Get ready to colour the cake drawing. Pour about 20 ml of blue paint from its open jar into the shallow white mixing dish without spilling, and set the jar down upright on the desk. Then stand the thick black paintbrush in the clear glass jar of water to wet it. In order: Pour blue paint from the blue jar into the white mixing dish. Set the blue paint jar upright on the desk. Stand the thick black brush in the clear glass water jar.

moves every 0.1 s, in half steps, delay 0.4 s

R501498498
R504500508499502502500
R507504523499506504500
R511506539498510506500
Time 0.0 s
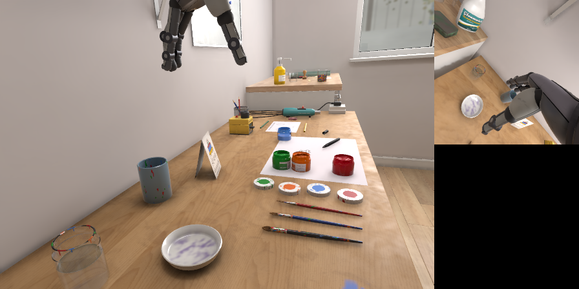C518 R495502337500600500408500539080t513490603i518589604m503590605r489590602e584460363

R513506545500512507500
R516510561498516509500
R520514579497520513500
R527516599495524516500
R535520612494528518500
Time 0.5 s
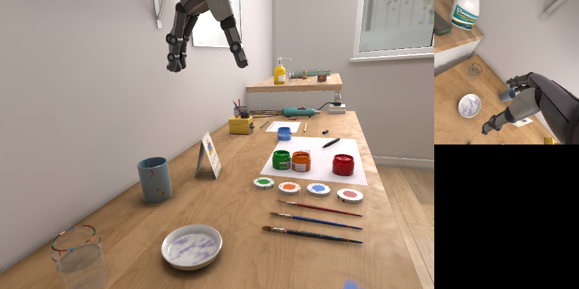C518 R496504343497600499410498544080t513490603i518589604m503590605r489590602e587459367

R538520618493530520500e564498552
R540522619495530519500
R541522617495530519500
R542522616495530519500
R544522617495530519500
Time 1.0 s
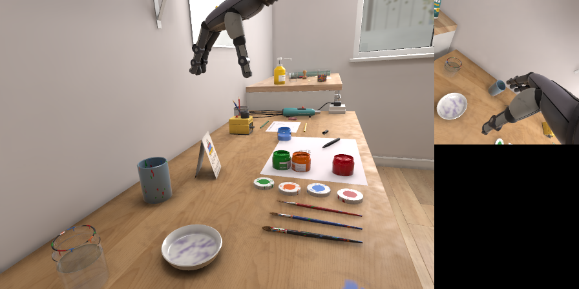C518 R502508366484599497421489560080t513490603i518589604m503590605r489590602e599459379

R547522617495532519500
R548522615495532519500
R548522615495532519500
R549522613495530519500
R550522612495530519500
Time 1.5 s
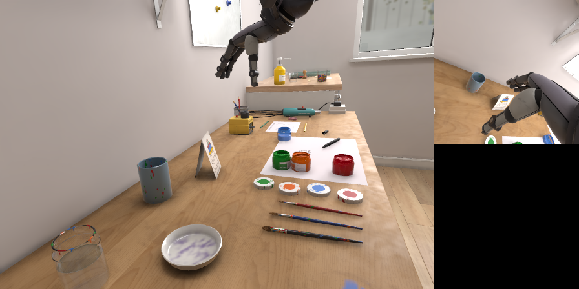C518 R511513393468595498440481578080t513490603i518589604m503590605r489590602e612461389

R553522611495532519500
R554522610494532521500
R557524609494532521500
R557524609495530519500
R560522609495530519500
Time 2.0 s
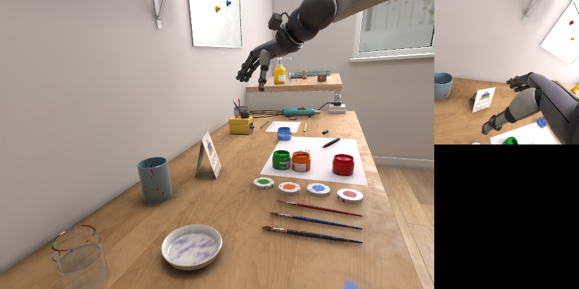C518 R521518420454589503464478591080t513490603i518589604m503590605r489590602e624469399

R561522608495532519500e544560529
R562522606495532519500
R562524606495532519500
R565522606495532519500
R566522604495532519500
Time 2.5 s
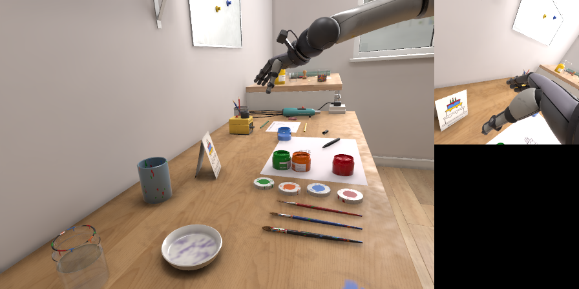C518 R534523446442581512490479597080t513490603i518589604m503590605r489590602e635480406

R568522602495530519500
R569522601495530519500
R570522599495530519500e517548508
R572522600495532519500
R573524599495532519500
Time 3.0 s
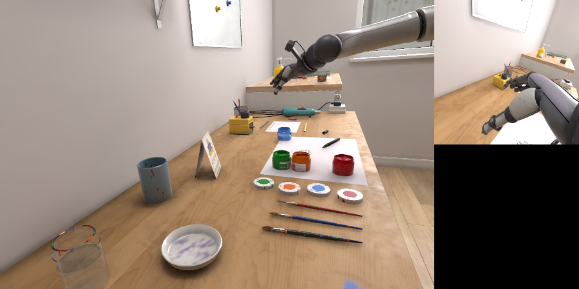C518 R548528471435572523517484597080t513490603i518589604m503590605r489590602e642492409

R574522597497532520500
R565518583497526518500
R549512561497520513500
R534506541498514509500
R525504529500512507500
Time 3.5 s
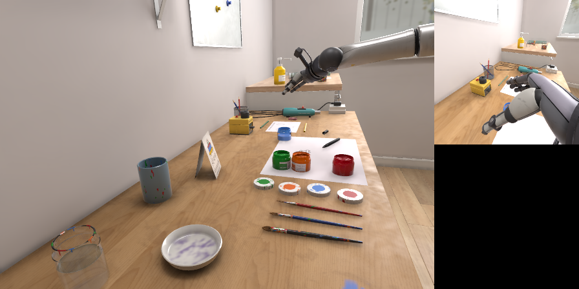C518 R564534495431563536542493591080t513490603i518589604m503590605r489590602e643500411

R522504527498510506500
R520504526499508504500
R518502519500506503500
R508500509500504503500
hold
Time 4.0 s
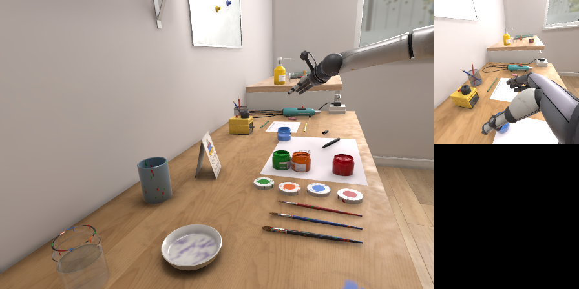C518 R573536506431558543553499585080t513490603i518589604m503590605r489590602e640500412

R500498497
hold
hold
R501502498
R501514498e500518500
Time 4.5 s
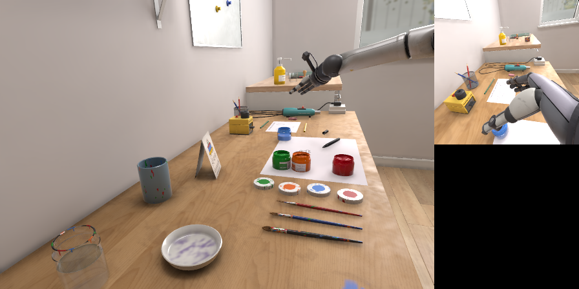C518 R575536509431557545555500583080t513490603i518589604m503590605r489590602e639500412

R500530497e500534500
R500546497e500548500
R500556497e497552500
R500560497e497556500
R500558497e497556500
R500554497e499556502
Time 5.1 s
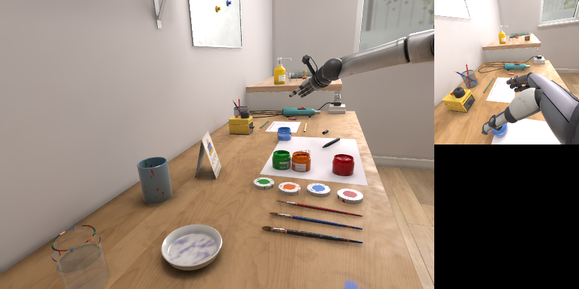C518 R575542509431557545555500583080t513490603i518589604m503590605r489590602e639505412

R500548497e500552500
R500546497e500550500
R500548497e497550500
R500548497e499552502
R501544498e500550500
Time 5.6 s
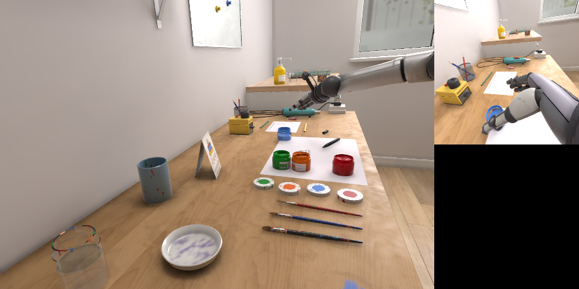C518 R575555509432557545555500583080t513490603i518589604m503590605r489590602e638517412

R501534498e501546498
Re500530500
hold
R500498497
R500500497
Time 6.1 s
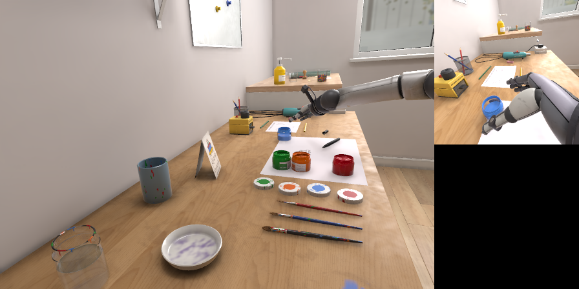C518 R575566509432557545555500583080t513490603i518589604m503590605r489590602e639528412

hold
hold
R494516511
R487536523501502498500
R480550533
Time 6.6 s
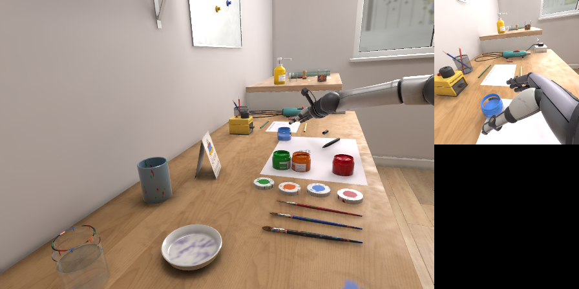C518 R575566509431557545555500583080t513490603i518589604m503590605r489590602e639530412

R476552532500502500500t500504501i500496501m500496500r500496500
R475548529500502500500i500498501m500499500r500495500
R476544525t500508502i500496501m500498500
R476538522t500503501i500498501
R479530517t500499500m500497500
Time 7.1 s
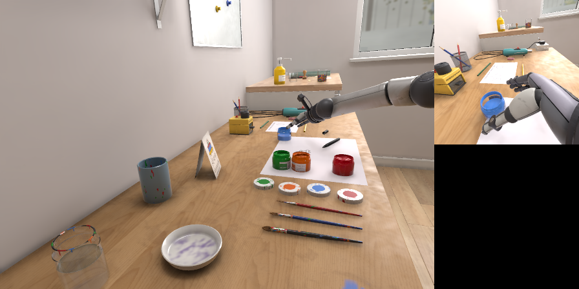C518 R572574515432557546556500583080t513491604i518588605m503589605r489589602e627530413

R485518509t500498500
hold
hold
Rt500503500i500499500m500496500r500496500
Rt500504500i500498500m500495500r500495500
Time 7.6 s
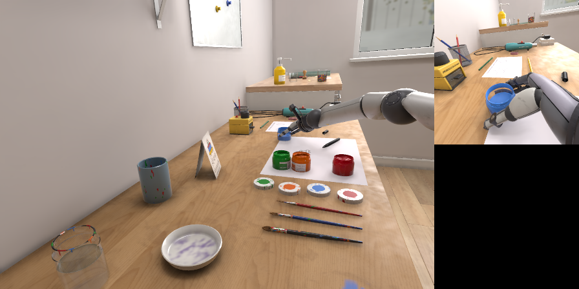C518 R567583520433558546556500583078t513494605i518584606m503585605r490585602e613541413

Rt500504500m500495500r500495500
Rt500503500i500497499m500495500r500495500
Rt500503500m500495500r500495500
Rt500503500i500497500m500495500r500495500
Rt500503500i500495500m500495500r500495500
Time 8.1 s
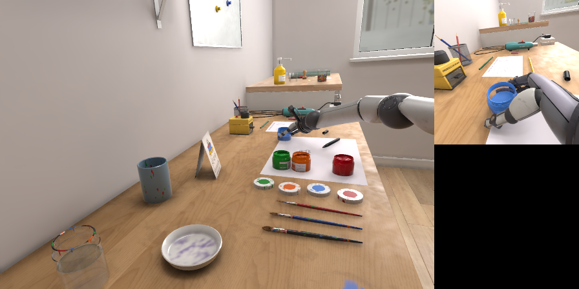C518 R567583520433558546557500582070t513498605i518582606m503580605r490580602e612542413

Rt500503500i500495500m500495500r500495500
Rt500503500i500496500m500495500r500495500
Rt500503500i500495500m500495500r500495500
Rt500498500i500495500m499500500r500495500
Ri500496500m500501500r500495500
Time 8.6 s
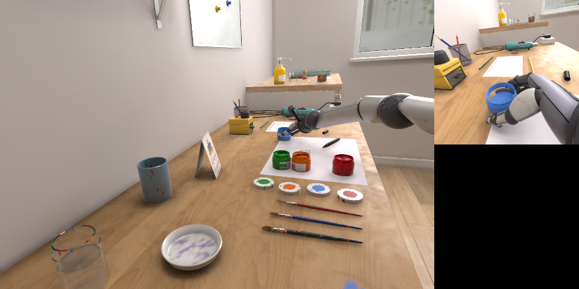C518 R567583520433558546557500582059t513503605i517576605m503573605r490572602e612542413

Ri500495500r500501500
Rt500499500i500495500
Ri501500500r500499500
Rt500505501i500499500m500498500r500499500
Rt500510501i500497500m500497500
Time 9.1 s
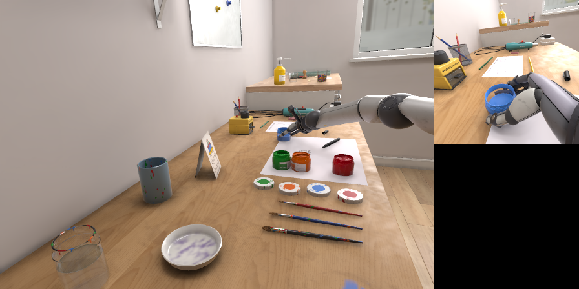C518 R567583520433558546557500582057t513501605i517569605m503572605r490568602e612542413

Rt500513500i499494499m500496499r500498500
Rt500510500
Rt500510500i500493500
Ri500493500
Rm500498500
Rr500497500
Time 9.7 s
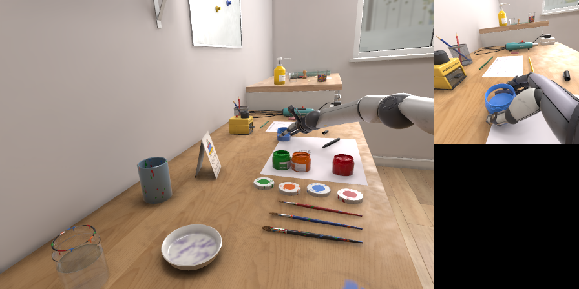C518 R567583520433558546557500582053t513503605i517569605m503570605r489568602e612542413

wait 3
R500470497
R500440497
R499414492
R497404485500498500500
R487408465500492500500
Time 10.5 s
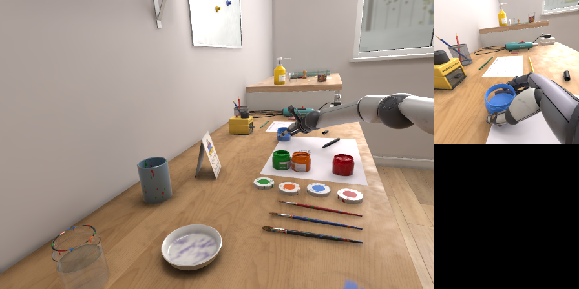C518 R567582520433558546557500582053t513503605i518568606m503570605r489567602e612541413

R474420442500486500500
R463446416500478500500
R454468399500474500500
R447486389500472500500
R444494386499470502500
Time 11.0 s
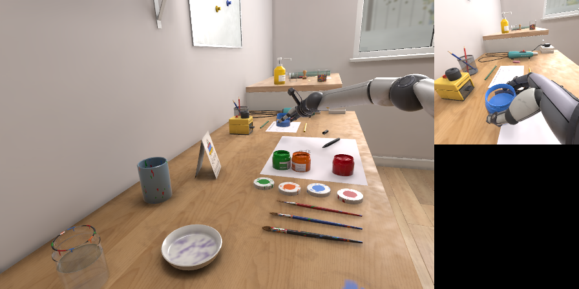C518 R564563515431558544553500585053t513503605i518568606m503570605r489567603e622527412

R442498385499470502500
R444500386500470500500e546530500
R444500386500470500500e538548504
R444498386500470500500e529556505
R444498386499470502500e516552505
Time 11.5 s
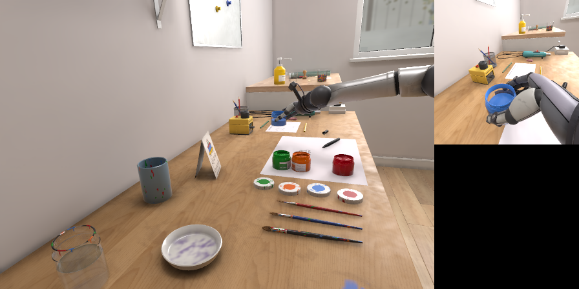C518 R553559491423558528534500594053t513503605i518568606m503570605r489567603e638525411

R445498387500470500500e510538503
R445498387500470500500e500520503
R444498389500470500500
R444498389499470502500
R444498389499470502500
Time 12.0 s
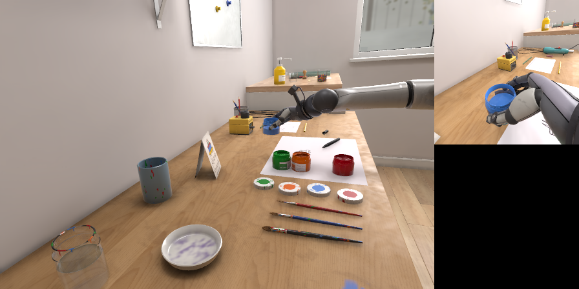C518 R540559464419558510512500599053t513503605i518568606m503570605r489567603e644535412

R445500387500470500500
R444500386500472500500
R444498386498472499500
R443498388498470499500t499510500r501497499
R443498388500470500500
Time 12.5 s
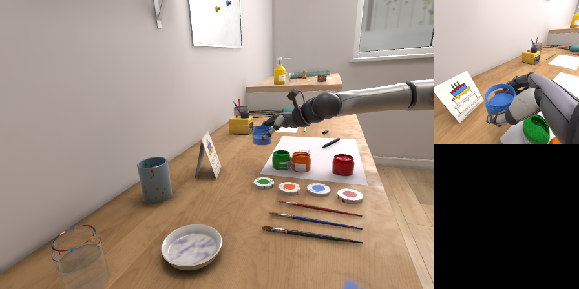C518 R528559439419557491489500599053t513503605i518568606m503570605r489567603e641532412

R444500389500470500500
R444498386500470500500
R444498386500472500500
R444498386500472500500
R443500388500470500500
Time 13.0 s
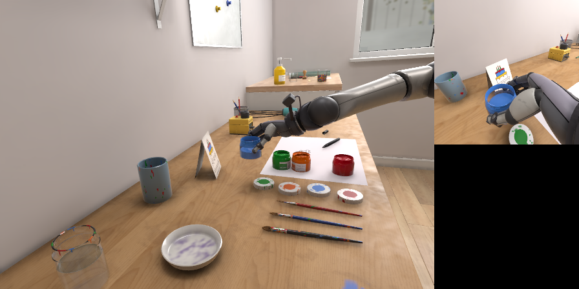C518 R515559412423558473467500594053t512503605i518568606m503569605r490567602e630521411

R444500389500470500500
R443500391502470501500
R443504393507468500500
R444510399513466500500
R447516409520464500500
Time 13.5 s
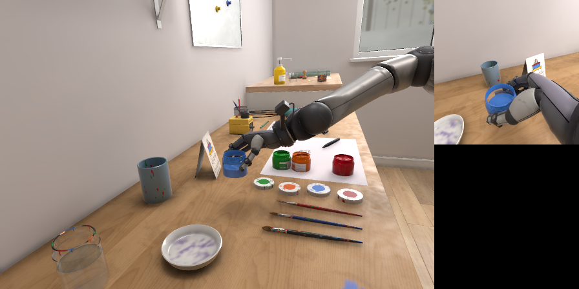C518 R503559386431558456447500585053t512503605i518568606m503569605r490567602e614514407

R451518419524464501500
R455520430526464502500
R459522438527466501500
R465520448526470502500
R471518455523474503500t501510500r500498500
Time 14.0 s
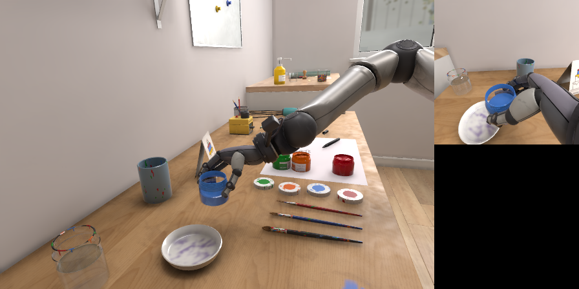C518 R491563364444564446426492567053t512503605i518568606m503569605r490567602e597511399

R482510471516484502500
Rt501512500i500493499m500497500
hold
hold
hold
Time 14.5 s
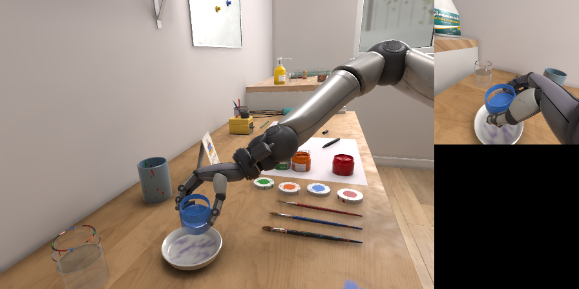C518 R484568353455573448414480546053t513503605i518568606m503569605r490567602e586511392

hold
hold
R501496498
hold
hold
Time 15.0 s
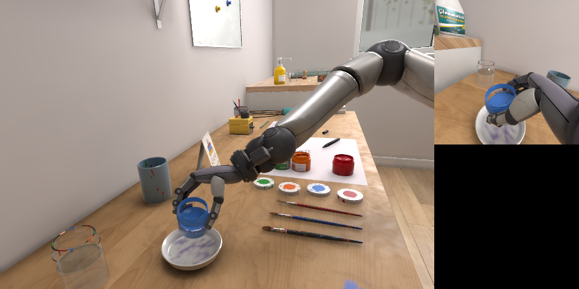C518 R483568353455573448413479546053t513503605i518568605m503569605r490567602e586511391

hold
hold
hold
hold
hold
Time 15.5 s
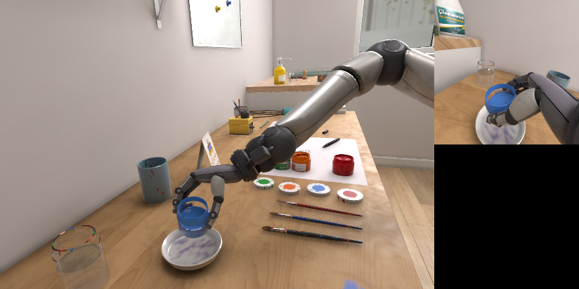C518 R483567353455573448413479546053t513503605i518568605m503569605r490567602e586511391

hold
hold
hold
R503500500512494504500
R503502502524490505500
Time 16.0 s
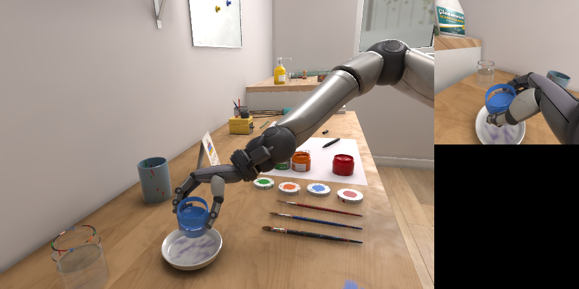C518 R483567353455573448413479546053t513503605i518568605m503569605r490567602e586511391

R504504505534486508500
R504502505537484511500
R502502504541482512500
R501500506541482512500
R501500506541482509500
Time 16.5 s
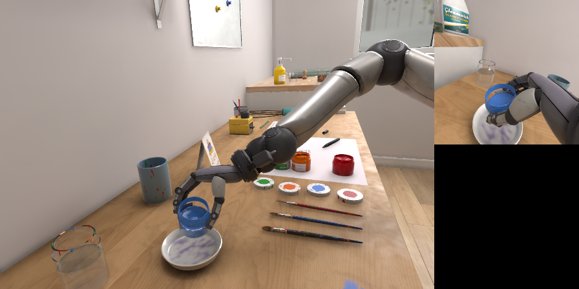C518 R484568354455577455412472538053t513503605i518568605m503569605r490567602e586510391

R500498507541484509500
R498498506542484507500e499492492
R498498506542484507500
R498498506541482506500
R498498506540482508500
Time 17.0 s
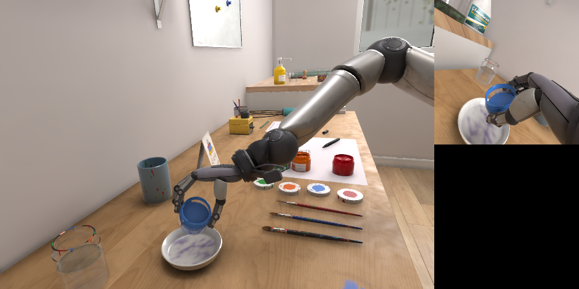C518 R484569356453585475412456514053t513503605i518568605m503569605r490567602e586509390

R498496503541482509500
R498498503541482509500
R498498503542482507500
R496500505541482506500
R498498503540482508500
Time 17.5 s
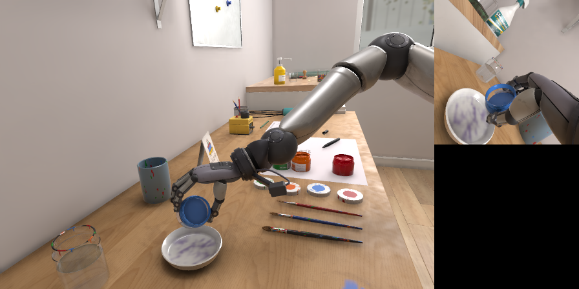C518 R483569358450586496415450487053t513503605i518568605m503569605r490567602e585507388

R498500503541482509500
R498500503541482509500
R496500502541480509500
R496498502540480508500
R497500500540480508500
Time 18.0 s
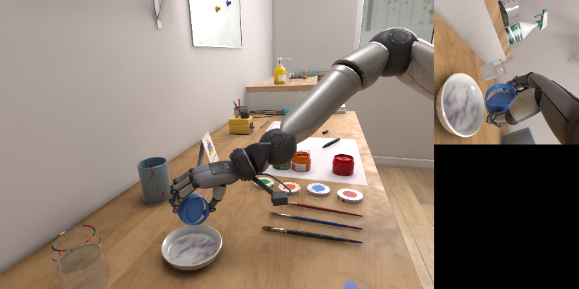C518 R482569360443581516422453459053t513503605i518568605m503569605r490567602e584506386

R497500500541482509500
R498500499540482510500
R497502498540480510500
R498502499537482508500
R498500499526488505500
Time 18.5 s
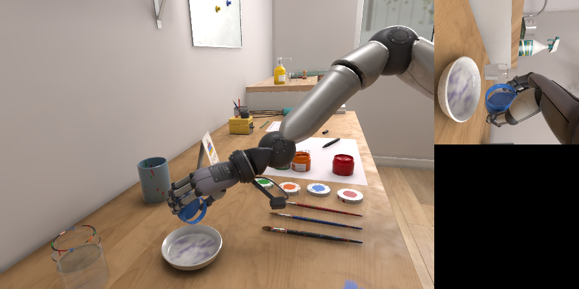C518 R480569362434569530433465434053t513503605i518568605m503569605r490567602e583505384

hold
hold
hold
hold
hold
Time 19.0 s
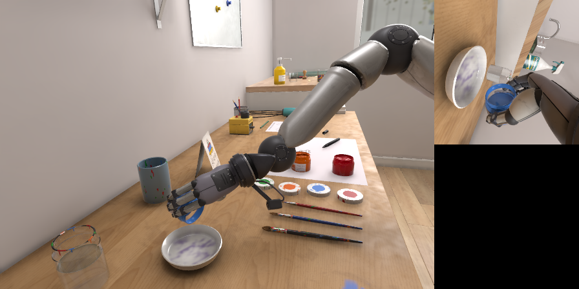C518 R480569362427557538443479421053t514503605i518568605m503569605r490567602e582504382

R500500497514492505500
R498500499528486509500
R497502498537482511500
R498502496540482510500
R498500496540480513500
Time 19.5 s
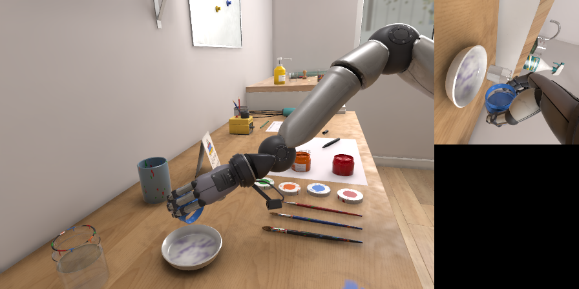C518 R480569362426555538444481419053t514503605i518568605m503569605r490567602e582504382

R499502494540480513500
R499502494540482513500
R499502494539482515500
R499500494539482515500
R500502493539482515500e490502490
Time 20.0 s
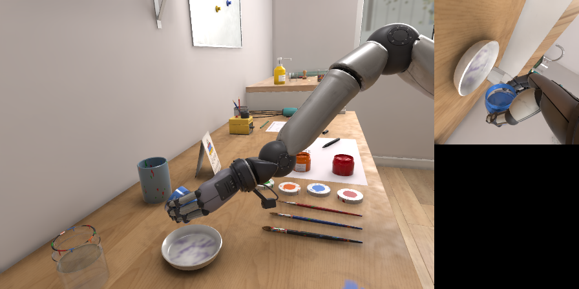C518 R479569362415536540458502409053t514503605i518568605m503569605r490567602e581504380

R500502493539484515500
R502502491538484516500
R502502491538484516500
R502502491538484516500
R503502492541484516500
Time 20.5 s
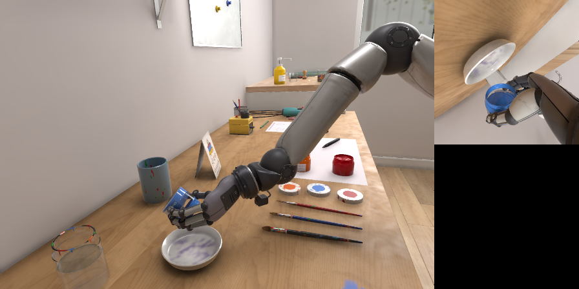C518 R478569360407513535469526408053t514503605i518568605m503569605r490567602e578504377

R502502491539484518500
R502500491539486518500
R502498491539486518500
R505494491538488519500
R505492491540488520500
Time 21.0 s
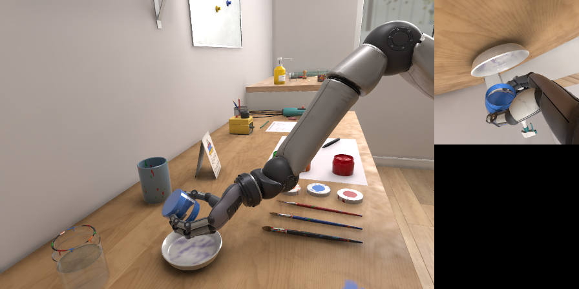C518 R478569358403491523475549416053t514503605i518568605m503569605r490567602e575504372

R505492491540488520500e492500481
R505492491540488520500
R505492491538490519500
R505492491538490519500
R505492491537492518500
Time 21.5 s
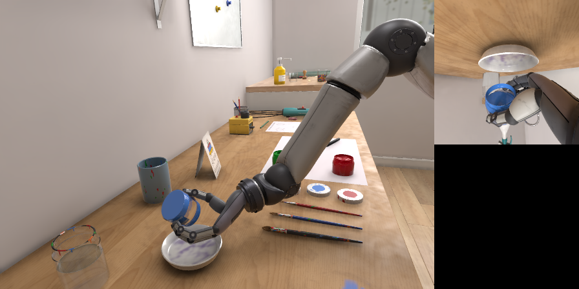C518 R479568356404471508474569432053t514503605i518568605m503569605r490567602e573504367

R503492492531492516500
R504494495520496510500
hold
hold
hold
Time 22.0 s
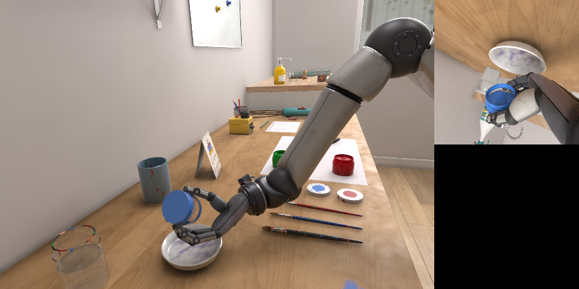C518 R480566354410458490467581452053t514503605i518568605m503569605r490567602e571504362

hold
hold
hold
hold
hold
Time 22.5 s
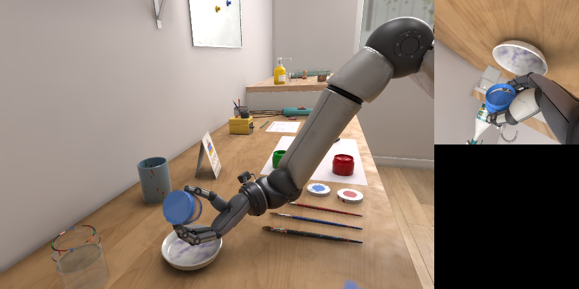C518 R480566354411457488466583455053t514503605i518568605m503569605r490567602e571504361

R501498498496500502500
R503498500493500502500
R502498501489502504500
R502498501486502505500
R502498501485502506500
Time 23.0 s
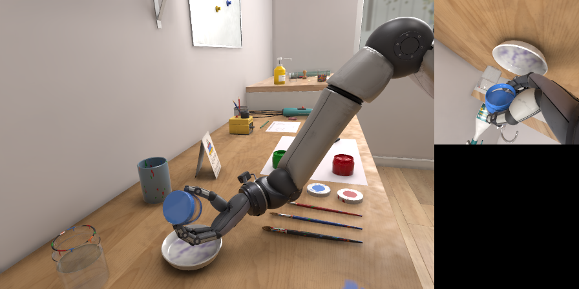C518 R480566354411456488466582454053t514503605i518568605m503569605r490567602e571504361

R503500502485502506500
R503500502482502507500
R503500502482500507500
R502500501482500507500
R502500501482500507500
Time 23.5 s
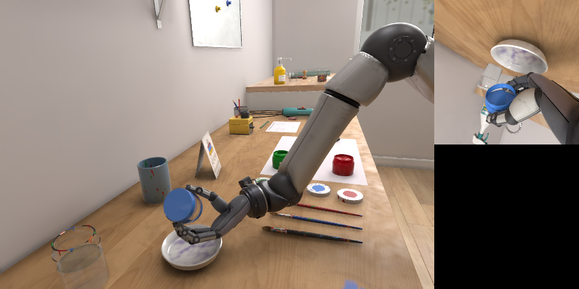C518 R480566355412452494462576447053t514503605i518568605m503569605r490567602e570506364

R502496501484502508500e500516523
R502494501484500508500
R503490502485500506500
R503488500485500506500
R503486500486500505500
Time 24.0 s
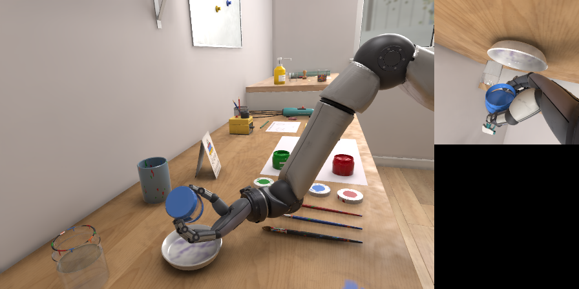C518 R481566356415448502458565437053t514503605i518568605m503569605r490567602e569510368

R502486501486500505500
R502488501489500504500
R500492500492500504500
R501494498
hold
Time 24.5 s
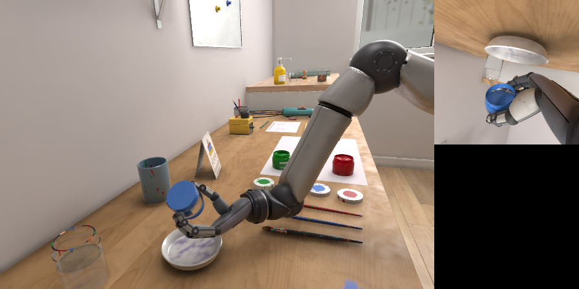C518 R481564356417445508456556430053t514503605i518568605m503569605r490567602e570511371

hold
hold
hold
hold
hold
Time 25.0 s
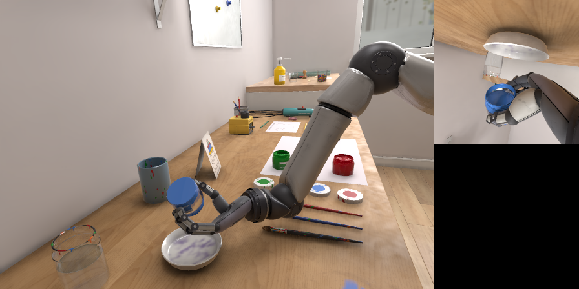C518 R481563357418444510455552428053t514503605i518568605m503569605r490567602e570512372

hold
hold
hold
hold
hold
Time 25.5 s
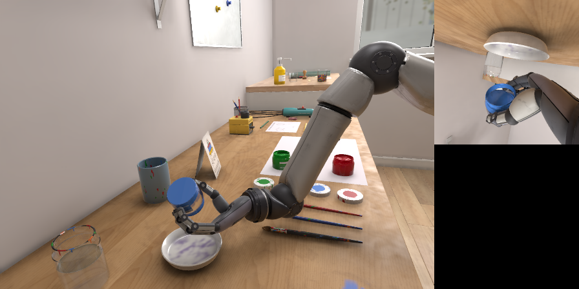C518 R481563357418444510455552428053t514503605i518568605m503569605r490567602e570512372

R501500498501500498500
R500502497504500498500
R500506497508500496500
R500508497512500497500
R501508496514500495500
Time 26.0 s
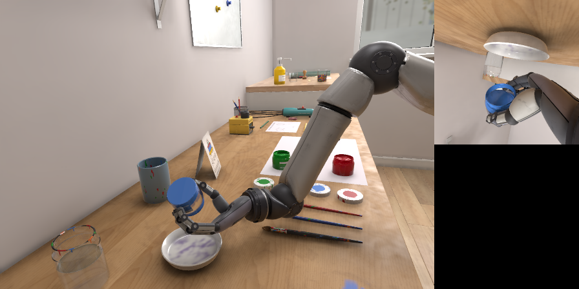C518 R481563357418444510455553428053t514503605i518568605m503569605r490567602e570512372

R499508494514500495500
R499508494515500494500
R501508496516500495500
R501504496518500493500
R499498494518500493500
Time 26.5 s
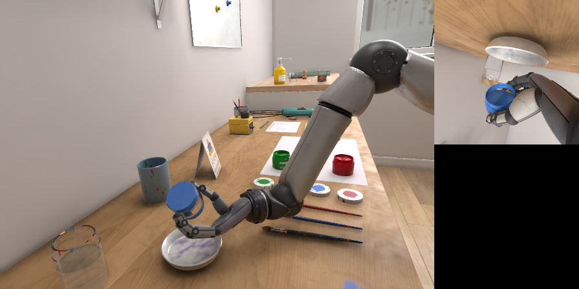C518 R481565356416446506457560433053t514503605i518568605m503569605r490567602e570511370

R499494494518500493500
R499496494518498493500
R499496494518498493500
R501496496518498493500
R501496496516498495500
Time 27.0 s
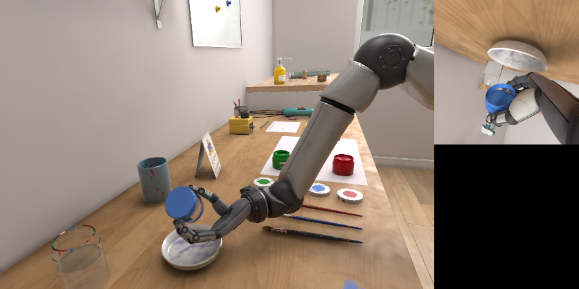C518 R480566355414450499460570441053t514503605i518568605m503569605r490567602e570508366

R501496496516498495500
R499498494514498495500
R499498494511498496500
hold
hold
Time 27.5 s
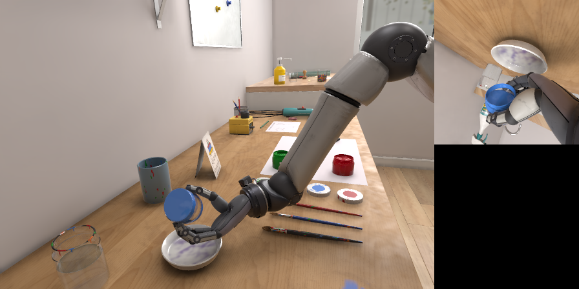C518 R480566354412454490464579451053t514503605i518568605m503569605r490567602e571505362

hold
R502498501497502500500
R502498501493502502500
R502500504489502504500
R500500503486502505500
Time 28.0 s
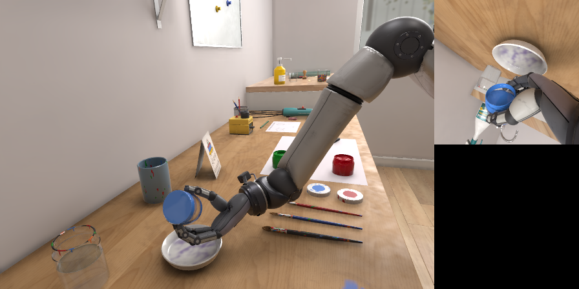C518 R480566354411456488466582455053t514503605i518568605m503569605r490567602e571504361

R502500501485502506500
R502500501482502507500e500514523
R503500502482502507500
R503500502482500507500
R504500501484500508500
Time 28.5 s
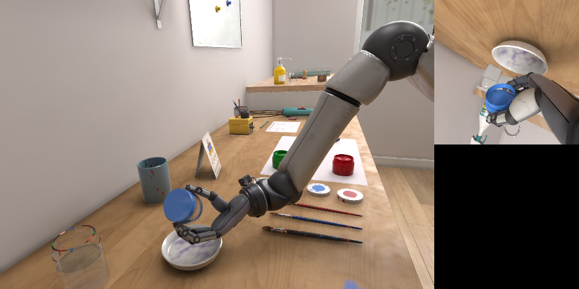C518 R480566355412453493463577449053t514503605i518568605m503569605r490567602e570506363

R502500501484500508500
R502496501482502507500
R502492501484500505500
R502488501485500506500
R502488501485500506500
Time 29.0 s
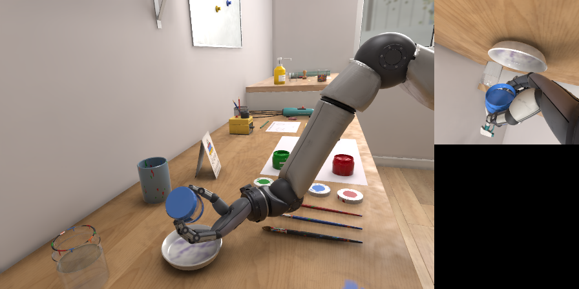C518 R481566356415448500459568439053t514503605i518568605m503569605r490567602e570509367

R502488501485500506500
R502488501486500505500
R503488500489500504500
R503490500492500504500
hold
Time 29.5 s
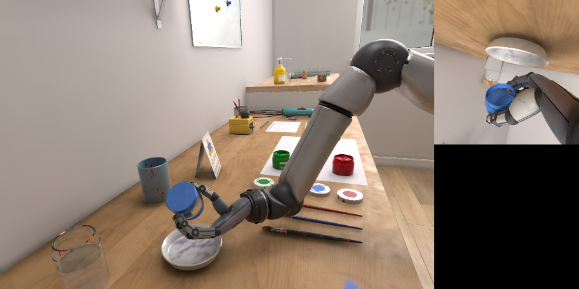C518 R481564357417445507456557431053t514503605i518568605m503569605r490567602e570511370

hold
hold
hold
hold
hold
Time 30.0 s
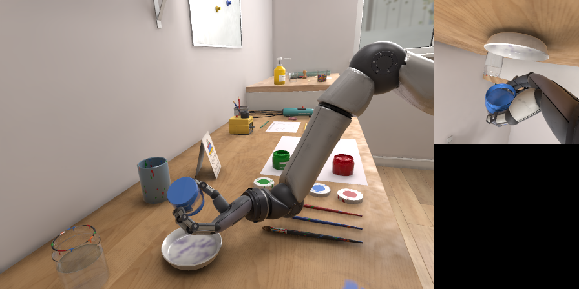C518 R481563357418444511455552428053t514503605i518568605m503569605r490567602e570512371

hold
hold
hold
hold
hold
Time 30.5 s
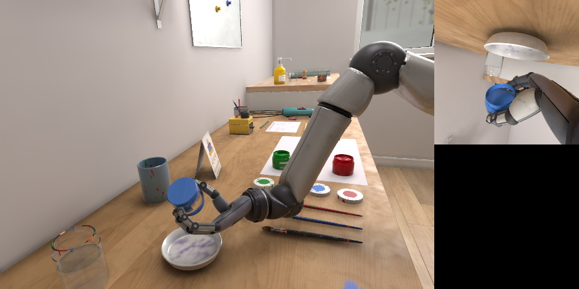C518 R481563357418444511455552428053t514503605i518568605m503569605r490567602e570512371

hold
R500500497503500500500
R500502497504500498500
R501506496508500496500
R501508496511500496500
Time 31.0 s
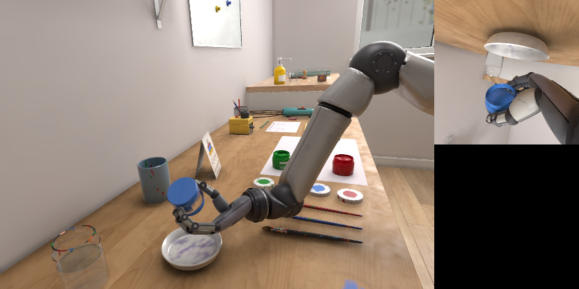C518 R481563357418444511455552428053t514503605i518568605m503569605r490567602e570512371

R501508496514500495500
R500508497514500495500
R500508497516500495500
R499508494518500493500
R499502494518500493500
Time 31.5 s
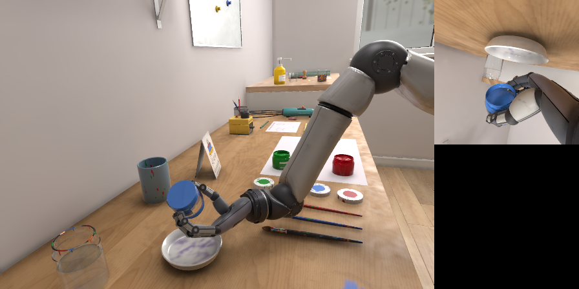C518 R481564356417445507456558431053t514503605i518568605m503569605r490567602e570511370

R499498494518500493500e505486491
R501496496518500493500
R499496494518498493500
R499496494518498493500
R499496494516498495500
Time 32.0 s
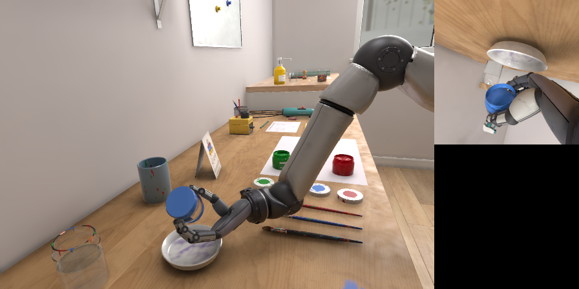C518 R481566356414449500459569440053t514503605i518568605m503569605r490567602e570509367

R501496496515498494500
R501496496515498494500
R501498496514498495500
R499498494512498497500
hold
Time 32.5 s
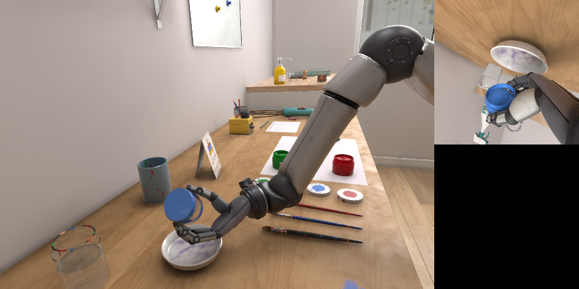C518 R480566354412453492463578449053t514503605i518568605m503569605r490567602e571506364

hold
hold
hold
hold
hold
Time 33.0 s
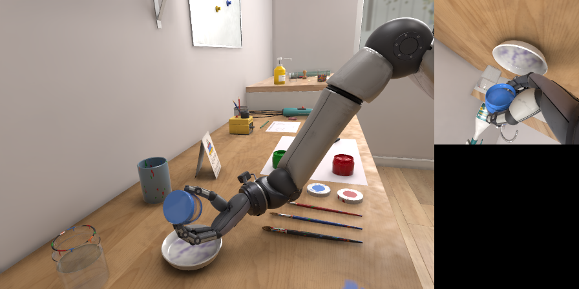C518 R480566354411456487466582455053t514503605i518568605m503569605r490567602e571504361

hold
hold
hold
R502498501497500500500
R502498501493502502500
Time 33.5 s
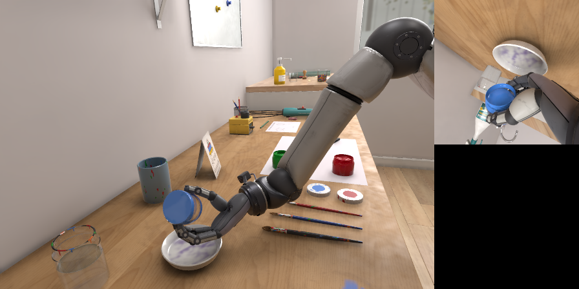C518 R480566354411456487466582455053t514503605i518568605m503569605r490567602e571504361

R502498501489502504500
R502500501486502505500
R502500501485502506500
R503500502482502507500
R503500502482502507500
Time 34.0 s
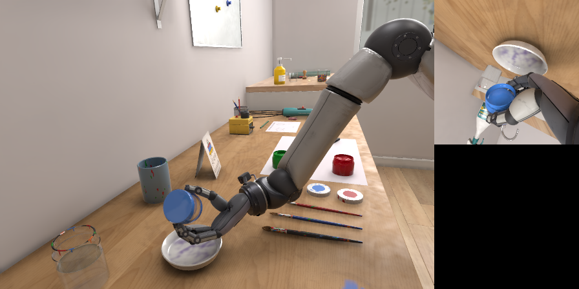C518 R480566354411455490465580452053t514503605i518568605m503569605r490567602e571505362

R503500502482502507500
R502500501482502507500
R502500501482500507500
R502496501484500508500
R502492501485500506500
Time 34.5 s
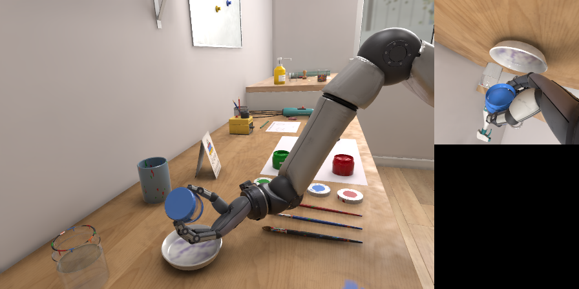C518 R481566355413450497460572443053t514503605i518568605m503569605r490567602e570508366

R502488501485500506500
R502488501485500506500
R503488500485500506500e504508518
R503488500486500505500
R502488501489500504500
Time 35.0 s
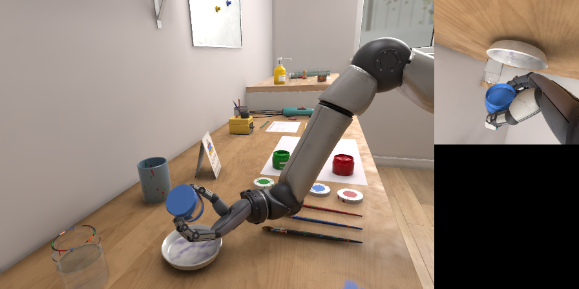C518 R481565356416446505457562434053t514503605i518568605m503569605r490567602e570511369

R503490500492500504500
hold
R501496498
hold
hold
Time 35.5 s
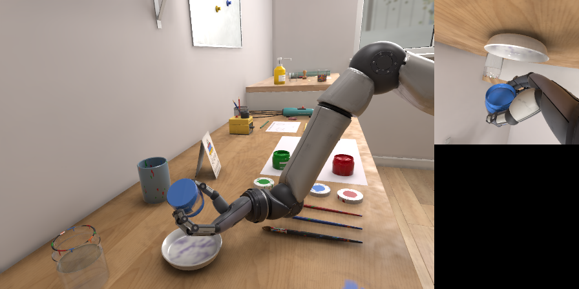C518 R481563357418444510455553428053t514503605i518568605m503569605r490567602e570512372

hold
hold
hold
hold
hold
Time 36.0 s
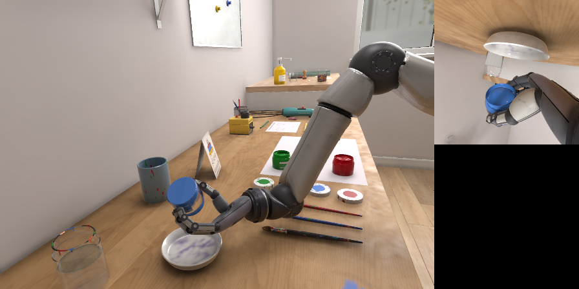C518 R481563357418443511455552428053t514503605i518568605m503569605r490567602e570512372

hold
hold
hold
R501500498501500498500
R501502498504500498500
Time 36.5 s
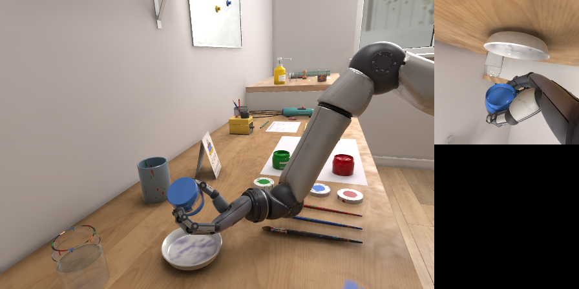C518 R481563357418443511455552428053t514503605i518568605m503569605r490567602e570512372

R500506497508500496500
R501508496511500496500
R499508494514500495500
R499508494516500495500
R499508494516500495500
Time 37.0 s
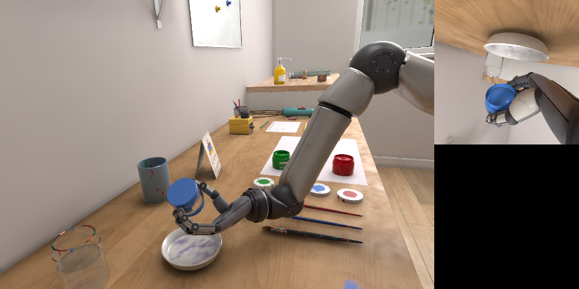C518 R481563357417444509455554429053t514503605i518568605m503569605r490567602e570512371

R500508497516500495500
R501504496518500493500
R499498494518500493500
R499494494518498493500
R501496496518498493500
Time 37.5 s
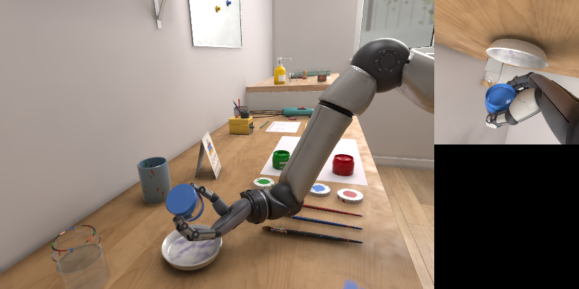C518 R481566356415447503457564436053t514503605i518568605m503569605r490567602e570510369

R501496496518498493500
R499496494518498493500
R499496494515498494500
R499496494515498494500
R501498496514498495500
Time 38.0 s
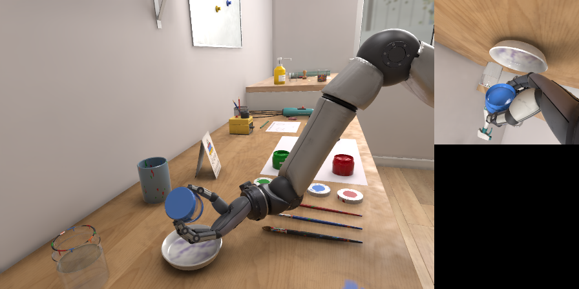C518 R480566355413451495462574445053t514503605i518568605m503569605r490567602e570507365

R500498497512500497500
R500498497507500498500
hold
hold
hold
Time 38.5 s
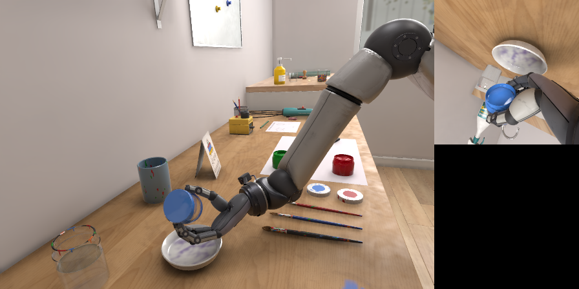C518 R480566354411456488466582454053t514503605i518568605m503569605r490567602e571504361

hold
hold
hold
hold
R501498498496500502500
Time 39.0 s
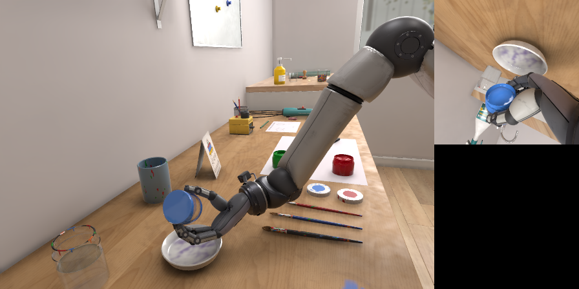C518 R480566354411457488466583455053t514503605i518568605m503569605r490567602e571504361

R501498498493500502500
R502500501489502504500
R502500501486502505500e500510520
R502500501485502506500
R503498502484502508500
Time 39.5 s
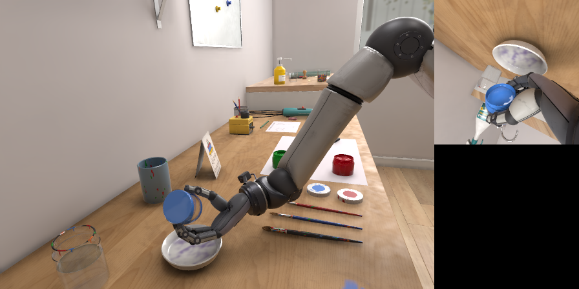C518 R480566354411456489465581453053t514503605i518568605m503569605r490567602e571504361

R503500502482502507500
R502500501482502507500
R502502501482500507500
R502500501484500508500
R503496502484500508500
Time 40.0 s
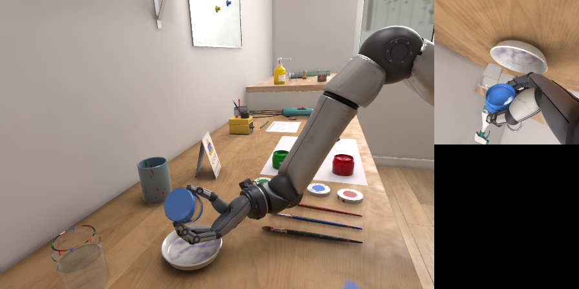C518 R480566355413451496461574445053t514503605i518568605m503569605r490567602e570507365

R503492502484500505500
R502488501484500505500
R503488500485500506500
R503488500485500506500
R502488501486500505500
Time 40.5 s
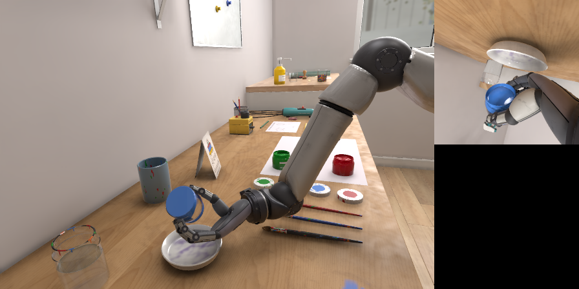C518 R481566356415447503458563435053t514503605i518568605m503569605r490567602e570510369

R502488501489500504500
R501490498492500504500
R501494498
R501496498
hold
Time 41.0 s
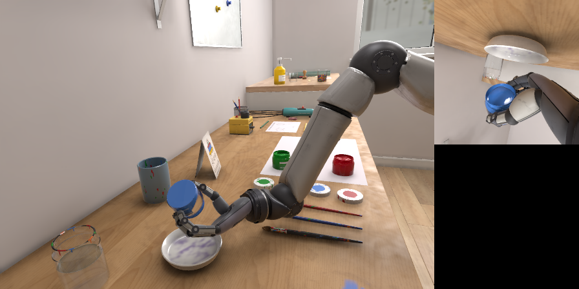C518 R481563357417444509455554429053t514503605i518568605m503569605r490567602e570511371

hold
hold
hold
hold
hold
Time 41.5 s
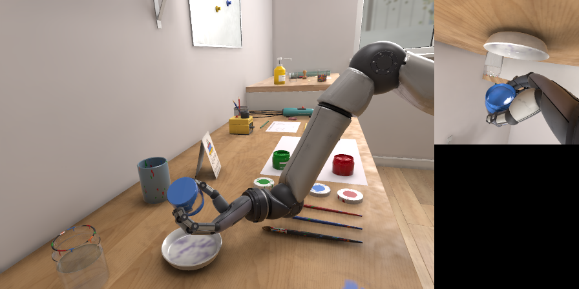C518 R481563357418444511455552428053t514503605i518568605m503569605r490567602e570512371

hold
hold
hold
hold
R500500497503500500500
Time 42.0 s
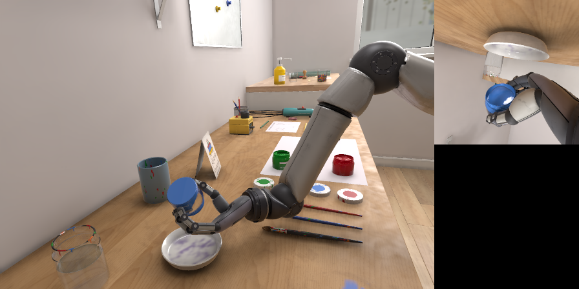C518 R481563357418444511455552428053t514503605i518568605m503569605r490567602e570512371

R500502497504500498500
R500506497508500496500
R501508496511500496500
R501510496514500495500
R501508496516500495500
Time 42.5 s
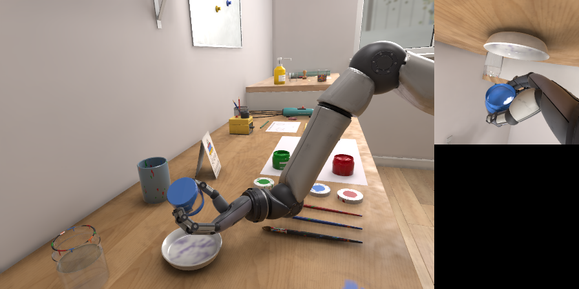C518 R481563357418444510455553428053t514503605i518568605m503569605r490567602e570512371

R501508496516500495500
R499506494516500495500
R499502494515500494500e503490492
R498498496518500493500
R501496496518500493500
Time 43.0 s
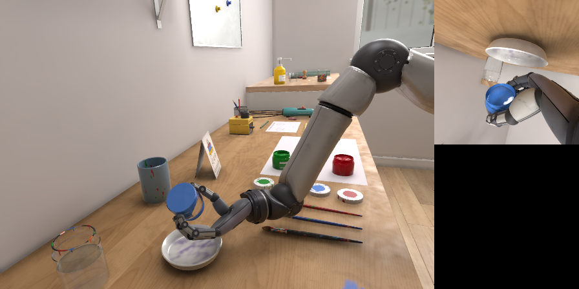C518 R481565356416446504457562434053t514503605i518568605m503569605r490567602e570510369

R501496496518498493500
R499496494518498493500
R499496494518498493500
R499498494518498493500
R501496496515498494500
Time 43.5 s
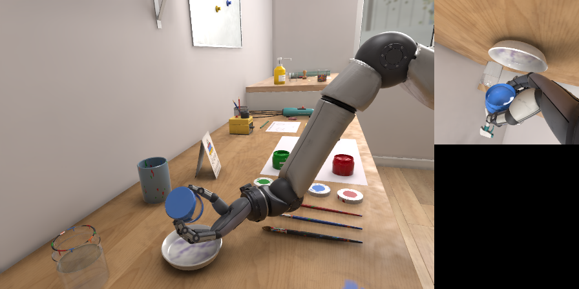C518 R481566355413450497461572443053t514503605i518568605m503569605r490567602e570508366

R501498496514498495500
R500496497511500496500
R500498497507500498500
hold
hold
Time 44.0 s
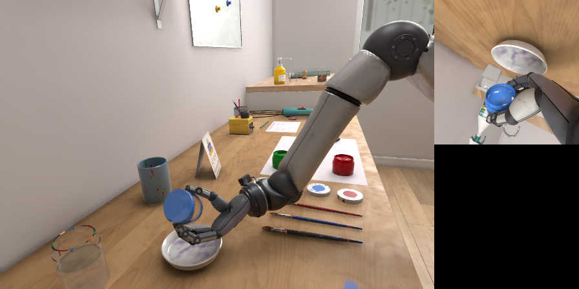C518 R480566354411455489465581452053t514503605i518568605m503569605r490567602e571504362

hold
hold
hold
hold
hold
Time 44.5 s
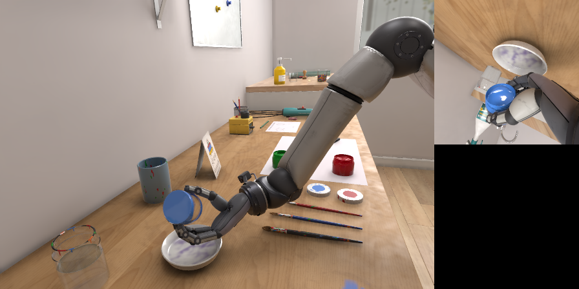C518 R480566354411457488466583455053t514503605i518568605m503569605r490567602e571504361

R501498498496500502500
R501498498493500502500
R500498500489502504500
R502498501488502506500
R502500501485502506500
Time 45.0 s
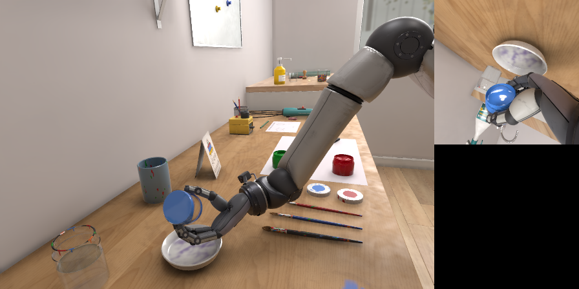C518 R480566354411456488466582454053t514503605i518568605m503569605r490567602e571504361

R503500502482502507500
R503500502482502507500
R503500502482502507500
R502500501482500507500
R502500501482500507500e497518523
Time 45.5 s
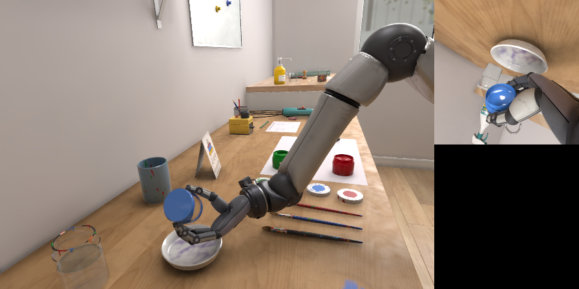C518 R480566354412452494462576446053t514503605i518568605m503569605r490567602e570506364

R502496501484500508500
R503494502485500506500
R502490501485500506500
R502488501485500506500
R502486501485500506500
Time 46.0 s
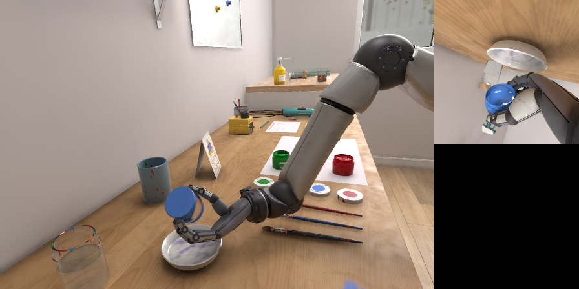C518 R481566356415448502458565437053t514503605i518568605m503569605r490567602e570510368

R502486501486500505500
R503488500489500504500
R501490498492500504500
R501494498
hold
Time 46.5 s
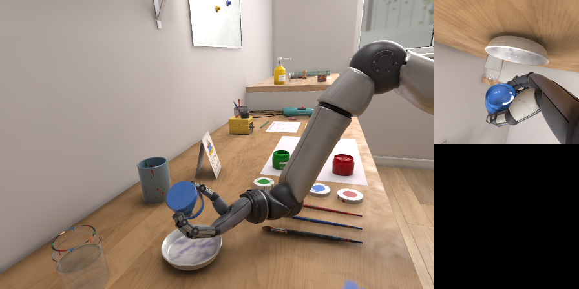C518 R481564357417444508456556430053t514503605i518568605m503569605r490567602e570511371

hold
hold
hold
hold
hold
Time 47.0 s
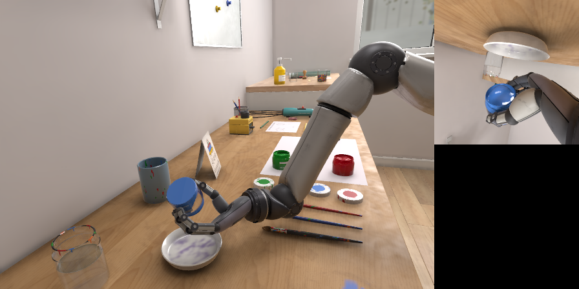C518 R481563357418443510455552428053t514503605i518568605m503569605r490567602e570512372

hold
hold
hold
hold
hold
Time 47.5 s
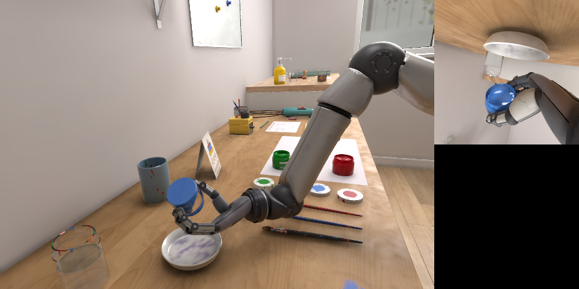C518 R481563357418443510455552428053t514503605i518568605m503569605r490567602e570512372

R501500498501500498500
R501502498504500498500
R501506496508500496500
R501508496512500497500
R499508494514500495500
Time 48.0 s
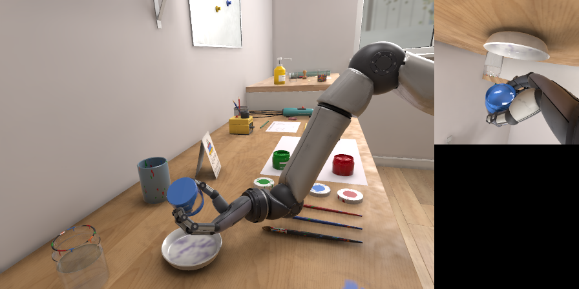C518 R481563357418444510455552428053t514503605i518568605m503569605r490567602e570512372

R499508494515500494500
R498508496515500494500
R501508496516500495500
R501504496518500493500
R499498494518500493500
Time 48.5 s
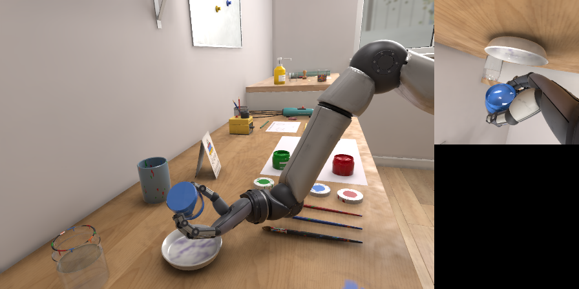C518 R481565356416446505457560433053t514503605i518568605m503569605r490567602e570511369

R499494494518500493500
R499496494518498493500
R501496496518498493500e505486491
R501496496518498493500
R501496496516498495500
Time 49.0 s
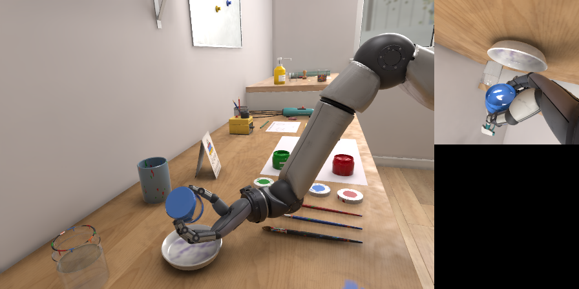C518 R480566355414450498460570441053t514503605i518568605m503569605r490567602e570508366

R499496494516498495500
R498498496514498495500
R500498497511498496500
R500498497507500498500
hold
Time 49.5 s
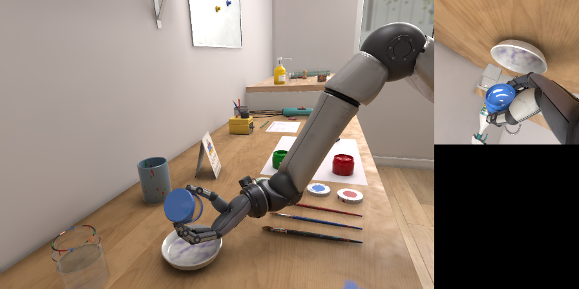C518 R480566354412454490464580451053t514503605i518568605m503569605r490567602e571505363

hold
hold
hold
hold
hold
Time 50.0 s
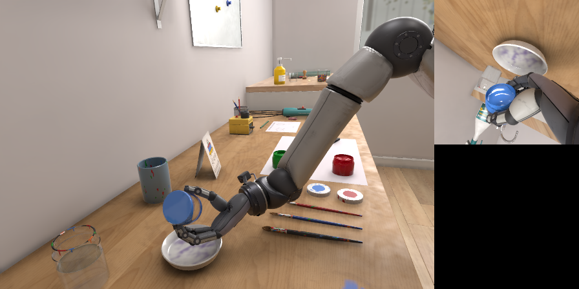C518 R480566354411457488466583455053t514503605i518568605m503569605r490567602e571504361

hold
R503498500496500502500
R502498501492500504500
R502498501489502504500
R502498501486502505500
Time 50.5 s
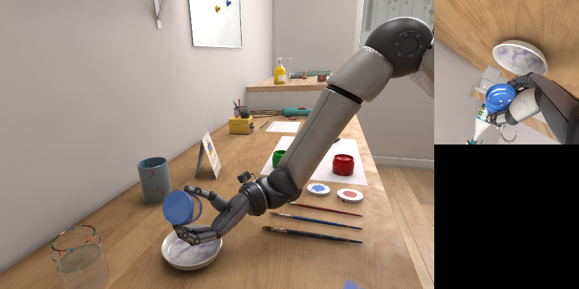C518 R480566354411457488466583455053t514503605i518568605m503569605r490567602e571504361

R503498502485502506500
R503500502484502505500
R503500502482502507500
R502500501482502507500
R502502501482500507500
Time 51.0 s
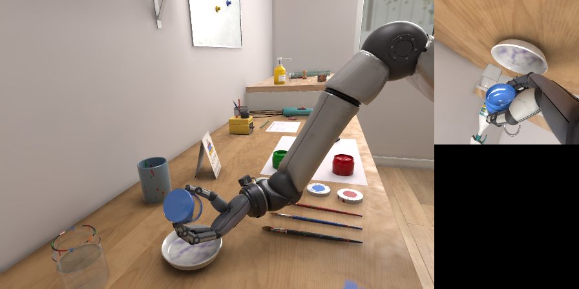C518 R480566354412453493463577448053t514503605i518568605m503569605r490567602e570506364

R502500501482500507500
R503496502484500508500
R503492502485500506500
R502488501485500506500
R502488501485500506500
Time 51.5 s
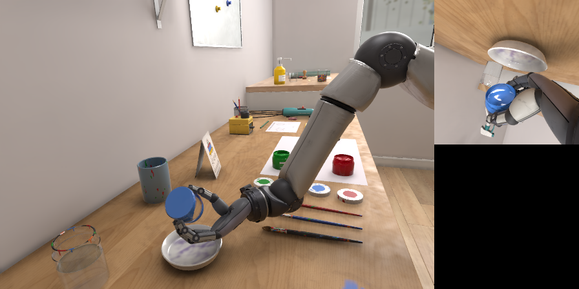C518 R481566355414448500459567438053t514503605i518568605m503569605r490567602e570509367

R502488501485500506500
R502488501486500505500e505506516
R503488500489500504500
R501490498492500504500
R501494498
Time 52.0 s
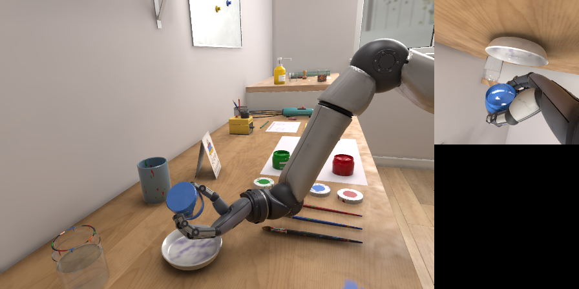C518 R481564356417445507456557431053t514503605i518568605m503569605r490567602e570511370

hold
hold
hold
hold
hold
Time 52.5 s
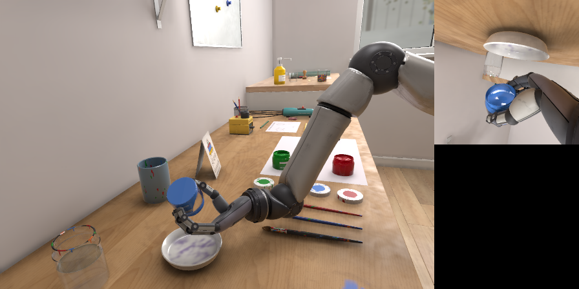C518 R481563357418443510455552428053t514503605i518568605m503569605r490567602e570512372

hold
hold
hold
hold
hold
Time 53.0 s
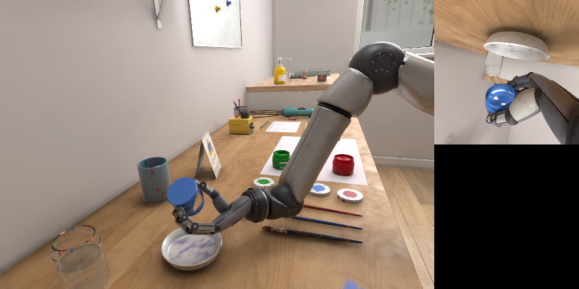C518 R481563357418444510455552428053t514503605i518568605m503569605r490567602e570512372

hold
R501500498501500498500
R501502498504500498500
R501504496508500496500
R501508496511500496500
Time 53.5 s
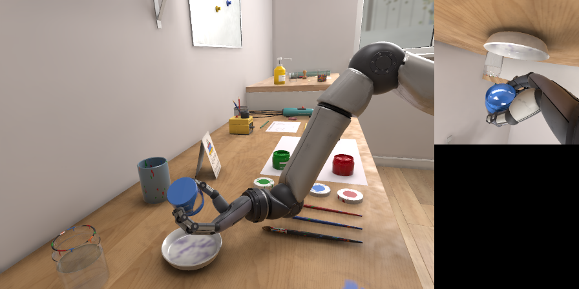C518 R481563357418444510455552428053t514503605i518568605m503569605r490567602e570512372

R499508494514500495500
R499510494516500495500
R499508494516500495500
R501506496516500495500
R501502496518500493500
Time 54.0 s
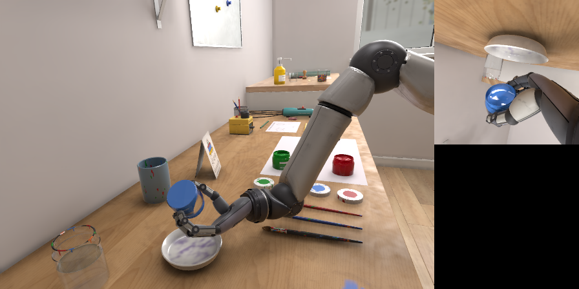C518 R481564356417445507456558431053t514503605i518568605m503569605r490567602e570511371

R499498494518500493500
R499496494518500493500
R501498496518500493500
R501496496518498493500
R499496494516498495500
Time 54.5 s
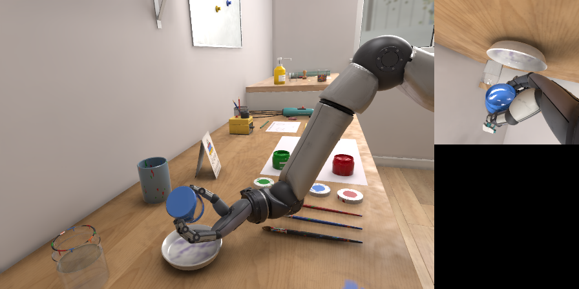C518 R481566355414449500459569440053t514503605i518568605m503569605r490567602e570509367

R499496494515498494500
R498496496515498494500
R500496497514498495500
R500498497512498497500
hold
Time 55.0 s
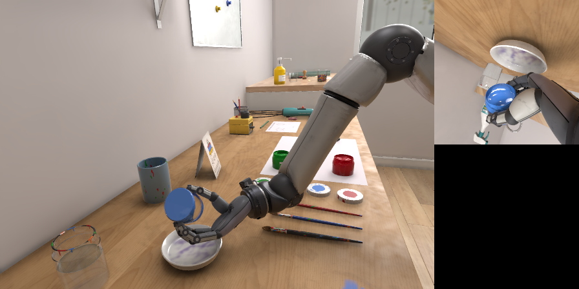C518 R480566354412453492463578449053t514503605i518568605m503569605r490567602e570505363

hold
hold
hold
hold
hold
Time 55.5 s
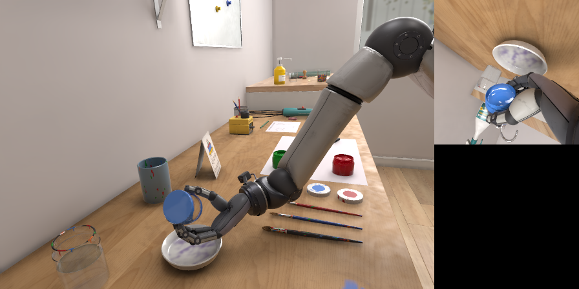C518 R480566354411456487466582455053t514503605i518568605m503569605r490567602e571504361

hold
hold
R501498498497500500500
R501498498493502502500
R502498501489502504500
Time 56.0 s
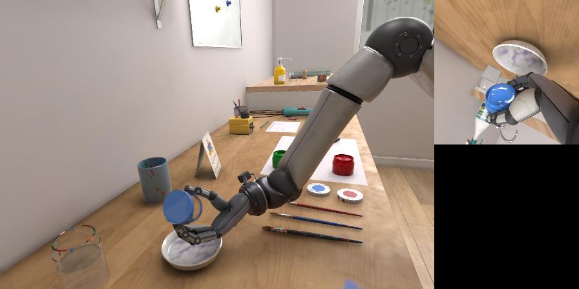C518 R480566354411456487466582455053t514503605i518568605m503569605r490567602e571504361

R502500501486502505500e500512520
R502498501484502505500
R502500501482502507500
R503500502482502507500
R503500502482502507500
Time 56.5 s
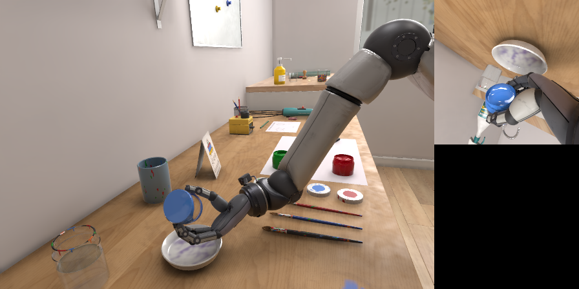C518 R480566354412454491464579450053t514503605i518568605m503569605r490567602e571505363

R503500502482500507500
R502500501484500508500
R502496501484500508500
R502494501484500505500
R502488501484500505500
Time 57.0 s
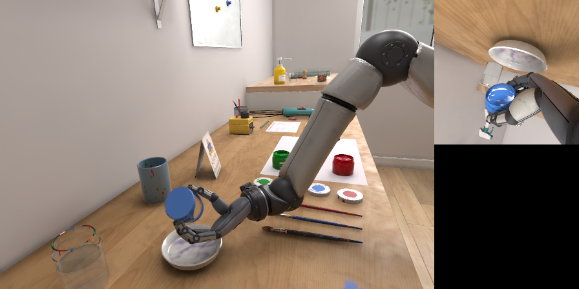C518 R481566355414449499460569440053t514503605i518568605m503569605r490567602e570508367

R502488501485500506500
R502488501485500506500
R502488501488500506500
R503488500489500504500
R501490498492500504500
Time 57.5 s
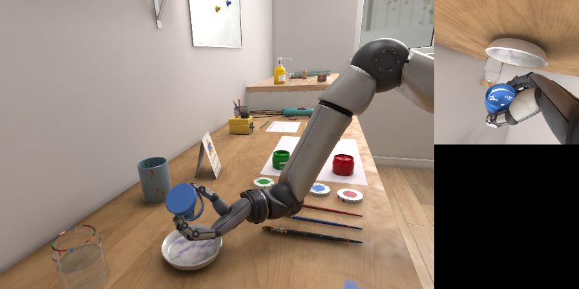C518 R481565356416446506457559432053t514503605i518568605m503569605r490567602e570511370

R501494498
hold
hold
hold
hold
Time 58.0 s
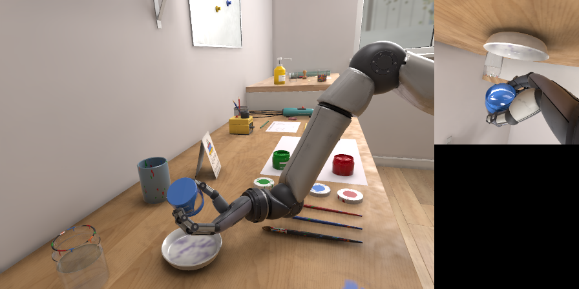C518 R481563357418444511455552428053t514503605i518568605m503569605r490567602e570512371

hold
hold
hold
hold
hold
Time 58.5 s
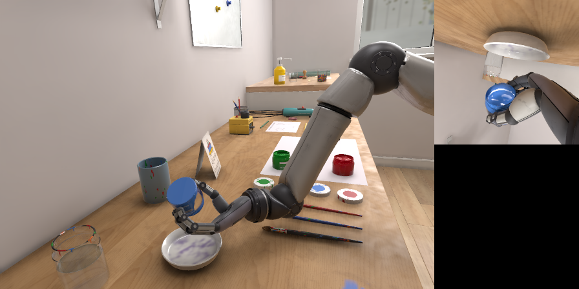C518 R481563357418444510455552428053t514503605i518568605m503569605r490567602e570512371

hold
hold
R501500498503500500500
R501502498504500498500
R501504496508500496500
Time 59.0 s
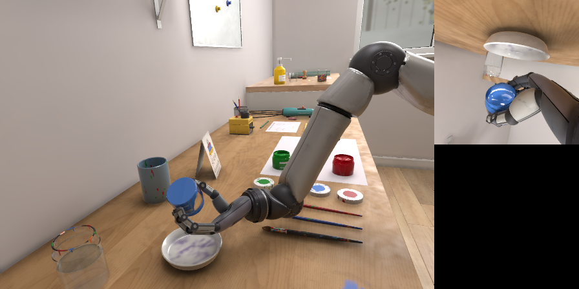C518 R481563357418444510455552428053t514503605i518568605m503569605r490567602e570512371

R501508496511500496500
R499508494514500495500
R499508494515500494500
R501508496516500495500
R501508496516500495500
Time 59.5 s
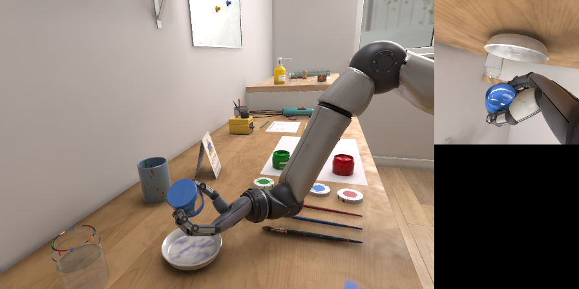C518 R481564356417445508456556430053t514503605i518568605m503569605r490567602e570511370

R499504494516500495500e503490492
R499498494518500493500
R499496494518500493500
R501496496518498493500
R499496494518498493500
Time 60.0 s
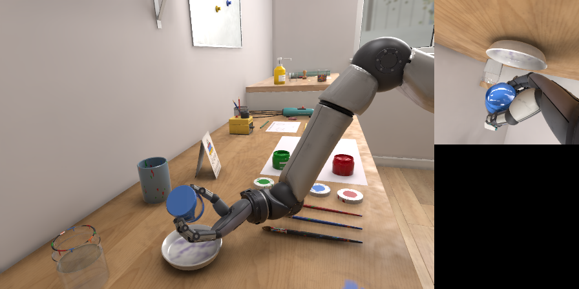C518 R481566355415448501458566438053t514503605i518568605m503569605r490567602e569510368

R501496496518498493500
R499496494516498492500
R498496496515498494500
R500496497514498495500
R500498497512498497500
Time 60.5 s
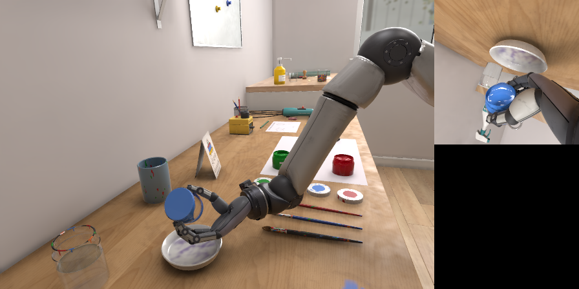C518 R480566354412452493463576447053t514503605i518568605m503569605r490567602e570506365

hold
hold
hold
hold
hold
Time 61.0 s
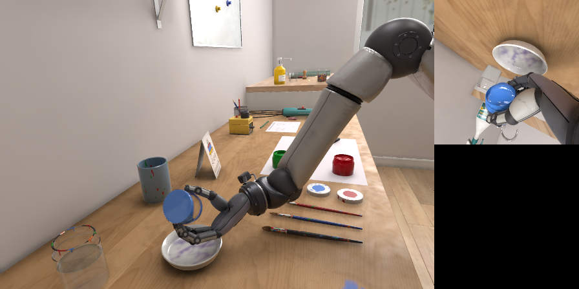C518 R480566354411457487466582455053t514503605i518568605m503569605r490567602e571504362

hold
hold
hold
R501498498496502502500
R503498500493502502500
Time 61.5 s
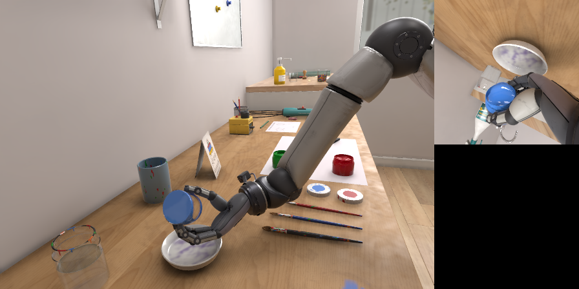C518 R480566354411457487466583455053t514503605i518568605m503569605r490567602e571504362

R502498501489502504500
R502498501486502505500
R502498501485502506500
R503500502482502507500
R503500502482502507500
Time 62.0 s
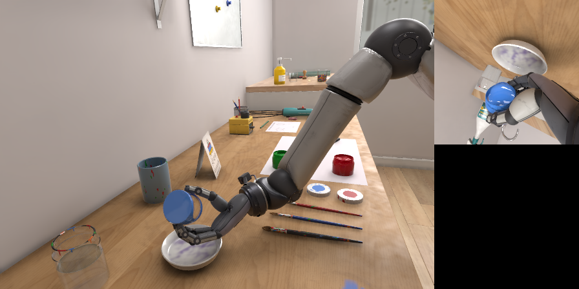C518 R480566354411455490465580452053t514503605i518568605m503569605r490567602e571505362

R503500502482502507500
R502500501482500507500
R502500501482500507500
R502496501484500508500
R503494502485500506500e501512521
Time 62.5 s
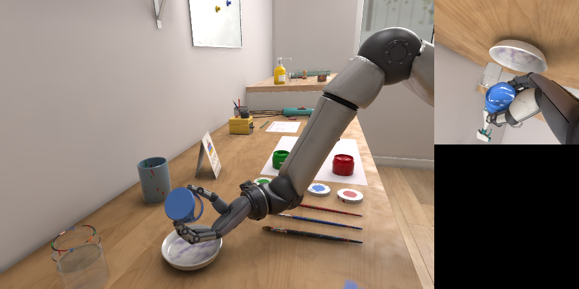C518 R481566355413450498460572443053t514503605i518568605m503569605r490567602e570508366

R503490502485500506500
R502488501485500506500
R502488501485500506500
R502486501486500505500
R503488500489500504500
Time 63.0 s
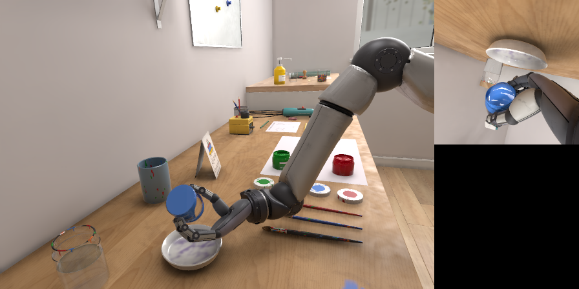C518 R481565356416446504457561434053t514503605i518568605m503569605r490567602e570511370

R501490498492500504500
hold
hold
hold
hold
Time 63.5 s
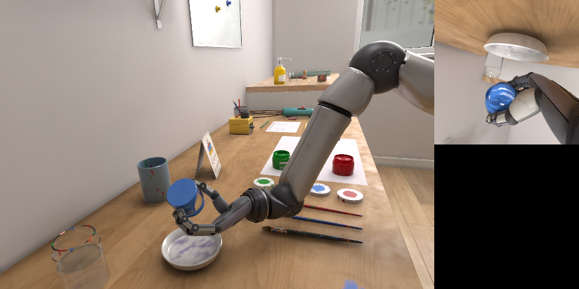C518 R481563357418444510455553428053t514503605i518568605m503569605r490567602e570512372

hold
hold
hold
hold
hold
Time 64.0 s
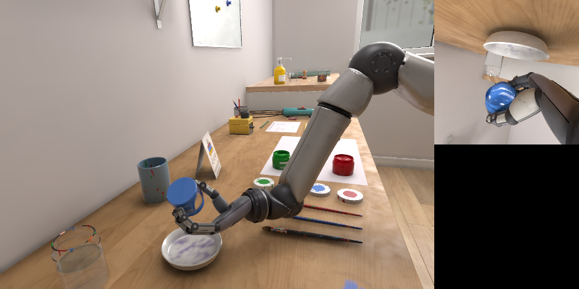C518 R481563357418443510455552428053t514503605i518568605m503569605r490567602e570512372

hold
hold
hold
R501500498501500498500
R501502498504500498500
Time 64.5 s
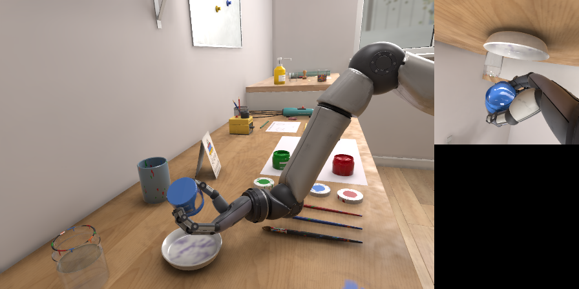C518 R481563357418444510455552428053t514503605i518568605m503569605r490567602e570512372

R500504497508500496500
R501508496512500497500
R501508496514500495500
R501510496515500494500
R499508494515500494500
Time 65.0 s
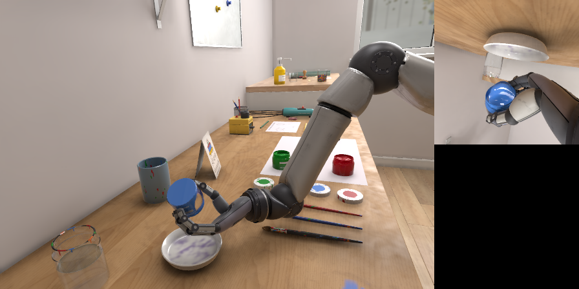C518 R481563357417444509455554429053t514503605i518568605m503569605r490567602e570512371

R499506494516500495500
R499502494518500493500
R499498494518500493500
R499496494518500493500
R501496496518498493500
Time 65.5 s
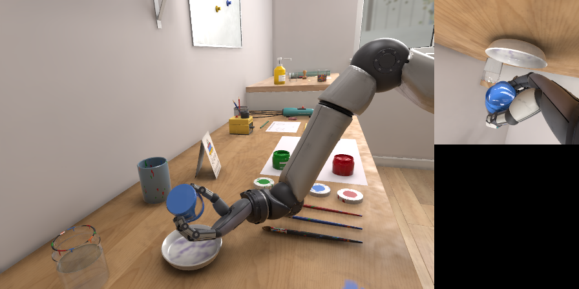C518 R481566356415447503458564436053t514503605i518568605m503569605r490567602e570510369

R501496496518498493500
R501496496518498493500
R499498494516498495500
R498496496516498495500
R498498496514498495500
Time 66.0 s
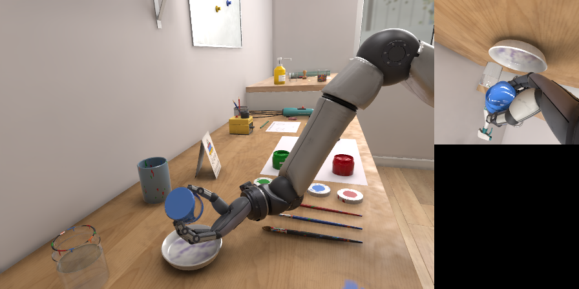C518 R481566355413452495462574445053t514503605i518568605m503569605r490567602e570507365

R500496497511500496500e504492495
R501496496507500498500
hold
hold
hold
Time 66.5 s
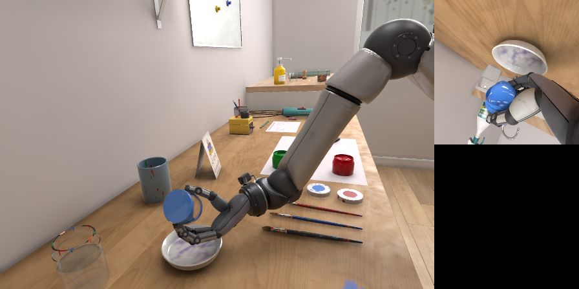C518 R480566354411456488466582454053t514503605i518568605m503569605r490567602e571504362

hold
hold
hold
hold
hold
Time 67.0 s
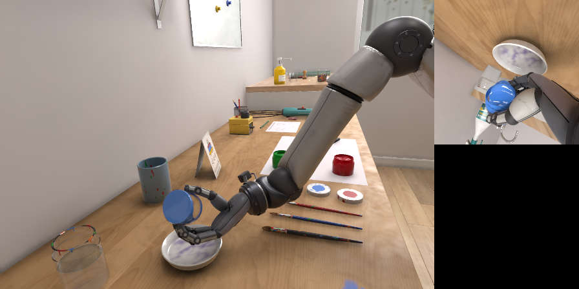C518 R480565354411457488466583455053t514503605i518568605m503569605r490567602e571504362

hold
R500500500496500502500
R502502501493500502500
R502502501489502504500
R502500501486502505500
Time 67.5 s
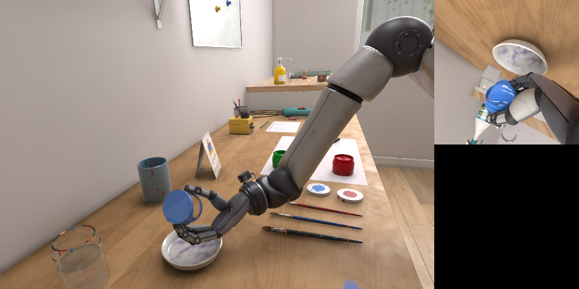C518 R480566354411457488466583455053t514503605i518568605m503569605r490567602e571504362

R502500501485502506500
R503500502484502508500
R503500502482502507500
R503500502482502507500
R502500501482500507500
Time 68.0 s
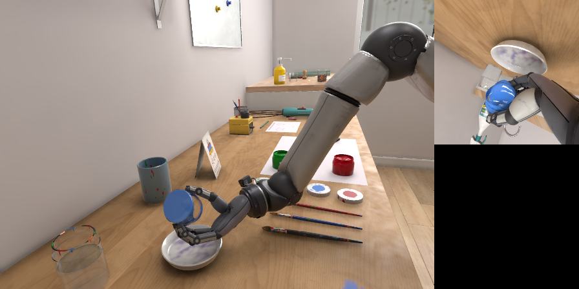C518 R480566354412453493463577448053t514503605i518568605m503569605r490567602e570506364

R502500501482500507500
R502496501482500507500
R503492502485500506500
R502488501485500506500
R502488501485500506500
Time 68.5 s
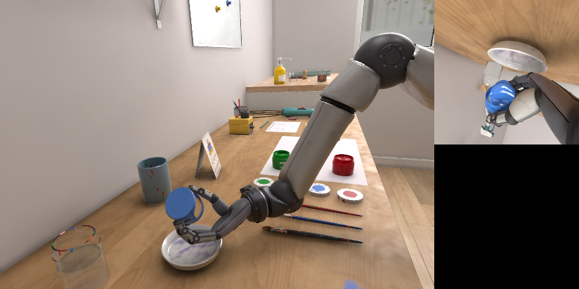C518 R481566355414448500459567439053t514503605i518568605m503569605r490567602e570509368

R502488501485500506500
R502488501486500505500
R503488500489500504500
R501490498492500504500
R501494498
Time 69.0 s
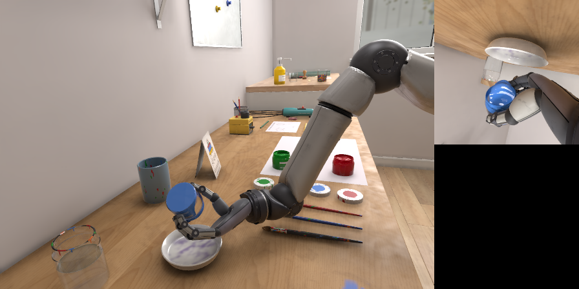C518 R481564356417445507456557431053t514503605i518568605m503569605r490567602e570511370

hold
hold
hold
hold
hold
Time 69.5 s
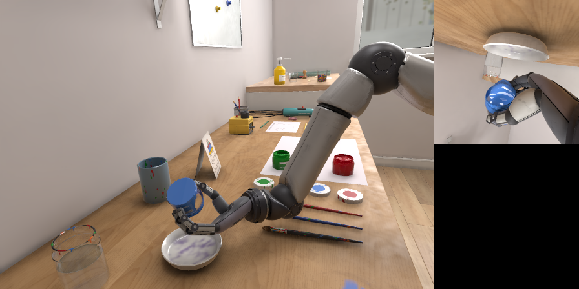C518 R481563357418444511455552428053t514503605i518568605m503569605r490567602e570512371

hold
hold
hold
hold
hold
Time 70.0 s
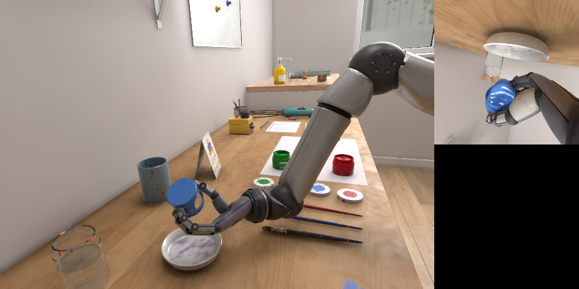C518 R481563357418444510455552428053t514503605i518568605m503569605r490567602e570512371

hold
R501500498503500500500
R501502498504500498500
R501504496508500496500
R501508496511500496500
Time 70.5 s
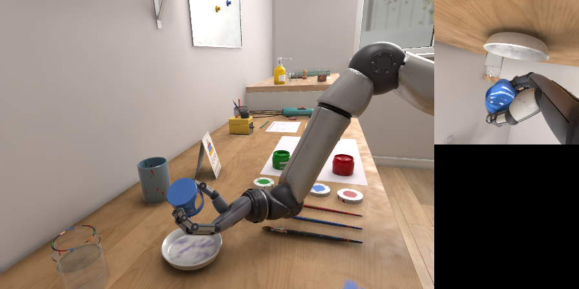C518 R481563357418444510455552428053t514503605i518568605m503569605r490567602e570512371

R499508494514500495500e501496496
R498508496515500494500
R500508497516500495500
R501506496516500495500
R501504496518500493500
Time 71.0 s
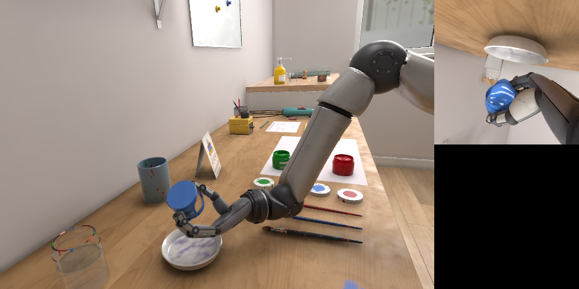C518 R481565356417445507456558431053t514503605i518568605m503569605r490567602e570511370

R499498494518500493500
R499496494518500493500
R499496494518500493500
R499496494518498493500
R499496494516498495500
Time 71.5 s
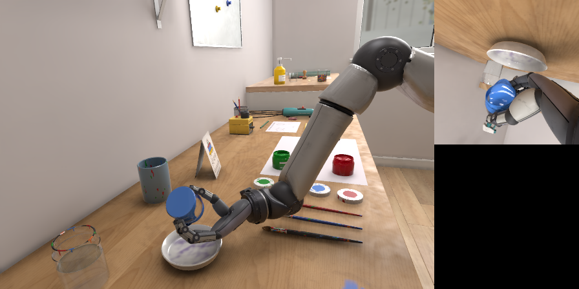C518 R481566355414449500459569440053t514503605i518568605m503569605r490567602e570509368

R501496496515498494500
R501496496515498494500
R501496496514498495500
R500498497512498497500
R500498497
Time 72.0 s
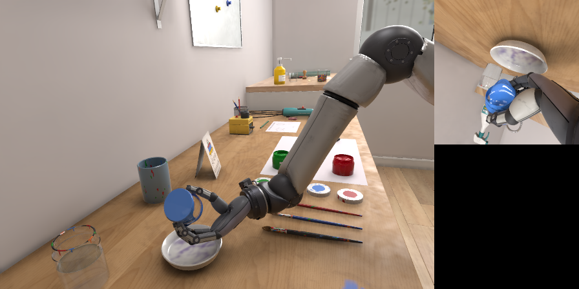C518 R480566354412453492463578449053t514503605i518568605m503569605r490567602e570506364

hold
hold
hold
hold
hold
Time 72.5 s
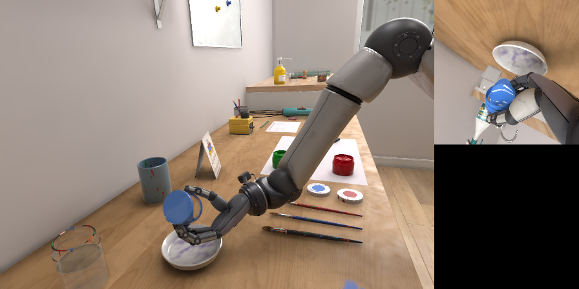C518 R480566354411456488466582455053t514503605i518568605m503569605r490567602e571504362

hold
hold
hold
R501498498497500500500
R501498498493502502500
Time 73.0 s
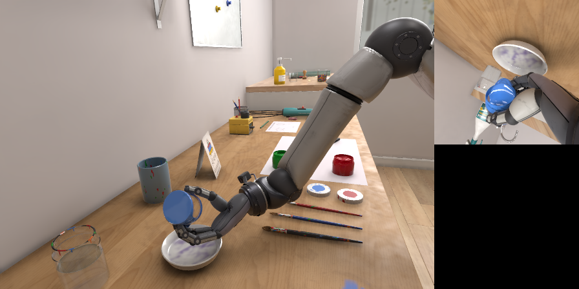C518 R480566354411456488466582455053t514503605i518568605m503569605r490567602e571504362

R502498501489502504500
R502498501486502505500
R502498501485502506500
R503500502482502507500
R503502502482502507500
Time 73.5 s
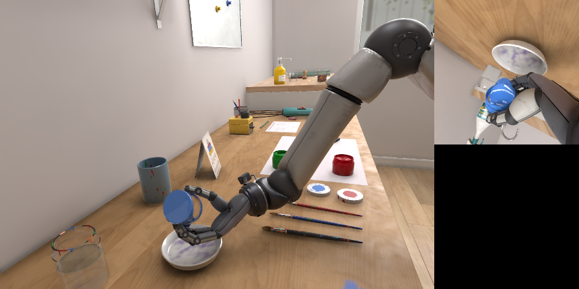C518 R480566354411455490465580452053t514503605i518568605m503569605r490567602e571505362

R503500502482502507500e499518524
R502500501482500507500
R502500501482500507500
R502496501485500506500
R502492501485500506500
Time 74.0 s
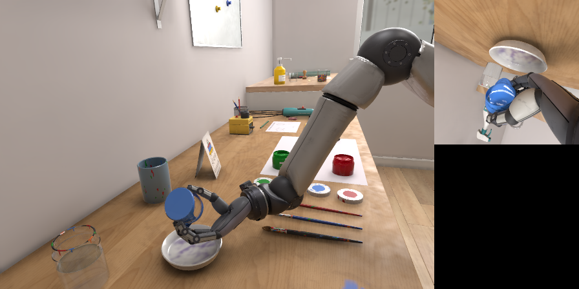C518 R481566355413450498460572442053t514503605i518568605m503569605r490567602e570508366

R502490501485500506500
R503488502485500506500
R503488502485500506500
R502486501485500506500
R501488498489500504500
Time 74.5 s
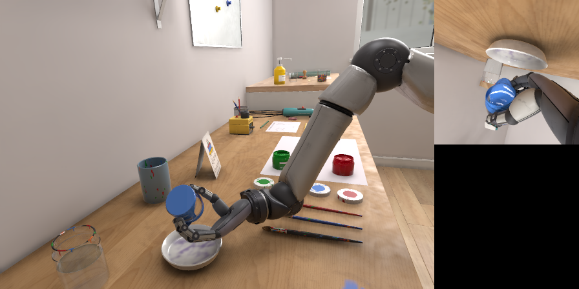C518 R481565356416446504457562434053t514503605i518568605m503569605r490567602e570511370

R501490498493500502500
R501494498496500502500
hold
hold
hold
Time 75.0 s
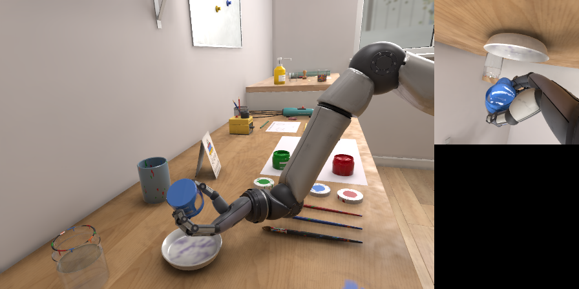C518 R481563356418444510455553428053t514503605i518568605m503569605r490567602e570512372

hold
hold
hold
hold
hold
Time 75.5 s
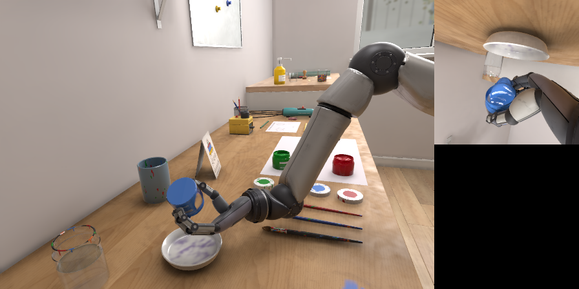C518 R481563357418444510455552428053t514503605i518568605m503569605r490567602e570512372

hold
hold
hold
R501500498503500500500
R501502498504500498500
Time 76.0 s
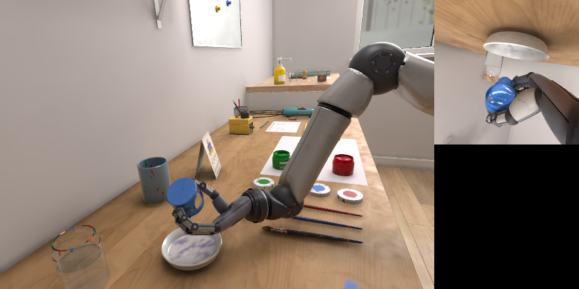C518 R481563357418444510455552428053t514503605i518568605m503569605r490567602e570512372

R500506497508500496500
R501508496511500496500
R501508496514500495500
R501508496515500494500
R499508494516500495500
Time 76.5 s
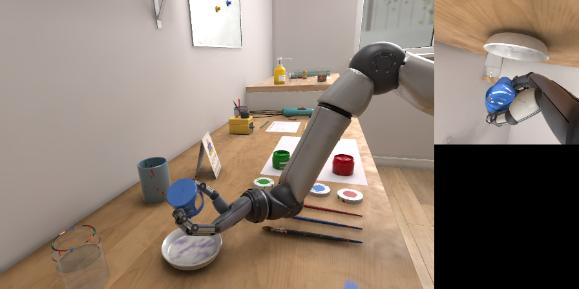C518 R481563356417444509455554429053t514503605i518568605m503569605r490567602e570512371

R499508494516500495500
R499504494518500493500
R499498494518500493500
R499494494518500493500
R501496496518498493500
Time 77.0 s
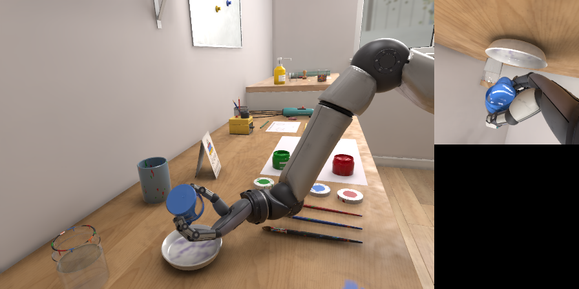C518 R481566356415447503458564436053t514503605i518568605m503569605r490567602e570510369

R501496496518498493500
R501496496518498493500
R499496494516498495500e505488491
R498496496515498494500
R498498496514498495500
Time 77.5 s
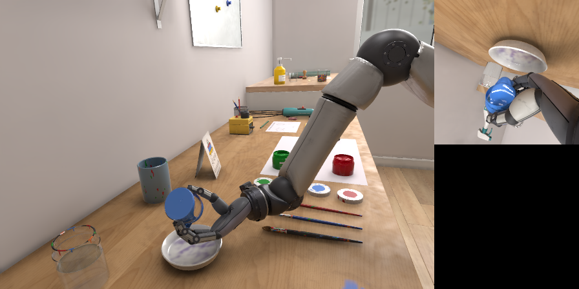C518 R480566355413451495462575445053t514503605i518568605m503569605r490567602e570507365

R500498497511498496500
R501498496507500498500
hold
hold
R501498498
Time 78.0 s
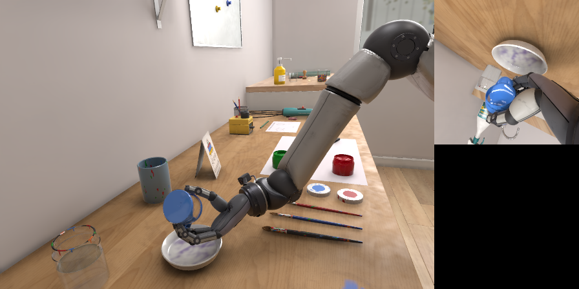C518 R480566354411456488466582454053t514503605i518568605m503569605r490567602e571504362

hold
hold
hold
hold
hold
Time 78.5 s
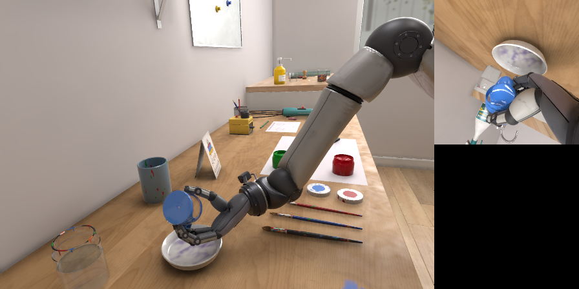C518 R480566353411457488466583455053t514503605i518568605m503569605r490567602e571504362

hold
hold
R500498500496500502500
R502498501493500502500
R502498501489502504500
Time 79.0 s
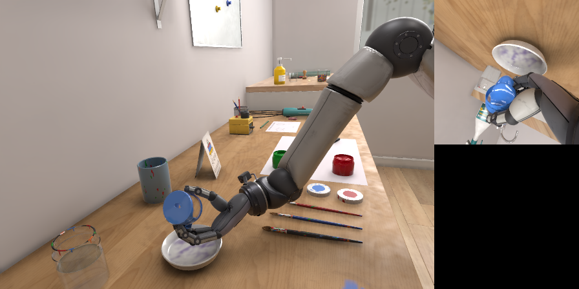C518 R480566354411457488466583455053t514503605i518568605m503569605r490567602e571504362

R503498502488502506500
R503498502485502506500
R502500504482502507500
R502500501482502507500
R502500501482502507500
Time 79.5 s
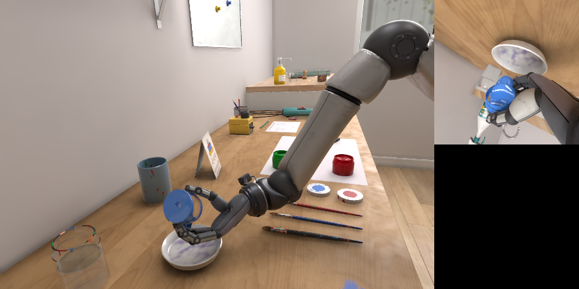C518 R480566354412454491464579450053t514503605i518568605m503569605r490567602e571505364

R502500501482500507500
R503500502482500507500
R503496502484500508500
R502494501485500506500
R502490501485500506500
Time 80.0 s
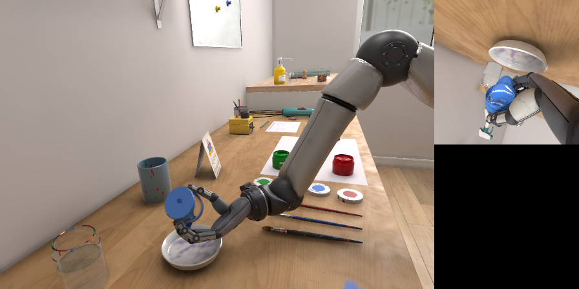C518 R481566355414449499460569440053t514503605i518568605m503569605r490567602e570509367

R502488501485500506500
R502486501485500506500
R502486501486500505500
R503488500489500504500
R501492498492500504500
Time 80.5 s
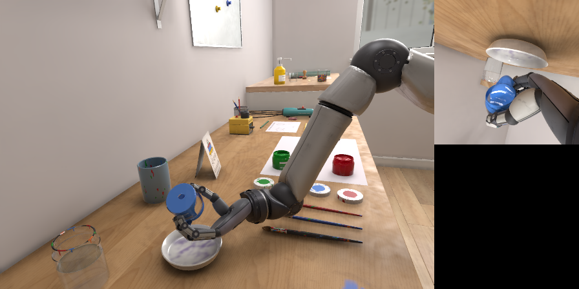C518 R481565356416445506457559432053t514503605i518568605m503569605r490567602e570511370

R501494498
hold
hold
hold
hold
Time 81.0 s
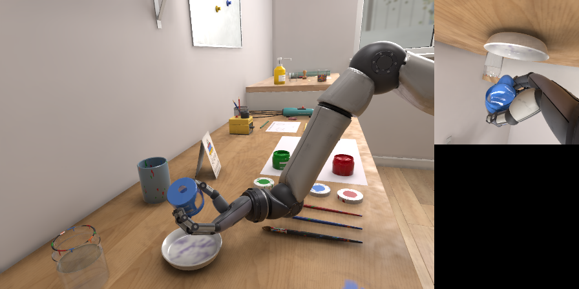C518 R481563357418444510455552428053t514503605i518568605m503569605r490567602e570512371

hold
hold
hold
hold
hold
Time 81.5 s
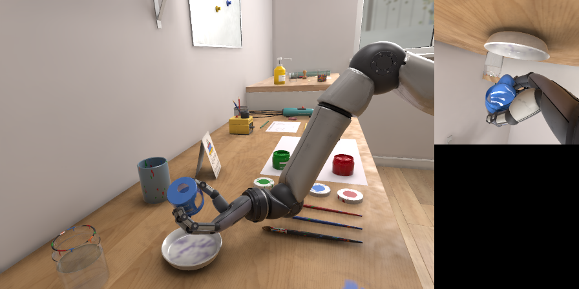C518 R481563357418443510455552428053t514503605i518568605m503569605r490567602e570512371

hold
hold
R501500498501500498500
R500502497504500498500
R501506496508500496500e500500500
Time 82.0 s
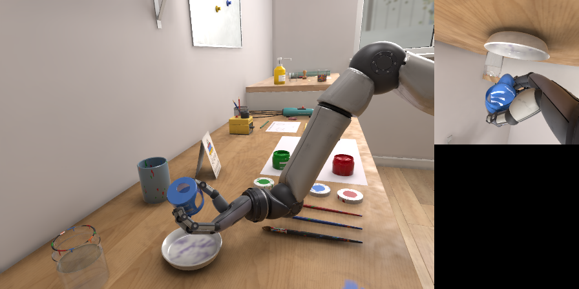C518 R481563357418443510455552428053t514503605i518568605m503569605r490567602e570512371

R501508496511500496500
R501508496514500495500
R501508496516500495500
R499508494516500495500
R499508494516500495500
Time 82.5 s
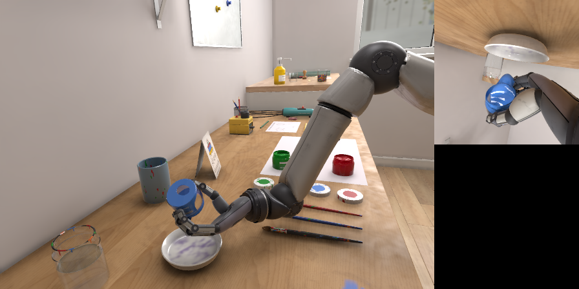C518 R481564356417445508456556430053t514503605i518568605m503569605r490567602e570511371

R498504496518500493500
R499498494518500493500
R499496494518500493500
R501496496518500493500
R501496496518498493500
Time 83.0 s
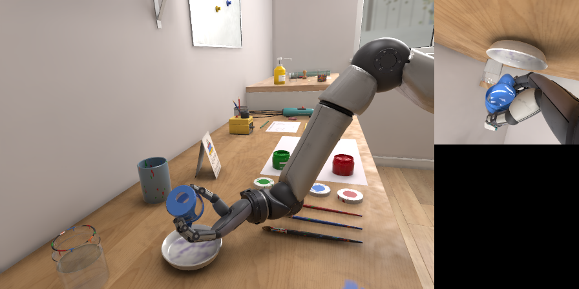C518 R481566356415448501458566438053t514503605i518568605m503569605r490567602e570510368

R501496496516498492500
R499496494515498494500
R499496494515498494500
R499498494514498495500
R500498497512498497500
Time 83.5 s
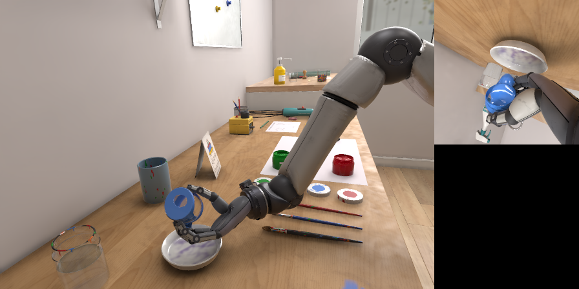C518 R480566355412453493463576447053t514503605i518568605m503569605r490567602e571506364

hold
hold
hold
hold
hold
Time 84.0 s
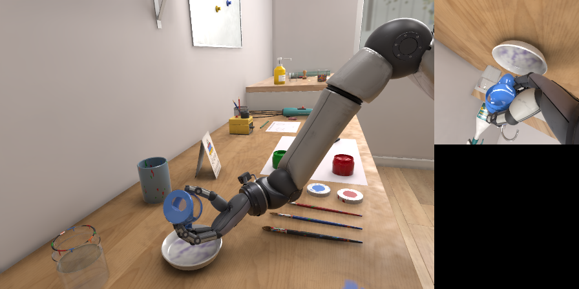C518 R480566354411456488466582455053t514503605i518568605m503569605r490567602e571504362

hold
hold
hold
hold
hold
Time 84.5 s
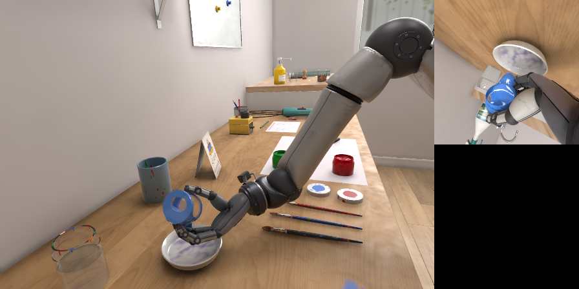C518 R480566354411456488466582455053t514503605i518568605m503569605r490567602e571504362

hold
R501498498497500500500
R501498498493502502500
R501498498489502504500
R503498500486502505500e500510520
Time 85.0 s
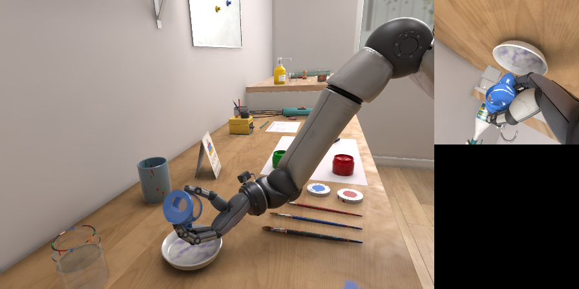C518 R480566354411456488466582455053t514503605i518568605m503569605r490567602e571504362

R502498501485502506500
R502500504482502507500
R503500502482502507500
R503500502482502507500
R503500502482500507500
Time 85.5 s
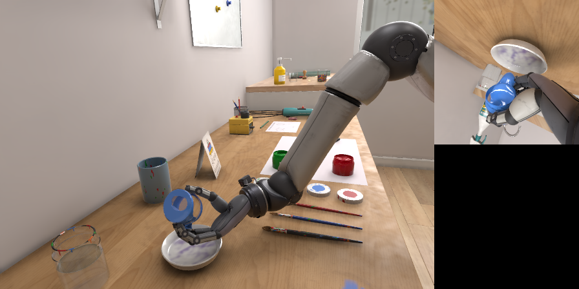C518 R480566354412453493463577449053t514503605i518568605m503569605r490567602e571506364

R502500501482500507500
R502496501484500508500
R502494501484500508500
R502490501485500506500
R502488501485500506500
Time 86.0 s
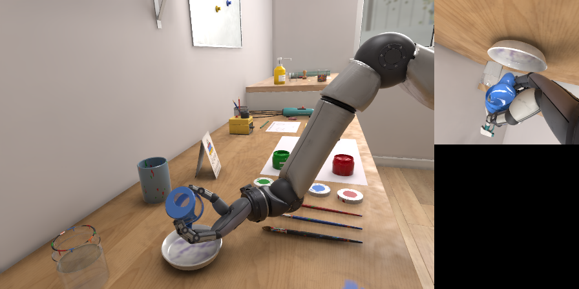C518 R481566355414448500459567439053t514503605i518568605m503569605r490567602e570509368

R502486501486500505500
R503486500486500505500
R503488500489500504500
R503492500492500504500
hold
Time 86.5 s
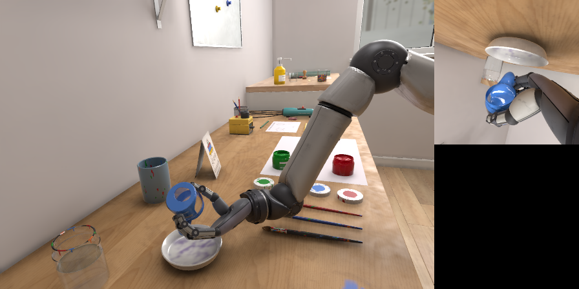C518 R481564356417445507456557431053t514503605i518568605m503569605r490567602e570511371

hold
hold
hold
hold
hold
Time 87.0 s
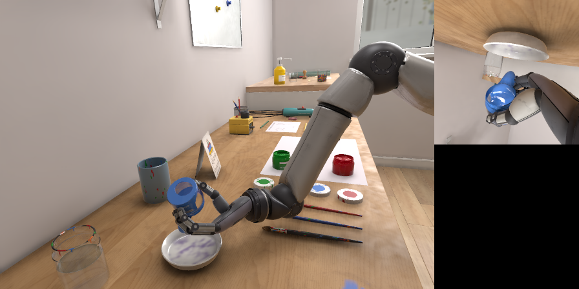C518 R481563357418444510455552428053t514503605i518568605m503569605r490567602e570512372

hold
hold
hold
hold
hold
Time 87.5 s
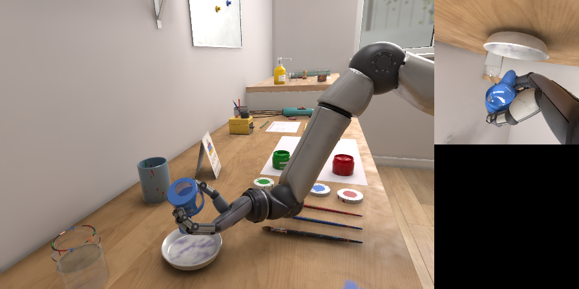C518 R481563357418444510455552428053t514503605i518568605m503569605r490567602e570512372

hold
R500498497501500498500
R500502497504500498500
R500506497508500496500
R501508496511500496500
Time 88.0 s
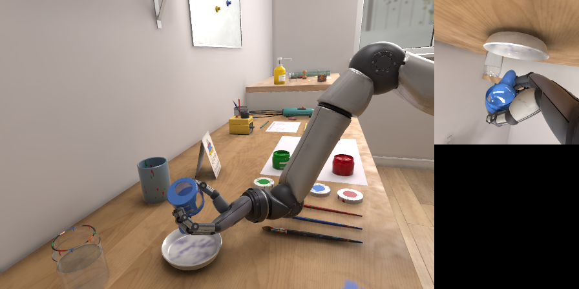C518 R481563357418444510455552428053t514503605i518568605m503569605r490567602e570512372

R501508496514500495500
R499508494516500495500
R499508494516500495500
R501506496516500495500
R501504496516500495500
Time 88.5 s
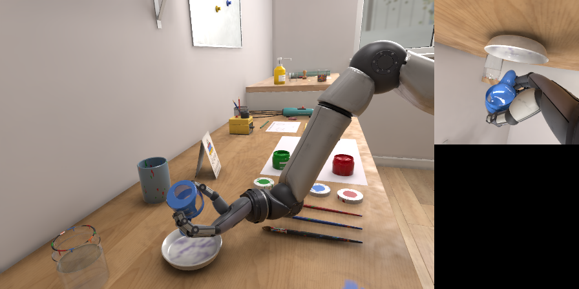C518 R481564356417445507456558431053t514503605i518568605m503569605r490567602e570511370

R499498494518500493500e505486491
R499496494518500493500
R499496494518500493500
R501496496518498493500
R499496494518498493500
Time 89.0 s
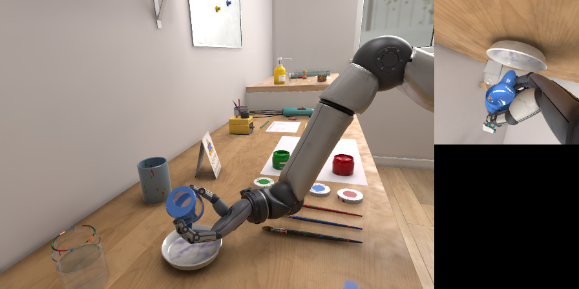C518 R481566355414448500459568440053t514503605i518568605m503569605r490567602e570509367

R499496494516498492500
R499496494515498494500
R501498496514498495500
R500498497512498497500
hold
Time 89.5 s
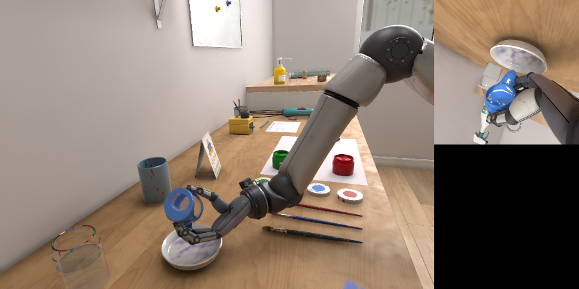C518 R480566354412453492463578449053t514503605i518568605m503569605r490567602e571505364

hold
hold
hold
hold
hold
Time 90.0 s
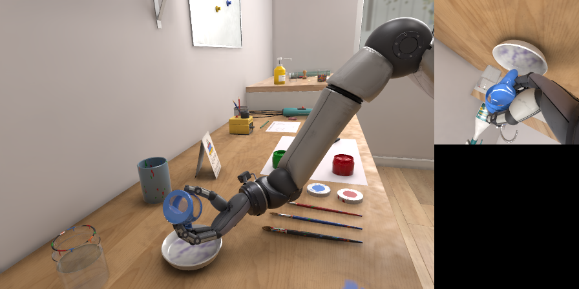C518 R480566354411456487466583455053t514503605i518568605m503569605r490567602e571504362

hold
hold
hold
hold
R501498498496500502500
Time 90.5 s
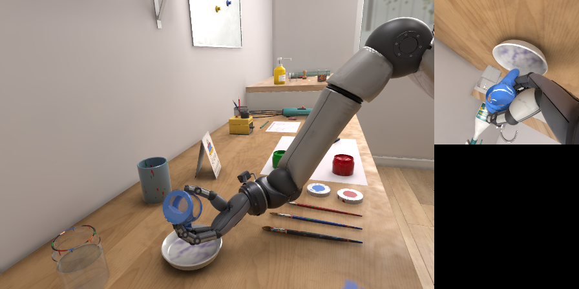C518 R480566354411456487466583455053t514503605i518568605m503569605r490567602e571504362

R502500501493502502500
R502500501489502504500
R503500502486502505500
R503500502484502505500
R503500502484502505500
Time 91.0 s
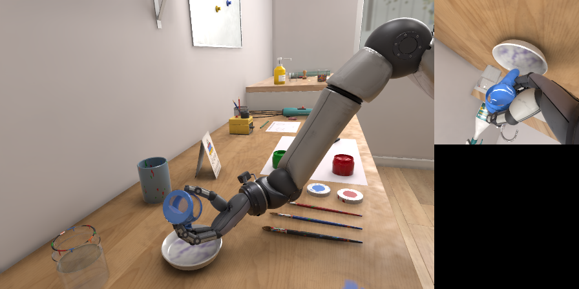C518 R480566354411456489465581453053t514503605i518568605m503569605r490567602e571504362

R502500501482502507500
R502498501484502508500
R502500501482502507500
R503500502482500507500
R503498502482500507500
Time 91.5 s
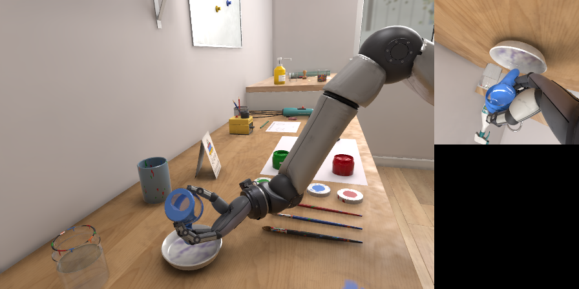C518 R480566355413451496461574444053t514503605i518568605m503569605r490567602e570507366

R502494501484500508500
R502488501485500506500
R502488501485500506500
R502486501485500506500e504508518
R502488501486500505500
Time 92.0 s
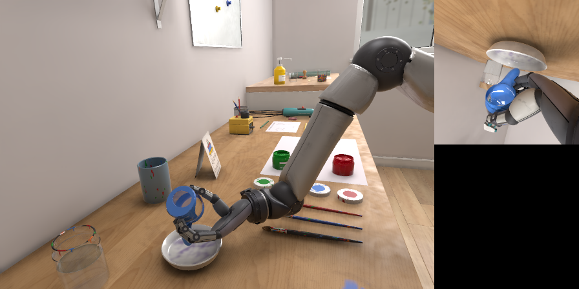C518 R481566356415447504457563435053t514503605i518568605m503569605r490567602e570511369

R503488500489500504500
R503490500
R501494498496500502500
hold
hold
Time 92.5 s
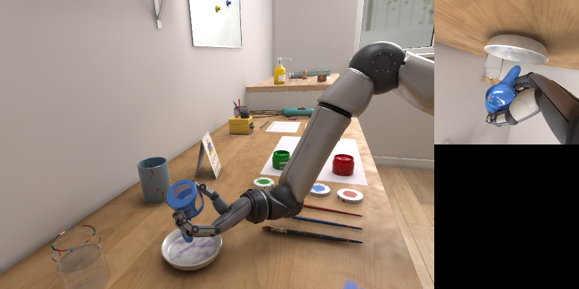C518 R481563357418444510455554429053t514503605i518568605m503569605r490567602e570512372

hold
hold
hold
hold
hold
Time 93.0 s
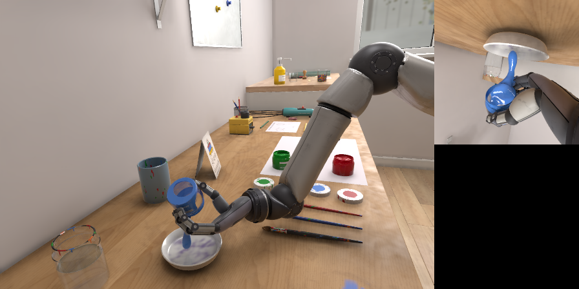C518 R481563357418444511455552428053t514503605i518568605m503569605r490567602e570512372

hold
hold
hold
hold
R501500498503500500500
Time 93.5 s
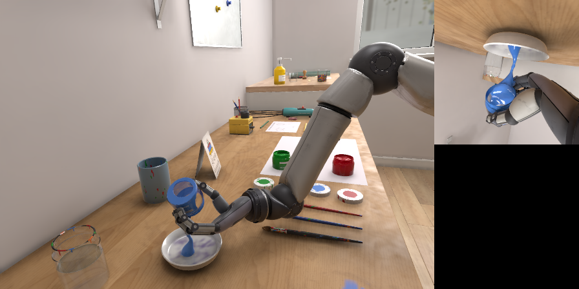C518 R481563357418444511455552428053t514503605i518568605m503569605r490567602e570512372

R501502498506500499500
R500504497510500497500
R501508496511500496500
R501508496514500495500
R501510496515500494500
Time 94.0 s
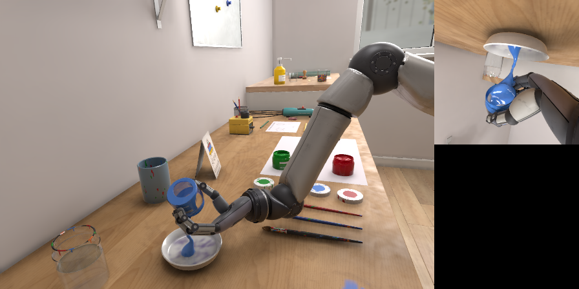C518 R481563357418444510455553428053t514503605i518568605m503569605r490567602e570512372

R499508494515500494500
R499506494515500494500
R498504496518500493500
R498500496518500493500
R499496494518500493500
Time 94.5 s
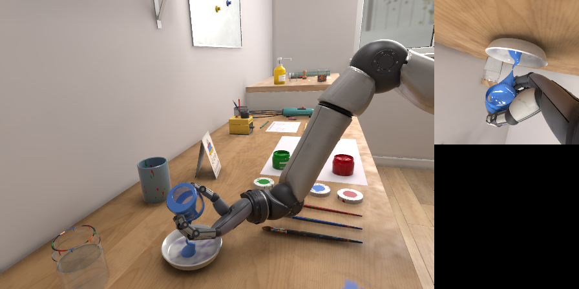C518 R481565356416446504457562434053t514503605i518568605m503569605r490567602e570511370

R501494496518498493500
R501496496518498493500
R499496494518498493500
R499498494516498495500
R499496494516498495500
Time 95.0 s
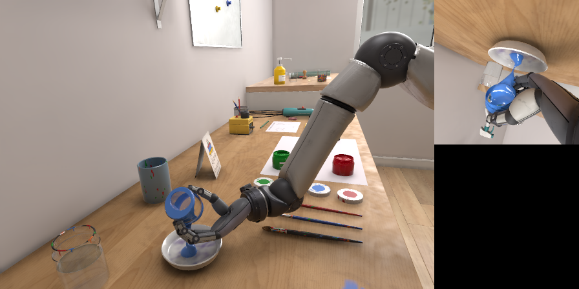C518 R480566355413451497461573443053t514503605i518568605m503569605r490567602e570508366

R501498496514498495500
R501496496511498496500
hold
hold
hold
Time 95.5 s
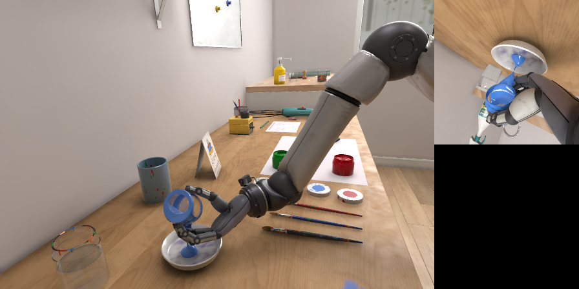C518 R480566354411455489465581453053t514503605i518568605m503569605r490567602e571505362

hold
hold
hold
hold
hold
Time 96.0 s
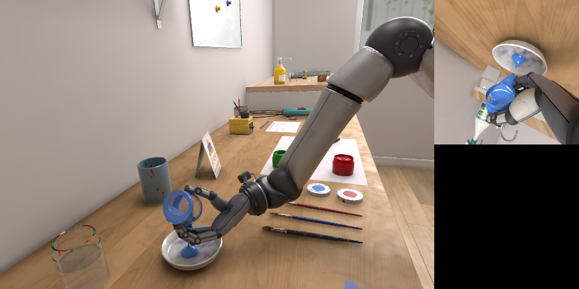C518 R480566354411457488466582455053t514503605i518568605m503569605r490567602e571504362

R500500500497502500500
R500500500493502502500
R502500501489502504500e498512519
R502498501488502506500
R502500504485502506500
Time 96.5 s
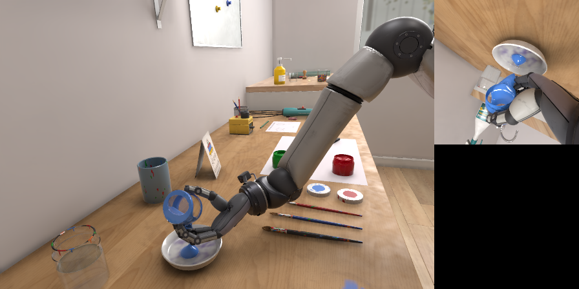C518 R480566354411456488466582454053t514503605i518568605m503569605r490567602e571504362

R502500504482502507500
R503500502482502507500
R503500502482502507500
R502502501482500507500
R502500501482500507500
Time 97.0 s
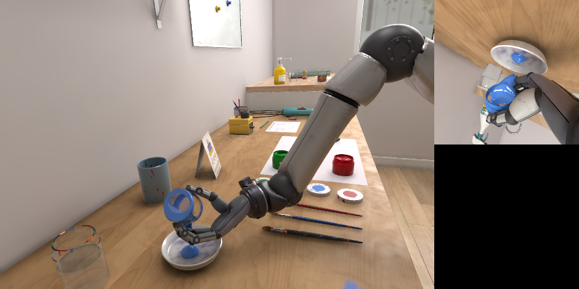C518 R480566355412452494462576447053t514503605i518568605m503569605r490567602e570507365

R502496501484500508500
R502492501484500508500
R502490501485500506500
R503488502485500506500
R503486502486500505500
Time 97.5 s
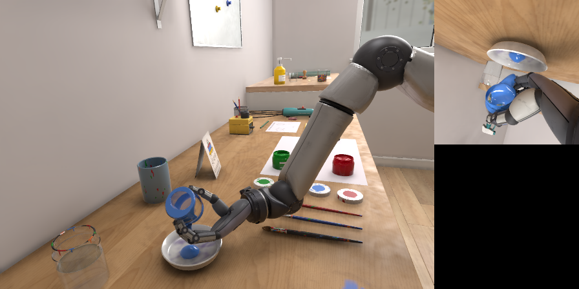C518 R481566356415447502458565437053t514503605i518568605m503569605r490567602e570510369

R503486500486500505500
R501488498489500504500
R501492498492500504500
hold
hold
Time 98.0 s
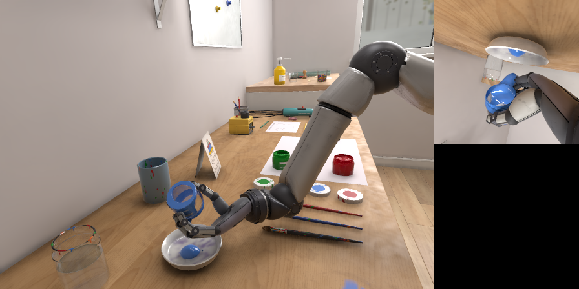C518 R481564357417445508456556430053t514503605i518568605m503569605r490567602e570512371

hold
hold
hold
hold
hold
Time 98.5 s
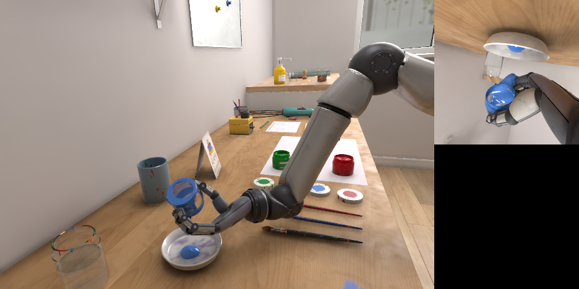C518 R481563357418444510455552428053t514503605i518568605m503569605r490567602e570512372

hold
hold
hold
hold
hold
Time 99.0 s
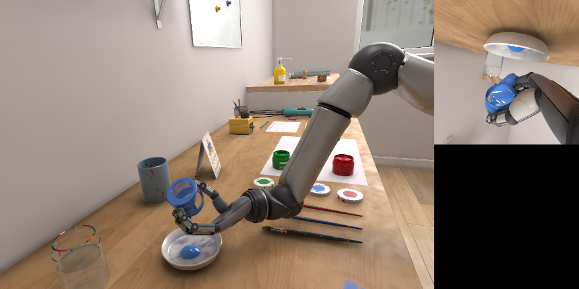C518 R481563357418444510455552428053t514503605i518568605m503569605r490567602e570512372

R501500498501500498500
R500502497504500498500
R500504497508500496500
R501506496511500496500
R501508496514500495500
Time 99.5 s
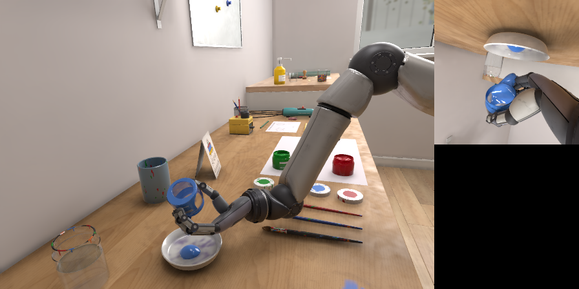C518 R481563357418444510455553428053t514503605i518568605m503569605r490567602e570512372

R501510496516500495500
R499508494516500495500
R499506494516500495500
R499504494516500495500e503490492
R499500494518500493500
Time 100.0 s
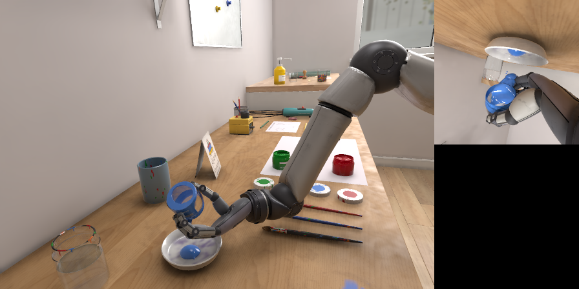C518 R481565356416446505457560433053t514503605i518568605m503569605r490567602e570511370

R501496496518500493500
R501494496518498493500
R499496494518498493500
R498496496518498493500
R499498494516498492500
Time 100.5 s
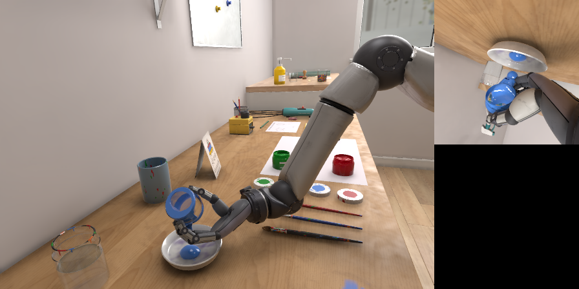C518 R480566355414449498460570442053t514503605i518568605m503569605r490567602e570509367

R501496496515498494500
R501496496514498495500
R500498497512498497500
R500498497
hold
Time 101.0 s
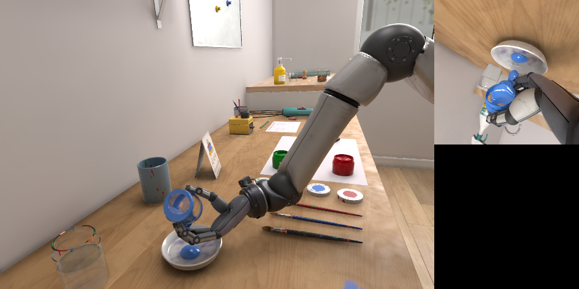C518 R480566354411455490465580451053t514503605i518568605m503569605r490567602e571505364

hold
hold
hold
hold
hold
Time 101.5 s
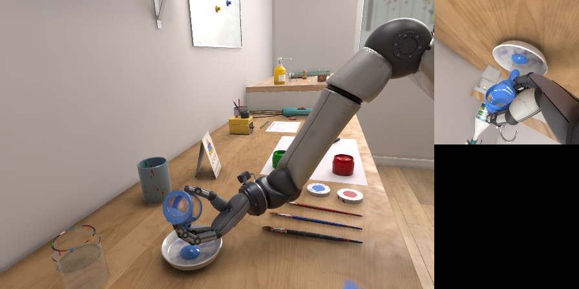C518 R480566354411456487466583455053t514503605i518568605m503569605r490567602e571504362

hold
R501498498496502502500
R501498498493502502500
R502498501489502504500
R502498501486502505500
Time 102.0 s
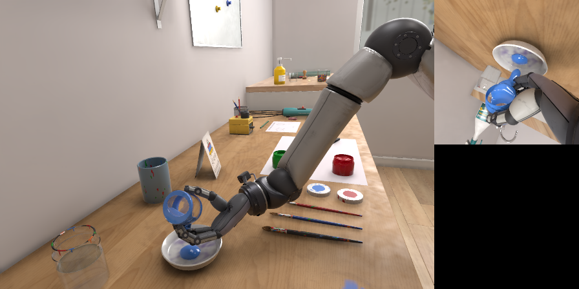C518 R480566354411456487466583455053t514503605i518568605m503569605r490567602e571504362

R503500502484502505500
R503500502484502505500
R503500502482502507500
R502500501484502508500
R502500501482500507500
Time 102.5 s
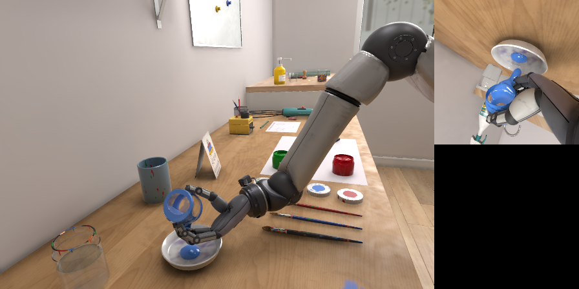C518 R480566354412453493463577448053t514503605i518568605m503569605r490567602e571506364

R502500501482500507500
R503496502482500507500e500516523
R503494502484500508500
R502490501485500506500
R502488501485500506500
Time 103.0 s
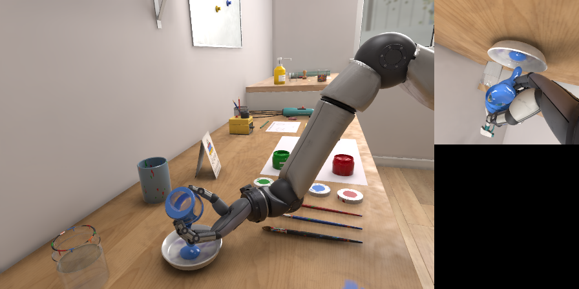C518 R481566355414448500459568439053t514503605i518568605m503569605r490567602e570509368

R502486501486500505500
R502486501486500505500
R503488500489500504500
R501492498492500504500
R501494498
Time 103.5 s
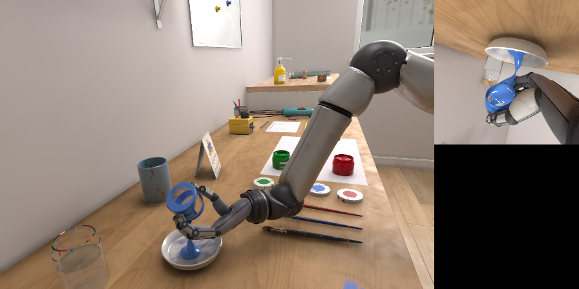C518 R481564356417445507456557431053t514503605i518568605m503569605r490567602e570511371

hold
hold
hold
hold
hold
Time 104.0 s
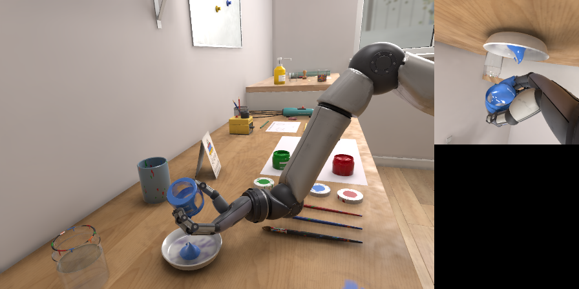C518 R481563357418444510455552428053t514503605i518568605m503569605r490567602e570512372

hold
hold
hold
hold
hold
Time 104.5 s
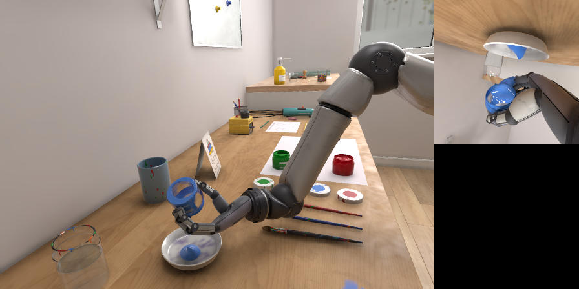C518 R481563357418444510455552428053t514503605i518568605m503569605r490567602e570512372

hold
R501500498503500500500
R501502498504500498500
R500506497508500496500
R500508497511500496500
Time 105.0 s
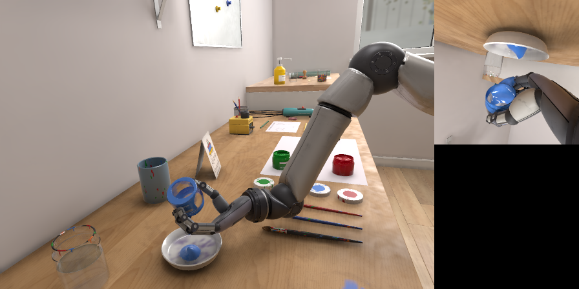C518 R481563357418444510455552428053t514503605i518568605m503569605r490567602e570512372

R501510496514500495500
R501508496516500495500
R499508494516500495500
R499506494516500495500
R499504494518500493500
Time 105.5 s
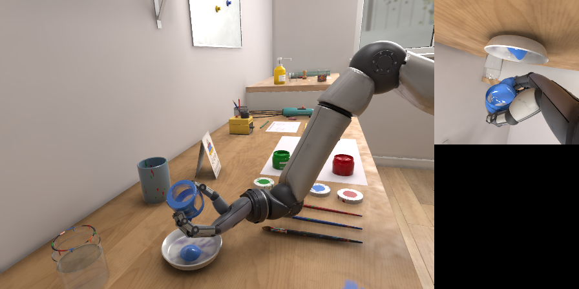C518 R481564356417445507456558431053t514503605i518568605m503569605r490567602e570511371

R499500494518500493500
R499496494518500493500
R501496496518500493500
R501496496518498493500
R499496494516498492500
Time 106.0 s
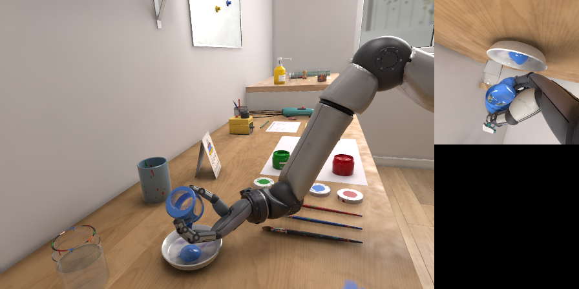C518 R481566355414449499459569440053t514503605i518568605m503569605r490567602e570509367

R499496494515498494500e506486492
R499496494515498494500
R500498497514498495500
R500498497512498497500
hold
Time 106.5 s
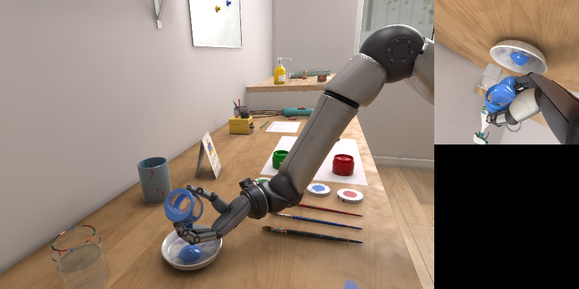C518 R480566354412454492464578449053t514503605i518568605m503569605r490567602e571505364

hold
hold
hold
hold
hold
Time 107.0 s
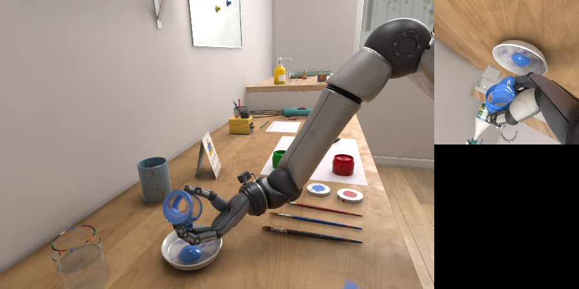C518 R480566354411456487466582455053t514503605i518568605m503569605r490567602e571504363

hold
hold
hold
R501498498497500500500
R501498498493502502500
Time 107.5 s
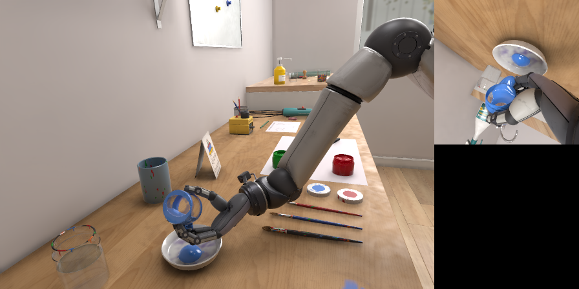C518 R480566354411456488466582455053t514503605i518568605m503569605r490567602e571504363

R502500501489502504500
R502500501486502505500
R502500501485502506500
R502500501482502507500
R503500502482502507500
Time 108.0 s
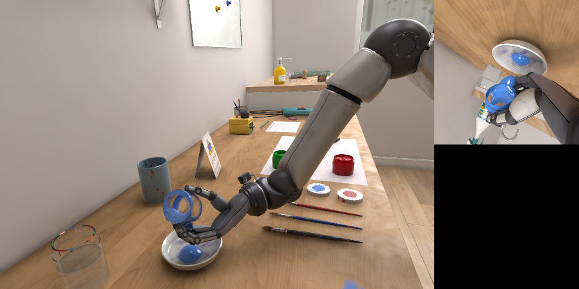C518 R480566354411455490465580452053t514503605i518568605m503569605r490567602e571505363

R503500502482502507500
R503502502482500507500
R502500501482500507500
R502496501484500508500
R502492501485500506500
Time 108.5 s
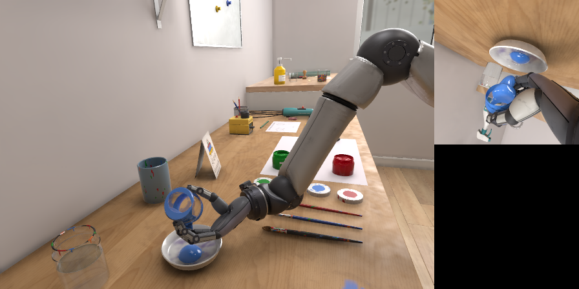C518 R481566355413450498460572443053t514503605i518568605m503569605r490567602e570508367

R502488501485500506500
R502488501485500506500
R502488501485500506500
R502488501486500505500
R503488500489500504500
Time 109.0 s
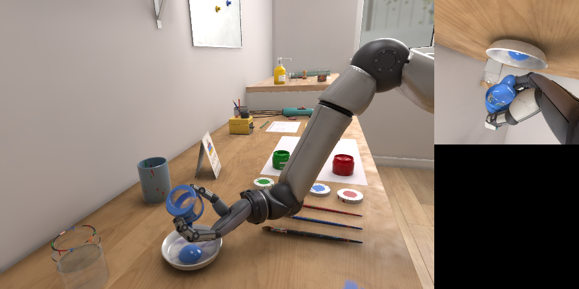C518 R481565356416446504457561434053t514503605i518568605m503569605r490567602e570511370

R503490500492500504500
hold
hold
hold
hold
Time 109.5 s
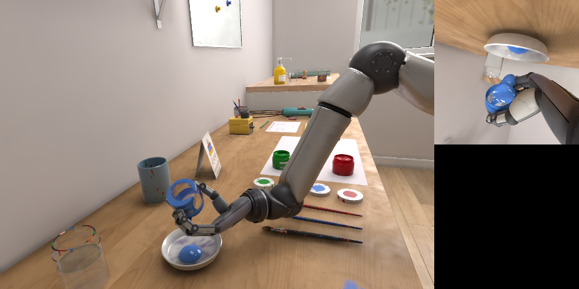C518 R481563357418444510455553428053t514503605i518568605m503569605r490567602e570512372

hold
hold
hold
hold
hold
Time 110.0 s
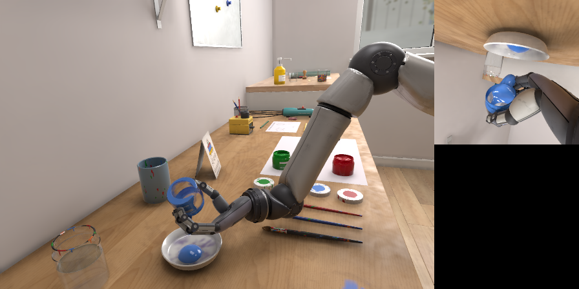C518 R481563357418443510455552428053t514503605i518568605m503569605r490567602e570512372

hold
hold
hold
R500500497501500498500
R500502497504500498500
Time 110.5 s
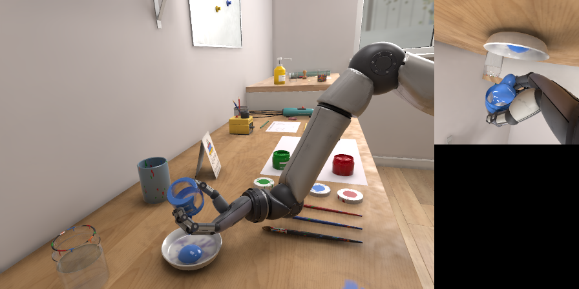C518 R481563357418443510455552428053t514503605i518568605m503569605r490567602e570512372

R501504496508500496500
R501508496512500497500e501498498
R501510496514500495500
R500510497515500494500
R499508494515500494500
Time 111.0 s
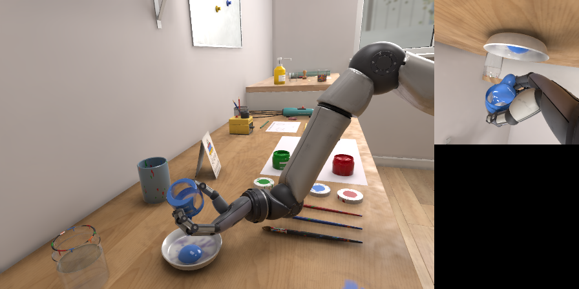C518 R481563357417444509455554429053t514503605i518568605m503569605r490567602e570512371

R499506494516500495500
R499504494518500493500
R500498497518500493500
R499496494518500493500
R499496494518498493500
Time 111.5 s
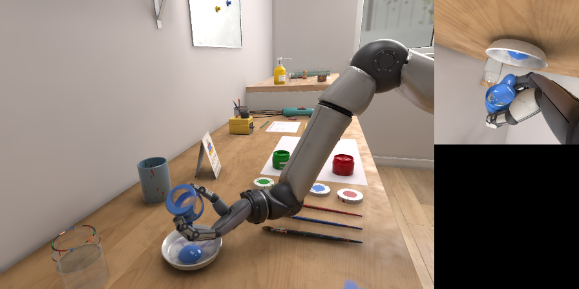C518 R481566356415447503458564436053t514503605i518568605m503569605r490567602e570511370

R499496494518498493500
R501496496518498493500
R501496496516498495500
R501496496516498495500
R499498494514498495500
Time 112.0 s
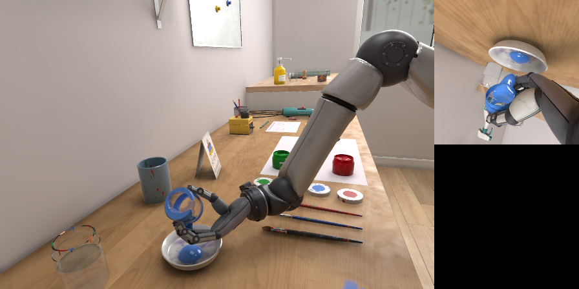C518 R480566355413451495462574445053t514503605i518568605m503569605r490567602e570507366

R499498494511498496500
R500498497507500498500
hold
R501498498
hold
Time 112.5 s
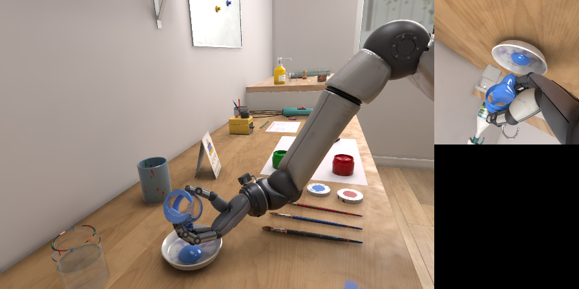C518 R480566354411456488466582454053t514503605i518568605m503569605r490567602e571504362

hold
hold
hold
hold
hold
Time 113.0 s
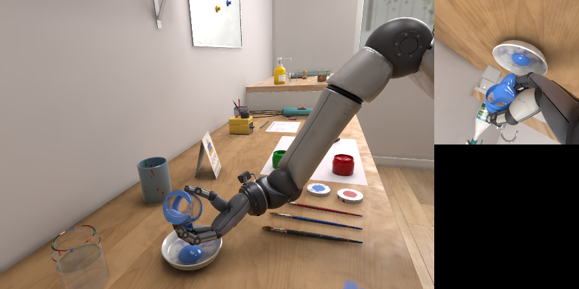C518 R480566354411456488466583455053t514503605i518568605m503569605r490567602e571504362

R501498498496500502500
R502498501493500502500
R502498501489502504500
R502498501486502505500
R502500501485502506500
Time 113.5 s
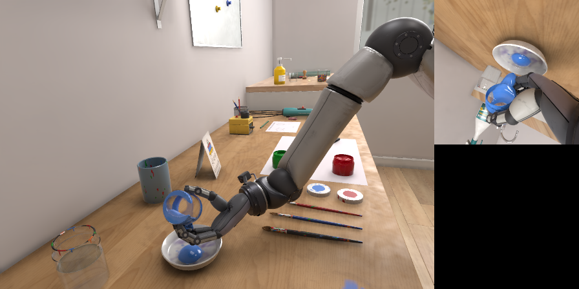C518 R480566354411456488466582455053t514503605i518568605m503569605r490567602e571504362

R503500502484502505500
R503500502482502507500e497516523
R503500502482502507500
R502500501482502507500
R502500501482500507500
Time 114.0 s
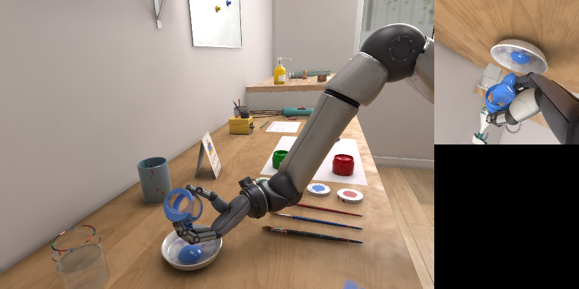C518 R480566354412452494462576447053t514503605i518568605m503569605r490567602e570506365

R502496501484500508500
R502494501484500508500
R502490501485500506500
R503488502485500506500
R503488502486500505500
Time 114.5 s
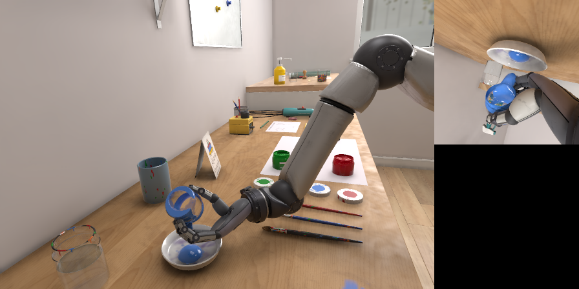C518 R481566355415448502458565437053t514503605i518568605m503569605r490567602e570510369

R502486501486500505500
R501488498489500504500
R501490498492500504500
hold
hold
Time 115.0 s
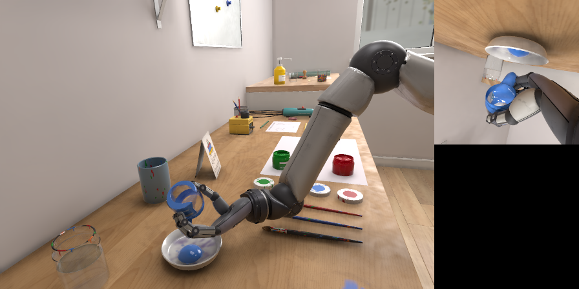C518 R481564356417445509456556430053t514503605i518568605m503569605r490567602e570511371

hold
hold
hold
hold
hold
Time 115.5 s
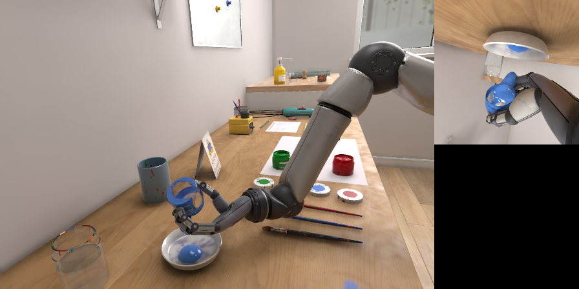C518 R481563357418444511455552428053t514503605i518568605m503569605r490567602e570512372

hold
hold
hold
hold
hold
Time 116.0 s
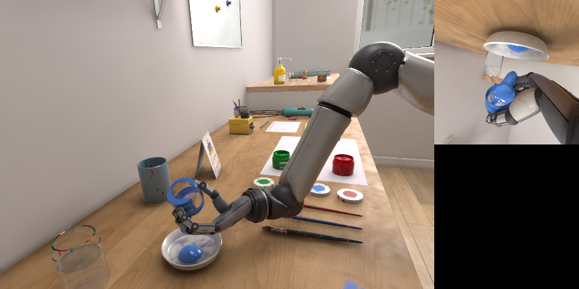C518 R481563357418444511455552428053t514503605i518568605m503569605r490567602e570512372

R501500498503500500500
R501502498504500498500
R500506497508500496500
R500508497511500496500
R501508496514500495500
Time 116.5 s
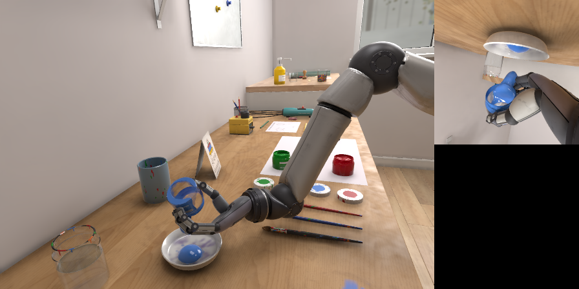C518 R481563357418444510455553428053t514503605i518568605m503569605r490567602e570512372

R499508494515500494500
R499508494516500495500
R499508494516500495500
R501504496518500493500e502492494
R499500494518500493500
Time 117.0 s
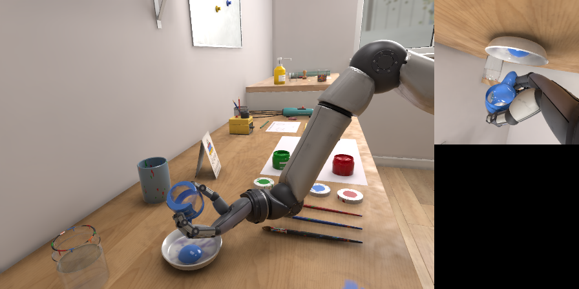C518 R481565356416446506457560433053t514503605i518568605m503569605r490567602e570511370

R499496494518498493500
R499496494518498493500
R501496496518498493500
R501496496516500495500
R501496496516498495500
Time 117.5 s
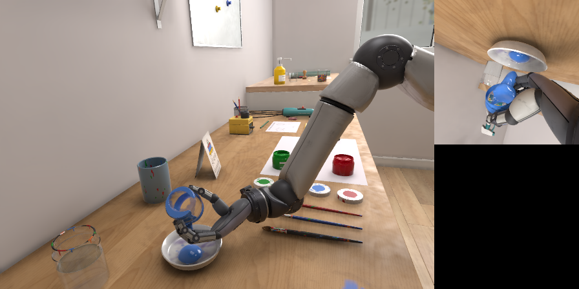C518 R480566355414449498460571442053t514503605i518568605m503569605r490567602e570509368

R499496494515498494500
R498496496514498495500
R501498496511498496500
R500498497
R501498498504500498500
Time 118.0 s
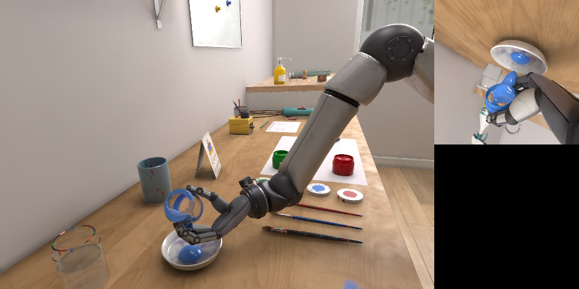C518 R480566354412454490464579451053t514503605i518568605m503569605r490567602e571505364

hold
R501498498
hold
hold
hold
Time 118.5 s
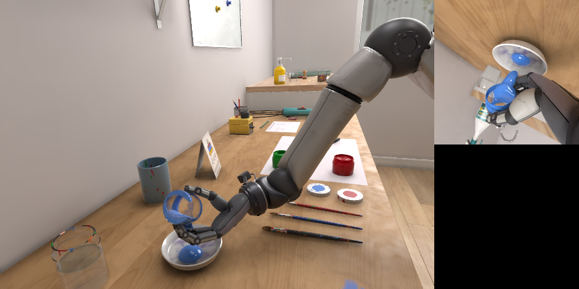C518 R480566354411457487466583455053t514503605i518568605m503569605r490567602e571504362

hold
hold
hold
hold
hold
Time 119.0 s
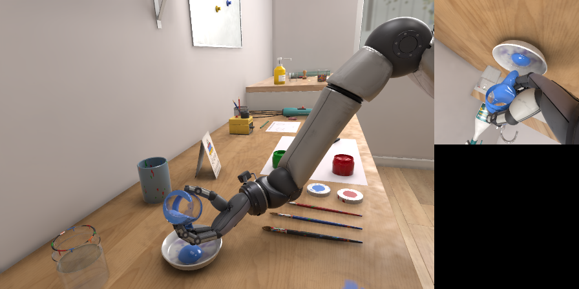C518 R480566354411457488466583455053t514503605i518568605m503569605r490567602e571504362

R500498500496500502500
R500498500492500504500
R502500501489502504500
R502500501486502505500
R502500501485502506500
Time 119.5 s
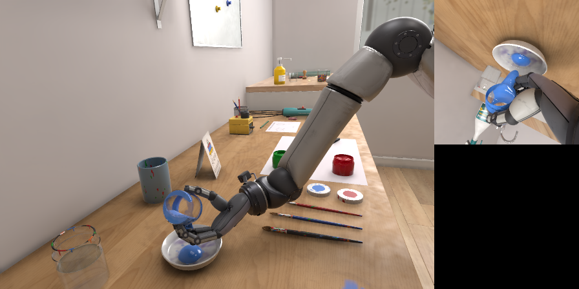C518 R480566354411456488466582455053t514503605i518568605m503569605r490567602e571504363

R502500501482502507500
R503500502482502507500
R503500502482502507500
R503500502482502507500
R502500501482500507500
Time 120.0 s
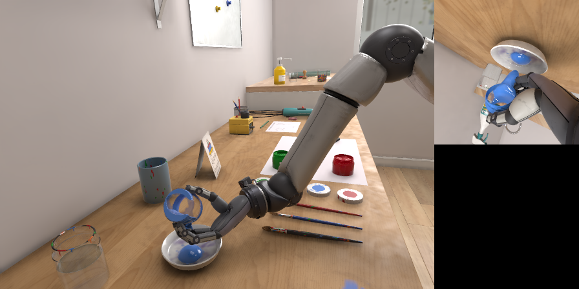C518 R480566354412452494462576446053t514503605i518568605m503569605r490567602e570507365

R502496501484500508500
R502492501485500506500
R502488501485500506500
R502488501485500506500
R502488501485500506500
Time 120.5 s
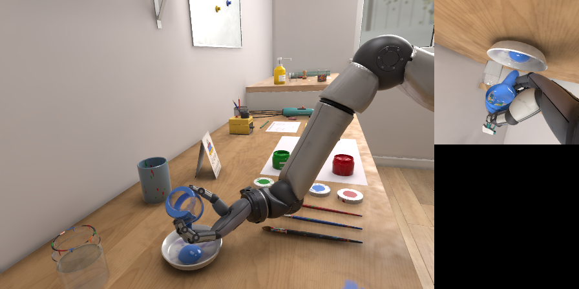C518 R481566356415447502458565437053t514503605i518568605m503569605r490567602e570510369

R503488500486500505500
R503488500489500504500
R503490500492500504500
Re504504511
hold
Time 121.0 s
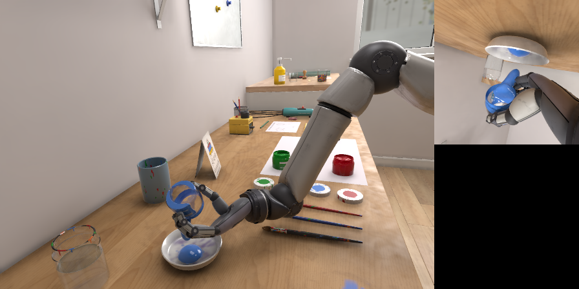C518 R481564356417444509455555430053t514503605i518568605m503569605r490567602e570512371

hold
hold
hold
hold
hold
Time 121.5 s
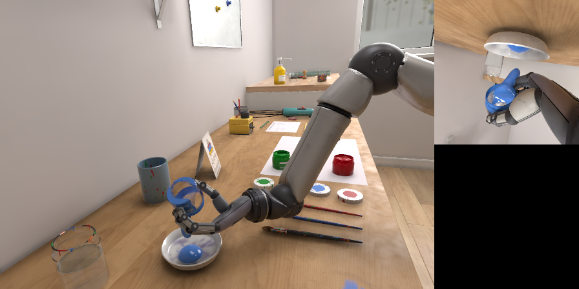C518 R481563357418443511455552428053t514503605i518568605m503569605r490567602e571512373

hold
hold
hold
hold
hold
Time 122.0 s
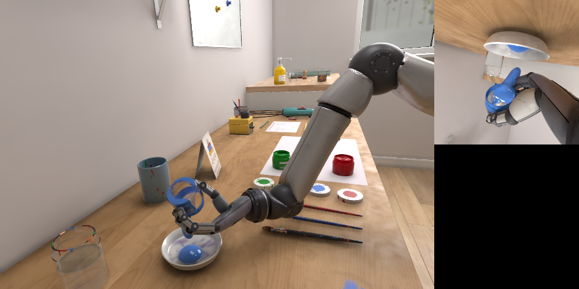C518 R481563357418443511455552428053t514503605i518568605m503569605r490567602e571512373

R500500497501500498500
R500502497504500498500
R500506497508500496500
R501508496512500497500
R501510496514500495500
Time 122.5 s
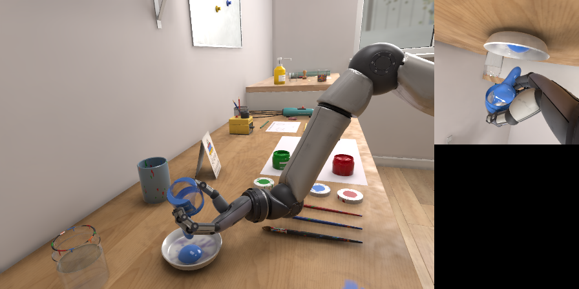C518 R481563357418444510455552428053t514503605i518568605m503569605r490567602e571512373

R501510496515500494500
R500508497515500494500
R499506494518500493500
R499504494518500493500
R501498496518500493500
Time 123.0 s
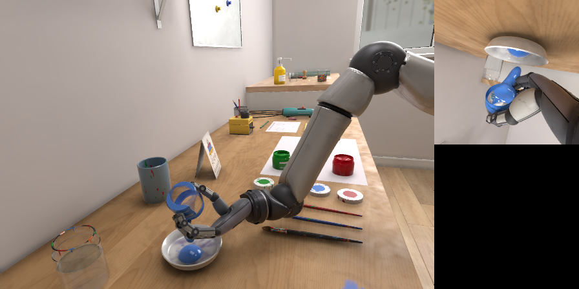C518 R481565356416446506457560433053t514503605i518568605m503569605r490567602e570511371

R501496496518500493500
R499496494518498493500
R499496494518498493500
R498496496516498495500
R501496496516498495500
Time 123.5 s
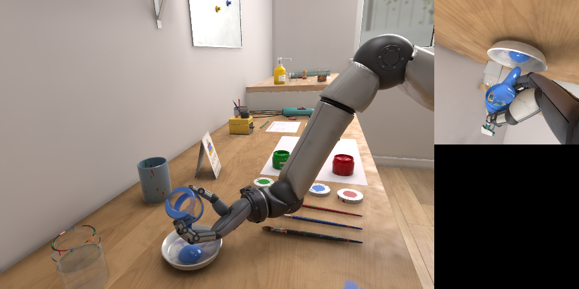C518 R481566355414450498460571442053t514503605i518568605m503569605r490567602e570508367

R501496496515498494500
R501498496514498495500
R499498494511498496500
R500498497507500498500
hold
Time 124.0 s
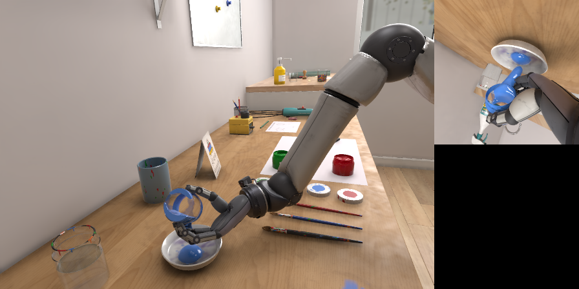C518 R480566354412454490464579451053t514503605i518568605m503569605r490567602e571505364

hold
hold
hold
hold
hold
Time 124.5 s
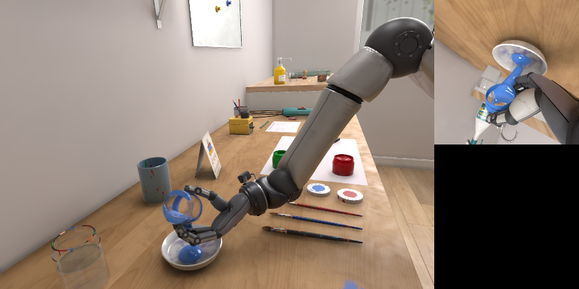C518 R480566354411456488466582455053t514503605i518568605m503569605r490567602e571504362

hold
hold
hold
hold
R500498500497500500500
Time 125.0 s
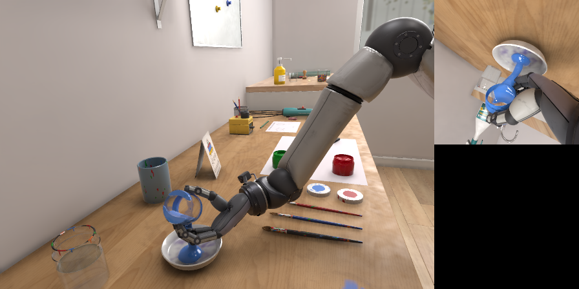C518 R480566354411456488466582455053t514503605i518568605m503569605r490567602e571504362

R500498500493500502500
R502500501489502504500
R502500501488502506500
R502500501485502506500e499514522
R502500501484502508500
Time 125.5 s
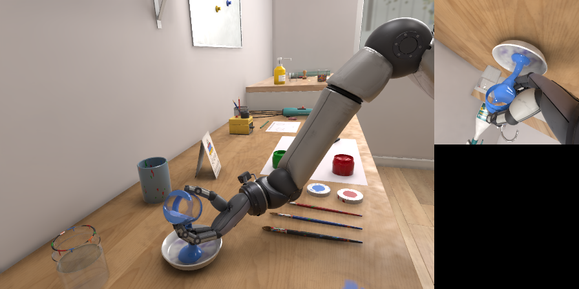C518 R480566354411456489466581453053t514503605i518568605m503569605r490567602e571504363

R503500502482502507500
R503500502482502507500
R503500502482500507500
R502500501482500507500
R502496501482500507500
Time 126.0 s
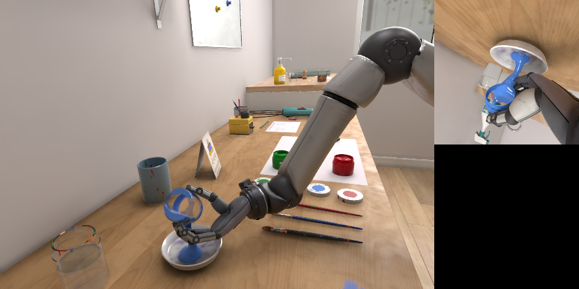C518 R480566355413451496461574445053t514503605i518568605m503569605r490567602e570507367

R502492501485500506500
R502490501485500506500
R503488502485500506500
R502488501485500506500
R503486500486500505500
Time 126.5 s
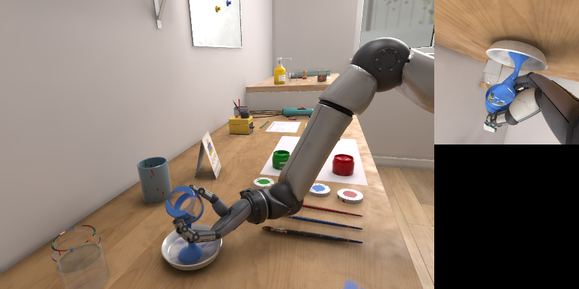C518 R481566356415447503458563435053t514503605i518568605m503569605r490567602e570511370

R501488498489500504500
R503490500493500502500
R500494500496500502500
hold
R501498498
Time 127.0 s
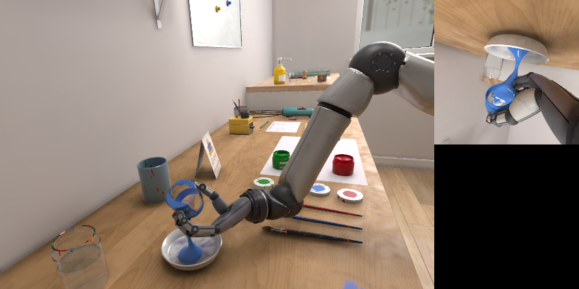C518 R481563356418444509455554429053t514503605i518568605m503569605r490567602e570512372

hold
hold
hold
hold
hold
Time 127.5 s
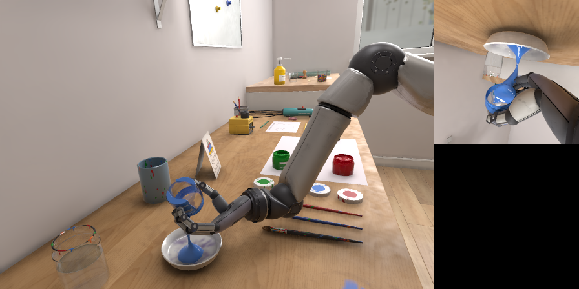C518 R481563357418444510455552428053t514503605i518568605m503569605r490567602e570512372

hold
hold
hold
hold
R500500497503500500500
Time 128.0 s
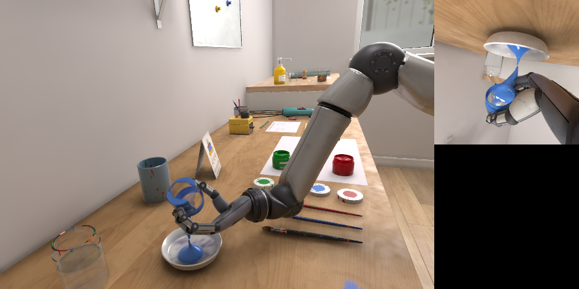C518 R481563357418444510455552428053t514503605i518568605m503569605r490567602e570512372

R500502497504500498500
R500506497508500496500
R500508497511500496500
R501510496514500495500
R501510496516500495500
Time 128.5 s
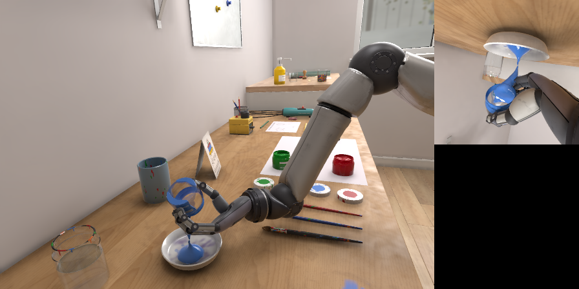C518 R481563357418444510455553428053t514503605i518568605m503569605r490567602e570512372

R499508494516500495500
R499506494516500495500
R501504496518500493500
R501500496518500493500e505486491
R499496494518500493500
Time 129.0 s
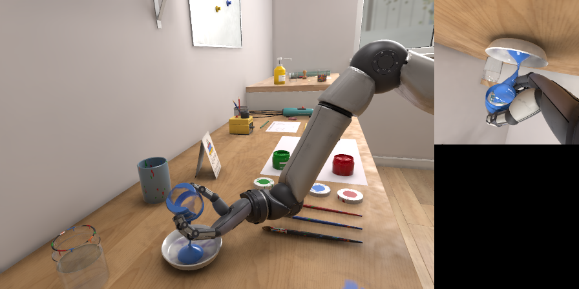C518 R481565356416446504457562434053t514503605i518568605m503569605r490567602e570511370

R499494494518500493500
R499496494516498492500
R499496494518498493500
R501498496516498495500
R501496496516498495500
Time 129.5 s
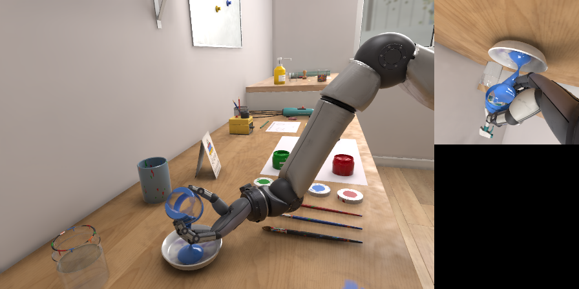C518 R480566355413450497461573444053t514503605i518568605m503569605r490567602e570508367

R500496497514498495500
R498498496511498496500
R500498497
hold
hold
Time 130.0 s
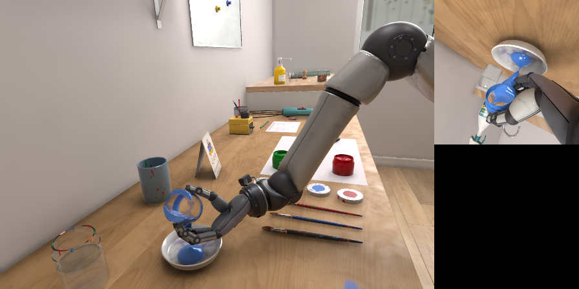C518 R480566354411455489465581453053t514503605i518568605m503569605r490567602e571505363

hold
hold
hold
hold
hold
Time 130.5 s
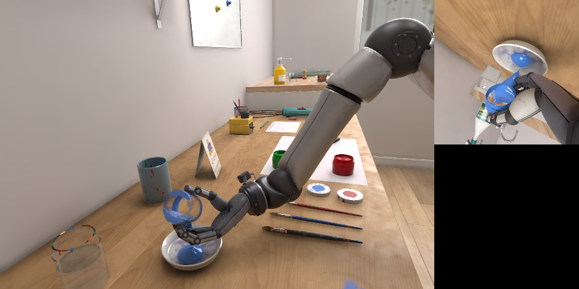C518 R480566354411456487466582455053t514503605i518568605m503569605r490567602e571504362

hold
R501498498497500500500
R503498500493502502500
R502498501489502504500
R503500502486502505500
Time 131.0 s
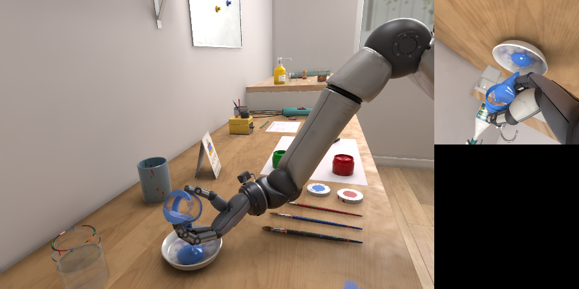C518 R480566354411456488466582455053t514503605i518568605m503569605r490567602e571504363

R502500501485502506500
R502500501484502508500
R502500501482502507500
R503500502482502507500
R503502502482502507500
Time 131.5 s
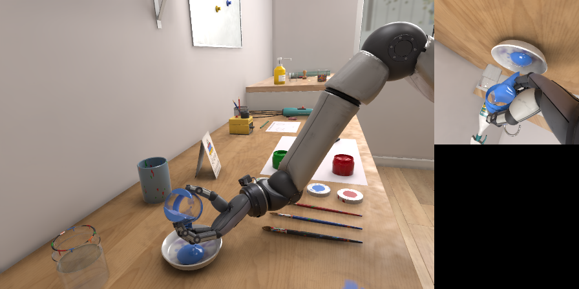C518 R480566354412453493463577448053t514503605i518568605m503569605r490567602e571506365

R503500502482500507500
R502496501482500507500
R502492501485500506500e501512521
R502490501485500506500
R502488501485500506500
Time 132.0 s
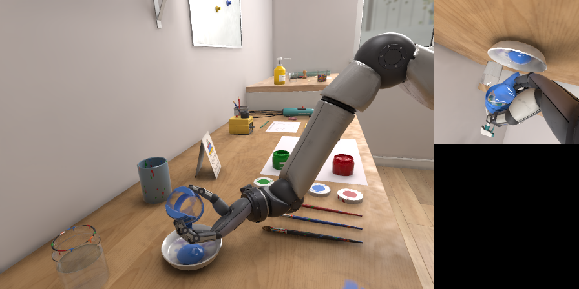C518 R481566355414448501459567439053t514503605i518568605m503569605r490567602e570509368

R503488500485500506500
R503486500488500506500
R502488501489500504500
R502490501492500504500
R501494498
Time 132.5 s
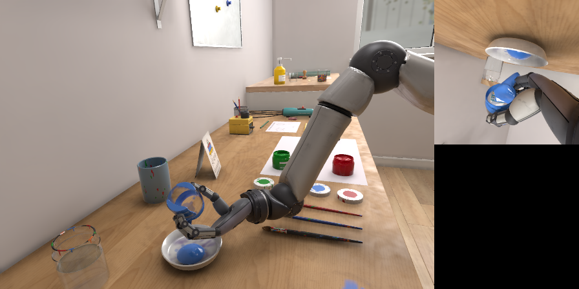C518 R481564356417445507456557431053t514503605i518568605m503569605r490567602e570512372

hold
hold
hold
hold
hold
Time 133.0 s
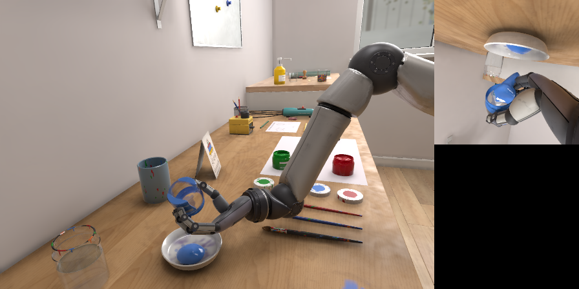C518 R481563357418443511454552428053t514503605i518568605m503569605r490567602e570512373

hold
hold
hold
hold
hold
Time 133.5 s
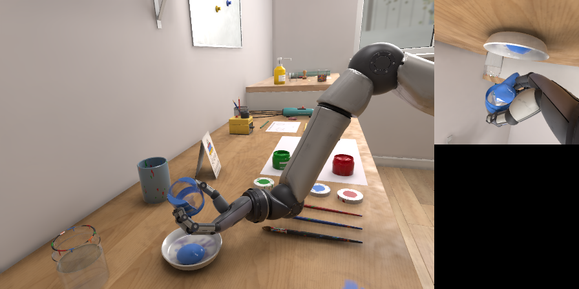C518 R481563357418443511454552428053t514503605i518568605m503569605r490567602e570512373

hold
R501500498501500498500
R500502497504500498500
R500506497508500496500
R500508497511500496500
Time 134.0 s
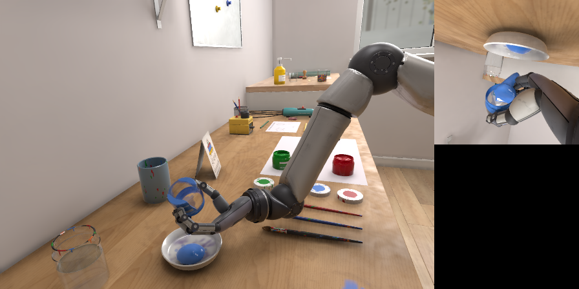C518 R481563357418443511454552428053t514503605i518568605m503569605r490567602e570512373

R501508496514500495500
R501508496515500494500
R501508496516500495500
R499508494518500493500
R499504494518500493500
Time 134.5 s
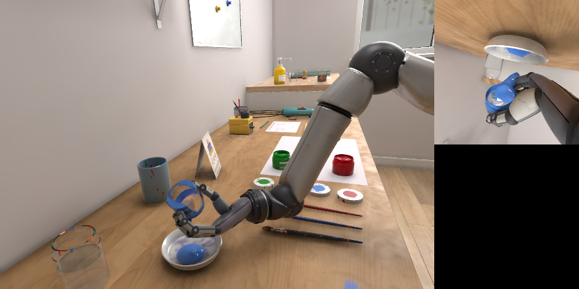C518 R481564356417445507456558431053t514503605i518568605m503569605r490567602e570511372

R498498496518500493500
R498496496518498493500
R499496494518498493500
R501496496518498493500
R501496496516500495500
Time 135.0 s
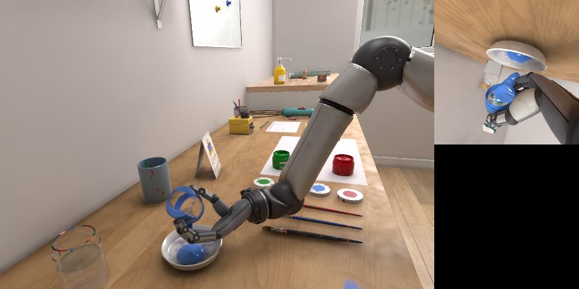C518 R481566355414449500459569440053t514503605i518568605m503569605r490567602e570509368

R501498496515498494500
R499496494515498494500
R499496494514498495500
R501498496512498497500
R500498497
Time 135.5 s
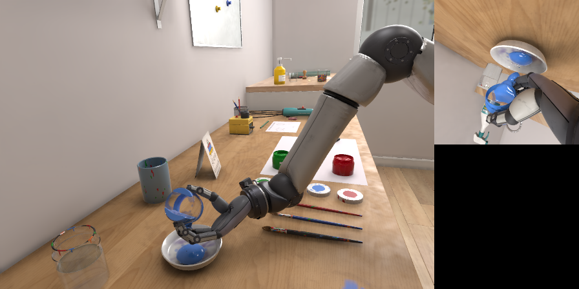C518 R480566354412453492463578449053t514503605i518568605m503569605r490567602e571506364

hold
hold
R501498498
hold
hold
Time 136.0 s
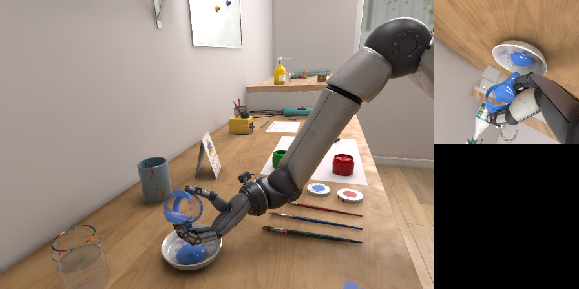C518 R480566354411456487466582455053t514503605i518568605m503569605r490567602e571504362

hold
hold
hold
R501498498497500500500
R500500500493502502500
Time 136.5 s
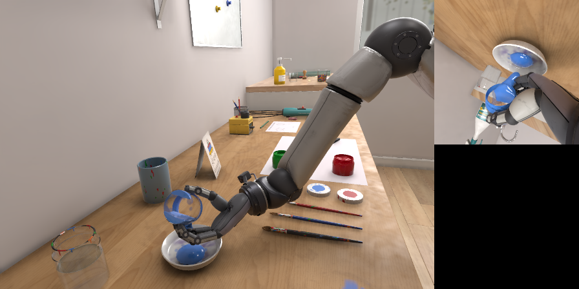C518 R480566354411456487466582455053t514503605i518568605m503569605r490567602e571504362

R502500501489502504500e499510517
R502500501486502505500
R503500502485502506500
R503500502484502505500
R503500502482502507500
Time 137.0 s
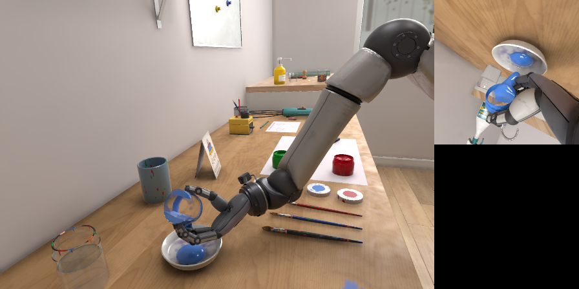C518 R480566354411455490465580452053t514503605i518568605m503569605r490567602e571505363

R502500501482502507500
R502502501482502507500
R502500501482500507500
R503496502482500507500
R502492501484500508500
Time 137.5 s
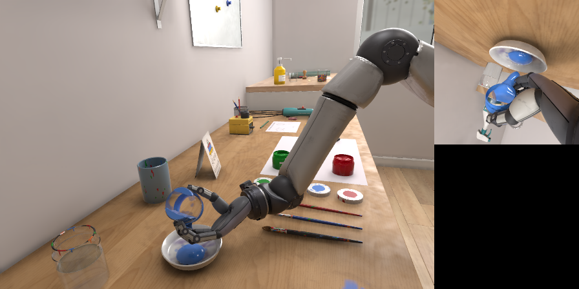C518 R481566355413450497461572443053t514503605i518568605m503569605r490567602e570508367

R502490501485500506500
R502488501485500506500
R502488501486500505500
R502486501486500505500
R503488500489500504500
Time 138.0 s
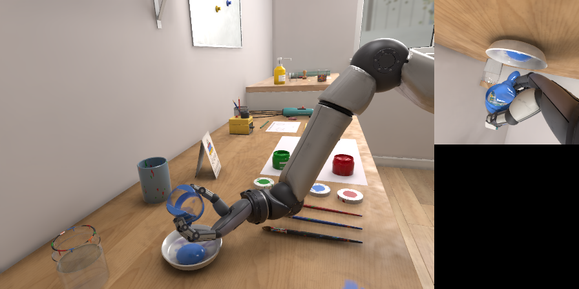C518 R481565356416446505457561434053t514503605i518568605m503569605r490567602e570511370

R503490500492500504500
hold
hold
hold
hold
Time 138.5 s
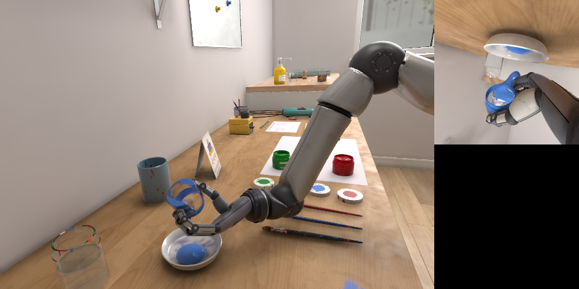C518 R481563357418444510455553428053t514503605i518568605m503569605r490567602e570512372

hold
hold
hold
hold
hold
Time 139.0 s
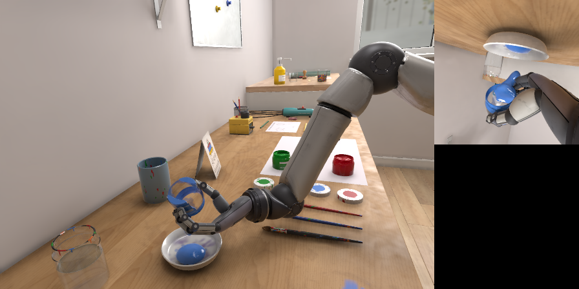C518 R481563357418444511455552428053t514503605i518568605m503569605r490567602e570512372

hold
hold
hold
R500500497503500500500
R500502497504500498500
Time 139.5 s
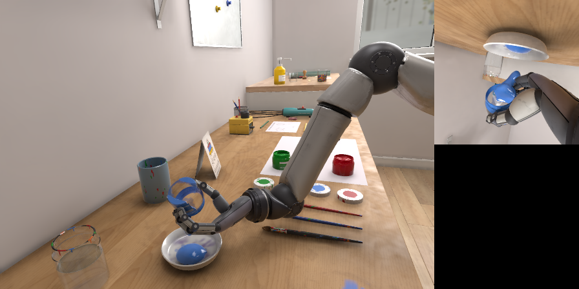C518 R481563357418444511455552428053t514503605i518568605m503569605r490567602e570512372

R500506497508500496500
R500508497511500496500
R501510496514500495500
R501508496516500495500e501496496
R501508496516500495500
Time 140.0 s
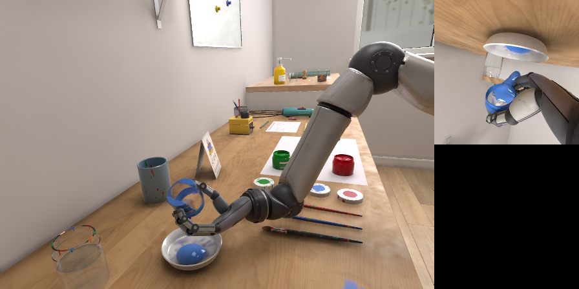C518 R481563356417444509455554429053t514503605i518568605m503569605r490567602e570512372

R499506494516500495500
R499504494518500493500
R499500494518500493500
R500496497518500493500
R499496494518498493500
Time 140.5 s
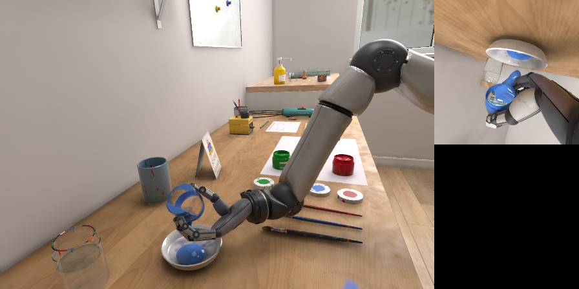C518 R481566356415447503458564436053t514503605i518568605m503569605r490567602e570511370

R499496494518498493500
R499496494518498493500
R501496496515498494500
R501496496515498494500
R501496496514498495500
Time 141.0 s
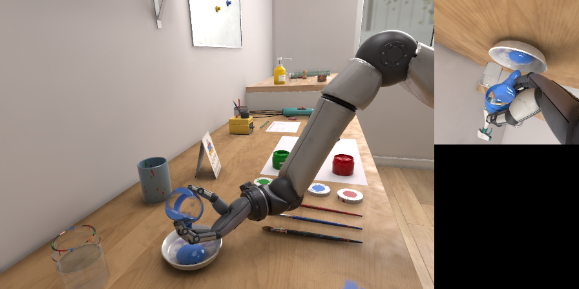C518 R480566355413451495462575445053t514503605i518568605m503569605r490567602e571507366

R500498497512498497500
R500498497
hold
hold
hold
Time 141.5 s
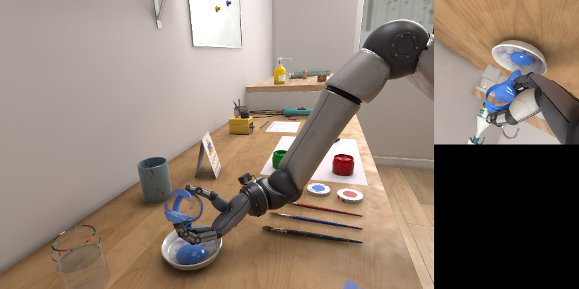C518 R480566354411456488466582454053t514503605i518568605m503569605r490567602e571504363

hold
hold
hold
hold
R501498498497502500500
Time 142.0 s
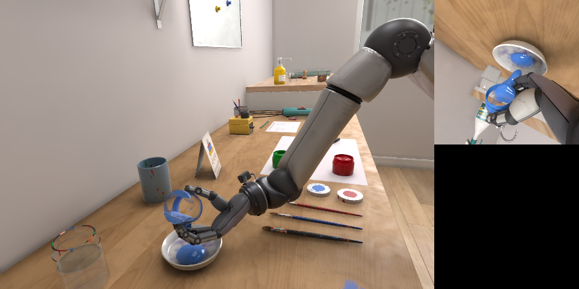C518 R480566354411456487466582455053t514503605i518568605m503569605r490567602e571504363

R500498500493502502500
R500500500489502504500
R500500503486502505500
R502500501484502505500
R502500501484502505500
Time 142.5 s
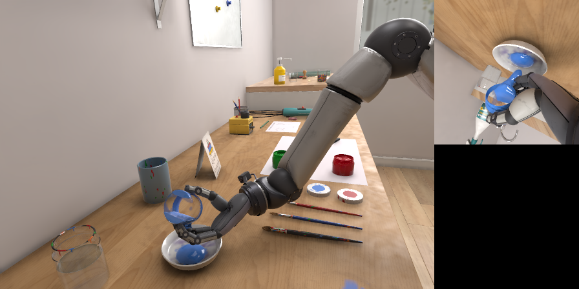C518 R480566354411456489465581454053t514503605i518568605m503569605r490567602e571504363

R502500501482502507500
R503500502482502507500
R503502502482500507500
R503500502484500508500
R502496501484500508500e501516521
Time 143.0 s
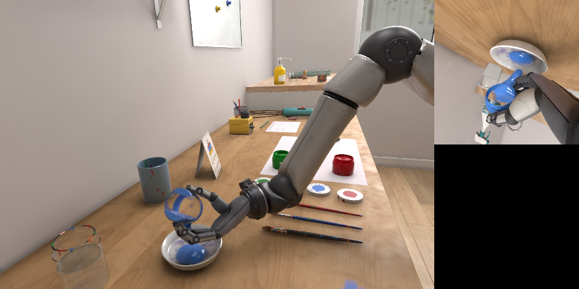C518 R480566355413451496461574445053t514503605i518568605m503569605r490567602e570507366

R502492501484500508500
R502490501485500506500
R502488501485500506500
R503488500485500506500
R503486500486500505500
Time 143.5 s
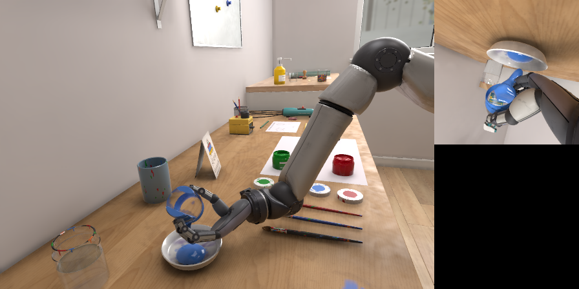C518 R481566356416447503457563435053t514503605i518568605m503569605r490567602e570511370

R503488500489500504500
R500490500493500502500
R501494498496500502500
hold
hold
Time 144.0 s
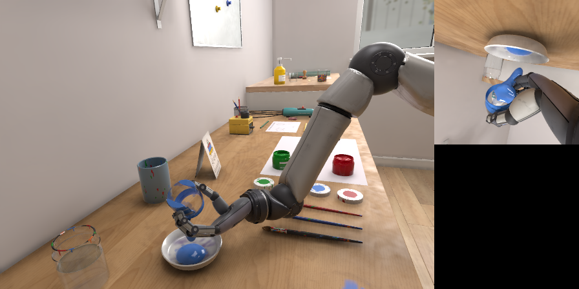C518 R481563357418444509455554429053t514503605i518568605m503569605r490567602e570512372

hold
hold
hold
hold
hold
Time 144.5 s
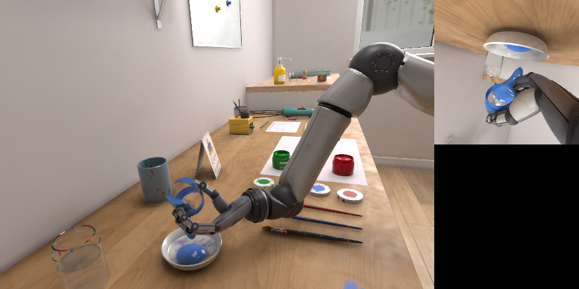C518 R481563357418444511455552428053t514503605i518568605m503569605r490567602e571512373

hold
hold
hold
hold
R501500498501500498500
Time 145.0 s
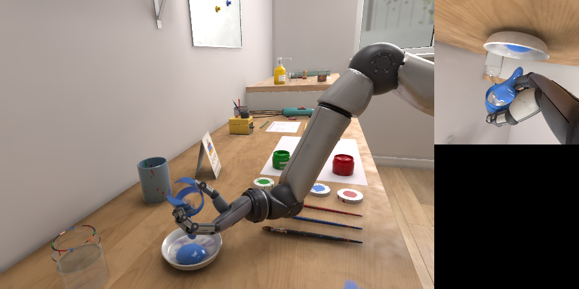C518 R481563357418444511455552428053t514503605i518568605m503569605r490567602e571512373

R500502497504500498500
R500506497508500496500
R500508497512500497500
R500510497514500495500
R501510496515500494500
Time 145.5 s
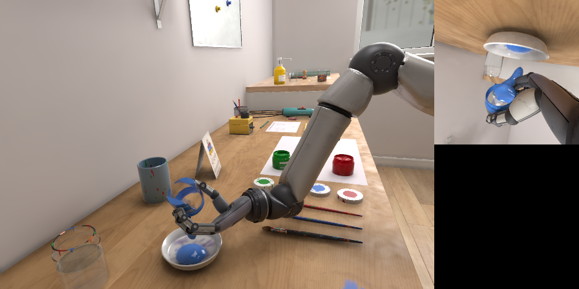C518 R481563357418444510455553428053t514503605i518568605m503569605r490567602e571512373

R501508496515500494500
R499506494516500495500
R499504494518500493500
R498500496518500493500
R499496494518500493500
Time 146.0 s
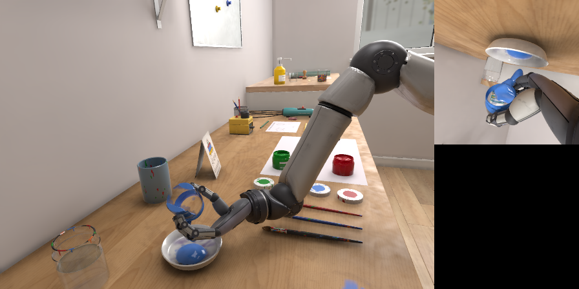C518 R481565356416446504457562434053t514503605i518568605m503569605r490567602e570511370

R499496494518498493500
R501496496518498493500
R501496496518498493500
R501496496516498495500e505486491
R499496494515498494500
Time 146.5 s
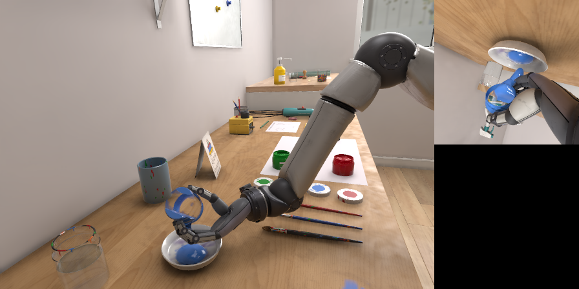C518 R480566355413450497461572443053t514503605i518568605m503569605r490567602e570508366

R499498494514498495500
R501498496511498496500
hold
R501498498504500498500
hold
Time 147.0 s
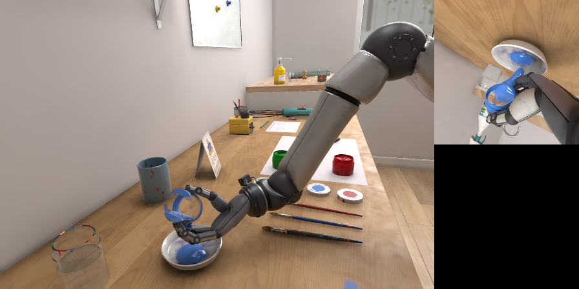C518 R480566354411455489465581452053t514503605i518568605m503569605r490567602e571505364

hold
hold
hold
hold
hold
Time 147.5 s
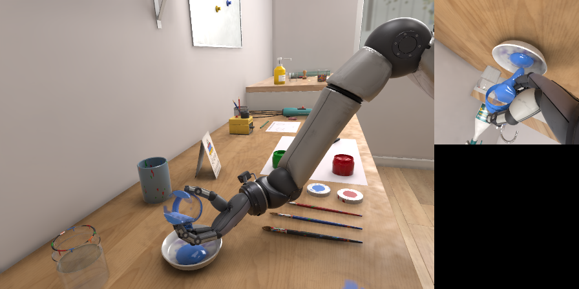C518 R480566354411457487466583455053t514503605i518568605m503569605r490567602e571504363

hold
R500498500496500502500
R500498500492502504500
R500498503488502506500
R502498501486502505500
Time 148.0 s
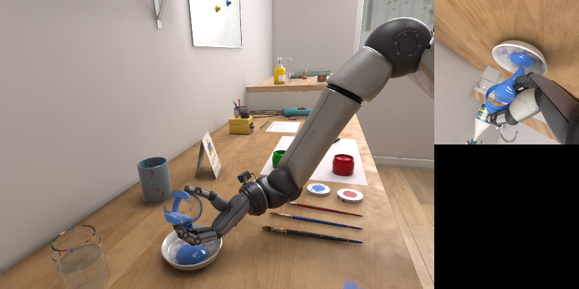C518 R480566354411457487466583455053t514503605i518568605m503569605r490567602e571504363

R502498501485502506500
R502500501485502506500
R503500502482502507500
R503500502482502507500
R503502502482500507500
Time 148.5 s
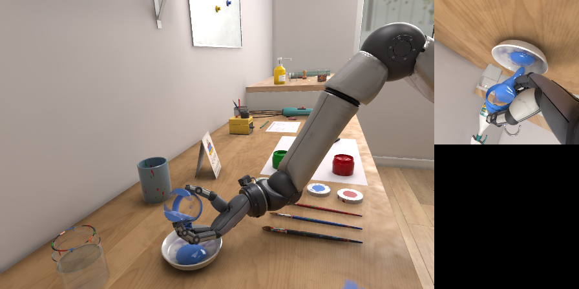C518 R480566354412453493463577448053t514503605i518568605m503569605r490567602e571506365

R502500501482500507500
R502496501482500507500
R502492501484500508500
R502490501485500506500
R502488501485500506500
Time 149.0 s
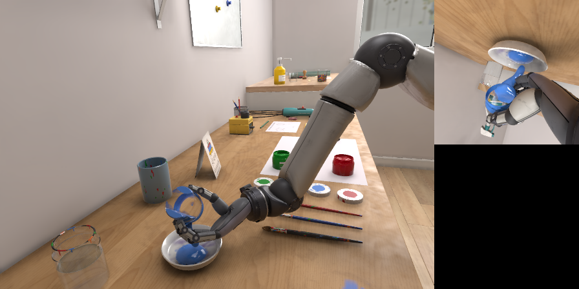C518 R481566356414448500459568439053t514503605i518568605m503569605r490567602e570509368

R502488501486500505500e505506516
R503486500486500505500
R503488500489500504500
R503490500492500504500
hold
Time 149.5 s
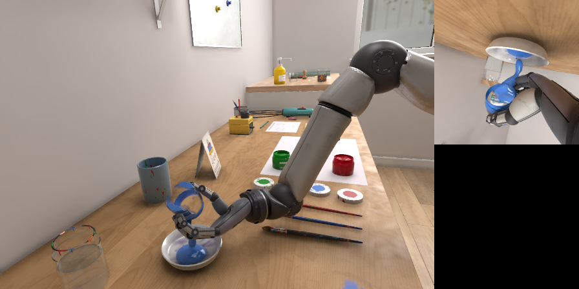C518 R481564356417445507456557431053t514503605i518568605m503569605r490567602e570512371

hold
hold
hold
hold
hold
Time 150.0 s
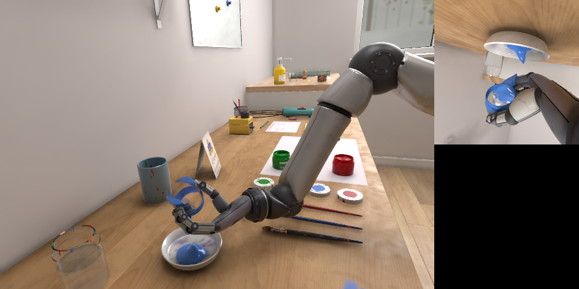C518 R481563357418444511455552428053t514503605i518568605m503569605r490567602e571512373

hold
hold
hold
hold
hold
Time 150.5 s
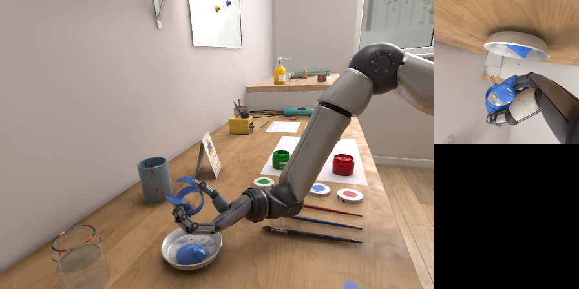C518 R481563357418444511455552428053t514503605i518568605m503569605r490567602e571512373

hold
R500500497503500500500
R500502497504500498500
R500506497508500496500
R501508496511500496500
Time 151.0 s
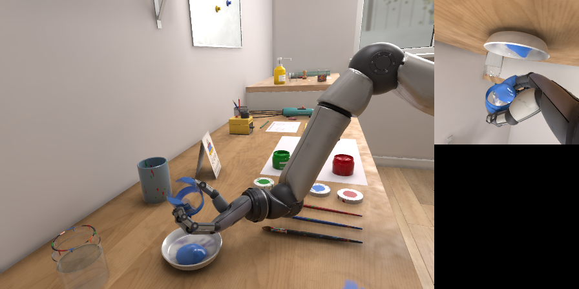C518 R481563357418444511455552428053t514503605i518568605m503569605r490567602e571512373

R501510496514500495500
R500510497516500495500
R500508497516500495500
R499506494516500495500
R499504494516500492500
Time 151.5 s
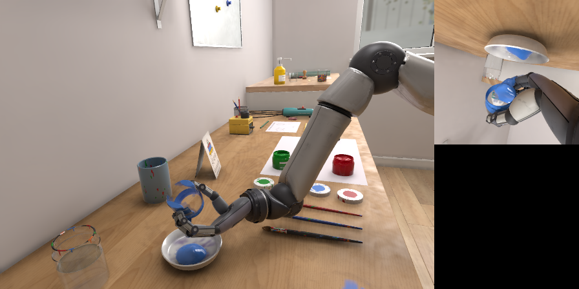C518 R481564356417445507456558431053t514503605i518568605m503569605r490567602e570512372

R501500496518500493500
R501496496518500493500
R499496494518500493500
R499496494518498493500
R499496494518498493500
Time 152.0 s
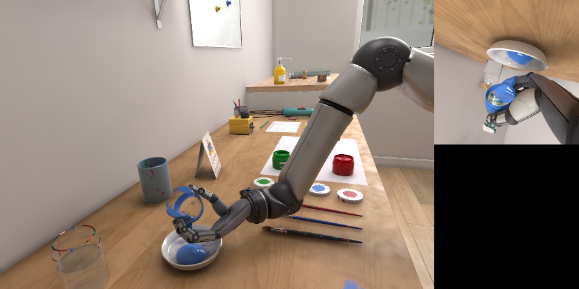C518 R480566355414449500459568440053t514503605i518568605m503569605r490567602e570509368

R501496496516498495500
R501496496515498494500
R500498497514498495500
R498498496511498496500e504492495
hold
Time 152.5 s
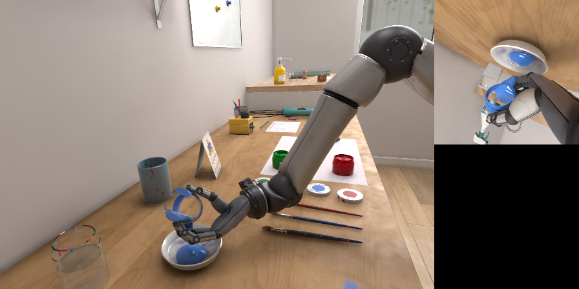C518 R480566354412453492463578449053t514503605i518568605m503569605r490567602e571506364

R500496497503500500500
R501498498
hold
hold
hold
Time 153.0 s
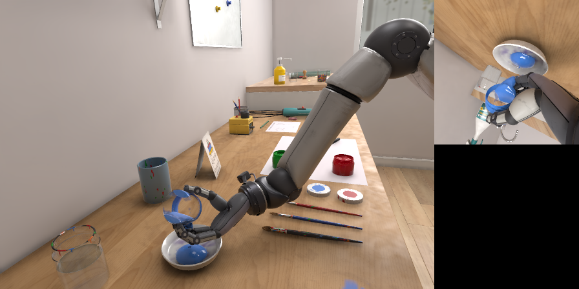C518 R480566354411456488466582455053t514503605i518568605m503569605r490567602e571504363

hold
hold
hold
R502494501489500504500
R503492502475502509500
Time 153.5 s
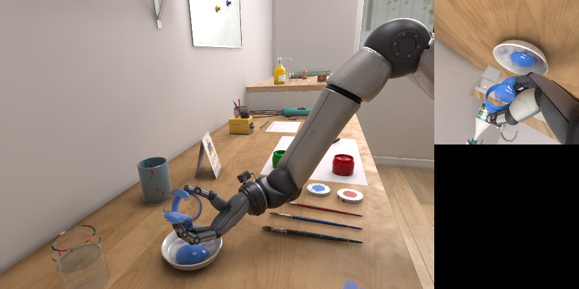C518 R480566354411456488466582455053t514503605i518568605m503569605r490567602e571504363

R505488506465502513500
R505486506459502514500
R505484506456502514500
R504484505456502511500
R502482507455500509500
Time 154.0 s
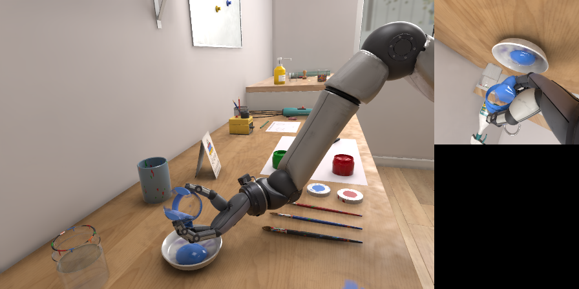C518 R480564355413451494462575445053t514503605i518568605m503569605r490567602e571506366

R502478507455498506500e509518537
R502476507455498503500
R502474507454498500500
R501474506454496497500
R499474504454494497500
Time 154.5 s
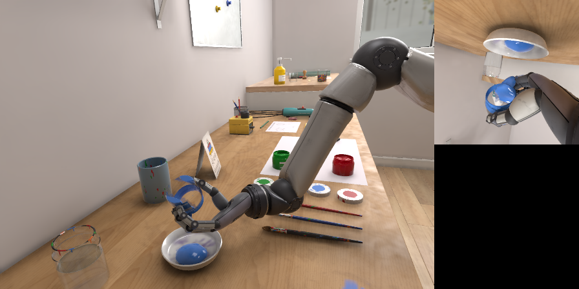C518 R481561357417446513457548424053t514503605i518568605m503569605r490567602e572511374

R499474504455494496500
R499476504455494496500
R499476504455494496500
R499480504455492496500
R499482504455492496500
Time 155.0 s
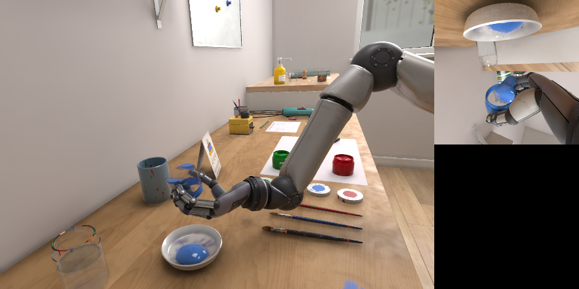C518 R481555359415456529460518410053t514503605i518568605m503569605r490567602e575512380

R499484504456492494500
R499486502456492494500
R499488502458492493500e513512523
R499490502460492492500
R499492502463492492500
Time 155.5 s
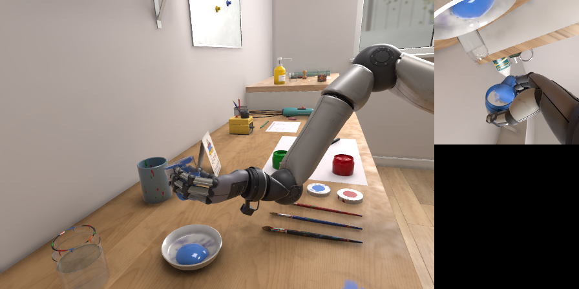C518 R480552361412472537465487407053t514503605i518568605m503569605r490567602e578513384

R500494500465492493500
R498494499469492494500
R498496499472494494500
R498494499475496496500
R500496497478496496500
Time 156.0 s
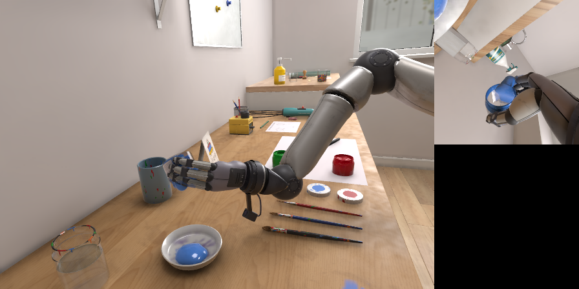C518 R480551362408489538469461413053t514503605i518568605m503569605r490567602e580515389

R501496498481496495500
R501498498482496497500
R501498498482496497500
R500498497482496497500
R500496497482496497500
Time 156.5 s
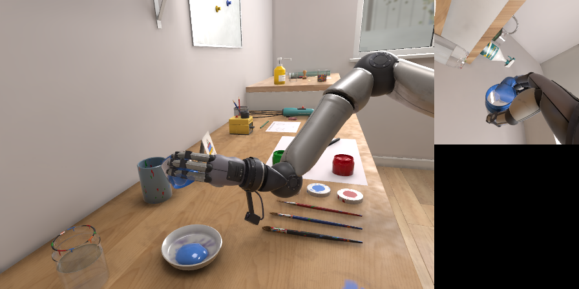C518 R479550362406500535470446421053t514503605i518568605m503569605r490567602e582516390

R500496497484496498500
R500496497484496498500
R498498499484496498500
R500498500485496496500
R501498498490498497500
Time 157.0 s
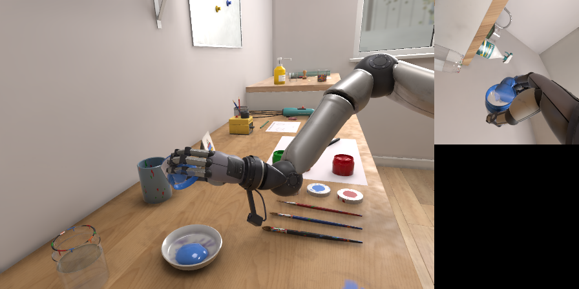C518 R479550362405508532471436429053t514503605i518568605m503569605r490567602e582517392

hold
hold
hold
hold
hold
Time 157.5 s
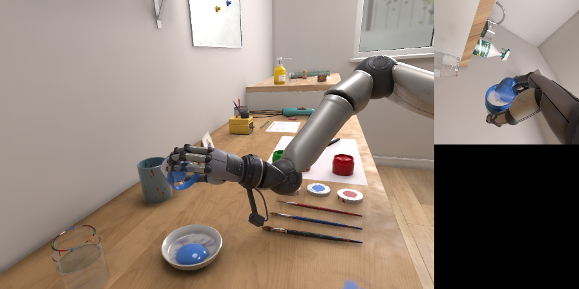C518 R479550362405513528471430435053t514503605i518568605m503569605r490567602e583518393

hold
hold
hold
hold
hold
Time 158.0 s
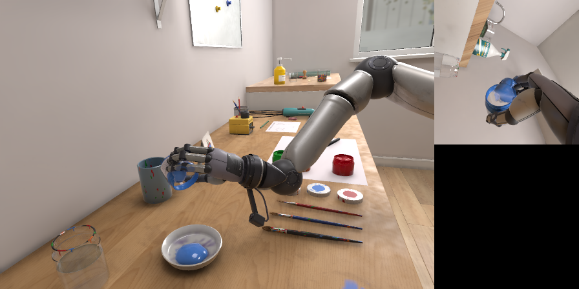C518 R479550362405513529471430435053t514503605i518568605m503569605r490567602e583518393

hold
hold
hold
hold
hold
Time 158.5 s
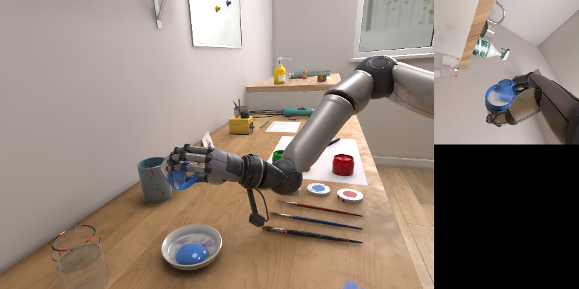C518 R479550362405513529471430435053t514503605i518568605m503569605r490567602e583518393

hold
R500498497497498500500
R500498497496498499500
R500498497493498500500
R500498497491498498500
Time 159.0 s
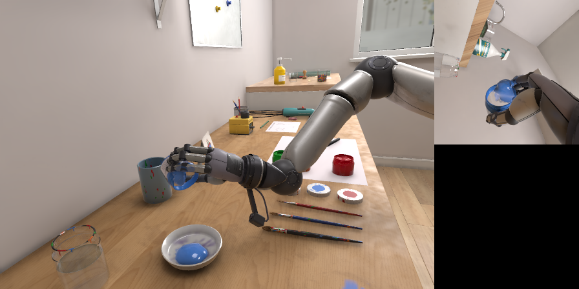C518 R479550362405513529471430435053t514503605i518568605m503569605r490567602e583518393

R500498497491498498500
R501498498492498497500
R501500498492498497500
R500500497494498498500
R500500497493498500500
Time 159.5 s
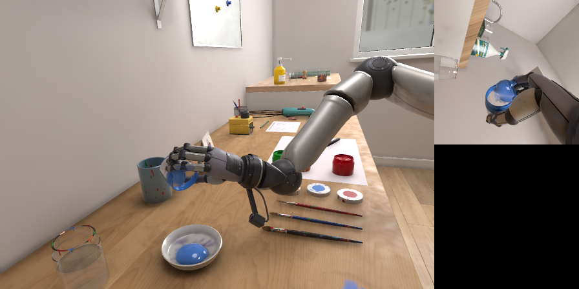C518 R479550361405515526471427438053t514503605i518568605m503569605r490567602e583518393

R500498497491498498500
R501498498491498498500
R501498498491498498500
R502500497493498500500
R501500496494498498500
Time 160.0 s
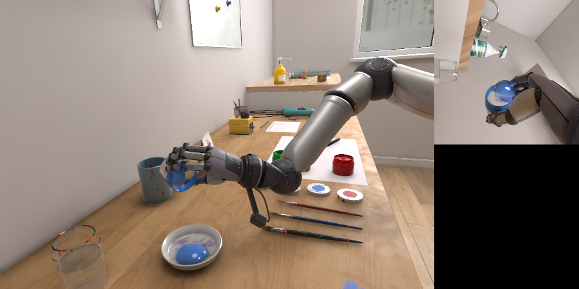C518 R479551361405518524471424442053t514503605i518568605m503569605r490567602e583519393

R500498497494498498500
R500498497492498497500
R501498498491500498500
R501500496491498498500
R501500496493498500500
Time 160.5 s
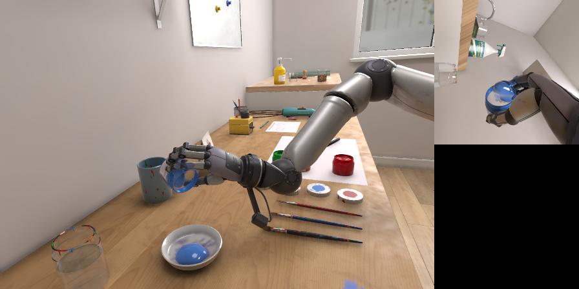C518 R479551361405521521471421446053t514503605i518568605m503569605r490567602e583519394

R500500497493498500500
R501500498493498500500
R501498498492498497500
R501498496492498497500e504506505
R501498496491498498500
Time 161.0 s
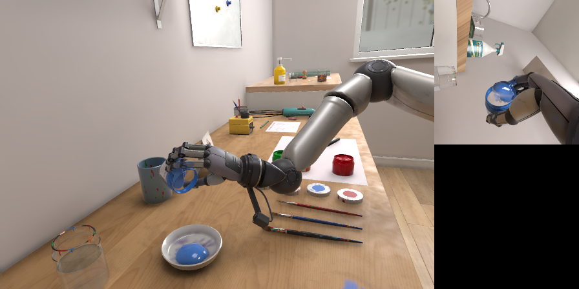C518 R479551361405524518470418451053t514503605i518568605m503569605r490567602e584520394

R500500497491498498500
R501500498493498500500
R500498497493498500500
R501498496493498500500
R500498497492498497500
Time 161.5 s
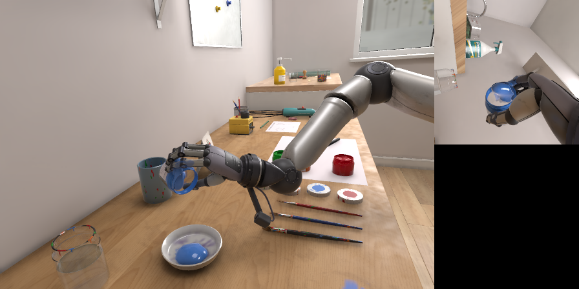C518 R479552361405527515469415457053t514503605i518568605m503569605r490567602e584521395

R501500498492498497500
R502500497492498497500
R501500496493498500500
R501500496493498500500
R500502497493498500500
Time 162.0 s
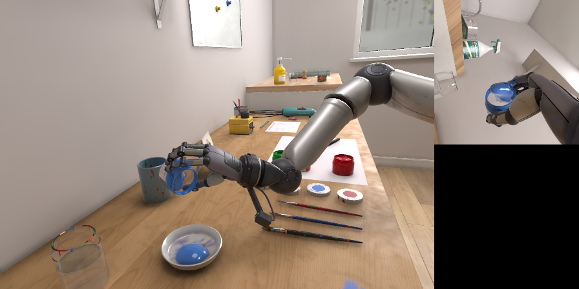C518 R478552360405529512469413461053t514503605i518568605m503569605r490567602e584522396

R501502498492498497500
R501502498492498497500
R501500496492498497500
R501502496492498497500
R501502496492498497500
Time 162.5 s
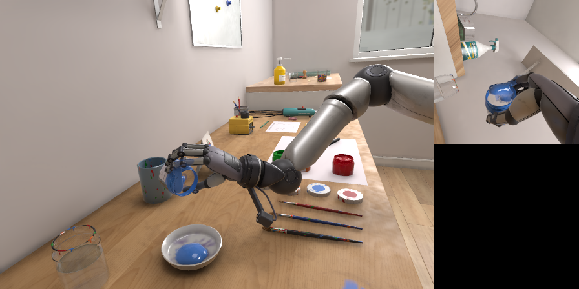C518 R478553360405531509468412466053t514503605i518568605m503569605r490567602e584523396

R501502498492498497500
hold
hold
hold
hold
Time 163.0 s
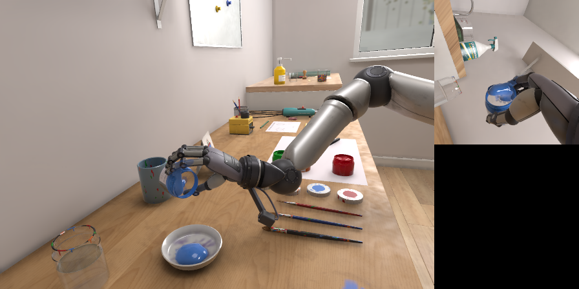C518 R479554360406534505466411471053t514503605i518568605m503569605r490567602e585523397

hold
hold
R501498496
hold
R501500496496500499500
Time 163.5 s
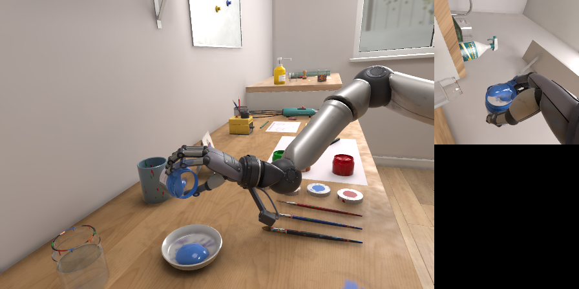C518 R479554360406535505466410472053t514503605i518568605m503569605r490567602e585523397

R501506496485498493500
R502512494473494489500
R503516492465492486500
R505516491461492485500
R503514490459492484500
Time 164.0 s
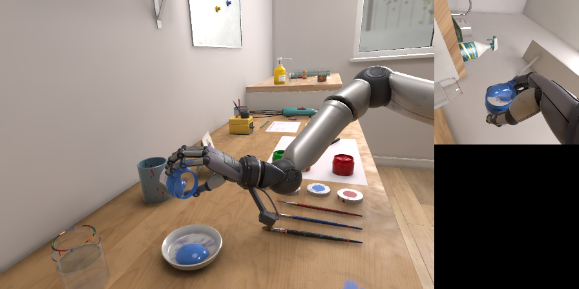C518 R479554359407536503465410475053t514503605i518568605m503569605r490567602e585523397

R503512490459494484500
R503512492461494482500
R505510491461494482500
R505506491462494481500
R505504491460494480500
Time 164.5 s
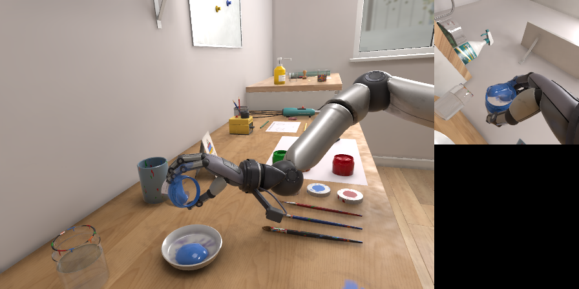C518 R479558357412545485454411499053t514503605i518568605m503569605r490567602e586526398

R505504491460494480500
R505502491460496480500e507510508
R505502491463498479500
R505500491463498476500
R506500489463498476500
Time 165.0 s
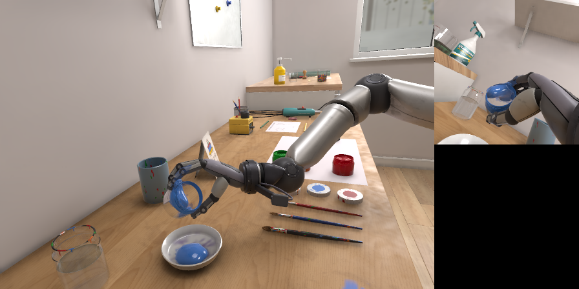C518 R480560355421551466441423523053t514503605i518568605m503569605r490567602e587528400

R506498489464500475500
R505500491464500475500
R505500491467502474500
R506498492470502477500
R505496494476502482500
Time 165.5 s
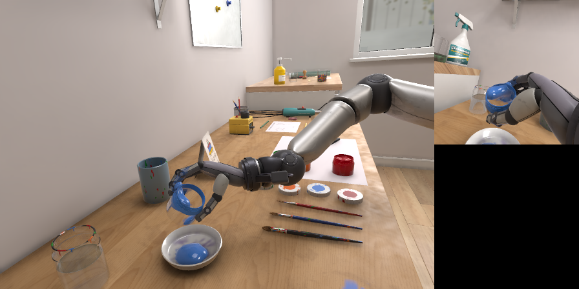C518 R482561353431552450428445542053t514503605i518568605m503569605r490567602e589527401

R504498495
R501500498495500496500
hold
hold
hold
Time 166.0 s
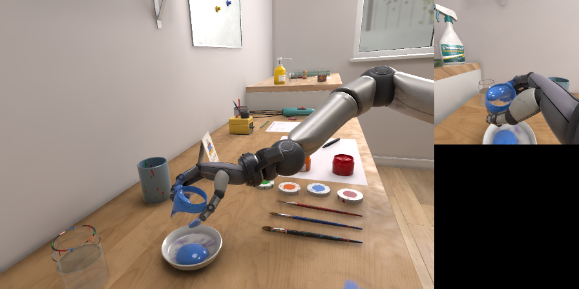C518 R483561351439551439421468552053t514503605i518568605m503569605r490567602e589523400

hold
hold
hold
hold
hold
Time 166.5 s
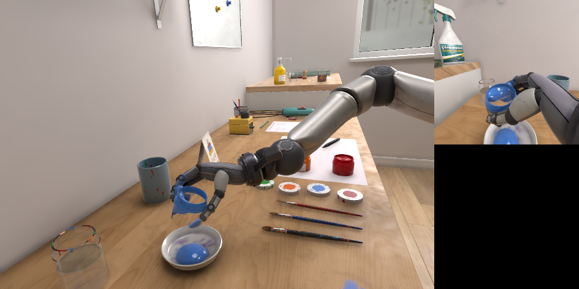C518 R483561351439551439421468552053t514503605i518568605m503569605r490567602e589523400

hold
R510500520496508495500
R516502545491518488500
R525502569488528483500
R527504579486532479500
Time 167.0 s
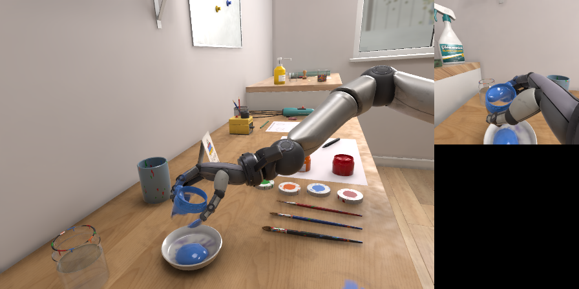C518 R483561352439551439421468552053t514503605i518568605m503569605r490567602e589523400

R531506584485534476500
R530508586485534476500
R530512586487536477500
R528520585487534477500
R525542572487530480500e510492500
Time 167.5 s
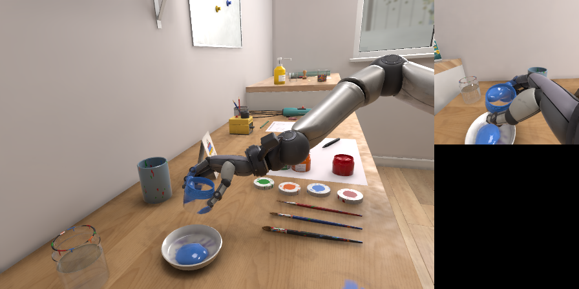C518 R487562367435554447430484570053t514503605i518568605m503569605r490567602e596516401

R519562557489524484500e501518508
R512578537495516491500
R507578518499508494500
R502562504
R501540498
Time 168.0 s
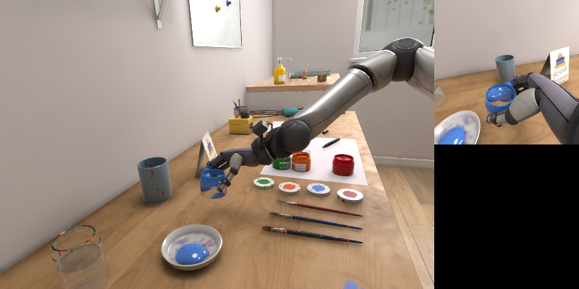C518 R493570385432559457448502585053t514503605i518568605m503569605r490567602e600512401

R501520498
hold
hold
hold
hold
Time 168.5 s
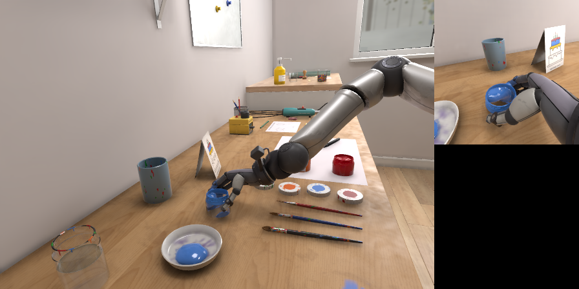C518 R494583388432561459451503587053t514503605i518568605m503569605r490567602e597519403

hold
hold
Rm500496499
Rt499509500i499496500m500499499r500501500
Rt499501501i499505502m500507501r500508501
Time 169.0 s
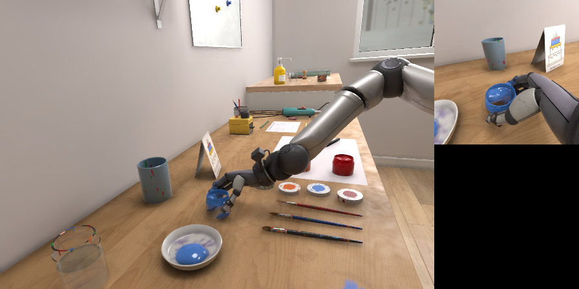C518 R494583388432561459451503587053t514503605i518568605m503569605r490567602e597520403

Rt499492500i500516501m500515501r500513500
Rt499489499m500515500r500517500
Ri500511498m500511499r500513499
Rm500505499
R509492502
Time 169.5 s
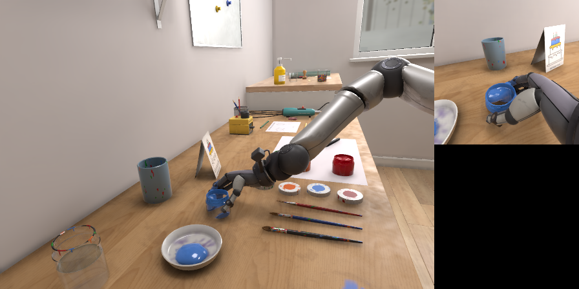C518 R494583388432561459451503587062t513501605i518576607m503576606r490574603e597520403

R521482509
R534466518
R541450522
R543434523
R540422520
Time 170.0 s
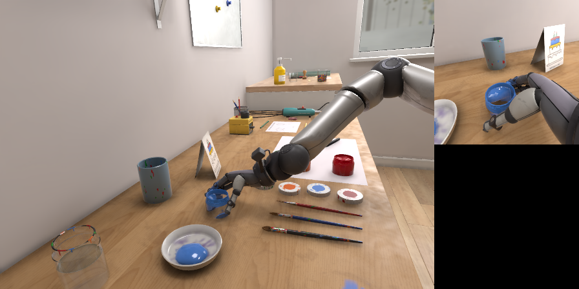C518 R495582389432561459451503587080t512492604i518586605m503587605r490587602e599519404

R534422518
R527434514
R518454509
hold
R503492500
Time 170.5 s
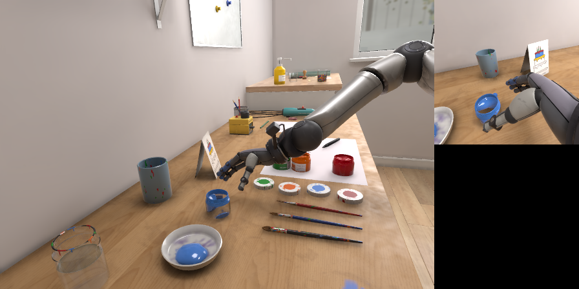C518 R504568394432561459451503587080t512492604i518586605m503587605r490587602e612509404

hold
hold
hold
hold
hold
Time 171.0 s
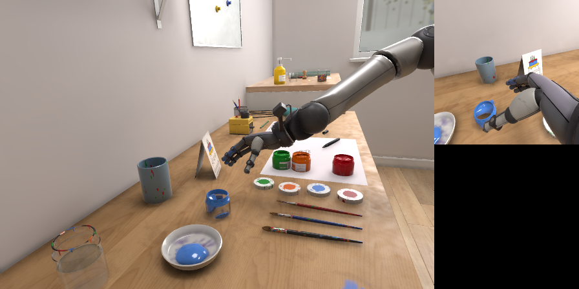C518 R507562395432561459451504587080t512492604i518586605m503587605r490587602e615505402

hold
hold
hold
hold
hold
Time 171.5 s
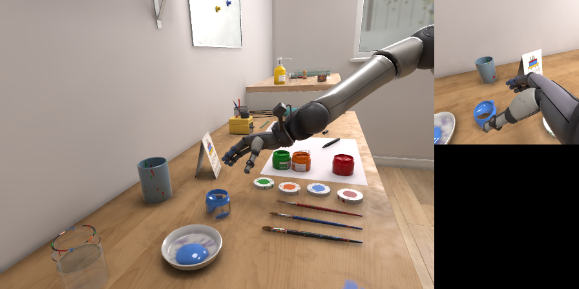C518 R507562395432561459451503587080t512492604i518586605m503587605r490587602e615505402

hold
hold
hold
hold
hold
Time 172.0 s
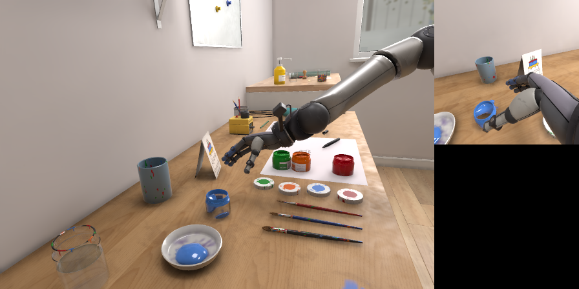C518 R507562395432561459451503587080t512492604i518586605m503587605r490587602e615505402

hold
Ri499500500m500494500r500499500
Rt501499500i498501500m500473495r500482500
Rt500498499i496502499m501456476r501457487
Rt500498500m502460462r502451465
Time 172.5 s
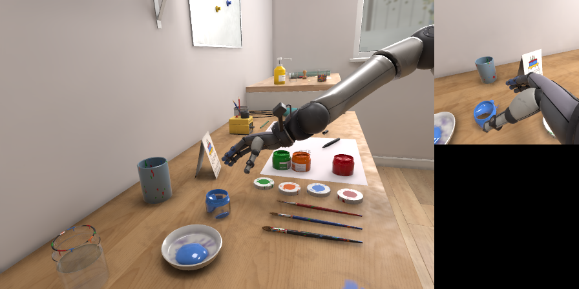C518 R507562395432561459451503587080t512492604i518586605m503587605r490587602e615505402

Ri497503499m502479468r501469458
Rt500499500r501489471
Rm500498494
Rm500499496r501500495
Rr500501496
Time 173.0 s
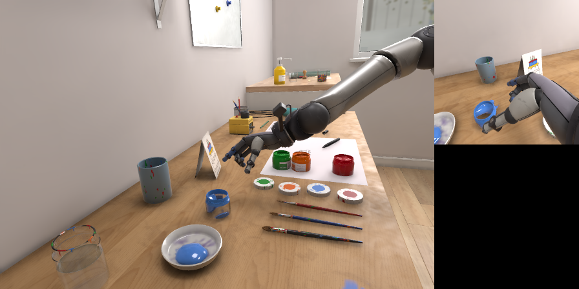C518 R507562395432561459451503587061t512490603i513588604m505538570r491534570e615505402

Rm500500498
R501498496t500503501i500496501r500500499
R510498487500506493500t500509500i500489497e500484490
R521496476501512486500t500511496i500488492
R534494463501518478500t500512491i500490488
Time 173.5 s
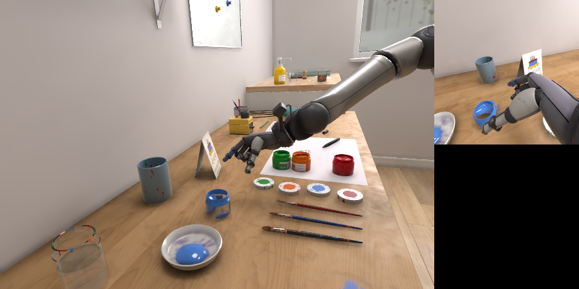C518 R507562395432561459451503587060t512490603i513588604m505536563r491534556e615505402

R543494454504524472500t500511487i500491489
R548494451504526468500t501511490i501490494
R551496451504528465500t501511494i501490497
R551496451504528465500t501510498i501494499
R549496449503528467500t500505500i500495500e490456434
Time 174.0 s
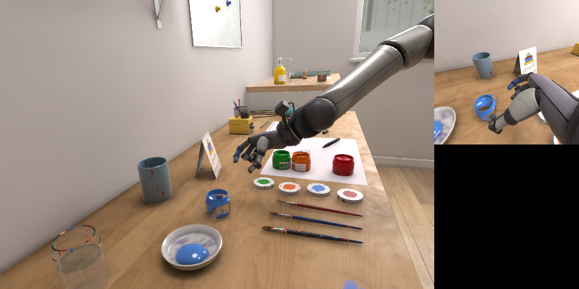C518 R512562390436569466461508592035t513506596i513570594m505536563r492534556e615496395

R550496448503528467500t500502500i501495500e491468445
R550496448503528467500
R549496447504528465500t500501500i500498500e485484463
R547498448504526465500t501503500e479496484
R547498448503526467500e476508502
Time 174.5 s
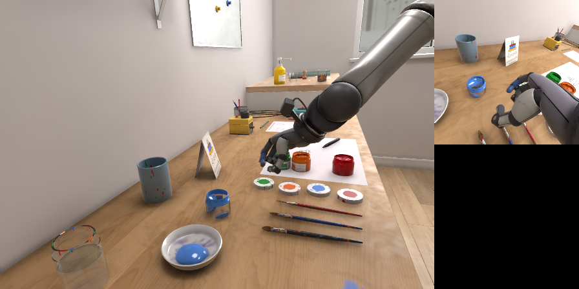C518 R524562380450584482484512598017t514518591i514559592m505536563r492534556e612483378

R546498450503526467500t500502499i500497499m500500499r500500499e471508498
R546498450503528467500t500502500i500499500m500501500r500500499
R546502450503528467500t500501499i500498499m500500499
R546512450503528467500t500501500i500501500m500500501r500500501
R545526451503526467500r500500501
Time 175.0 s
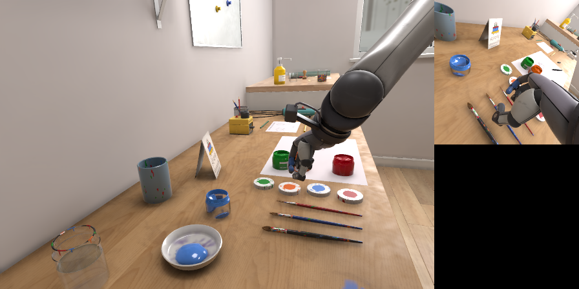C518 R536562369470595493509510599013t514521591i514556591m505536562r492534555e608482373

R539546459502522471500
R530564468501518478500
R520572480501512486500
R510568490
R502546497
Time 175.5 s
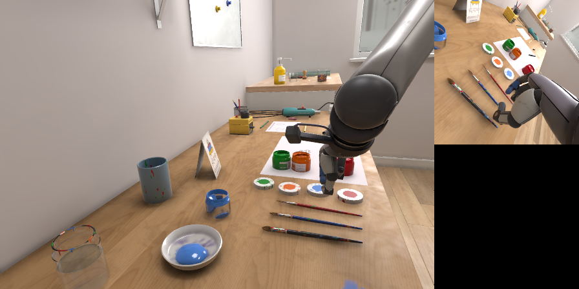C518 R547566359494600500531502595011t514522590i514556591m505536563r492534556e599482366

hold
hold
hold
R503518500500498500500
R503536502500496500500
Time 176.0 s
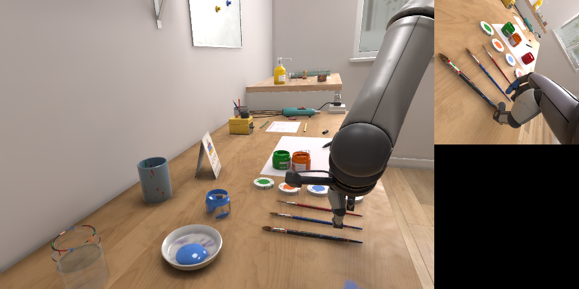C518 R550579357500600500536500593011t514522590i514556591m505536563r492534556e590486363

R503548502500494500500
R502546501e476514492
R503536500e480512490
R501526498
R500520500
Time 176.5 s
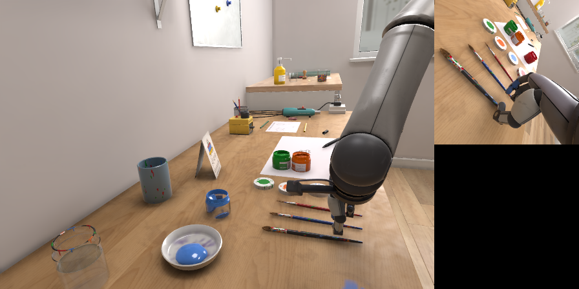C518 R550584357500600500534500594011t514522590i514556591m505536563r492534556e587488363

R500518500
R500512500
hold
hold
Rt500504500i500497501
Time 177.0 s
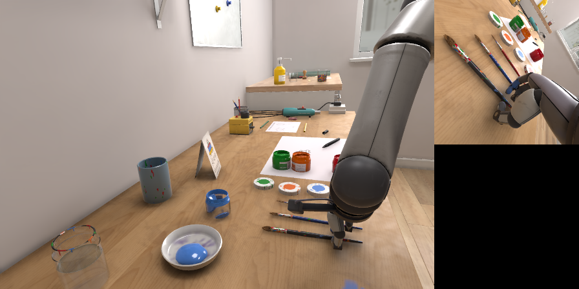C518 R550591357500600500533500594011t514522590i514556591m505536563r492534556e583491361

Rt500505500i500496501
Ri500496501
Ri500496500
Ri500496500
Rt500501500i500496500
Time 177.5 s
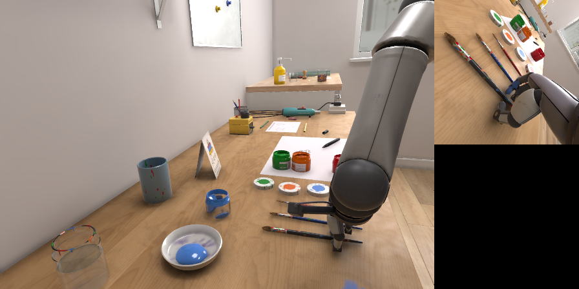C518 R550591357500600500533500594008t514525590i515554591m505536563r492534556e583491361

Rt500502500i500496501
Ri500496501
Rt500503500i500496501
Rt500504500i500496500
Rt500500499i500499500m500500499
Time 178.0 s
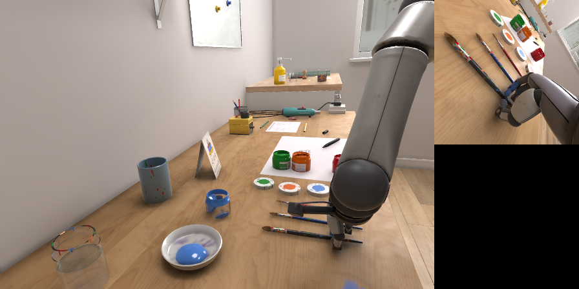C518 R550591357500600500533500594002t514528590i515549591m505536563r492534556e583491361

Rt501502498i501497498m500500498r500500498
Rt501503498m500500497
Rt501504499m500500497r500500497
Rt500504499i500497499m500500497
Rm500500497r500500498
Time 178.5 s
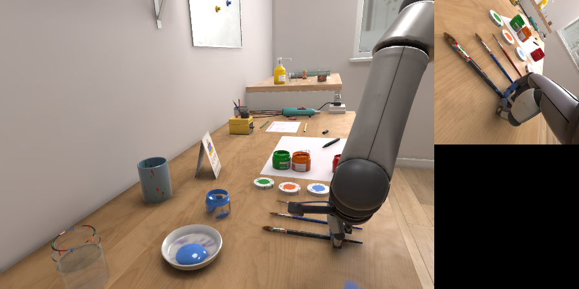C518 R550591357500600500533500594000t514529590i516546591m505536562r492534555e583491361

Rr500500498
Rm500500497r500500498
R501498498
R501492498r500501498
R501484498
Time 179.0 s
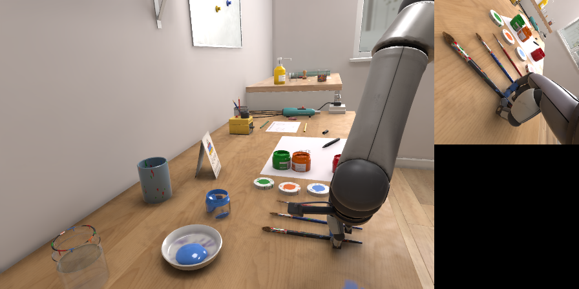C518 R550591357500600500533500594000t514530590i516546591m505537557r492534552e583491361

R500478500
R498470499
R498450499500498500500i501496499m500501499r500501499
R496428499503496500500
R487408497510488497500
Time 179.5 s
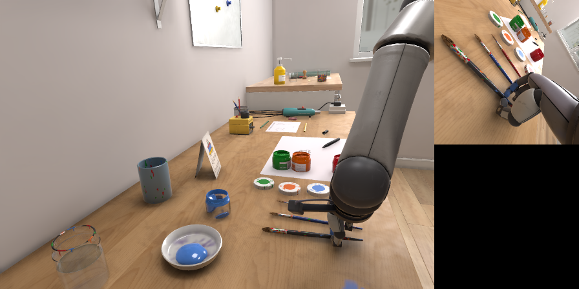C518 R551589357500600500533500594000t514530590i516546591m505537555r492535549e584490362

R474402495516480495500
R462412494522470491500
R456428494526466490500e504486458
R455440496527464491500
R455446496527464491500
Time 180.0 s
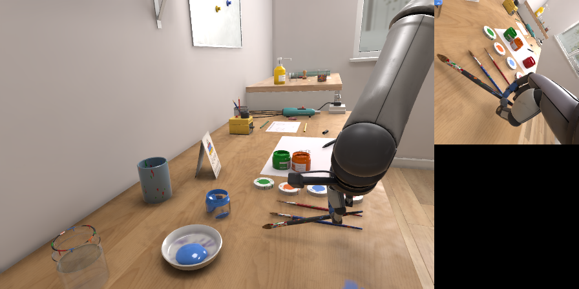C518 R548573357501600505527495596000t514530590i516545592m505538554r492536548e592484362

R455448496527464491500
R455448496527464491500
R455448496529464492500
R456448494529464492500
R456450494527464491500
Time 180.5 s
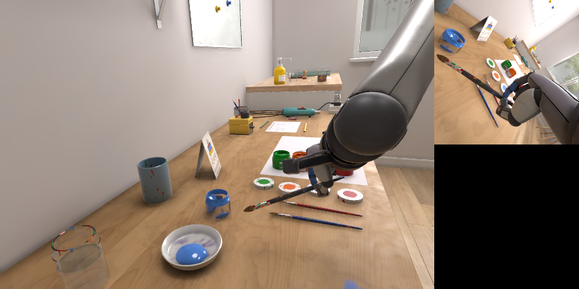C518 R538558357505596526499474597000t514530590i516545592m505538554r492536548e593482354

R454452495526464492500
R451456495526464492500
R448458495526464492500e495502494
R447460497527464491500e490506507
R444464497527464491500
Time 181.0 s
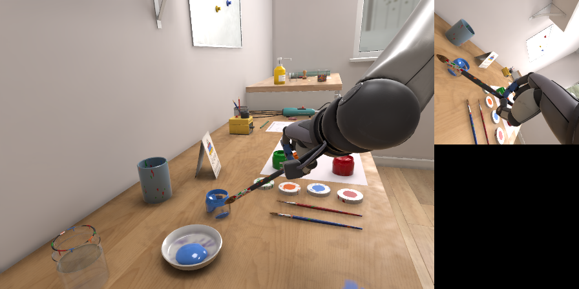C518 R528547357501588547470456584000t514530590i516545592m505538554r492536548e593481348

R440468499529464492500
R437472497529462492500t501504499i500496498
R434474497526462492500
R431478498526464492500
R426482498526464492500
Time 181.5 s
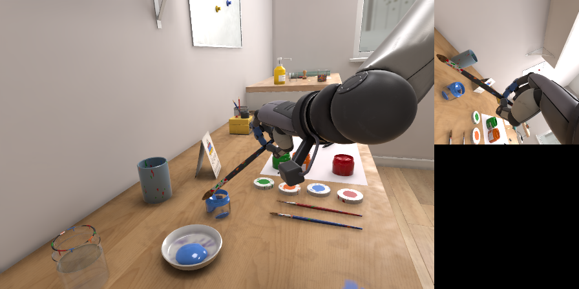C518 R515538356491577563446443561000t514530590i516545592m505538554r492536548e591482347

R421486497527464491500
R418488498527462491500
R420488499526462492500
R420490499526462492500
R419490501526464492500
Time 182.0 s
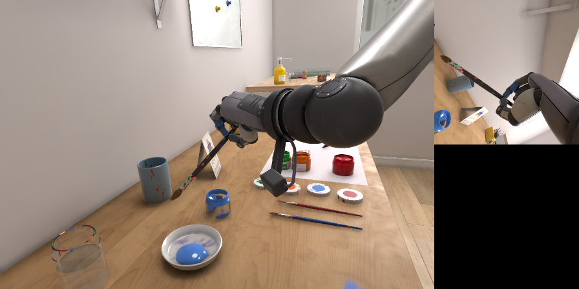C518 R498533356476563574428437530000t515530591i516545592m505538554r492536548e587485346

R419490501527464491500
R419490501527462491500
R420490499526462492500
R419488501526462492500
R419488501526462492500
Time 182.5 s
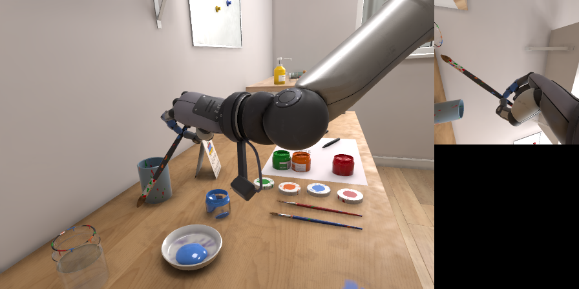C518 R479530356459549576420440495000t515530591i516545592m505538554r492536548e581490347

R419488501526462492500
R418488502526462492500
R420490502526464492500
R430502502523468493500
R444512500519474495500
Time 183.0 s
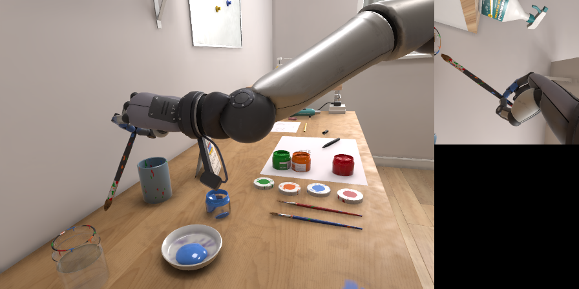C518 R459527356440537571423451460000t515530591i516545592m505538554r492536548e574497349

R466514502511484496500
hold
hold
hold
hold
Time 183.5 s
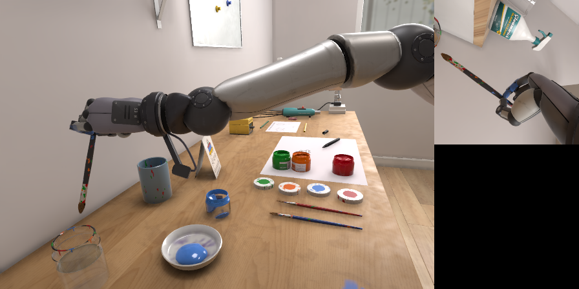C518 R444528356427529561432463436000t515530591i516545592m505538554r492536548e566509352

hold
R499516489498496496500
R496536479496494489500
R492552474496494489500
R490558474496496492500
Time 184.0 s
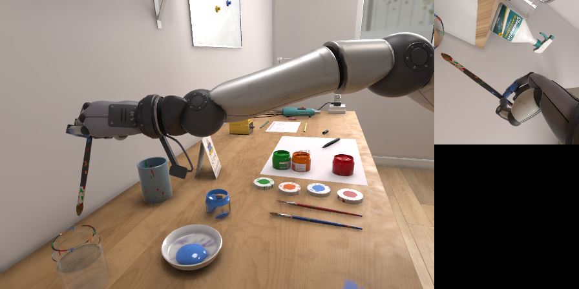C518 R444528356426530561432464436000t515530591i516545592m505538554r492536548e565510352

R488564476
R489566479i501495497
R492564481497500500500
R494560485496500502500
R496550489495500504500e489540511
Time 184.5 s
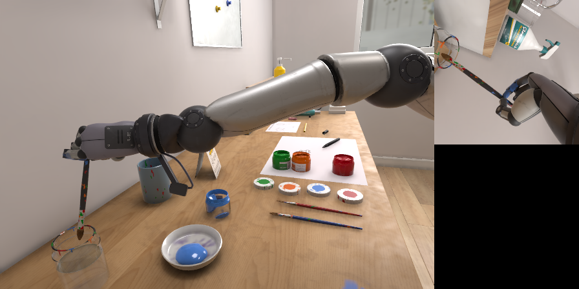C518 R442539351426536557433466434000t515530591i516545592m505538554r492536548e562515350

R499542494494500505500
R502532501492500507500
R503528502494500505500
R503518500495500504500
hold
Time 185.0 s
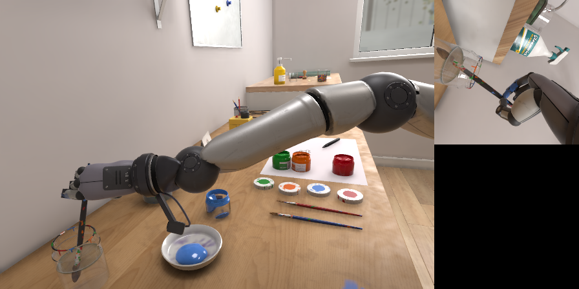C518 R440553348426537556433463436000t515530591i516545592m505538554r492536548e559524351

hold
hold
Rt501503499i501497498
Rt500501499i500499499
Rt500499500i500501500
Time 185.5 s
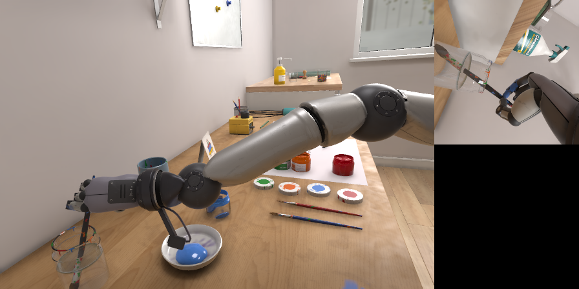C518 R440557349425537555434459437000t515530591i516545592m505538554r492536548e559527353

Rt500498500i500502500
Rt500496500i500504500
Rt500494500i499508500m500500501r500500501
Rt499489500i498513500m500499504r500499504
Rm500499506r500499504
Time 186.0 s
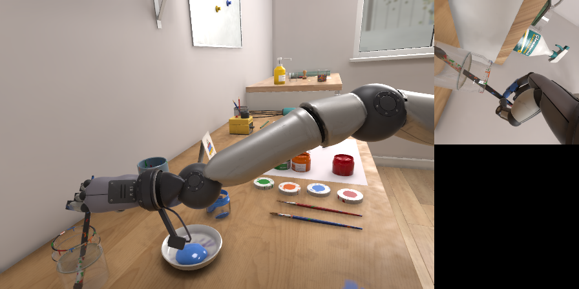C518 R440557349425537555434459437000t515529591i516546592m505538554r492536548e559527353

Rt499495500m500499506r500499504
Rm500500504r500499504
R504498498t500497500i500504500
R516488489t499495500i499505500
R531476479t500497500i500503500m500500501
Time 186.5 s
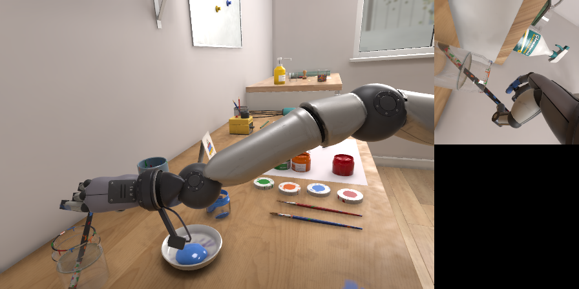C518 R440557349425537555434459437017t514518591i514560592m505536560r492535552e559527353

R552460469t499492501i499507500
R568452464
R582444462e547404511
R588442461e554406509
R580448468e552420505
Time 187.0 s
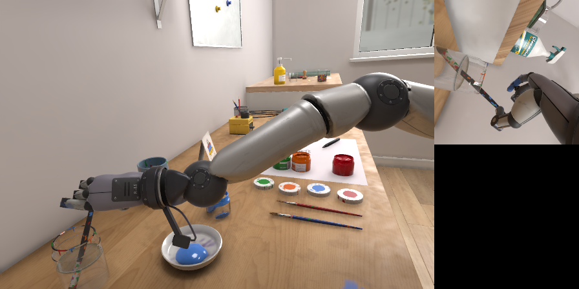C518 R445553346425537555434459437025t513513591i513566592m505536562r492534555e561519354

R564458473e543440500
R538476484
R516488492
hold
hold
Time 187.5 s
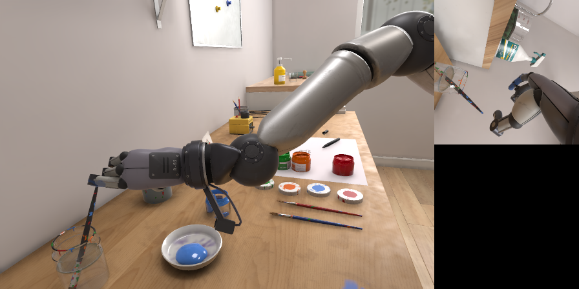C518 R462542338425537555434459437032t513508592i513570592m505536562r492534555e572500356

hold
hold
hold
hold
hold
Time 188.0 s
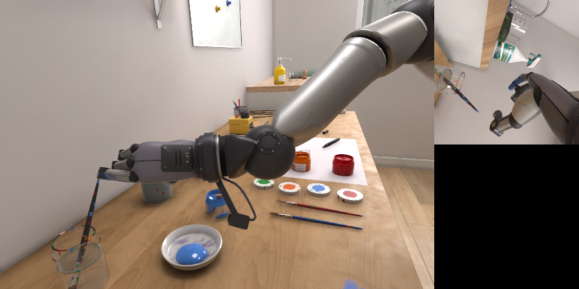C518 R464541337425537555434459437032t513508592i513570592m505536562r492534555e574498356

hold
hold
hold
hold
hold
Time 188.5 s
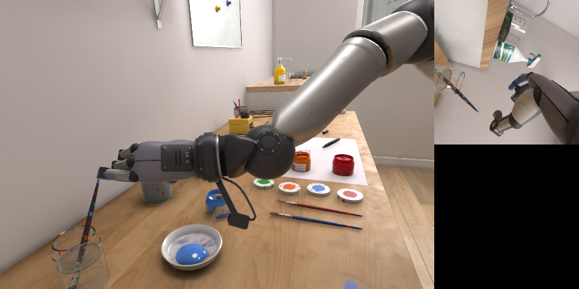C518 R464541337425537555434459437032t513508592i513570592m505536562r492534555e574498356

hold
hold
hold
hold
hold
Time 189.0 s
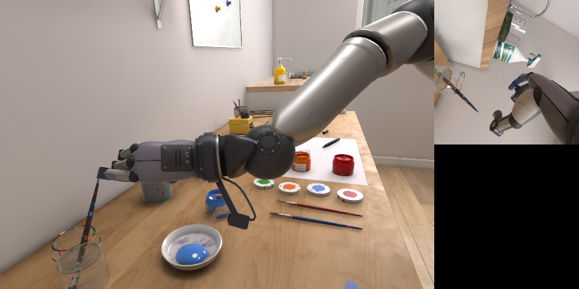C518 R464541337425537555434459437032t513508592i513570592m505536562r492534555e574498356

hold
hold
hold
hold
hold
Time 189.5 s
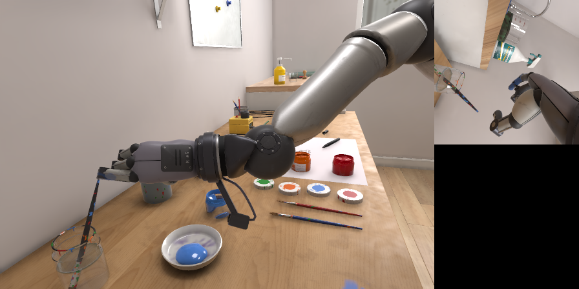C518 R464541337425537555434459437032t513508592i513570592m505536562r492534555e574498356

done
